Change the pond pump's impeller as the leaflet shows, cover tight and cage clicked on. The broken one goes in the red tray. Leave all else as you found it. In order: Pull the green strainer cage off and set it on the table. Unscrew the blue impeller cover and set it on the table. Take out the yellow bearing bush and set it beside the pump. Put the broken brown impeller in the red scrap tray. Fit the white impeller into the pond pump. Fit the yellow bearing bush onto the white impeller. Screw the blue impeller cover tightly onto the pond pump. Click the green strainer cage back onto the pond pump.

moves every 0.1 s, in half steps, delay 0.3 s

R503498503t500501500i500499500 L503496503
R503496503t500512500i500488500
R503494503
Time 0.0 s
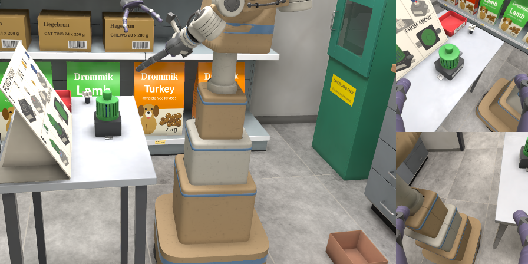C525 R455600718548559435413523457126t500426646i500574647e458558806 L480596581443562554562489578126t500575646i500426647e572540573

Rt500510499i500490499
Rt500507499i500490499
Rt500506500i500489500
Rt500505500i500488500
Rt500506500i500488500
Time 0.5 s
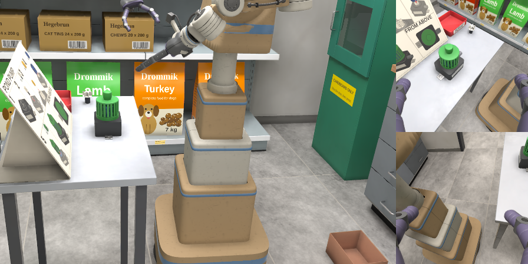C525 R455600718548559435413523457107t500438646i500561647e458558806 L480596581443562554562489578126t500575646i500426647e572540573

Rt500507500i500488500
Rt500508500i500495500
R504496505t500508500i500495500
Rt500508500i500496500
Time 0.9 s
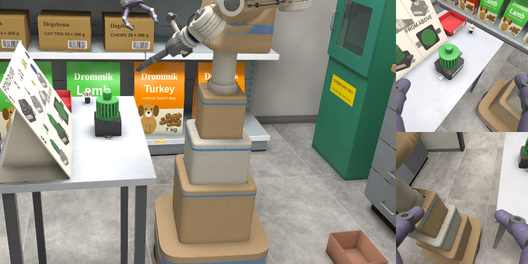C525 R455600718548559435413523457086t500445646i500548647e458558806 L480596581443562554562489578126t500575646i500426647e572540573

Rt500508500
R504496502t500501500i500493499
Rt500511499i500478496
R503498503t500504500i500495500
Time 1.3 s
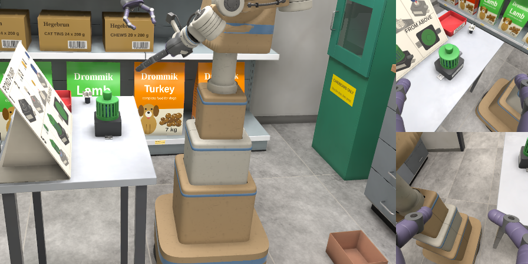C525 R455600718548559435413523457068t500456646i500540647e458558807 L480596581443562554562489578126t500575646i500426647e572540573

Rt500501500i500507501 B501503506
B502509517
B503517529
B504523540
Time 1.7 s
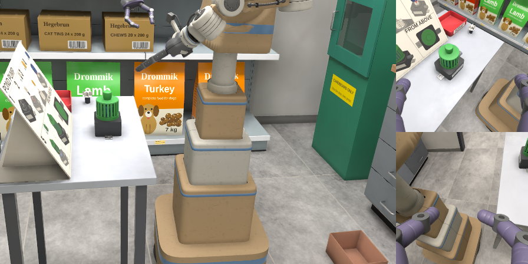C525 R455600718548559435413523457045t500465646i500526645e458558807 L480596581443562554562489578126t500575646i500426647e572540573

Ri500501500 B505529551
B506533560
B507537567
B507541573
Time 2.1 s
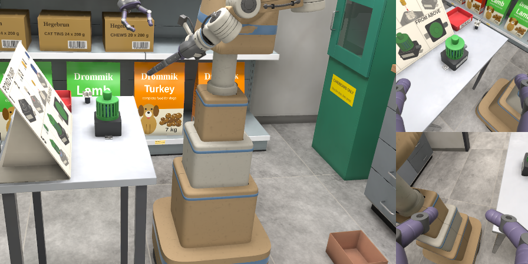C525 R455600705553558439417523450059t500462646i500538646e450558793 L490595570438562549555489583126t500575646i500426647e582540569

B507544577
B506543577
B506544578
B507542574
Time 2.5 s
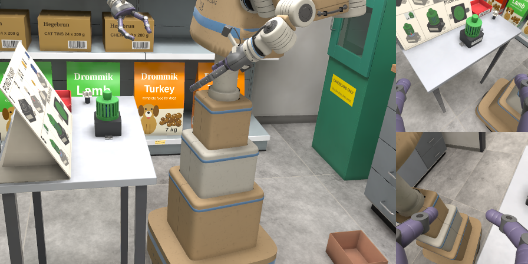C525 R457600672564558451428523434060t500462646i500538646e436558757 L519595547430562536538489592126t500575646i500426647e610540564

B507540571
B506535563
B505531555
L499496506 B504526546
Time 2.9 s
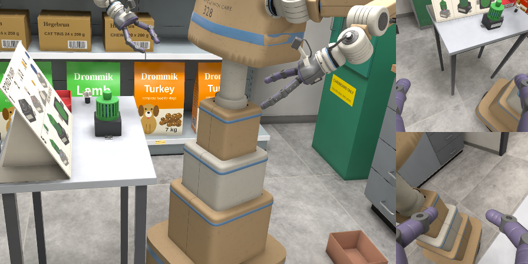C525 R470600634574559467445523419060t500462646i500538646e428558713 L559595527423561519515489598126t500575646i500426647e642540565

B503519535
B503513525
B502506512
hold
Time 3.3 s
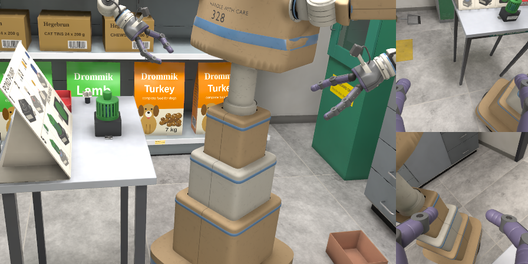C525 R484600610578559480460523411060t500462646i500538646e430558681 L590596519421561506499489599126t500575646i500426647e665540571

hold
hold
hold
hold
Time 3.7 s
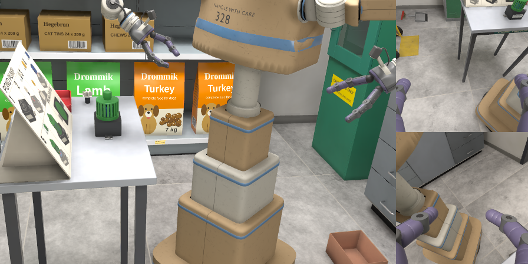C525 R488600603579559484464523410060t500462646i500538646e431558672 L598596518421562502494489599126t500575646i500426647e671540573

hold
hold
hold
E490499
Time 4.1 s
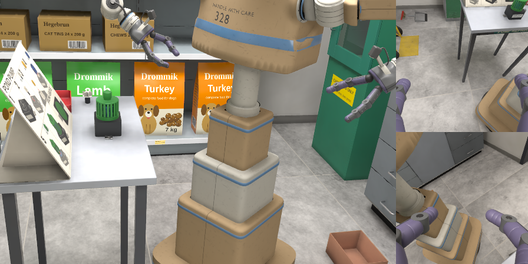C525 R488600603579559483464523410060t500462646i500538646e431558671 L598596518421561502494489599126t500575646i500426647e671540573

E468498
E436497
E404495
E377494
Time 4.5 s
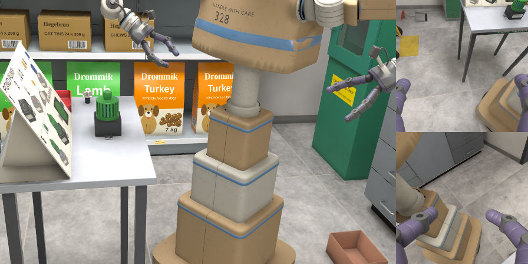C525 R488600604579559483464523410060t500462646i500538646e431558672 L598596518421562502494489599126t500575646i500426647e671540573

E358492
E350492
E352492
E366493
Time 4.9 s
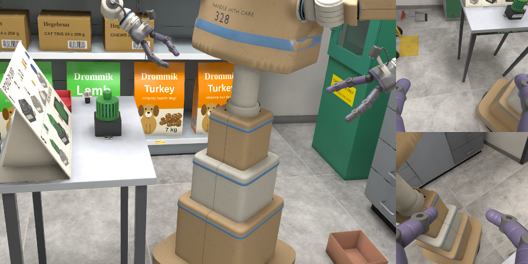C525 R488600604579559483464523410060t500462646i500538646e431558672 L598596518421562502494489599126t500575646i500426647e671540573

E390494
E423496
hold
hold
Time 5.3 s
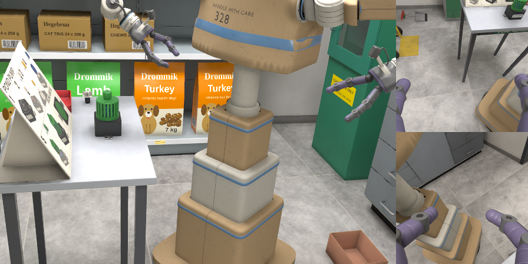C525 R488600604579559483464523410060t500462646i500538646e431558672 L598596518421562502494489599126t500575646i500426647e671540573

hold
hold
hold
hold
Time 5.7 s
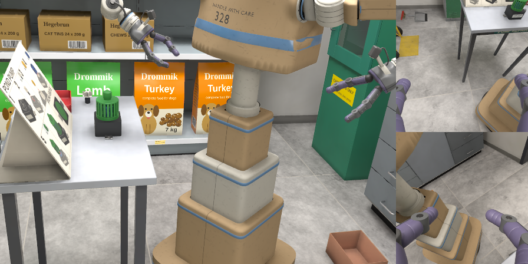C525 R488600604579559483464523410060t500462646i500538646e431558672 L598596518421562502494489599126t500575646i500426647e671540573

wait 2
R499498504497498501500
R499502504492494504500
R499504504487490508500
R497506503481486512500
R494508504476482515500
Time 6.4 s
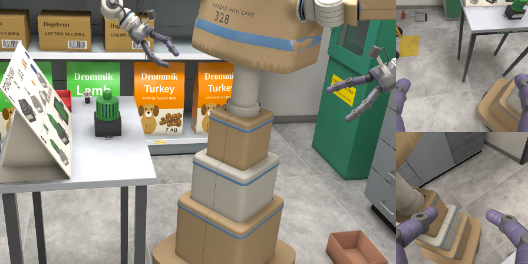C525 R488600604579559483465522409060t500462646i500538646e431558672 L598596518421562502494489599126t500575646i500426647e671540573

R492512504470476519500
R490514505465470522500
R488516504461466527500
R485518505458460530500
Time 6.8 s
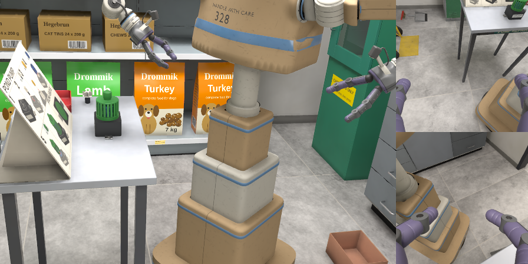C525 R487602604575564483475504403060t500462646i500538646e431557672 L598596518421562502494489599126t500575646i500426647e671540573

R483518505455454531500
R479518505452448534500
R477520505451442538500
R475518506452438540500
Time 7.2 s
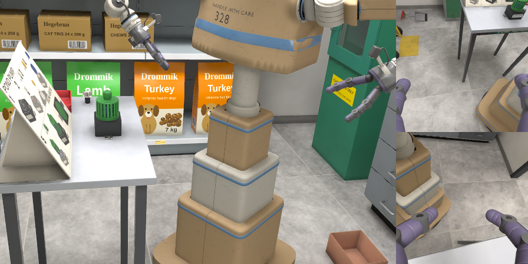C525 R484606604566573482504473404060t500462646i500538646e430554672 L598596518421562502494489599126t500575646i500426647e671540573

R473518505451432542500
R470518507453426543500
R468516506456422546500
R466512507458418549500
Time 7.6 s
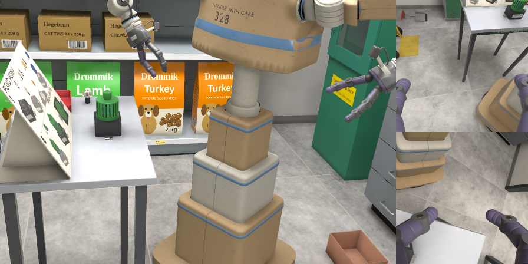C525 R478611604552583480553450432060t500462646i500538646e430550672 L598596518421562502494489599126t500575646i500426647e671540573

R464512506462416548500
R462510506466412550500
R462506506470410551500
R461504508471408551500
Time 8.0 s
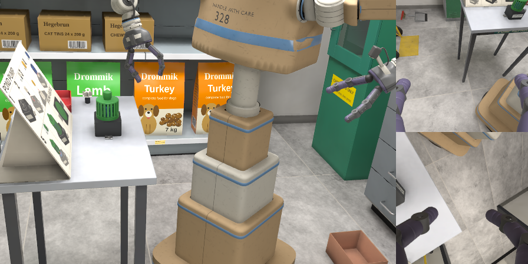C525 R471615605534591477593463493060t500462646i500538646e431545672 L598596518421562502494489599126t500575646i500426647e671540573

R459502507476408551500
R461500508482412551500
R461498508486412552500
R464496506490416552500e504478501
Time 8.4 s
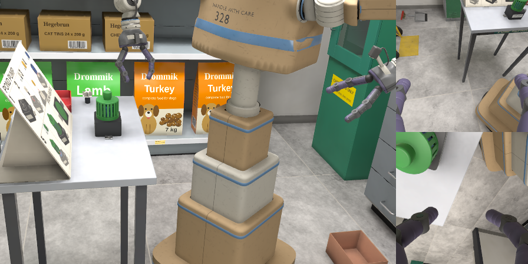C525 R462617605516595473581503558060t500462646i500538646e431541673 L598596518421562502494489599126t500575646i500426647e671540573

R466494507494418549500e506476502
R468490508496422547500e505478504
R470490508499428544500
R472490507502432543500
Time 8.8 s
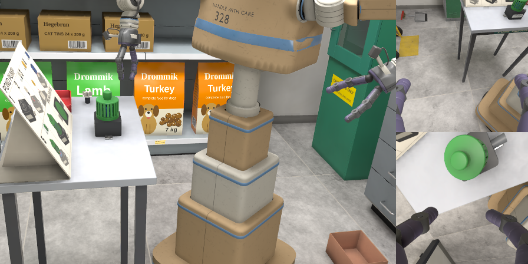C525 R453617606498595469523531592060t500462646i500538646e431537674 L598596518421562502494489599126t500575646i500426647e671540573

R474490508505438542500
R477490507506444538500e504484499
R479490505507448534500e504484501
R483490507507456530500e504486501
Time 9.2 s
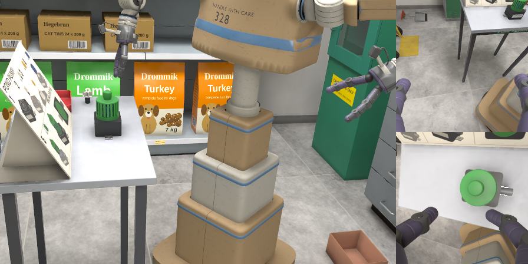C525 R446616607485592464464528589060t500462646i500538646e432533676 L598596518421562502494489599126t500575646i500426647e671540573

R485492507506462525500
R487492506505470521500
R490492505503478516500
R494494504502484511500
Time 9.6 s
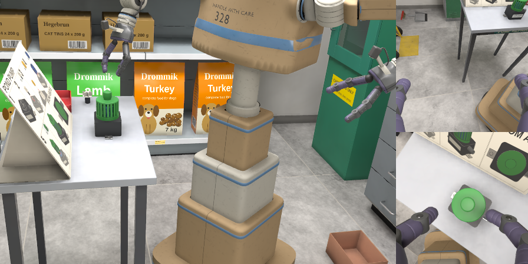C525 R442614608476589462429511570060t500462646i500538646e433530677 L598596518421562502494489599126t500575646i500426647e671540573

R496496505502490507500
hold
hold
R500512500t500503500i500497500
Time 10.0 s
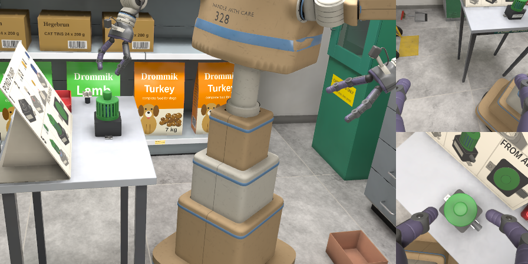C525 R440613608473587460418501558060t500462646i500538646e433530677 L598596518421562502494489599126t500575646i500426647e671540573

R499528497t500504500i500493500
R496550492t500515497i500478495
R497564490499498502500t500505499i500493499
R496556492t500498501i500504501
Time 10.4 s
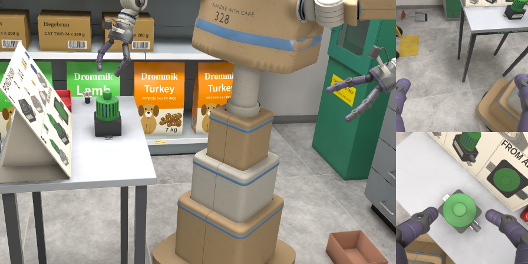C525 R440615608472587460418500557057t500463646i500537646e432530677 L598596518421562502494489599126t500575646i500426647e671540573

R497536497t500494502
R499514502e500508494
R501502503e501498496
hold
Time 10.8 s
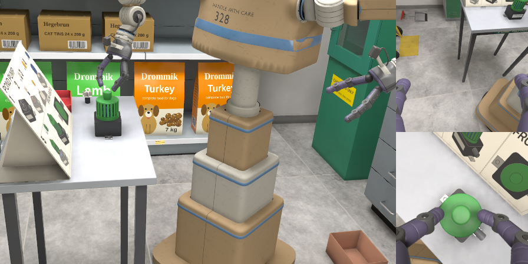C525 R439627606472587460418499557045t500468646i500529646e431538673 L598596518421562502494489599126t500575646i500426647e671540572

hold
hold
hold
R501508504t500505500i500495500
R501518504
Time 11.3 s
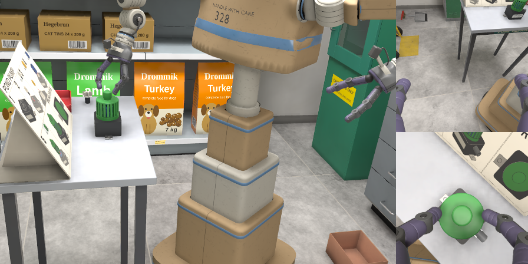C525 R439628605472587460417500556050t500466646i500533647e431539672 L598596518421562502494489599126t500575646i500426647e671540573

R501522504t500505500i500495500
R499518504t500505500i500495500
R499510502t500506500i500495500
Rt500505500i500495500
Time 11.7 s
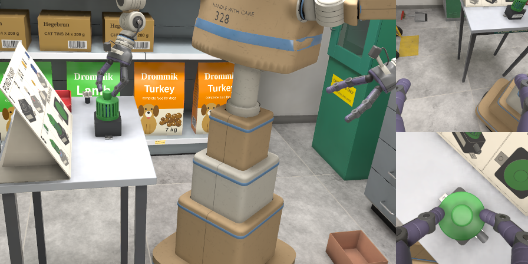C525 R439631606472587460418500557042t500471646i500529647e431541672 L598596518421562502494489599126t500575646i500426647e671540573

R501498504t500506500i500495500
Rt500505500i500495500
Rt500506500i500495500
Rt500500499i500498500
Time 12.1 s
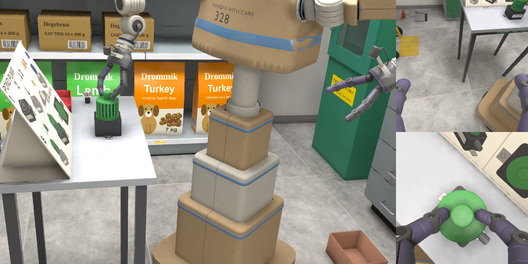C525 R439633605472587460417500556030t500477646i500524647e431543671 L598596518421562502494489599126t500575646i500426647e671540573

Rt500513495i500483494
Rt500525488i500466483
R499496502t500533482i500456472
R499484502
R499468504t500532483
R501450504
R500434500
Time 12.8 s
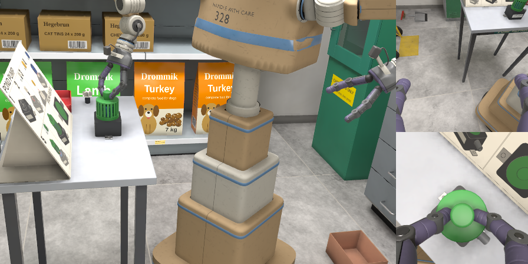C525 R439633605472587460417500556021t500481646i500519646e431543672 L598596518421562502494489599126t500575646i500426647e671540573

R499432485501498498500
R497442465501496498500
R495466437500494500500
R492490413499492502500e526498437
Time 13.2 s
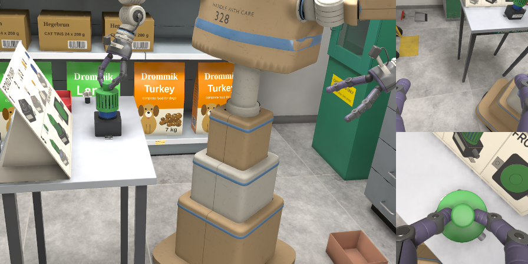C525 R439623605472587460417500556021t500482645i500519646e432537673 L598596518421562502494489599126t500575646i500426647e671540573

R492504400499490502500e531510428
R492512400500490500500e534522427
R491530410498490499500e533536431
R493550423497492501500e533548435
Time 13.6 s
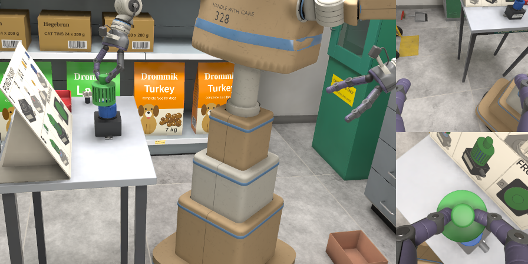C525 R438616592474587459415500553021t500482645i500519646e435533666 L598596518421562502494489599126t500575646i500426647e671540572

R494574449497494501500e526558450
R497590473497496501500
R498592493
R499582504
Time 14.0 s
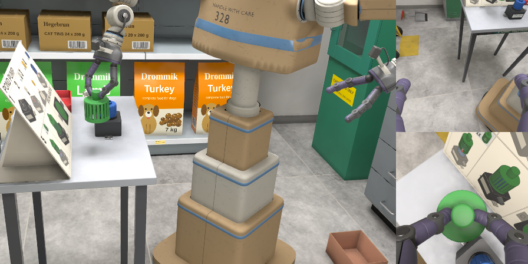C525 R436623572477588458412500547021t500482645i500519646e443539651 L598596518421562502494489599126t500575646i500426647e671540573

R500558506
R501534504
R501514504
hold
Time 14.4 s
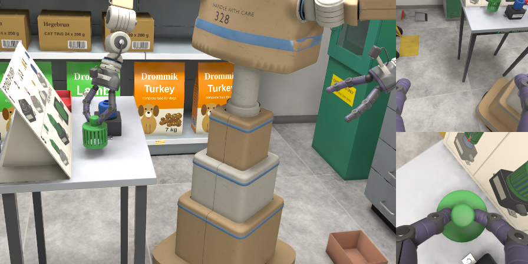C525 R436641568478588457411500546021t500482645i500519646e445552646 L598596518421562502494489599126t500575646i500426647e671540573

hold
hold
R499502504503500499500t500517493i500475489
R499502504505500498500t500500501i500499500
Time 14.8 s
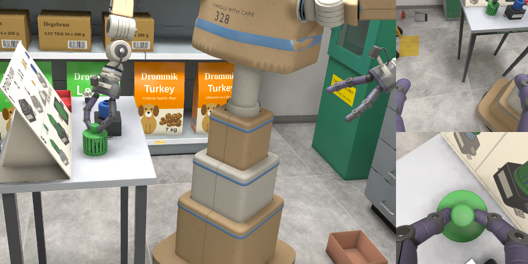C525 R436646568477587456411500545021t500482645i500519646e446555646 L598596518421561502494489599126t500575646i500426647e671540573

Rt500498500i500502500
R499500504501502498500t500496500i500503500
R499488504499508496500t500490500i500509500
R500472506497518490500t500477500i500523500
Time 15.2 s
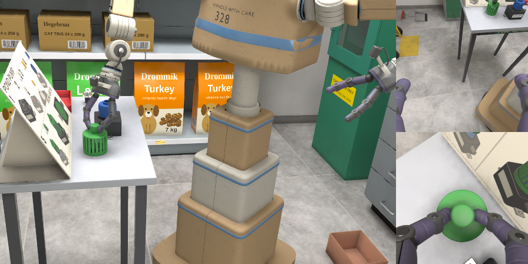C525 R436646568478588458411500545024t500480646i500521646e447555645 L598596518421562502494489599126t500575646i500426647e671540573

R502462513493542478500t500482500i500518500
R502458520490566469500i500511500
R500466523490580463500t500498500
R502474526489586460500
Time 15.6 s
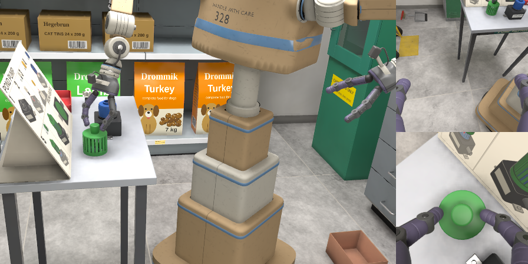C525 R436643568479589459416505555055t500463646i500535647e446554645 L598596518421562502494489599126t500575646i500426647e671540573

R501482528491590459500
R502486530493590459500
R501490532492592461500
R501492532494592464500
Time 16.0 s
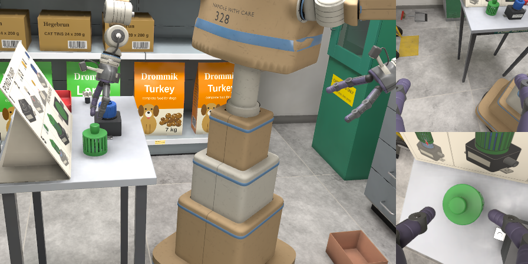C525 R436636573481591464466529590066t500458646i500541647e443553649 L598596518421561502494489599126t500575646i500426647e671540573

R502492530495592466500
R502492530496592469500
R502492530496592469500e499498502
R502494530496594469500e498482499
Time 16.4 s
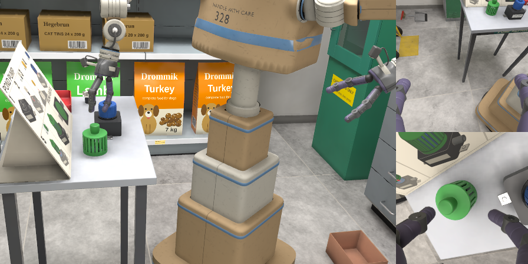C525 R437635579485594471538533586066t500458646i500541647e441556652 L598596518421562502494489599126t500575646i500426647e671540573

R502492530499594472500e501474496
R501492532500596475500e502472501
R502490530500596477500e501472498
R501494532500596477500e503468499 Le498504495
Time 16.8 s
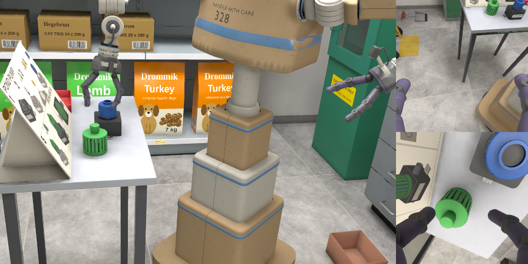C525 R437634586488597477590520539066t500458646i500541647e440556653 L598596518421562502494489599126t500575646i500426647e671540573

R501492532501596479500e503464499
R501492532503596480500e505470498
R502492530504598482500e503482499
R502494530505596485500e503486499
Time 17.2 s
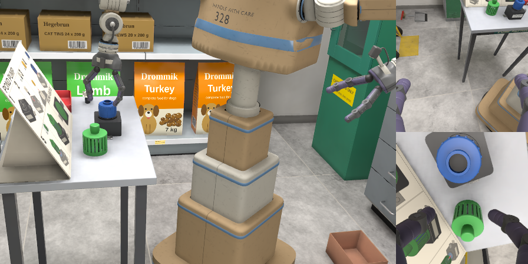C525 R438633592492598484595503470066t500458646i500541647e440550654 L598596518421561502494489599126t500575646i500426647e671540573

R500492530505598487500e503484499
R502498530505598487500e503490499
R503502528506598489500e503494497
R502506526505600491500e501504498
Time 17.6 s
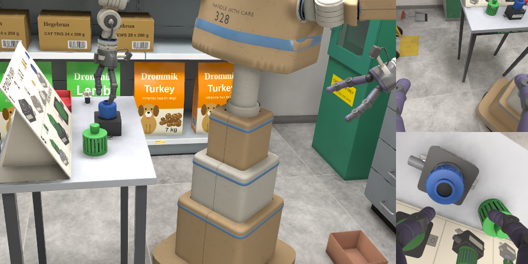C525 R438631598495600492551495414066t500458646i500541647e440544654 L598596518421562502494489599126t500575646i500426647e671540573

R501516522505600493500e501508496
R500526519504600495500e502518494
R500536513503596499500e500534494
R502544507502588501500e501546490
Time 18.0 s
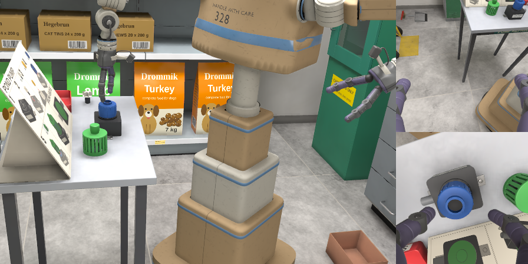C525 R439633603499600498480498402066t500458646i500541647e439543655 L598596518421562502494489599126t500575646i500426647e671540573

R501536504500562500500e503532492
R501524504498540499500e501520498
R501510504500520500500e501514496
R499502504500506500500e503506497 Le498500495
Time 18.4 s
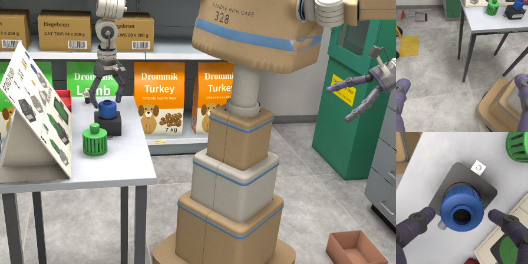C525 R439641605500600501423500436066t500458646i500541647e439549654 L598596518421562502494489599126t500575646i500426647e671540573

hold
R499496502
Rt500505500i500495500
R501498503
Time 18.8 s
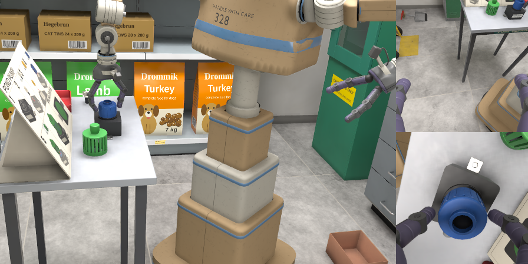C525 R439643605500600500416500446066t500458646i500541647e439553654 L598595518421561502494489599126t500575646i500426647e671541573

R501500503t500505500i500495500
Rt500505500i500495500
Rt500505500i500495500
Rt500501500i500495500
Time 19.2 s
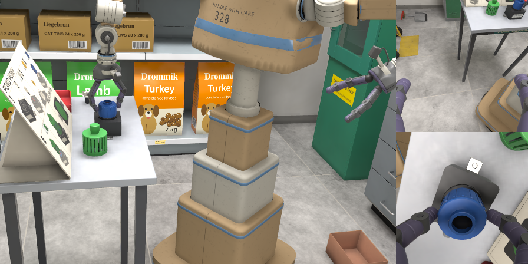C525 R439644605500600500416500446058t500462646i500537647e439552654 L598596518421562502494489599126t500575646i500426647e671540573

Rt500512497i500482496
Rt500525493i500464488
Rt500535487i500452478
Ri500453478
Rt500535486i500452477
hold
R501498504500494500500
R501496504500476500500
R501496504500452500500
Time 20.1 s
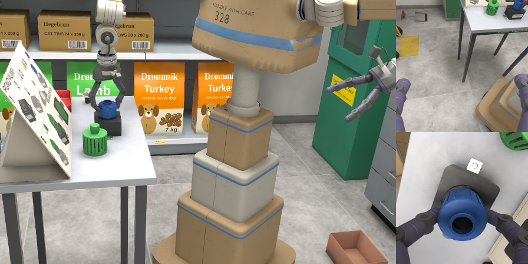C525 R439644605500600500416500446049t500468646i500533646e439553654 L598596518421562502494489599126t500575646i500426647e671540573

R499496504500424500500
R498496506500402500500
R498496506500388500500e507478492
R499496504500390500500
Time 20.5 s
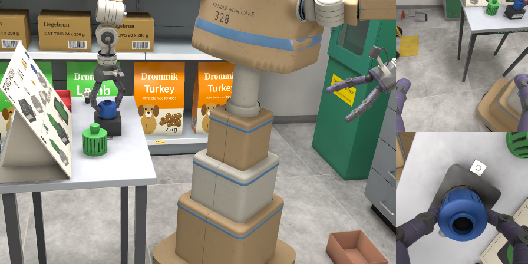C525 R439644605500600500426500432049t500468645i500533646e439552654 L598596518421562502494489599126t500575646i500426647e671540573

R499496504500392500500
R497496503500392500500
R497496503500390500500
R497496501500390500500e507496492
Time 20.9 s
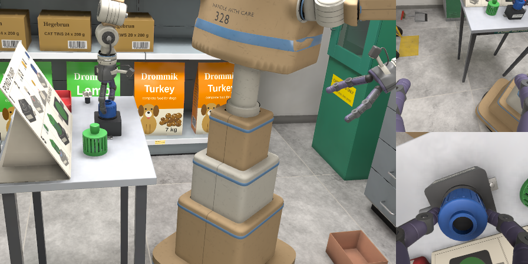C525 R439644605500600500494500400049t500468645i500533646e440548653 L598596518421562502494489599126t500575646i500426647e671540573

R497496501500392500500e501504496
R497496501500390500500
R497496501500392500500e505500493
R499496502499392502500e503506497
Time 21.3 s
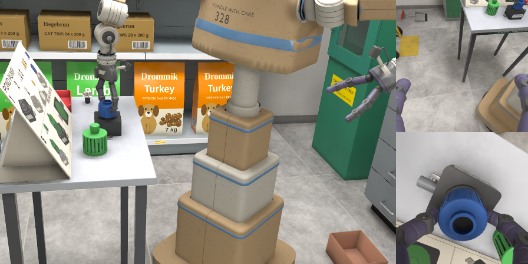C525 R439644605500600500568500427049t500468645i500533646e441545653 L598596518421562502494489599126t500575646i500426647e671541573

R499496502499390502500 Le499502497
R499496502500392500500e507500492
R500496500500390500500e505508493
R500496500500392500500
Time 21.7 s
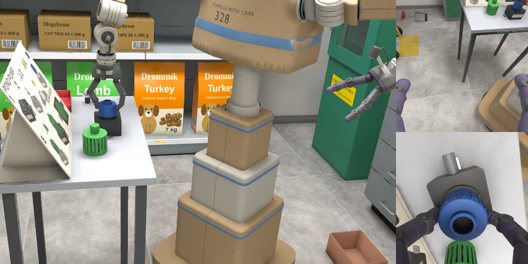C525 R438644605500600500600500500049t500468645i500533646e441546652 L598596518421562502494489599126t500575646i500426647e671541573

R500496500500390500500e505500493
R501496503498390499500e500504500
R501496503498392499500
R501496503500390500500e504502495
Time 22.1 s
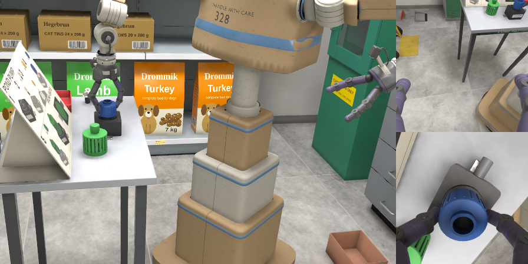C525 R438644605500600501569499572049t500468645i500534646e442545651 L598596518421562502494489599126t500575646i500426647e671540573

R501496503499390502500e501504498
R501496503498390499500
R501496503498392499500e500498500
R501496503500392500500e501506498
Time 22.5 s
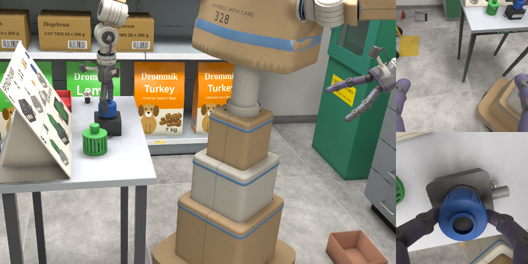C525 R439644605500600501495499600049t500468645i500533646e442545651 L598596518421562502494489599126t500575646i500426647e671540573

R501496503500390500500
R501496503500394500500e503492497
R501496504500414500500
R501496504500436500500
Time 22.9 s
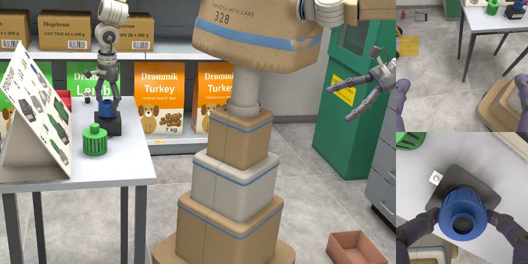C525 R439644605500600500424500565049t500468645i500533646e441545652 L598596518421562502494489599126t500575646i500426647e671540573

R501496504500466500500
hold
hold
R499496502501504498500t500526492i500461485
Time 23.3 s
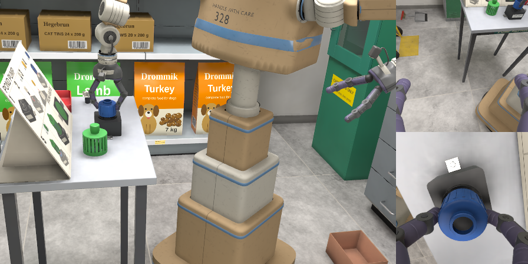C525 R439644605499600500400499506049t500468645i500533646e442543651 L598596518421562502494489599126t500575646i500426647e671540573

R499496502501506498500t500509498i500486497
R501496503498510499500t500499500i500501500
R501498503497522501500t500497500i500503500
R499498502500556500500t500495500i500504500
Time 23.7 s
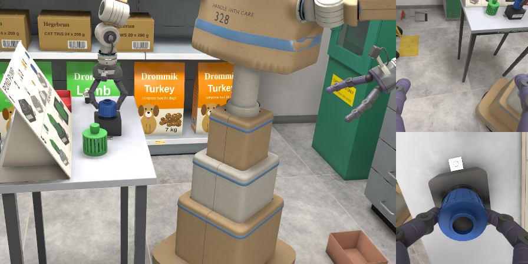C525 R439644605500600500400500502049t500468645i500533646e442543651 L598596518421562502494489599126t500575646i500426647e671540573

R499498504500590500500t500493500i500505500
R499498504500608500500t500495500i500503500
R499498504500610500500
R499498502500608500500
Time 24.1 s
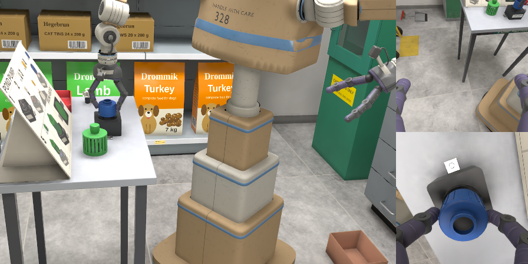C525 R439643605500600500403500523056t500464645i500537647e442544652 L598596518421562502494489599126t500575646i500426647e671540573

R499496502500608500500t500500501
R499496502500610500500
R501498504500610500500
R499498504500608500500e503508499
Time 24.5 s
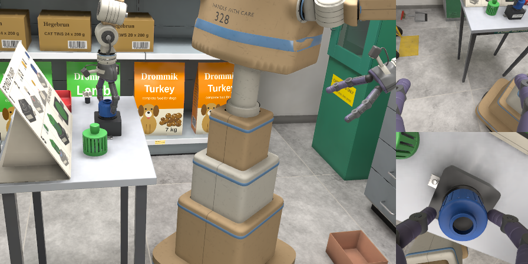C525 R439643605500600500449500586064t500460645i500540647e440548653 L598596518421562502494489599126t500575646i500426647e671540573

R499498504500610500500e504496495
R499496502499608502500
R501498504500608500500e501500496
R498498506500608500500
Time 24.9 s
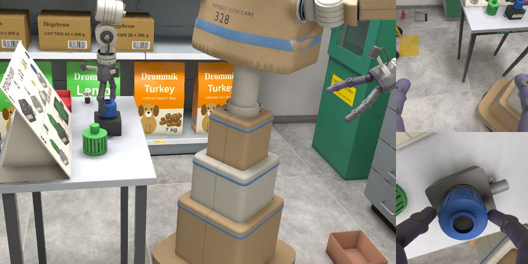C525 R438643605500600500529500596063t500460646i500540647e439552654 L598596518421562502494489599126t500575646i500426647e671540573

R499496504500610500500e503500497
R500498506500608500500e501496496
R501498504500608500500e502496494
R501498504500608500500e503500497
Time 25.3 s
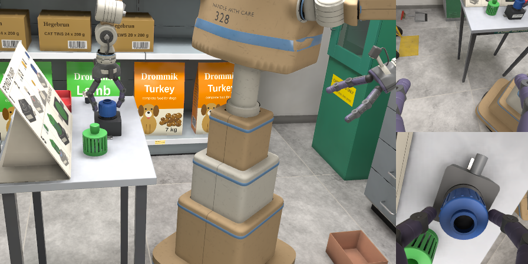C525 R438643605500600500590500544063t500460646i500540647e439552654 L598596518421562502494489599126t500575646i500426647e671540573

R501496504500612500500
R501496504500610500500e501500496
R501498504500608500500
R503498503498610499500e500496500
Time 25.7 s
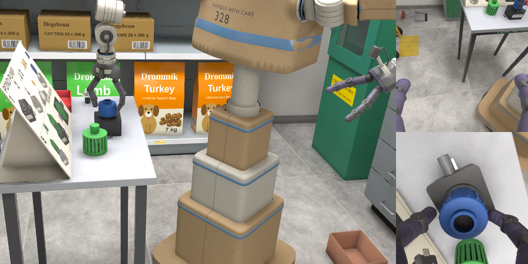C525 R438643605500600500594500466063t500460646i500540647e439551654 L598596518421562502494489599126t500575646i500426647e671540573

R501498504498612499500
R501496504500610500500e503500499
R501498503500608500500e503496492
R502496501500608500500
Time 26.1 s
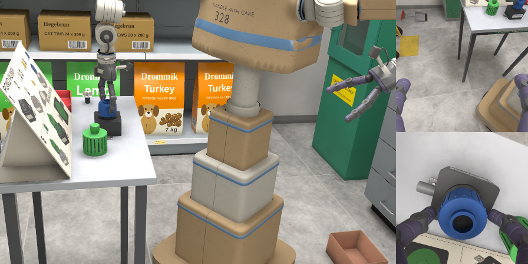C525 R439643605500600500539500408063t500460646i500540647e439552654 L598596518421562502494489599126t500575646i500426647e671540573

R503498503500606500500e502500494
R501498504500586500500
R501496503500562500500
R501498504500534500500
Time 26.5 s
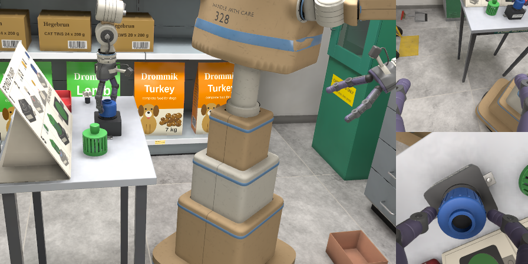C525 R439643605500600500459500409063t500460646i500540647e439552654 L598596518421562502494489599126t500575646i500426647e671540573

hold
hold
hold
R501500503t500505500i500495500
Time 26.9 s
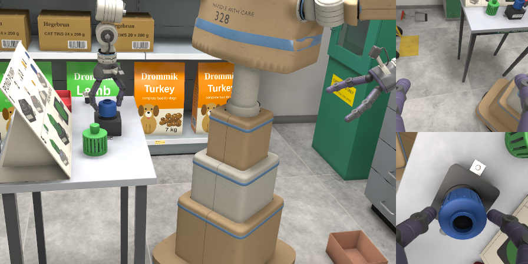C525 R439643605500600500421500438063t500460646i500540647e439552655 L598596518421562502494489599126t500575646i500426647e671540573

R501502503
Rt500505500i500495500
R499498504t500505500i500495500
Rt500505500i500500499
Rt500501500i500499500
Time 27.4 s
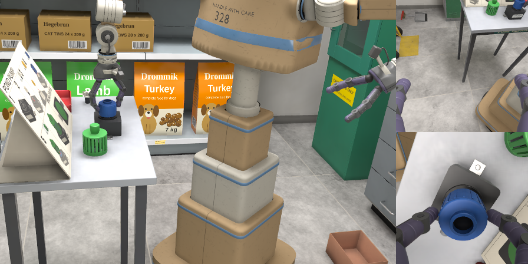C525 R439643605500600500421500439057t500463646i500537647e439553654 L598596518421562502494489599126t500575646i500426647e671540573

Rt500513497i500480496
R499498504500496500500t500526491i500462487
R499498504500480500500t500535486i500451478
R501498504500458500500t500534486
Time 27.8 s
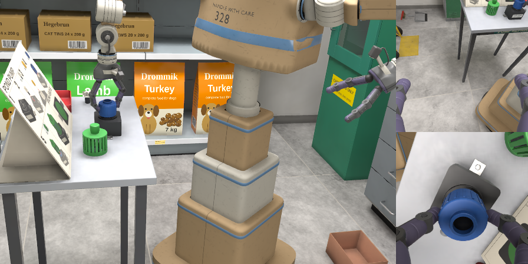C525 R439643605500600500421500438053t500466647i500536646e439553655 L598596518421562502494489599126t500575646i500426647e671540573

R499496504500428500500t500535486i500452478
R499496504500408500500t500534486e503478491
R499496504500398500500i500451477
R499496504500398500500
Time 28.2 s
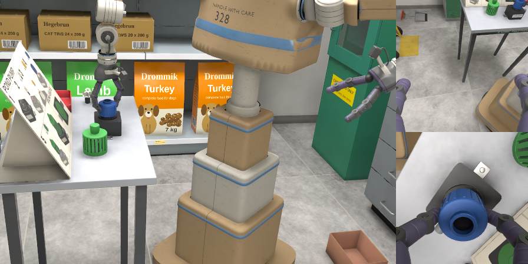C525 R439644605500600500437500423048t500469646i500533646e439552654 L598596518421562502494489599126t500575646i500426647e671540573

R499496504500396500500
R499494502500396500500e510476489
R497494501500398500500
R497494501500396500500e507490492
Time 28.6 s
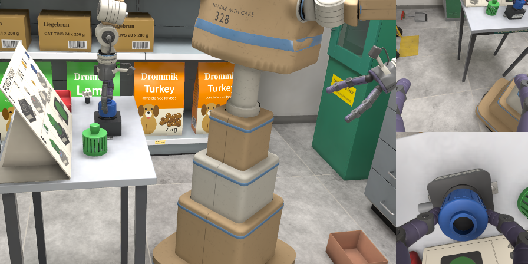C525 R439644605500600500507500400048t500469646i500533646e440548654 L598596518421562502494489599126t500575646i500426647e671540573

R499494502500396500500e504502495
R499494502500398500500
R499494502500396500500e504500495
R499494502500398500500e501504498
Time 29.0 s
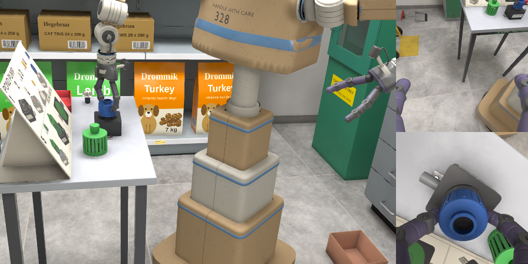C525 R438643605500600500574500433048t500469646i500533646e441545653 L598596518421562502494489599126t500575646i500426647e671540573

R499494502500398500500
R500494500500398500500e505500493
R502494501500396500500e501504496
R501494503500396500500
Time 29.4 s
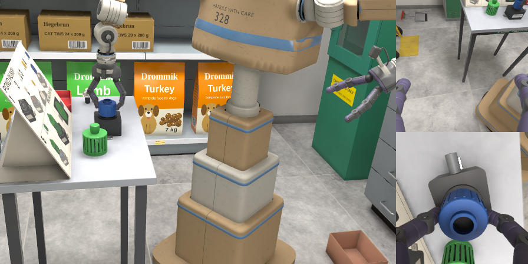C525 R438643605500600500600500503048t500469646i500534646e441545652 L598596518421562502494489599126t500575646i500426647e671540573

R501492503500396500500e504498495
R501492503500396500500e501500498
R501494503498396499500e500498500
R501492503498396499500e500502500
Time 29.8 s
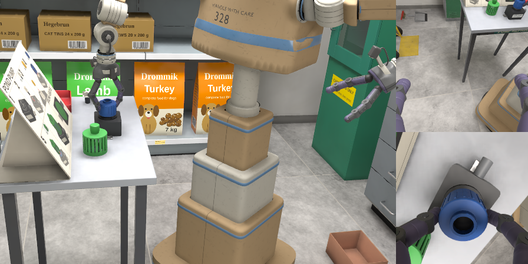C525 R438643605500600501570499572048t500469646i500533646e441544652 L598596518421562502494489599126t500575646i500426647e671540573

R501492503500396500500e504498495
R501492503500398500500e504498495
R501492503500396500500e501500498
R501492504500398500500e500496500
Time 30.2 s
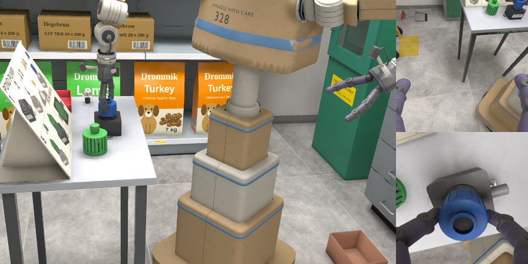C525 R439643605500600500500500600048t500469646i500533646e441545652 L598596518421562502494489599126t500575646i500426647e671540573

R502496505500398500500e503496497
R501498504500396500500
R501498504500398500500
R501496504500400500500
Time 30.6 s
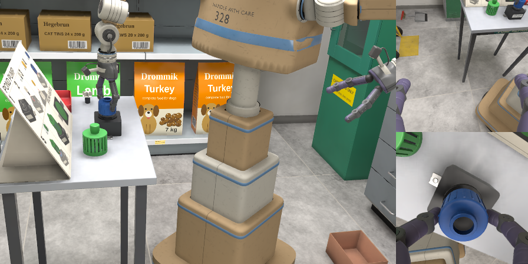C525 R439642605500600500430499572048t500469646i500534646e441544652 L598596518421561502494489599126t500575646i500426647e671540573

R500498506501420498500
R501498504500442500500
R499498504500470500500
R499496504500488500500
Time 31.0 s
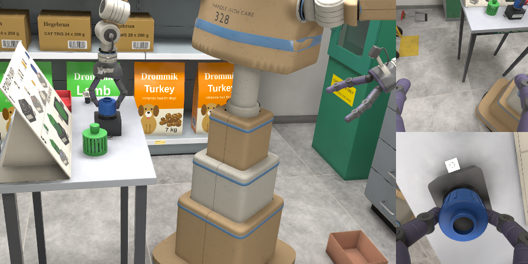C525 R439642605500600500400500506048t500469646i500534646e442541651 L598596518421562502494489599126t500575646i500426647e671540573

hold
hold
R501486503498504499500
R501472504498508499500
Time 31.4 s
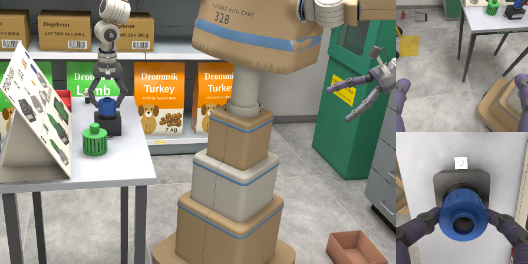C525 R439642605500600500401500485048t500469646i500534646e443539651 L598596518421562502494489599126t500575646i500426647e671540573

R498450512500518500500
R494440523500530500500
R487466550500546500500
R481506578501560498500e457518561
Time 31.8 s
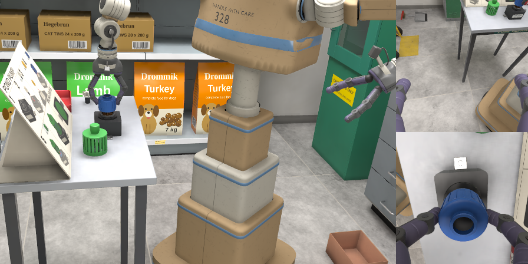C525 R439638605500600500401500490048t500469646i500534646e443538652 L598596518421562502494489599126t500575646i500426647e671540573

R478530588501564498500e452540572
R477538590500562500500e457544574
R477542590502562501500e467536569
R478542588502562501500e473536571
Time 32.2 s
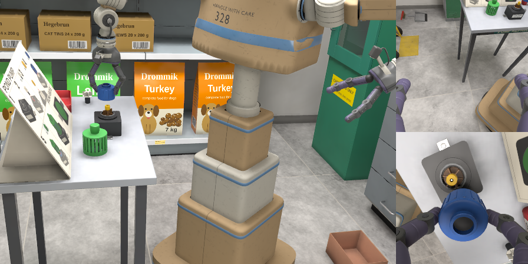C525 R436634617500600500404500527048t500469646i500534646e437535662 L598596518421561502494489599126t500575646i500426647e671540573

R479544586502558501500e476544574
R481550578500552500500
R487558555500536500500
R493560527500518500500
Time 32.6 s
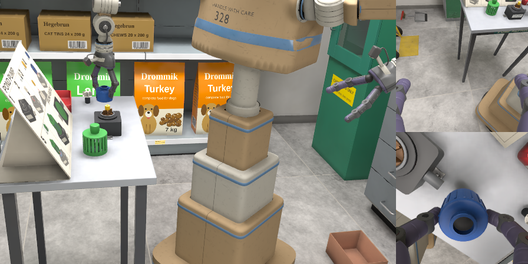C525 R431644636500600500426499567048t500469646i500534646e429543679 L598596518421561502494489599126t500575646i500426647e671540573

R497548509
R501528503
R501512503500500500500
hold
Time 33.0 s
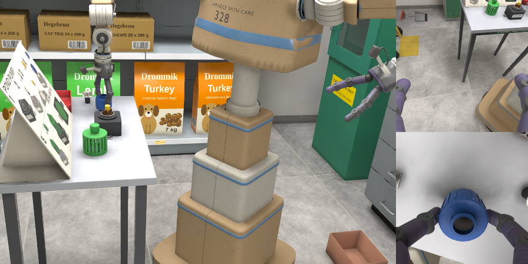C525 R428657645500600501443499582048t500469646i500534646e427552688 L598596518421562502494489599126t500575646i500426647e671540572

hold
hold
R499500502501500498500t500526492i500461486
R499500502501500496500t500509498i500486497
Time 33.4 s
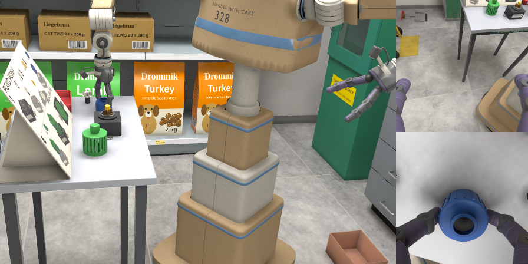C525 R428659645500600501444499583048t500469645i500534646e427555687 L598596518421561502494489599126t500575646i500426647e671540572

R499500502501500496500t500499500i500501500
R501498503t500497500i500503500
R501488504t500495500i500504500
R501474503t500492500i500505500
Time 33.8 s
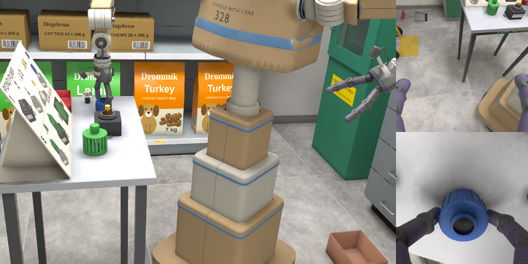C525 R428659645502600502444500583050t500468646i500535646e427555687 L598596518421562502494489599126t500575646i500426647e671540572

R500450500500498500500t500494500i500503500
R503430492497496501500
R511426470491492507500
R518436447485486514500
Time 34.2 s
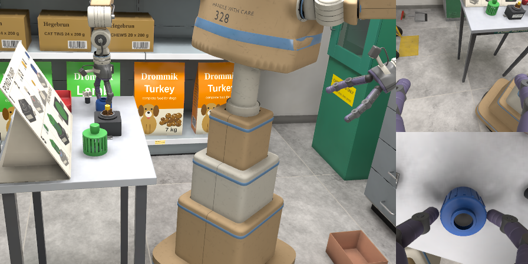C525 R428655645502600502444500583062t500461646i500539646e427553687 L598596518421562502494489599126t500575646i500426647e671540572

R523458428480480516500
R525478416476476519500
R529488411475474523500
R528490412474476525500
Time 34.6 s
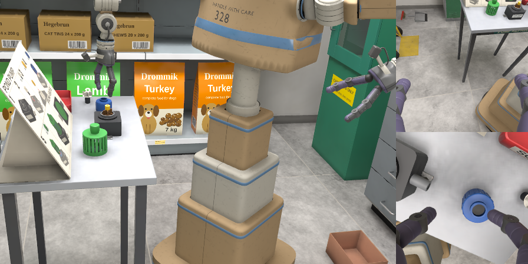C525 R431641636495600493437502578064t500460646i500540646e427546688 L598596518421562502494489599126t500575646i500426647e671540572

R527490416477476524500
R522492429480480521500
R516492448484486516500
R510494472490492511500
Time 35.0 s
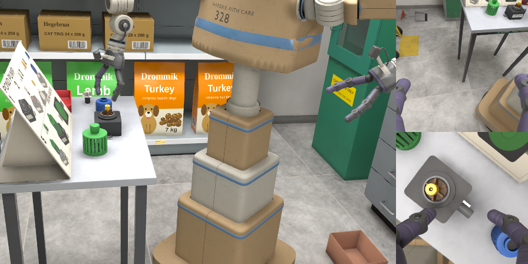C525 R436639616481595474423503564064t500460646i500540646e429546679 L598596518421562502494489599126t500575646i500426647e671540572

R504498489
R503498499
hold
hold
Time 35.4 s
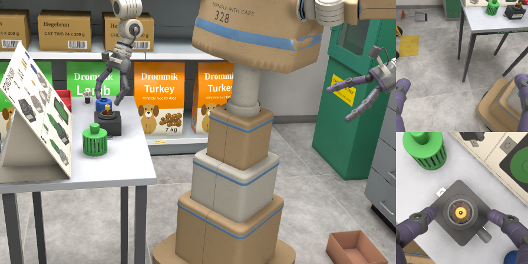C525 R439638606475589463418500557064t500460646i500540646e431547672 L598596518421562502494489599126t500575646i500426647e671540572

R499510504t500506500i500494500
R497522503t500512500i500488500
R497526503t500512500i500488500
R499522504t500511500i500488500
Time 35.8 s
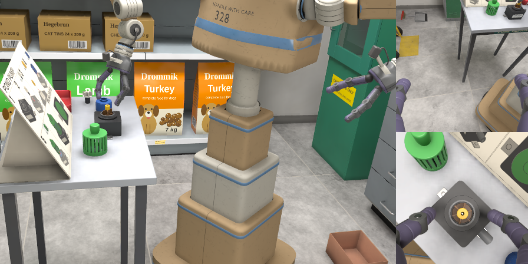C525 R439638605474589463418500557064t500460646i500540646e431547671 L598596518421562502494489599126t500575646i500426647e671540572

R501512503t500502500i500496500
Rt500513497i500481495
Rt500504500i500496500
R499498504t500501501i500500501
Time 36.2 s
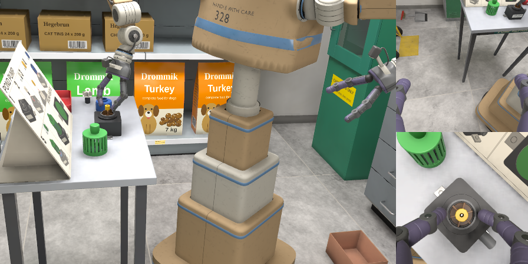C525 R439643606474589463418500557036t500474646i500526646e431551671 L598596518421562502494489599126t500575646i500426647e671540572

Rt500507498i500489497
Rt500503501i500497501
Rt500503501i500498501
Rt500499501i500500501
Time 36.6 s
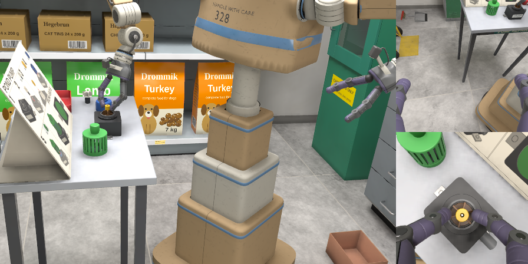C525 R439643606474589463418500557025t500479646i500520646e431552670 L598596518421562502494489599126t500575646i500426647e671540572

Rt500513495i500480492
Rt500525487i500465480
Rt500503500i500496499
Rt500513495i500480491
Rt500523488i500466479
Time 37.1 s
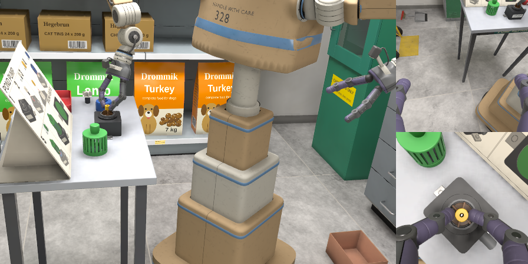C525 R439643606474589463418500557013t500485645i500514645e431552671 L598596518421562502494489599126t500575646i500426647e671540572

Rt500528484i500461473
R501496503t500528484i500460473
R501484503
R502472507
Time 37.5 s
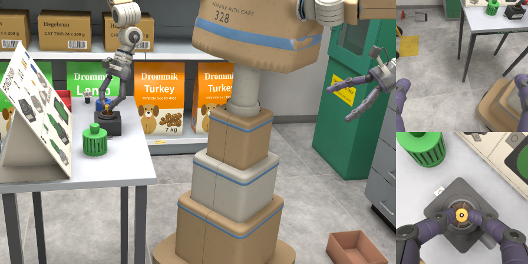C525 R439643606474589463418500557010t500486645i500512645e431552671 L598596518421562502494489599126t500575646i500426647e671540572

R512468525
R523476550500502500500
R534504573500504500500
R540530586500506500500e494518517
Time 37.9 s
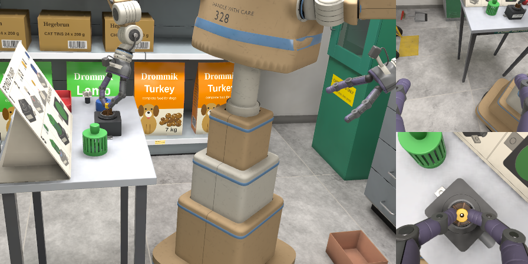C525 R439641606474589463418500557009t500487645i500512645e431550671 L598596518421562502494489599126t500575646i500426647e671540572

R539552583e497536514
R533566571500504500500
R522578546
R507578522
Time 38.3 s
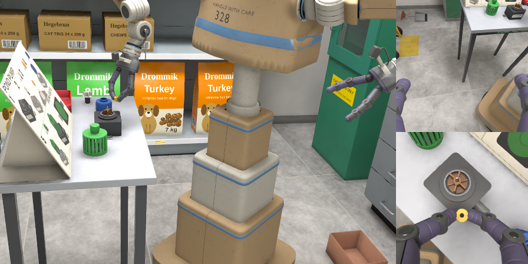C525 R446641619473589463419500559009t500487645i500512645e429550676 L598596518421561502494489599126t500575646i500426647e671540572

R501560509
R501536504500500500500
R501516503
hold
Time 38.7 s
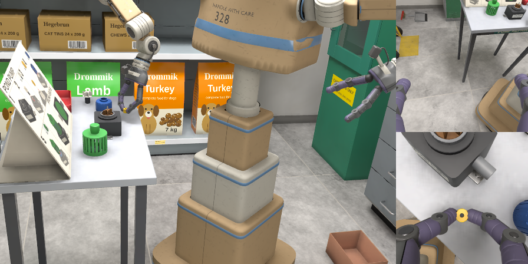C525 R450658629472589464420500560009t500487645i500512645e429563680 L598596518421562502494489599126t500575646i500426647e671540572

hold
hold
hold
hold
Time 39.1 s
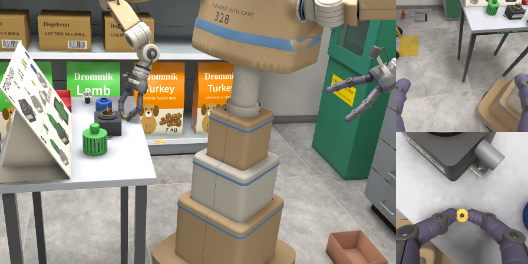C525 R451663630472589464420499560008t500487644i500512645e429567681 L598596518421562502494489599126t500575646i500426647e671540572

R498498499
hold
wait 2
R499498502503500497500t500514494i500477489
R499498502506500496500t500501500i500499500
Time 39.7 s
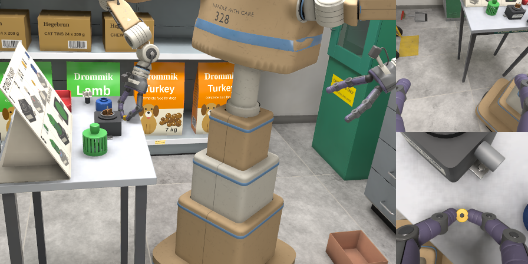C525 R450663629472589464420500560008t500487644i500512645e429567680 L598596518421562502494489599126t500575646i500426647e671540572

Rt500498500i500502500
Rt500496500i500503500
Rt500492500i500508500
R501496504t500490500i500510500
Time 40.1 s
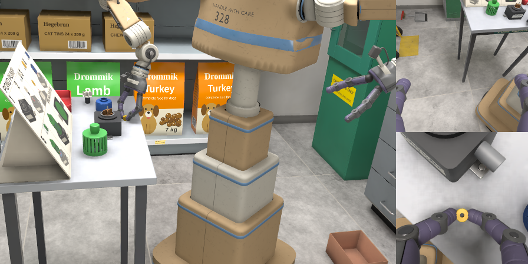C525 R450663629474590466420500560010t500486645i500513646e429566680 L598596518421562502494489599126t500575646i500426647e671540572

R501484503498502499500t500490501i500510501
R498468499497508497500t500496501i500505501
R493442489498520489500t500500501i500501501e499452485
R488420479500534481500i500499500
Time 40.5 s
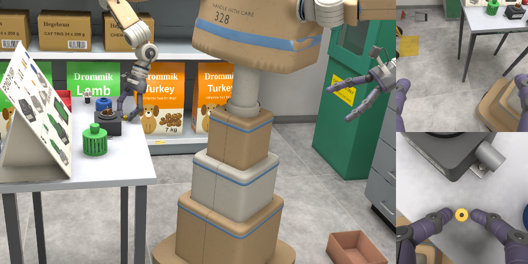C525 R450662629474591467420499560025t500478645i500520646e429566679 L598596518421562502494489599126t500575646i500426647e671540572

R479424463507548475500
R472436448511558470500t500501500
R468450440513562469500
R467462442515560469500
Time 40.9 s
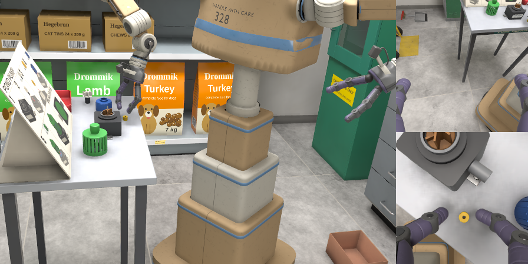C525 R449651627477592469430506571033t500475646i500525647e429557677 L598596518421562502494489599126t500575646i500426647e671541572

R468470440518562472500
R471478443519564477500
R480504455514566484500
R485530469508564488500
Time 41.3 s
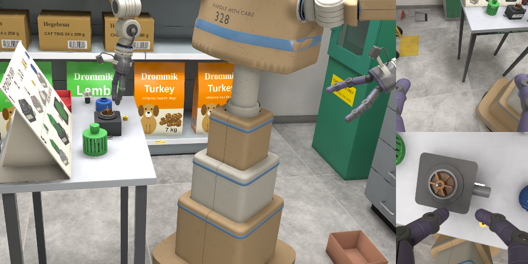C525 R443641615488598486469510595032t500476646i500524647e432548669 L598596518421562502494489599126t500575646i500426647e671541572

R491540489504548495500
R496532501500528500500
R499516504499510502500
R499504504
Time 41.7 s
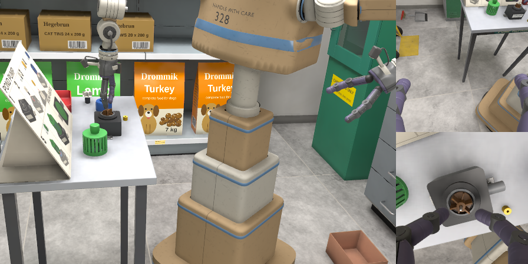C525 R439642605500600500517501599032t500476646i500524647e439551655 L598596518421562502494489599126t500575646i500426647e671540573

hold
hold
Rt500505500i500495500
hold
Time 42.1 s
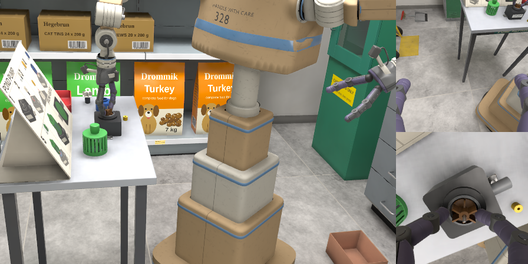C525 R438646604500600500529500596032t500476646i500524647e440555653 L598596518421562502494489599126t500575646i500426647e671540573

Rt500505500i500495500
Rt500505500i500495500
Rt500505500i500494500
Rt500505500i500499500
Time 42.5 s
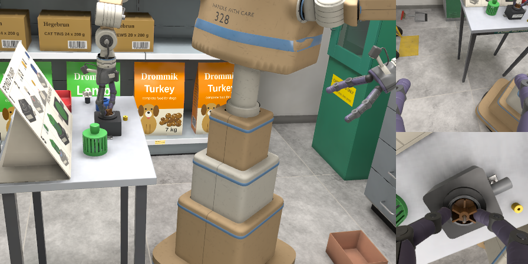C525 R438647604500600500529500596026t500480646i500521647e440555653 L598596518421562502494489599126t500575646i500426647e671540573

Rt500504498i500492497
Rt500511495i500480492
Rt500512494i500479491
Rt500508496i500485494
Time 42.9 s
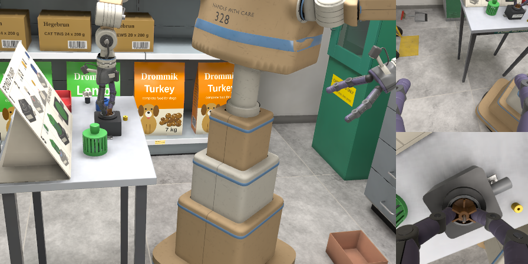C525 R438646604500600500529500596018t500484646i500519647e440555653 L598596518421562502494489599126t500575646i500426647e671540573

R499490502t500510496i500483493
R499478502t500512495i500480491
R499458502t500515493i500476489e501462498
R499438502t500517492i500473487e499448502
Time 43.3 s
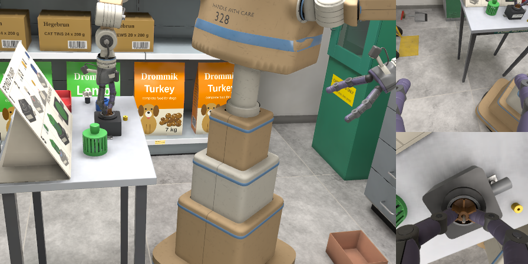C525 R438647605500600500529500596013t500486645i500516646e440555653 L598596518421562502494489599126t500575646i500426647e671541573

R499424504t500518490i500470484e501446504
R499420504t500519490i500470483e506442502
R481436517500494500500t500521489i500469483e497452516
R453464539499482502500e484474533
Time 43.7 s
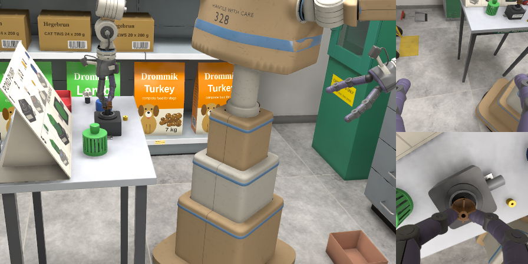C525 R438638605500600500529500596011t500487645i500515646e439549654 L598596518421562502494489599126t500575646i500426647e671541573

R432494555499474504500e476492545
R421520563498470506500e475502548
R421526563498470506500e474512550
R421524563500470506500
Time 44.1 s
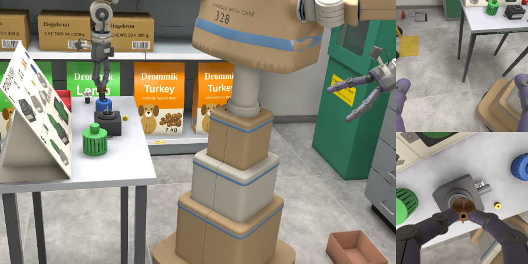C525 R431628609498600499521501598011t500488644i500515646e437539659 L598596518421561502494489599126t500575646i500426647e671540573

R420522565499470508500t500518492i500472486
R423522564499470508500t500519491i500470485
R420520565499468508500t500518492i500472486e486522542
R421520563500468506500t500519490i500470484e488522540
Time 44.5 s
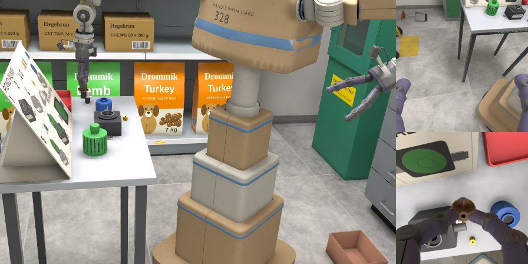C525 R414633623494600498498502600011t500488644i500515646e432541670 L598596518421562502494489599126t500575646i500426647e671540573

R423522562500470506500t500517492i500473487e491524531
R427518557500472506500t500512495i500481492e491528526
R441514547500478506500t500509496i500484494
R460510535500484506500t500512495i500480492
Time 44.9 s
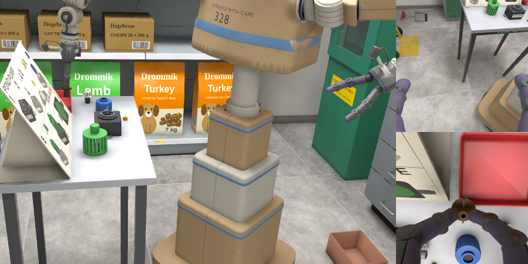C525 R396639636490599496475502597011t500488645i500515646e428545680 L598596518421562502494489599126t500575646i500426647e671541573

R479504518501492504500t500515493i500477489
Rt500509497i500485494
hold
hold
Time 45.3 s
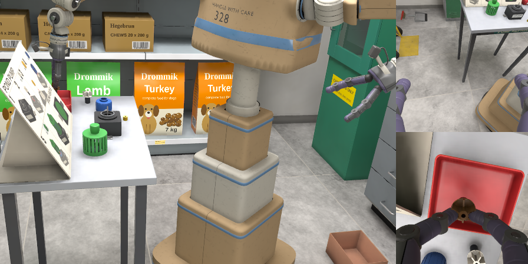C525 R385642645487599494461500592012t500487645i500515646e427549685 L597596518421562502494489599126t500575646i500426647e671540572

Rt500510496
hold
hold
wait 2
R503508503t500508497i500488496
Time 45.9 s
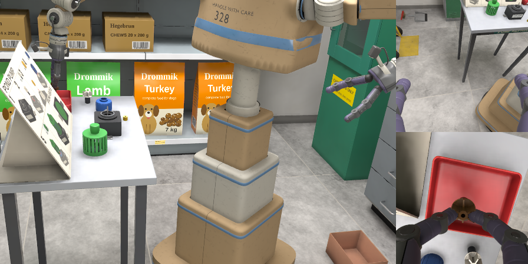C525 R384642645487599495461500592012t500487646i500515646e427549685 L598596518421562502494489599126t500575646i500426647e671540572

R503520503t500506498i500491497
R501536503t500505498i500493497
R501544503t500504499i500494498
R501538503t500503499i500495498
R502524501
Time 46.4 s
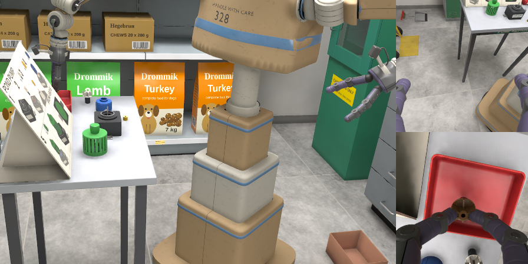C525 R385645645487599495461500592013t500486646i500516647e427551685 L598596518421562502494489599126t500575646i500426647e671540572

R501510503
hold
hold
hold
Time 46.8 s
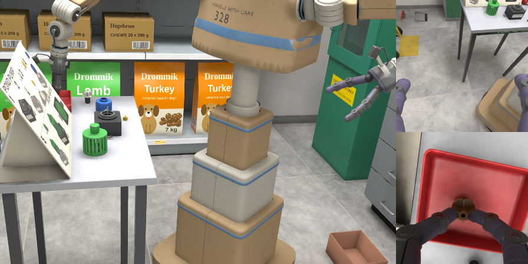C525 R385653645487599495461500592013t500486646i500516646e428556682 L597596518421562502494489599126t500575646i500426647e671540572

R501500503501498496500t500502499i500495499
R501500503502498494500t500501500i500498500
R499500502501500496500t500499500i500501500
Rt500497500i500503500
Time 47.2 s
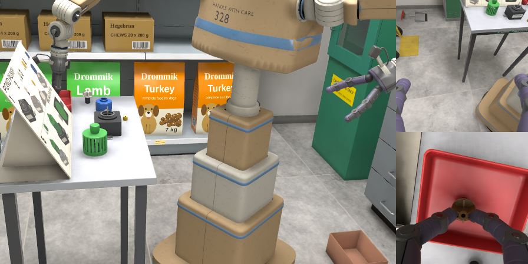C525 R385653645487599495461500592013t500486646i500516646e428556682 L598596518421562502494489599126t500575646i500426647e671540572

Rt500495500i500506500
R502496505t500483500i500516500
R502484505i500517500
R508470507499504502500t500491500i500509500
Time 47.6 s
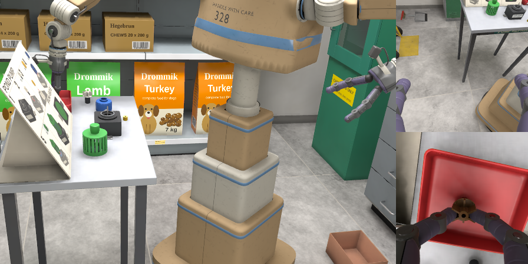C525 R385653645490599496460500592017t500484646i500518646e428557680 L598596518421562502494489599126t500575646i500426647e671540572

R531468521500514511500i500501500e492482561
R555470538499524521500i500497500
R568480549496532528500
R578492555495534532500
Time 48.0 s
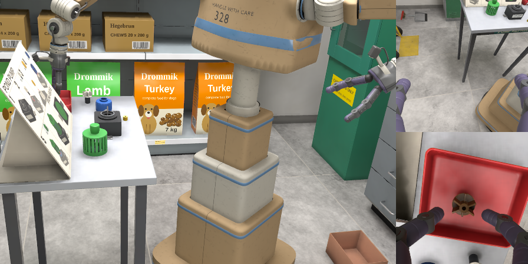C525 R386649646488599496463499593047t500469646i500533647e428554682 L597596518421562502494489599126t500575646i500426647e671540572

R578500550493534532500
R572502544493530527500
R552502533493522521500
R533500522495514513500e496500486
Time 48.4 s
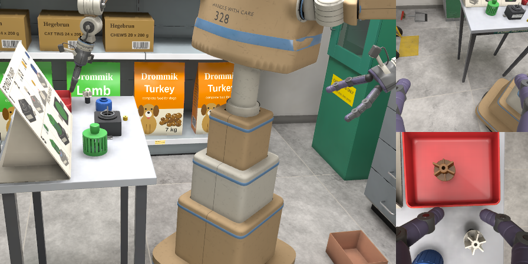C525 R400646656466594499486496599044t500469646i500530647e427553702 L598595518421561502494489599126t500575646i500426647e671540573

R517500512e500494483
R504498506499502502500
hold
hold
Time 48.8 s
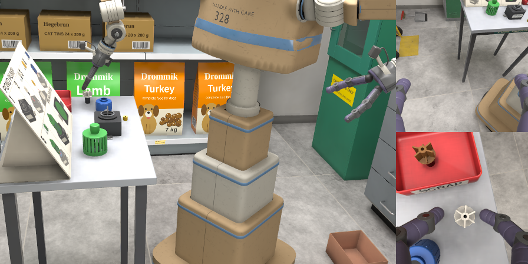C525 R410647662453588500501500600044t500469646i500530647e427554703 L598596518421562502494489599126t500575646i500426647e671540572

hold
hold
R501514503501502498500t500505500i500495500
R501530504
R501534504500502500500t500505500i500495500
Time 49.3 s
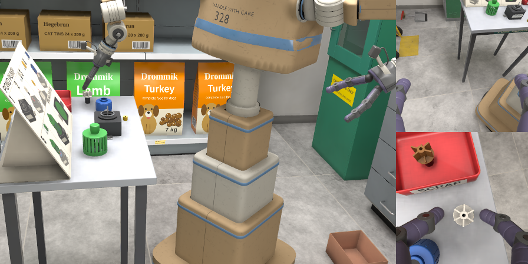C525 R410647662453588500501500600044t500469646i500530647e427554703 L598596518421562502494489599126t500575646i500426647e671540572

R502530505t500505500i500495500
R502516505t500505500i500495500
R501504503t500505500i500495500
Rt500505500i500495500
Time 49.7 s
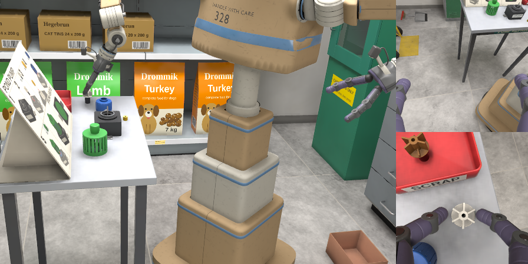C525 R410653663453588501503500600034t500475646i500525647e427557701 L598596518421562502494489599126t500575646i500426647e671540572

Rt500505500i500495500
Rt500505500i500495500
Rt500505500i500495500
Rt500502499i500496499
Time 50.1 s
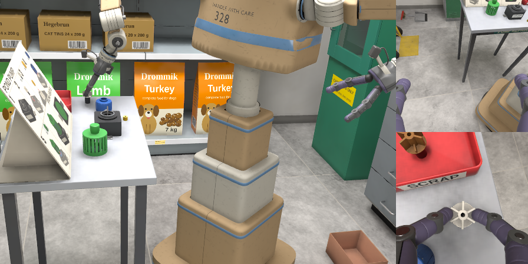C525 R410654663453588501502500600021t500481646i500519647e427558701 L598596518421562502494489599126t500575646i500426647e671540572

Rt500505498i500491497
Ri500491496
Rt500507498i500490496
R499494502
R499482502t500506498
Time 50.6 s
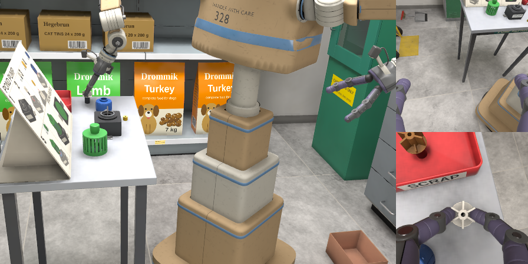C525 R410654663453588501502500600017t500484646i500517647e427558701 L598596518421562502494489599126t500575646i500426647e671540572

R503466499500498500500
R511446481501490498500
R522430461501480496500
R534438438502468494500
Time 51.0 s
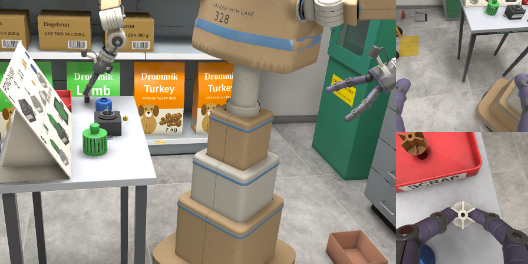C525 R410653663453588501502500600016t500485646i500517647e427557702 L598596518421562502494489599126t500575646i500426647e671540572

R541454419503458492500
R546466410504454495500e502472439
R548470411501454496500
R549470407499452497500
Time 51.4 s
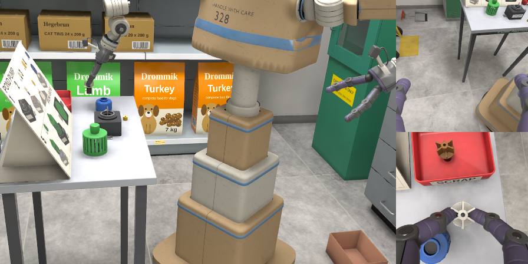C525 R415641654456590495487500599016t500485646i500517647e427551699 L598596518421562502494489599126t500575646i500426647e671540572

R548472411499452497500
R549472407498450499500
R547472408497452501500
R545476414495454502500
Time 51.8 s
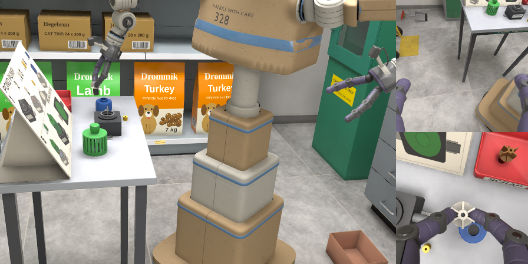C525 R425634634462591482454499589016t500485646i500517647e427546687 L598596518421562502494489599126t500575646i500426647e671541572

R541480423494458504500
R529496449494472504500
R513512475497486501500
R502512494
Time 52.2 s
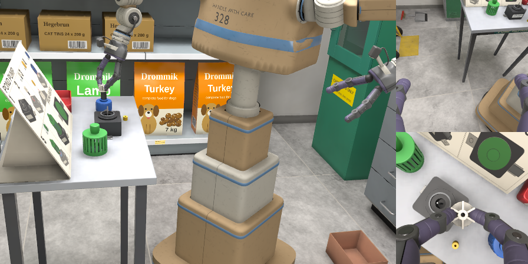C525 R435629613471590469426499567016t500485646i500517647e430544676 L598596518421562502494489599126t500575646i500426647e671541573

hold
R501500504497500501500
R501498504
hold
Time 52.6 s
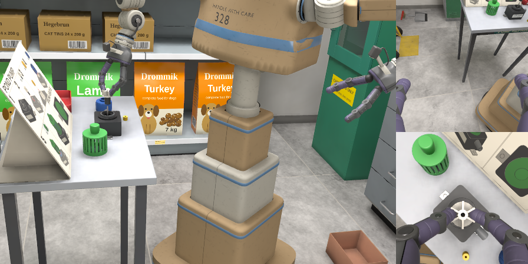C525 R439630605474589464417499556016t500485646i500517647e431546672 L598596518421562502494489599126t500575646i500426647e671541573

hold
hold
hold
R499498504
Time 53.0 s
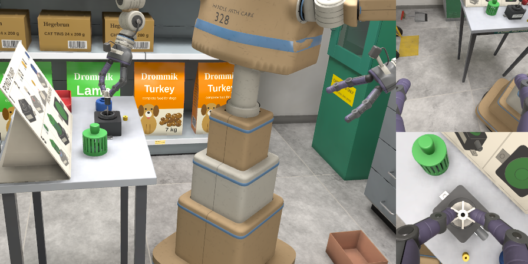C525 R439630605473589463417499556016t500485646i500517647e431546672 L598596518421562502494489599126t500575646i500426647e671541573

Re502492494
hold
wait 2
R499502504503500499500
R499510504504500499500
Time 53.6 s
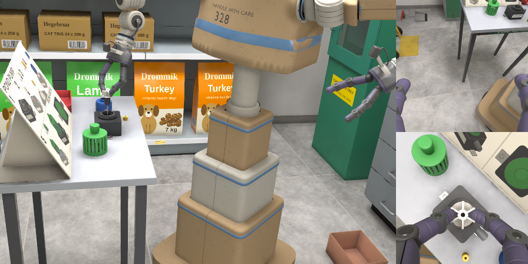C525 R439630605473589463417499556016t500485646i500517647e431545672 L598596518421562502494489599126t500575646i500426647e671540573

R499516502
R501522503
R501534504
R501548504
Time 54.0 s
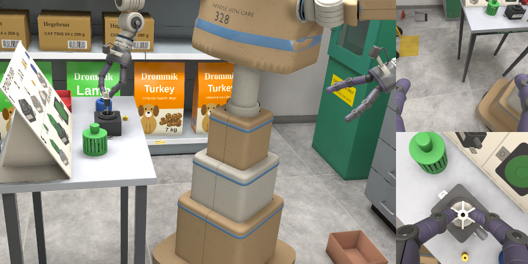C525 R439632605473590465417498556016t500485646i500517647e431546671 L598596518421562502494489599126t500575646i500426647e671540573

R499552504
R499550504
R501536504
R501522504
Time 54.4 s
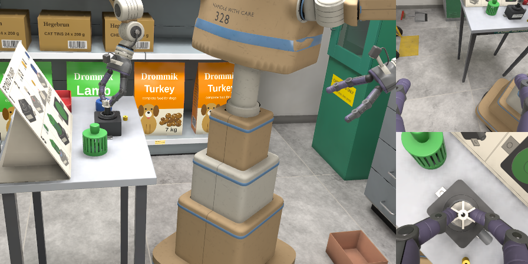C525 R439641606473590465417497556016t500485646i500517647e431551670 L598596518421562502494489599126t500575646i500426647e671540573

R501510503
hold
hold
R501498504t500503499i500492498
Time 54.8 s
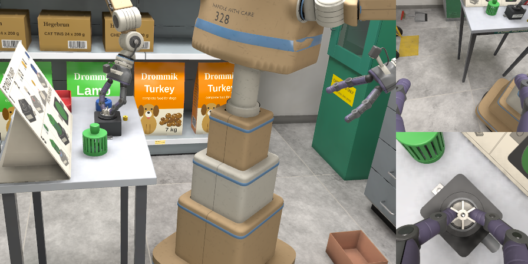C525 R439647605473590465417498556015t500485646i500517647e431556670 L598596518421562502494489599126t500575646i500426647e671540572

R501494504t500501500i500497500
Rt500499500i500501500
Rt500497500i500504500
Rt500495500i500506500
R499494502t500486500i500513499
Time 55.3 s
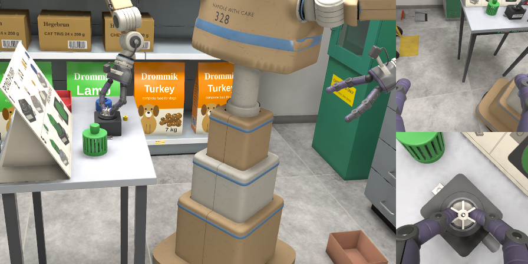C525 R439647606473590465417498556016t500485646i500517647e431556670 L598596518421562502494489599126t500575646i500426647e671541572

R501484503t500484500i500514499
R504476508t500484500i500510499
R511480529498502499500t500496500i500501500
R522492552t500502501
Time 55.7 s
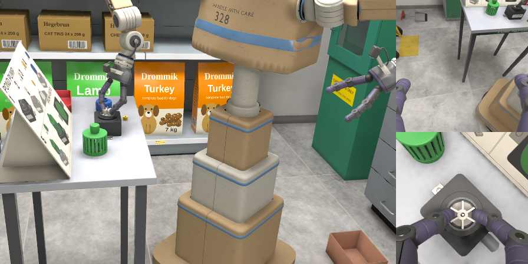C525 R439647606473590465417497556025t500481645i500522647e431556670 L598596518421562502494489599126t500575646i500426647e671540573

R533512571499504497500t500504501i500497501
R536530580499506497500
R534538578i500499500
R531540568498504499500
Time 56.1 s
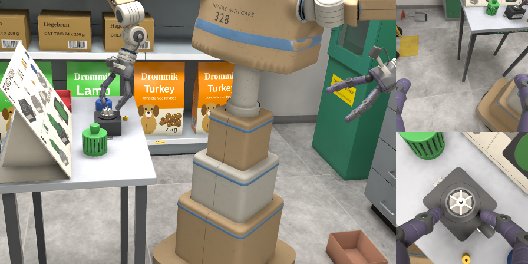C525 R442643611473589464418498557045t500468646i500530646e430554673 L598596518421561502494489599126t500575646i500426647e671540573

R520534545
R509526524500502500500
R503512510
hold
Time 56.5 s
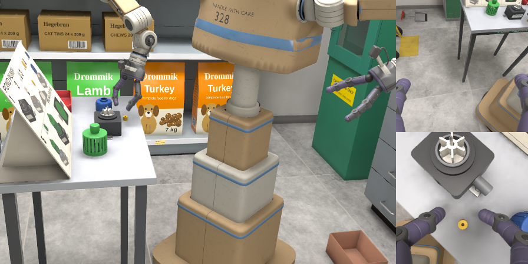C525 R449651626473589464420500560041t500471646i500528647e429561680 L598596518421562502494489599126t500575646i500426647e671541572

hold
R499498502
R499502502t500506500i500495500
R499514502e500506500
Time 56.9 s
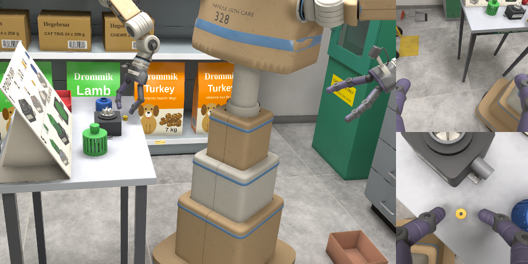C525 R450655629473589464420500560041t500471646i500528646e429564682 L598596518421562502494489599126t500575646i500426647e671541572

R499528502t500506500i500495500e502514501
R501532503t500506500i500495500
R501528503t500506500i500495500
R499516502t500506500i500495500
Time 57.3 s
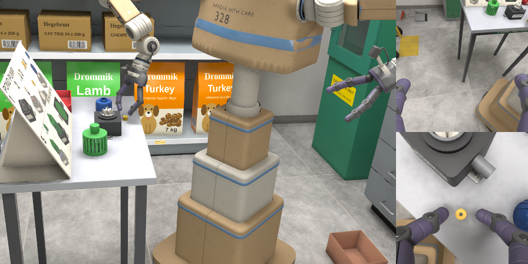C525 R450657629473589464420500560032t500476646i500524646e429565682 L598596518421562502494489599126t500575646i500426647e671540572

Rt500506500i500495500
Rt500506500i500495500
Rt500506500i500495500
Rt500503500i500498500
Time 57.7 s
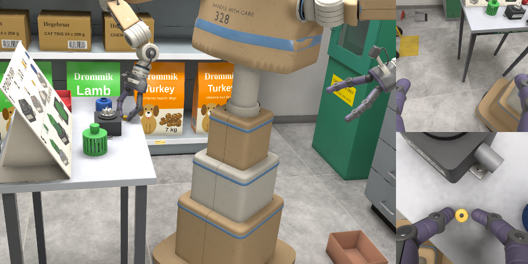C525 R450662629473589464420500560019t500483646i500519646e429568682 L598596518421562502494489599126t500575646i500426647e671540572

Rt500511495i500483493
Rt500522488i500467482
Rt500530481i500457471
Rt500526484i500461475
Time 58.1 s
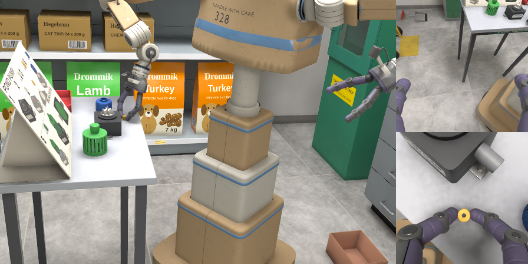C525 R450662629473589464420500560012t500488647i500517647e429568682 L598596518421562502494489599126t500575646i500426647e671540572

Rt500521489i500467482
R501496503t500515493i500475488
R501488503t500512494i500478490
R500474500t500513494
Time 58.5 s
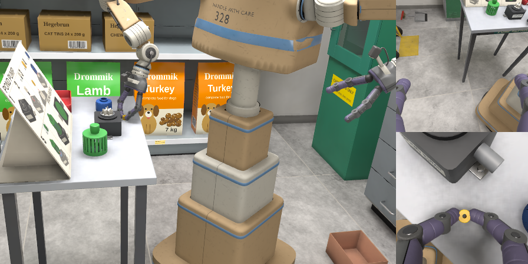C525 R450662629473589464420500560008t500490645i500515646e429568682 L598596518421562502494489599126t500575646i500426647e671540572

R498452495
R491436488
R483428471500498500500t500515493i500476489
R476432454500496500500t500518491i500472486
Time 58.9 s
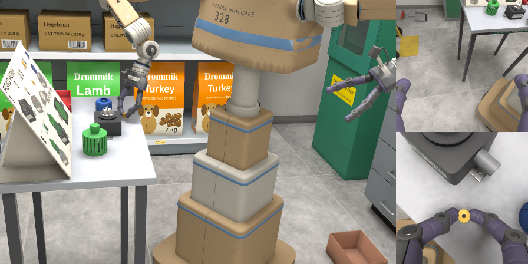C525 R450659629473589464420500560009t500489646i500515646e429567682 L598596518421562502494489599126t500575646i500426647e671540572

R467438438500496500500i500473486
R465448431502496501500t500514494i500478490
R466460433500496500500
R469470443500496500500
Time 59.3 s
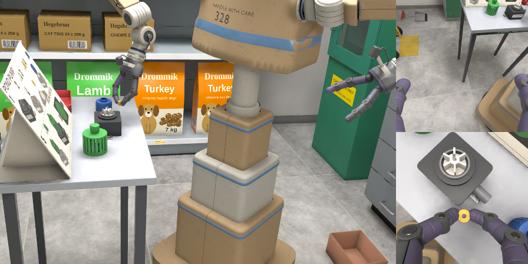C525 R446644621474589463419500559009t500489646i500515646e428557679 L598596518421562502494489599126t500575646i500426647e671540572

R480490466
R493506485
R497510497
Re501500496
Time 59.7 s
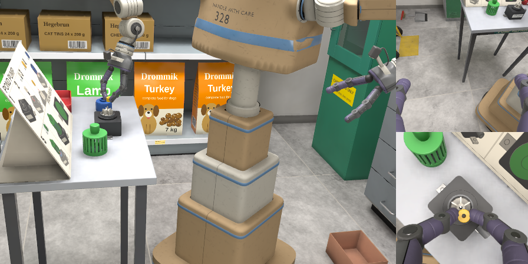C525 R439637607475590464417500556009t500489646i500515646e430551674 L598596518421562502494489599126t500575646i500426647e671540572

hold
hold
R502502501
R504506501
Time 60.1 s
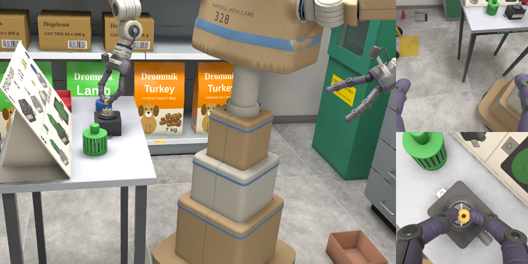C525 R439638605475590463417500556009t500489646i500515646e430551672 L598596518421562502494489599126t500575646i500426647e671540573

R502510501
R501512503
R501514504
R501512504
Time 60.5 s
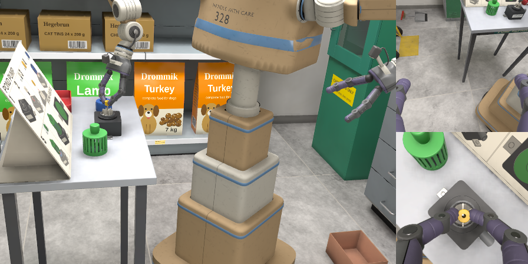C525 R439640605475590463417500556009t500489646i500515646e430552672 L598596518421562502494489599126t500575646i500426647e671540573

Rt500515493i500476489
Rt500518491i500471486
R499500502t500521489i500468482
Rt500524487i500464479
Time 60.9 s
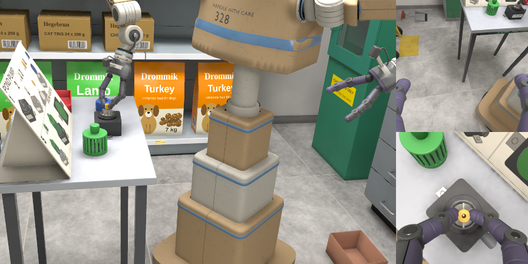C525 R439642605475589463417500556009t500489646i500515646e430554672 L598596518421562502494489599126t500575646i500426647e671540573

Rt500528483i500459473
R501504504t500529482i500458471
R501508504t500527484i500460474
R501510504t500522488i500466480
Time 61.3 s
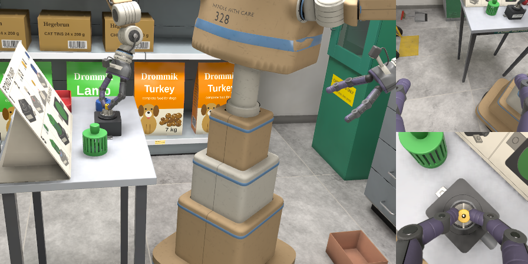C525 R439643605475590463417500556009t500489646i500514646e430554671 L598596518421562502494489599126t500575646i500426647e671540573

R501512504t500524486i500463477
Rt500527484i500459473
Rt500528483i500458472
hold
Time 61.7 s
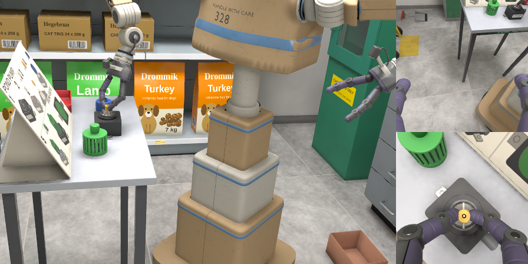C525 R439644605474589463417500556008t500490645i500515646e431555671 L598596518421561502494489599126t500575646i500426647e671540573

hold
R501504504t500522488i500466481
R501500504t500508497i500487496
R501500504t500499500i500501500
R501500504t500497500i500503500
Rt500496500i500504500
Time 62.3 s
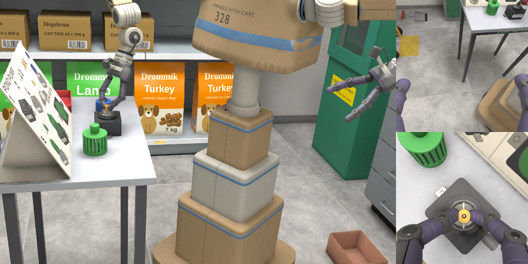C525 R439644605474589463417500556008t500490645i500515646e431555671 L598596518421562502494489599126t500575646i500426647e671541572

R501496504t500481500i500517500
R501484504t500468499i500527500
R497474508501500498500t500468500i500529500
R491474531507504492500i500519500
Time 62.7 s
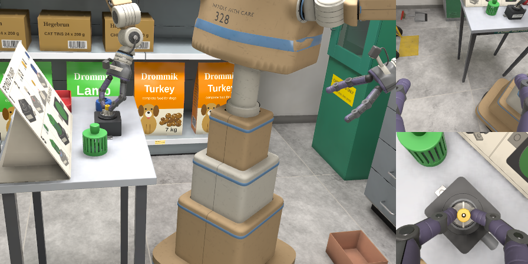C525 R439644605475590463417500556018t500485646i500519646e431555671 L598596518421562502494489599126t500575646i500426647e671541572

R483482560515506488500
R476500581520508484500t500498500
R473516590524510481500
R471522596524512479500
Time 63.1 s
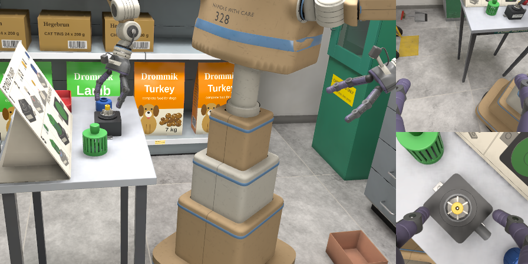C525 R438640610478592467418501558081t500450646i500548647e430552674 L598596518421561502494489599126t500575646i500426647e671540573

R471524596524512479500e496500543
R473524590524510481500e496500535
R477520579522508484500e497504522
R484514558517506489500e498504512
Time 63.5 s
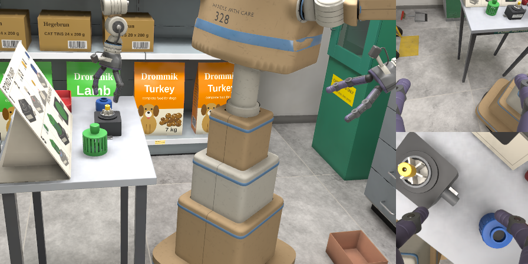C525 R433643629489598484423502564083t500450646i500549647e427551685 L598596518421561502494489599126t500575646i500426647e671541573

R491508539511506493500
R495502520
hold
hold
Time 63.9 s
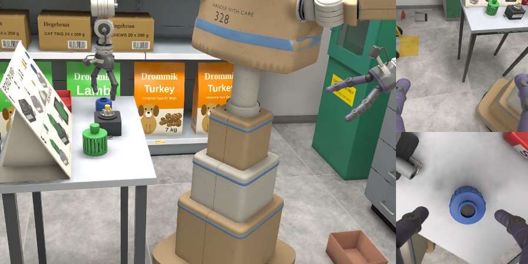C525 R429648644499600498427501568083t500450646i500549647e427552692 L598596518421562502494489599126t500575646i500426647e671540572

hold
hold
R499508502t500506500i500495500
R499518502
R499534502i500495500
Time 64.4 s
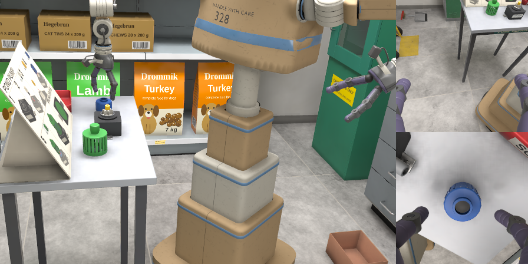C525 R428648646500600500428500569083t500450646i500549647e427552693 L598596518421562502494489599126t500575646i500426647e671540572

R501544503i500495500
R501538503500500500500i500495500
R499524504t500502500i500495500
Rt500505500i500495500
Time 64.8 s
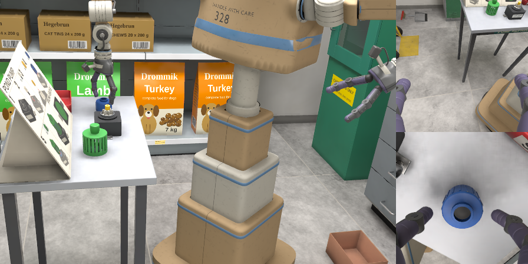C525 R428654645500600500428500569073t500455646i500545647e427554691 L598596518421562502494489599126t500575646i500426647e671540572

Ri500495500
R502498501t500505500i500495500
Rt500505500i500495500
Rt500505500i500495500
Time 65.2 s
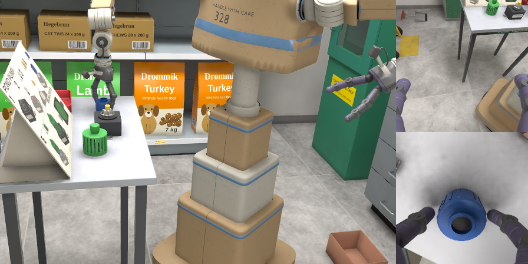C525 R428659646500600500428500569064t500459646i500539647e427557690 L598596518421562502494489599126t500575646i500426647e671540572

Rt500505500i500495500
Rt500501500i500498500
Rt500513497i500480495
R499496504t500526493i500463486
R499486504t500534487i500453477
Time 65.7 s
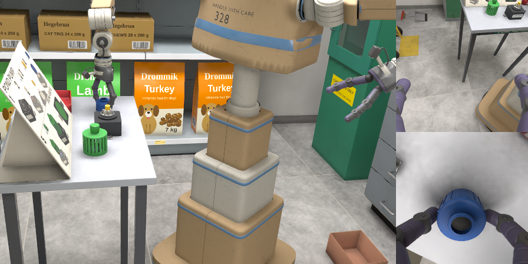C525 R428659645500600500428500569053t500464646i500534647e427557690 L598596518421562502494489599126t500575646i500426647e671540572

R502472501500498500500i500454478
R504452489500494500500t500535487i500452477
R507436473500486500500
R513434450500476500500
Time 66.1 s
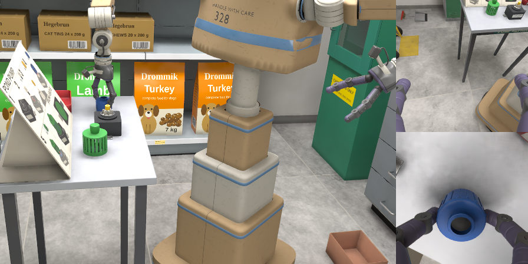C525 R428657646500600500428500569049t500467645i500532646e427557690 L598596518421562502494489599126t500575646i500426647e671540572

R520442431500468500500
R522450419502464501500
R524456413502462501500
R524458413501460498500
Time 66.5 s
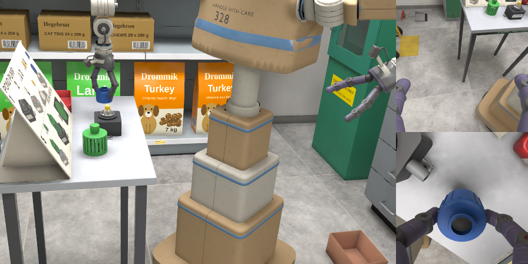C525 R430644637500600499419500559048t500467645i500532646e427551687 L598596518421562502494489599126t500575646i500426647e671540572

R523460417498460499500
R524466419498462499500e543468420
R521474429500466500500e548466423
R511492455499478502500e532486452
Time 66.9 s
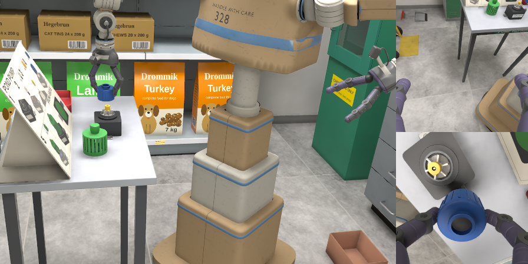C525 R435635618500600501406500533048t500467645i500532646e432545669 L598596518421562502494489599126t500575646i500426647e671540572

R504508482497490501500e515504476
R499510497
R499504504
hold
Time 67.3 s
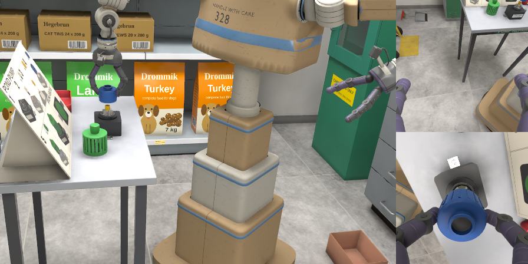C525 R439632605500600500401500513048t500467645i500532646e440540655 L598596517421562502494489599126t500575646i500426647e671540573

R501498503500500500500
hold
hold
R501508504
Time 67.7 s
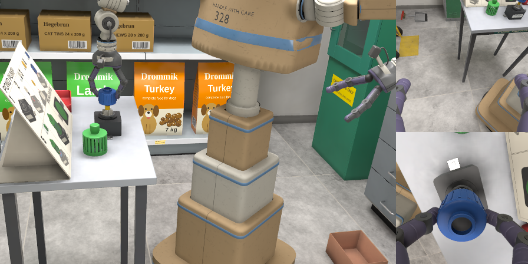C525 R439633605500600500401500513048t500467645i500532646e440540655 L598596518421562502494489599126t500575646i500426647e671540573

R499522504
R499536504
R499540504
R499536504
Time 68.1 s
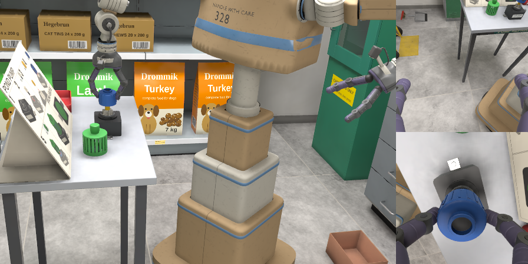C525 R439635605500600500401500512048t500467645i500532646e440541654 L598596518421562502494489599126t500575646i500426647e671540573

R499522504500504500500
R499508504500522500500
R499502504500546500500
R499502504500576500500
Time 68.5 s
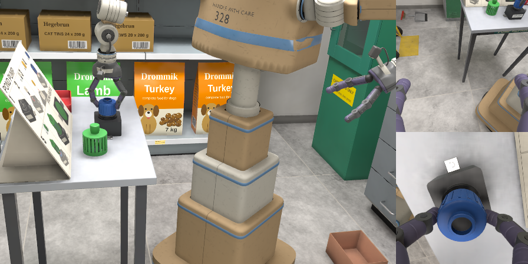C525 R438643605500600500401500513048t500467645i500532646e440546653 L598596518421562502494489599126t500575646i500426647e671540573

R499502504499600502500
R501502504499608502500
R501502504498610499500e500516500
R499502504498612499500 Le497500497
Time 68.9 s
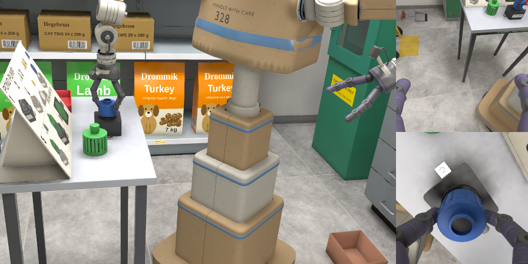C525 R438643605500600500415500553048t500467645i500532646e440549653 L598596518421562502494489599126t500575646i500426647e671540573

R499502502500612500500e504502495
R501502503500610500500
R501502503500612500500e504498495
R499502502500610500500e505498493
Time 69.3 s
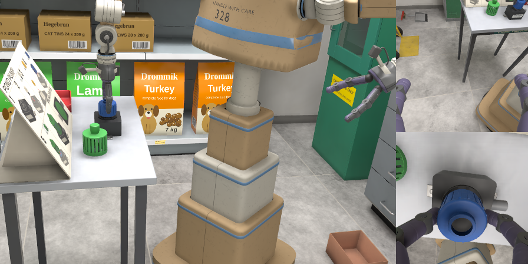C525 R438644605500600499480501598048t500467645i500532646e439553654 L598596518421562502494489599126t500575646i500426647e671539572

R499502502500608500500
R501502503500612500500e502504494
R499502502500612500500e506498496
R499502502499614502500e504500495
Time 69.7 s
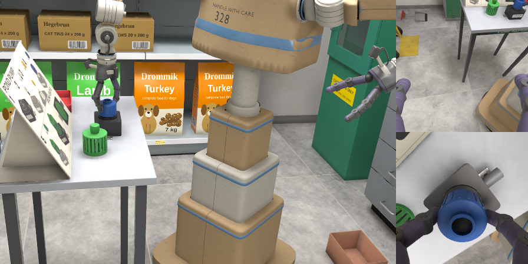C525 R438644605500600500557500582048t500467645i500532646e439552654 L598596518421562502494489599126t500575646i500426647e671540572

R499502502497614501500e500500500
R499500502498612499500
R499500502500610500500e506500496
R499502502500610500500
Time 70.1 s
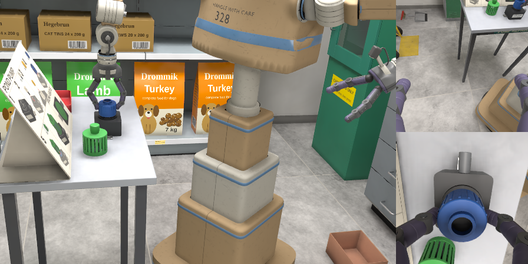C525 R439644605499600500599501513048t500467645i500532646e439552654 L598596518421562502494489599126t500575646i500426647e671540572

R499502502500610500500e504502495
R499500502500610500500e506496496
R499500502499610502500
R499500502499610502500e503502497
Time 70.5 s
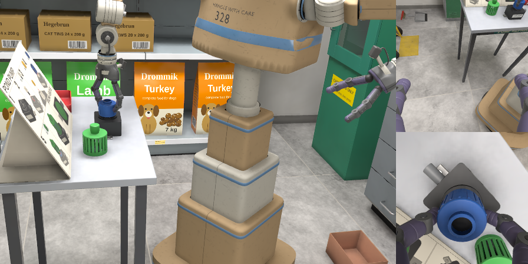C525 R439644605500600500577500436048t500467645i500532646e439553654 L598596518421562502494489599126t500575646i500426647e671540572

R499500502498610499500e501498498
R499500502498610499500e501500498
R499500504500612500500e501508496
R499500504500610500500e501504496
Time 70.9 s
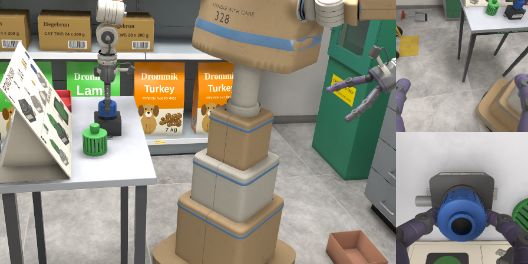C525 R439644605500600500507500400048t500467645i500532646e439552654 L598596518421562502494489599126t500575646i500426647e671540572

R499500504500606500500
R499500504500588500500
R499500504500562500500
R499500504500536500500
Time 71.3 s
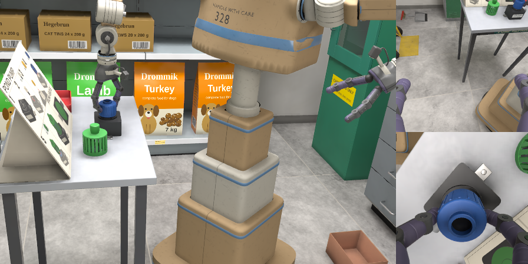C525 R439644605500600500432500427048t500467645i500532646e439553654 L598596518421562502494489599126t500575646i500426647e671540572

hold
hold
R499500504500496500500t500526492i500462486
R499500504500492500500t500509498i500486497
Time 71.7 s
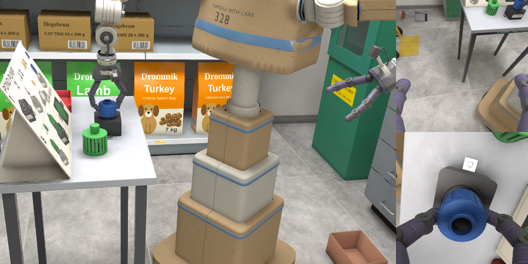C525 R439644605500600500409500459048t500467645i500532646e439555654 L598596518421562502494489599126t500575646i500426647e671541573

R499500504500490500500t500499500i500501500
R501500504500480500500t500497500i500503500
R501500504500448500500t500496500i500505500e506484496
R501498503500414500500t500495500i500507500
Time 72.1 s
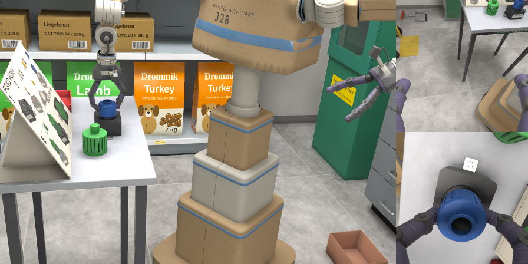C525 R439644605500600500410500456050t500466645i500532646e439555654 L598596518421562502494489599126t500575646i500426647e671541573

R501496503500402500500
R501496504500400500500t500498501i500503501
R501496504498398499500
R501498504500398500500i500499500e507478492
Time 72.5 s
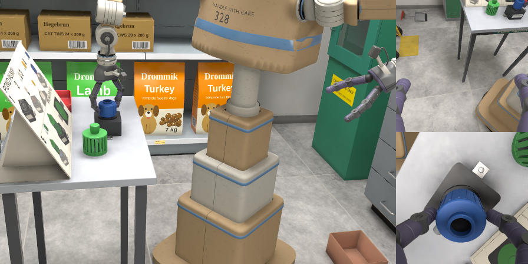C525 R439644605500600501438500421061t500461645i500538646e440552654 L598596518421562502494489599126t500575646i500426647e671540573

R499496504500396500500i500499500
R501496503500400500500
R501498504501398498500
R499498504500398500500
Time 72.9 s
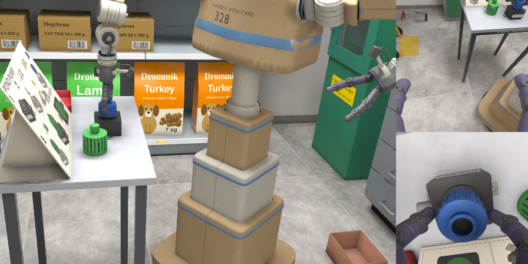C525 R439644605499600500510500401064t500459646i500540647e440549653 L598596518421562502494489599126t500575646i500426647e671540573

R499496504500398500500e501500498
R501496504500396500500
R499498504500398500500e501506498
R499498502500396500500
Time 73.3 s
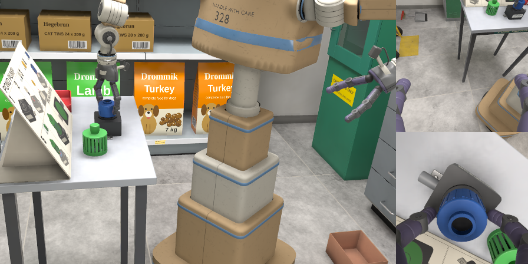C525 R439644605500600500576500435064t500459646i500540647e441545652 L598596518421562502494489599126t500575646i500426647e671540573

R501498504500398500500e503500497
R501496504500398500500e501500498
R499496504500398500500
R497498501500400500500e501502496
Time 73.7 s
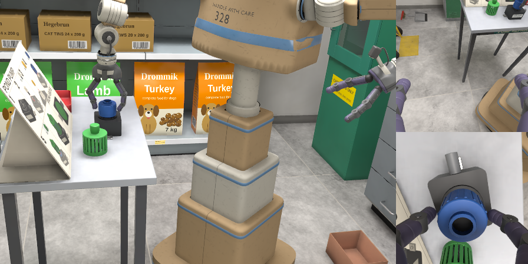C525 R438644605500600500600500506064t500459646i500540647e441545652 L598596518421562502494489599126t500575646i500426647e671540573

R501500503500398500500e501512498
R501496504500398500500
R499496504500398500500e501500498
R499498502500402500500
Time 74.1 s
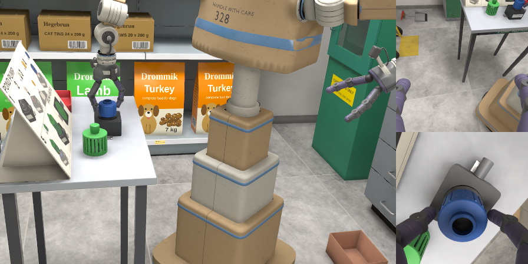C525 R438644605500600500569500573064t500459646i500540647e441545652 L598596518421562502494489599126t500575646i500426647e671540573

R499498502500418500500e501504496
R501496503500442500500
R501498504500468500500
hold
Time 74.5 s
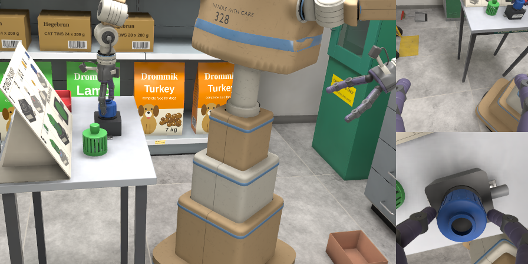C525 R438644605500600500502500600064t500459646i500540647e441545652 L598596518421562502494489599126t500575646i500426647e671540573

hold
Rt500505500i500495500
R502496501
Rt500505500i500495500
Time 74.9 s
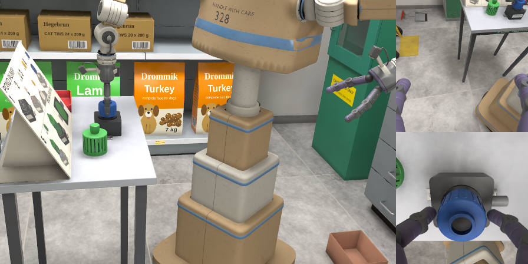C525 R438644605500600500482500598064t500459646i500540647e441545652 L598596518421562502494489599126t500575646i500426647e671540573

Rt500505500i500495500
Rt500505500i500499500
Rt500502500
Rt500512497i500481495
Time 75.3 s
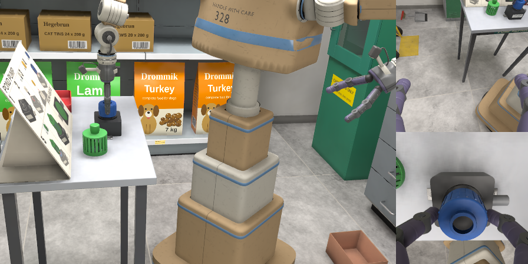C525 R439644605500600500483500598054t500465646i500536647e441545652 L598596518421562502494489599126t500575646i500426647e671540573

R499498504498502499500t500525492i500462487
R499498504498522499500t500534486i500451477
R499498504500546500500
R499498502500576500500t500534486i500451477
R499498504500598500500
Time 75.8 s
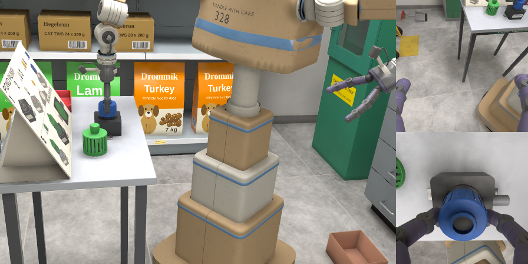C525 R439644605500600500485500599049t500468646i500533646e441545652 L598596518421562502494489599126t500575646i500426647e671540573

R499498504500606500500t500533487
R499496504500608500500
R499498504499612502500
R499498504499610502500e501510498
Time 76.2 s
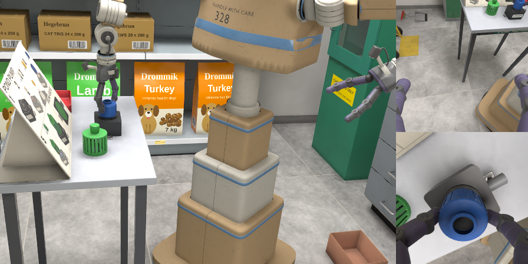C525 R438644605500600500543500590048t500469645i500533646e440548653 L598596518421562502494489599126t500575646i500426647e671540573

R499496504500608500500
R499496504500610500500e502500494
R499498504500610500500e501496498
R501496504499610502500e501498498 Le499498497
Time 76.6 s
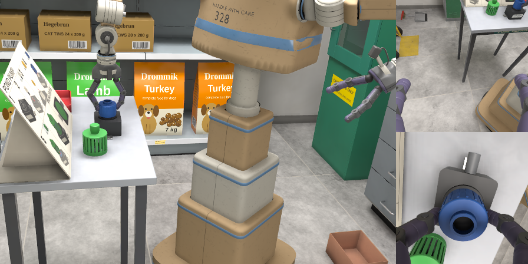C525 R438644605500600500596500530048t500469645i500533646e439552654 L598596518421562502494489599126t500575646i500426647e671540573

R501496504499608502500e501500496
R499498504500610500500e504502495
R501496504500612500500e502498494
R501496504500610500500e501498496
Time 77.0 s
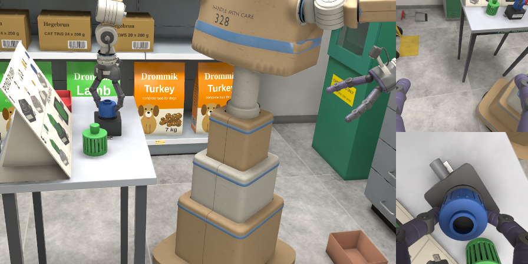C525 R438644605500600500587500451048t500469645i500533646e439552654 L598595518421562502494489599126t500575646i500426647e671541573

R501498503499608502500e503502497
R501498503499610502500e505498498
R501496503500612500500
R501496503500608500500e504500495
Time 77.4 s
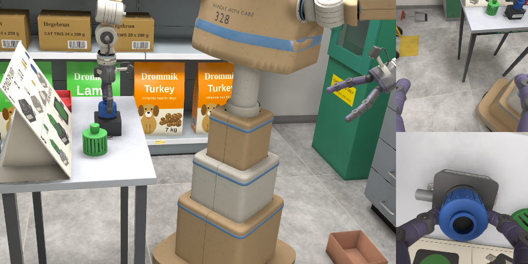C525 R439644605500600500524500403048t500469645i500533646e439552654 L598596518421562502494489599126t500575646i500426647e671540573

R499498502500584500500
R499496502500556500500
R499496504500528500500
hold
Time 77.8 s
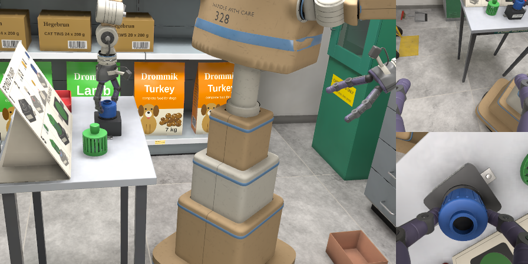C525 R439644605500600500448500415048t500469645i500533646e439553654 L598596518421562502494489599126t500575646i500426647e671539573

hold
R499496504500510500500
R499496504500522500500e503500497
R499496502500526500500
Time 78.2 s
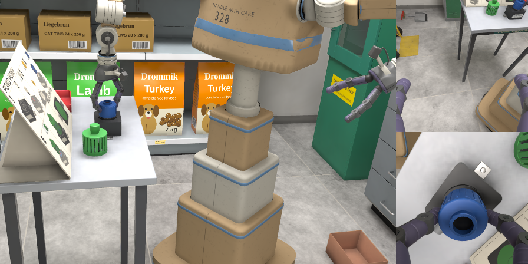C525 R439644605500600500433500425048t500469645i500533646e439553654 L598596518421562502494489599126t500575646i500426647e671540573

R499496502500524500500
R499496504500516500500
hold
hold
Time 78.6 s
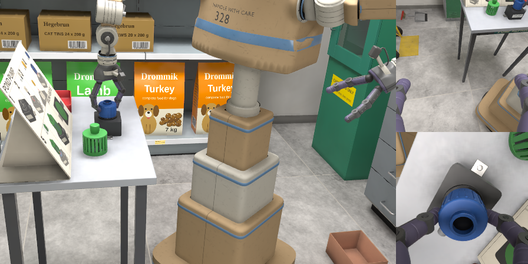C525 R439644605500600500424500436048t500469645i500533646e439554654 L598596518421562502494489599126t500575646i500426647e671539573

R499496504500512500500
R499496504498524499500
R499496502498528499500
R499496502500526500500
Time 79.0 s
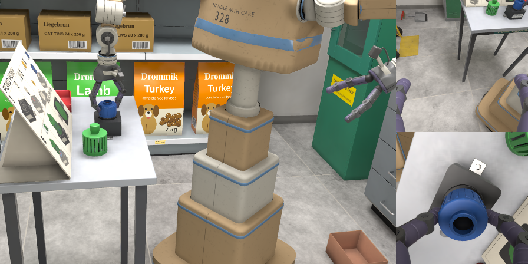C525 R439644605500600500420500439048t500469645i500533646e439554654 L598596518421562502494489599126t500575646i500426647e671540573

R499496502500518500500
R499496504500508500500
hold
hold
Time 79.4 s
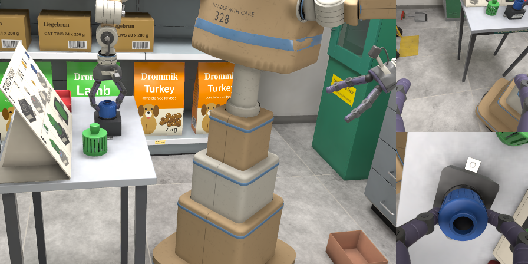C525 R439644605500600500411500454048t500469645i500533646e439555655 L598596518421562502494489599126t500575646i500426647e671539573

R499496504500512500500
R499496502500524500500
R499496502500528500500
R500496500500528500500e504516499
R499496502500520500500
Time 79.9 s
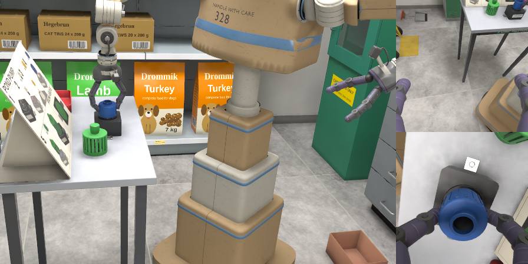C525 R439644605500600500410500457048t500469645i500533646e439555655 L598596518421562502494489599126t500575646i500426647e671540573

hold
hold
hold
R501496498502504501500t500518495i500473492
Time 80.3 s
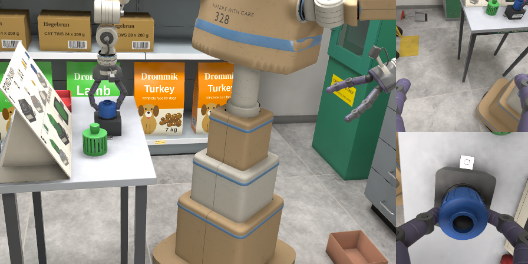C525 R439644606500600501405500470048t500468645i500533646e439558655 L598596518421562502494489599126t500575646i500426647e671540573

R501496498504504501500t500499500i500499500
Rt500498500i500502500
R503494499t500497500i500504500
R502484501t500495500i500506500
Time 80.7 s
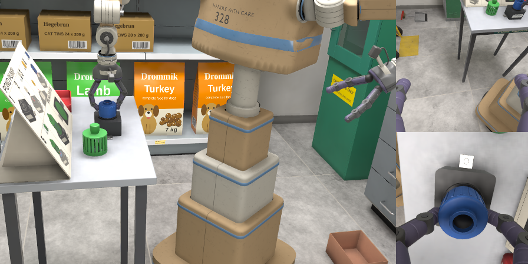C525 R439644606500600501404500472049t500468645i500533646e439558654 L598596518421562502494489599126t500575646i500426647e671540573

R501470503500496500500t500494500i500506500
R500454500498476499500t500496500i500503500e500462500
R500444494496452501500t500499500e503438499
R500458487495428502500i500499500e508438494 Le499504496
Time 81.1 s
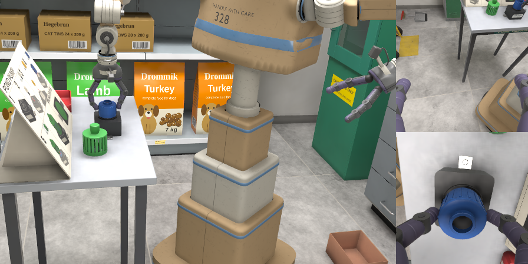C525 R439643605499600502404500473058t500463646i500537646e440557653 L598596518421562502494489599126t500575646i500426647e671540573

R500478483494410504500e508456494
R500492483495400507500
R498492480495400509500
R498498482494402511500
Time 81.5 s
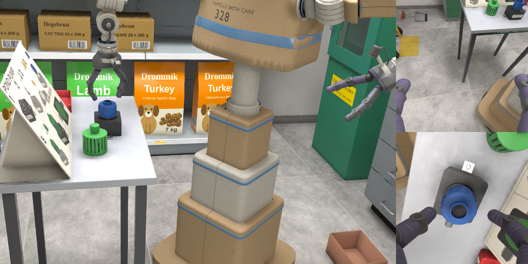C525 R439633603498600499418498443064t500460646i500540646e440546653 L598596518421562502494489599126t500575646i500426647e671539573

R498498482496402511500
R498498480497400514500
R498498480497402516500
R500498481498400518500
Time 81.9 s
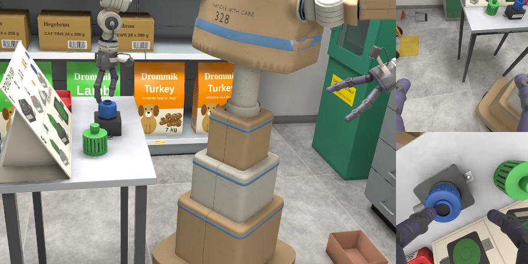C525 R438633598494600493479492403064t500460646i500540646e441542653 L598596518421562502494489599126t500575646i500426647e671540573

R500498481500400519500e512482491
R498498480501402522500e509490493
R498498482500402523500e507496492
R500498483502404524500e503500497
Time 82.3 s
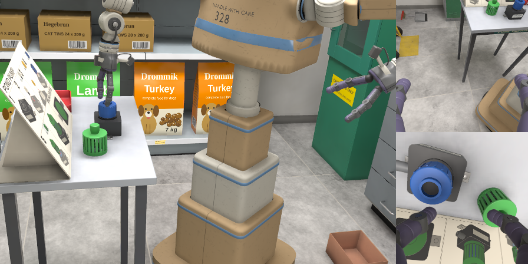C525 R438633593491598485552492415063t500460646i500540646e442539652 L598596518421562502494489599126t500575646i500426647e671540573

R498496480502404526500e501506496
R498498480503404528500e501508496
R498498480504402531500e501508496
R500498483505404534500e502508494
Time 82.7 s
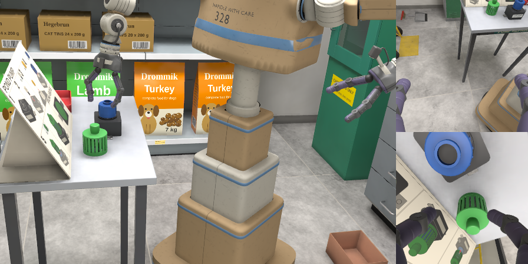C525 R438633588487597478596506472063t500460646i500540646e444537651 L598596518421562502494489599126t500575646i500426647e671540573

R498498480505404534500e501508496
R498500480506404536500e499516497
R498500482508406539500e499516497
R498498482508408539500e499514497
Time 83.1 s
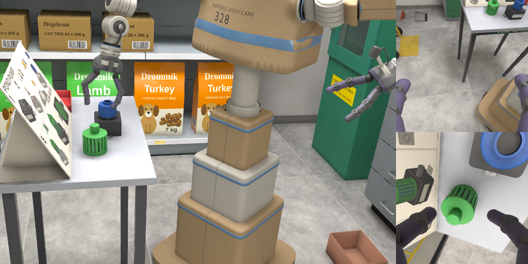C525 R437633583484594471587527542063t500460646i500540646e443538651 L598596518421562502494489599126t500575646i500426647e671540573

R498498480509406541500e502512494
R498498480510408544500e502514494
R500498481510408546500e502512494
R500500481511410546500e505510493
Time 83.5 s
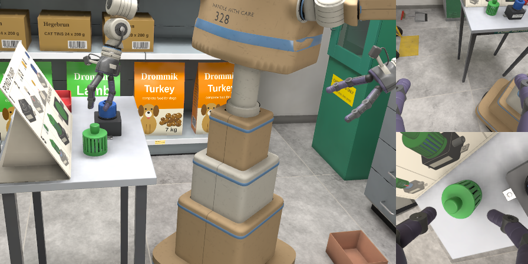C525 R437633578481591464530540587063t500460646i500540646e443541650 L598596518421562502494489599126t500575646i500426647e671540573

R498502480513410547500e506514489
R498502482511416546500e502514494
R499506485510424544500e505510491
R499510491508446532500e508508488
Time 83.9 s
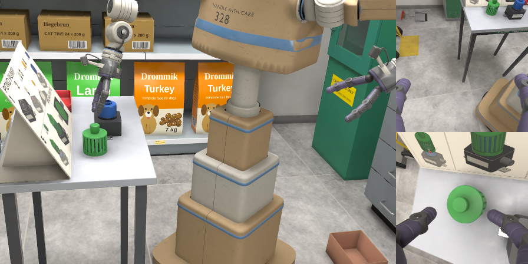C525 R436633573478588458456530585063t500460646i500540646e443543649 L598596518421562502494489599126t500575646i500426647e671540573

R499510496506468519500e505514493
R500506500501486509500
hold
hold
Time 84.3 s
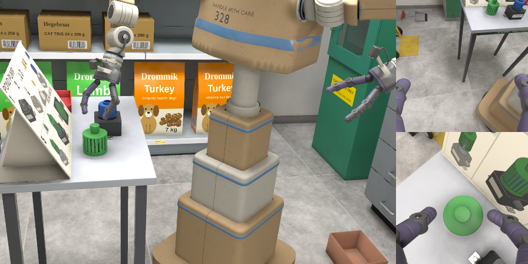C525 R436635569476585453414504550063t500460646i500540646e444545648 L598596518421562502494489599126t500575646i500426647e671540573

hold
R499504502t500505500i500495500
R499516502
R499532504t500505500i500495500
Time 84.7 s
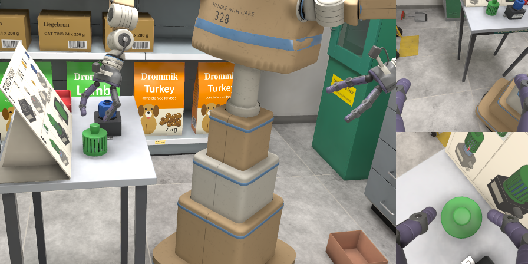C525 R436636568476584452411500545063t500460646i500540646e444547648 L598596518421562502494489599126t500575646i500426647e671540573

R499540504t500505500i500495500
R499534504t500505500i500495500e500536500
R501522504t500505500i500495500e500532500
Rt500505500i500495500
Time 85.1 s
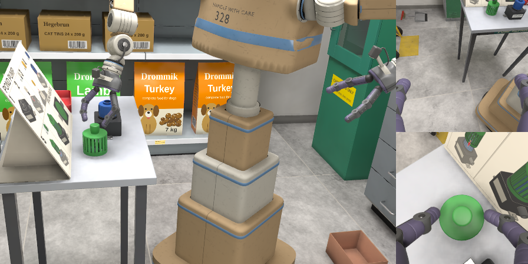C525 R436641568476584452411500545053t500465646i500535646e444549647 L598596518421562502494489599126t500575646i500426647e671540573

R501502504t500504500i500495500
Rt500504500i500495500
Rt500504500i500495500
Rt500504500i500495500
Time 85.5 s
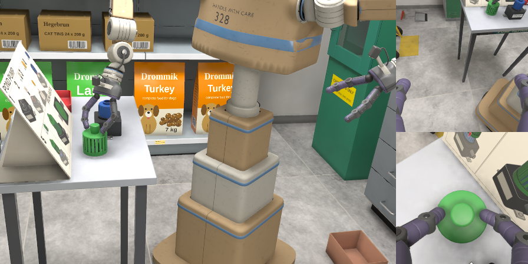C525 R436646568476584452411500545041t500472646i500529646e444555647 L598596518421562502494489599126t500575646i500426647e671540573

Rt500504500i500495500
Rt500504500i500495500
Rt500504500i500495500
Rt500502500i500499500
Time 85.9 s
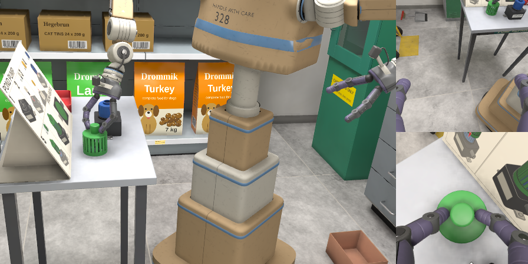C525 R436646568476584452411500545030t500477646i500523646e444555648 L598596518421562502494489599126t500575646i500426647e671540573

Rt500507498i500489496
Rt500515494i500477490
Rt500521491i500469485
R499494502
R499484502t500521491i500470486
R501468504
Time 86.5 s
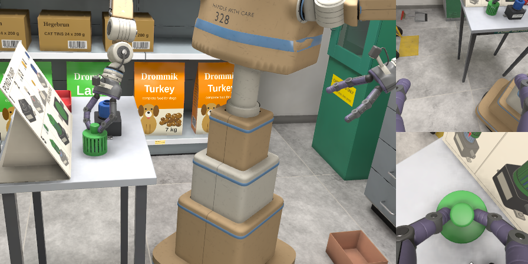C525 R436646568476584452411500545023t500480646i500519646e444555648 L598596518421562502494489599126t500575646i500426647e671540573

R502442507
R500418511
R502406526500502500500
R504408544501504498500
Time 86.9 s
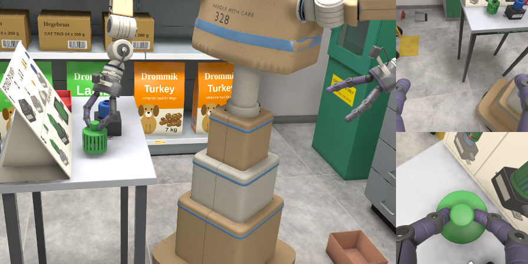C525 R436643568476584452411500545022t500481645i500519646e444553648 L598596518421562502494489599126t500575646i500426647e671540573

R504420567503508499500
R506438585503510499500
R509458596500510500500
R509472603500510500500
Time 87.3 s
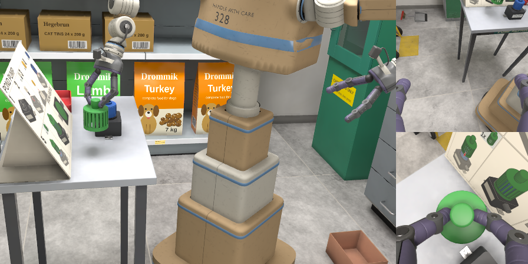C525 R436625573475584452411500546022t500481645i500519646e440540654 L598596518421561502494489599126t500575646i500426647e671540573

R508484598503510499500
R507492589503510499500
R504506561
R502518530
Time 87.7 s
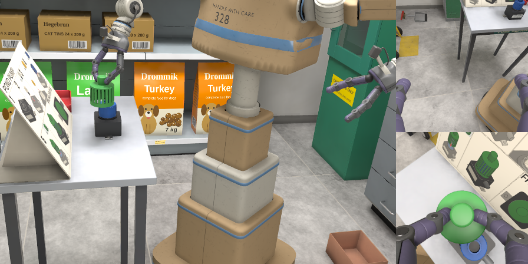C525 R438615593472584453415500552022t500481645i500519646e435532668 L598596518421561502494489599126t500575646i500426647e671540573

R500514513
R500504506
R501498504500502500500
hold
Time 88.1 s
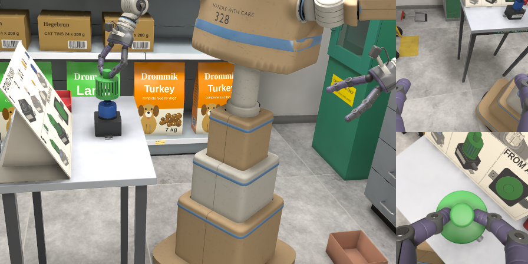C525 R439616605470584455417500556022t500481645i500519646e432532676 L598596518421561502494489599126t500575646i500426647e671540572

hold
R499510502
R499526502499500497500
R499544504497500497500e492530497
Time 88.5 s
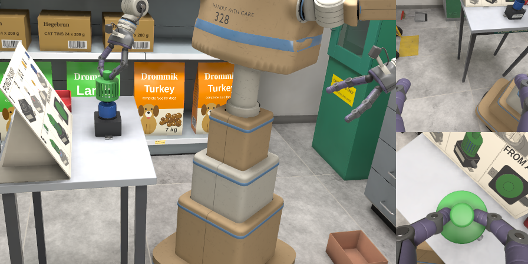C525 R439617606470584456418500557022t500481645i500519646e432532676 L598596518421562502494489599126t500575646i500426647e671540573

R499556504
R501556504
R501548504
R502536505
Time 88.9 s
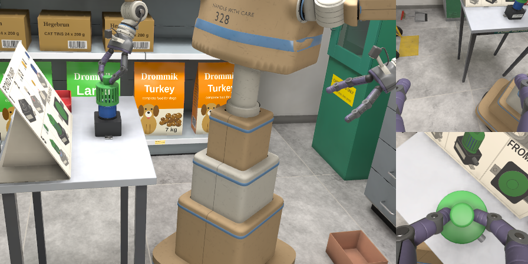C525 R439622606470584455418502557022t500481645i500519646e431536675 L598596518421562502494489599126t500575646i500426647e671540573

R502528505
R502524507
R503528510
hold
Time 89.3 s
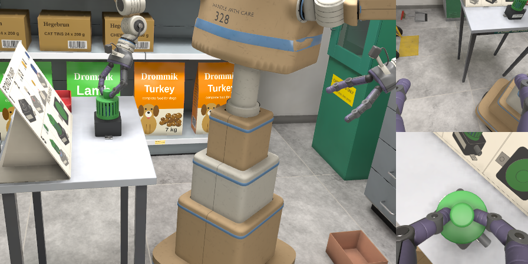C525 R439633606471584455418502557022t500481645i500519646e430544674 L598596518421562502494489599126t500575646i500426647e671540573

R503526510
hold
hold
R501516509
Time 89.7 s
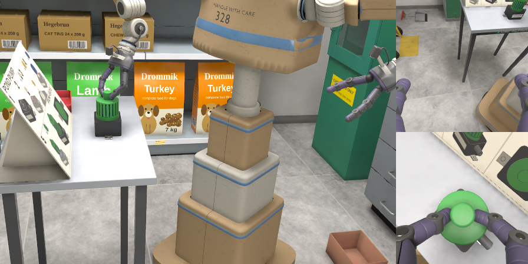C525 R439634605469583453418502557021t500482645i500519645e430545674 L598596518421561502494489599126t500575646i500426647e671540572

R500506506
R499498504
R499492504
R501492504
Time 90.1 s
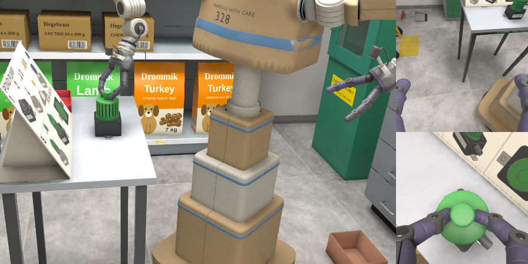C525 R439634605470583453418502557021t500481645i500519645e430545674 L598596518421562502494489599126t500575646i500426647e671540572

hold
hold
R499494502501500498500t500511496i500484494
R499494502503500497500t500500499i500499500
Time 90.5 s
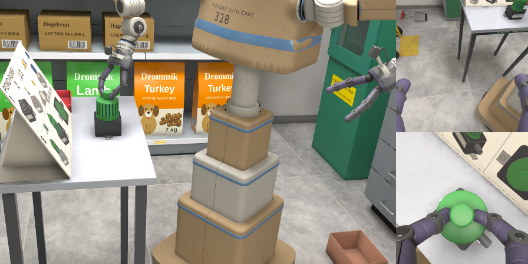C525 R439634606471584455418502557022t500481645i500519646e430544674 L598596518421562502494489599126t500575646i500426647e671540572

R499494502503500497500t500498500i500502500
R501492503t500496500i500504500
R501482503t500490500i500510500
R501468504t500478500i500523500
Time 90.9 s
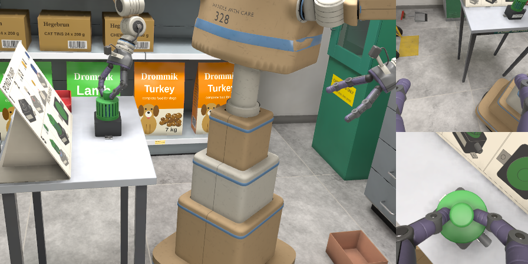C525 R439633606472585456418502557025t500479646i500520646e430544674 L598596518421562502494489599126t500575646i500426647e671540573

R505444515t500482500i500519500
R516424527t500489500e506444519
R529424544e510438520
R536440555e512446521
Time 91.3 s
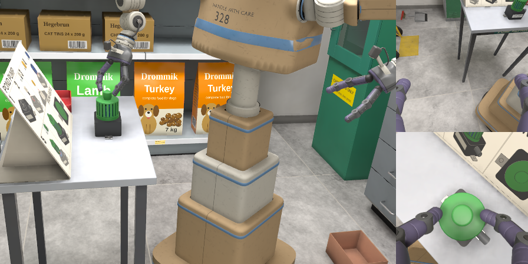C525 R439628606472586456418502557056t500463646i500535647e431541674 L598596518421562502494489599126t500575646i500426647e671540573

R532456549
R520474533
R509488518
hold
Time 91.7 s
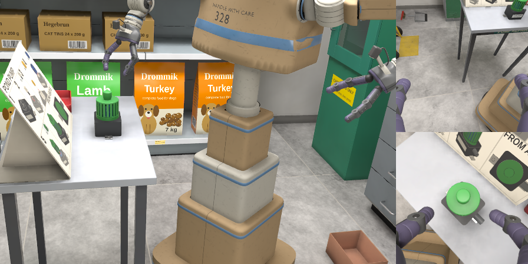C525 R445614615472585456418503557069t500457646i500543646e432529680 L598596518421561502494489599126t500575646i500426647e671540573

hold
hold
hold
hold
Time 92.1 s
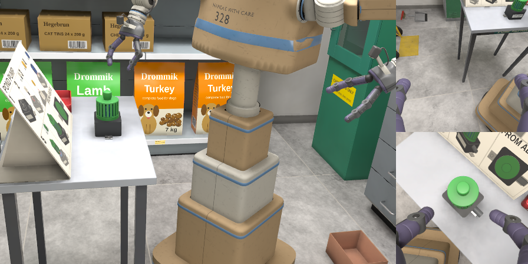C525 R447612618472586456418502557070t500457646i500543646e433526681 L598596518421562502494489599126t500575646i500426647e671540572

hold
hold
hold
hold
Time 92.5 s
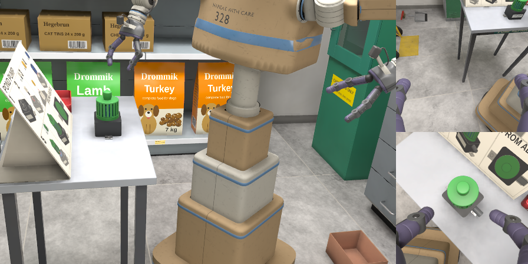C525 R447612618472586456418502557070t500457646i500543646e433526681 L598596518421562502494489599126t500575646i500426647e671540572

hold
hold
hold
hold
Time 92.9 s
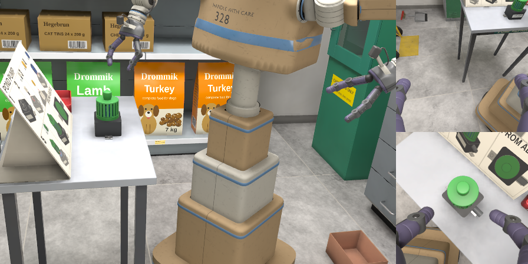C525 R447612618472586456418502557070t500457646i500543646e433526681 L598596518421562502494489599126t500575646i500426647e671540572

done
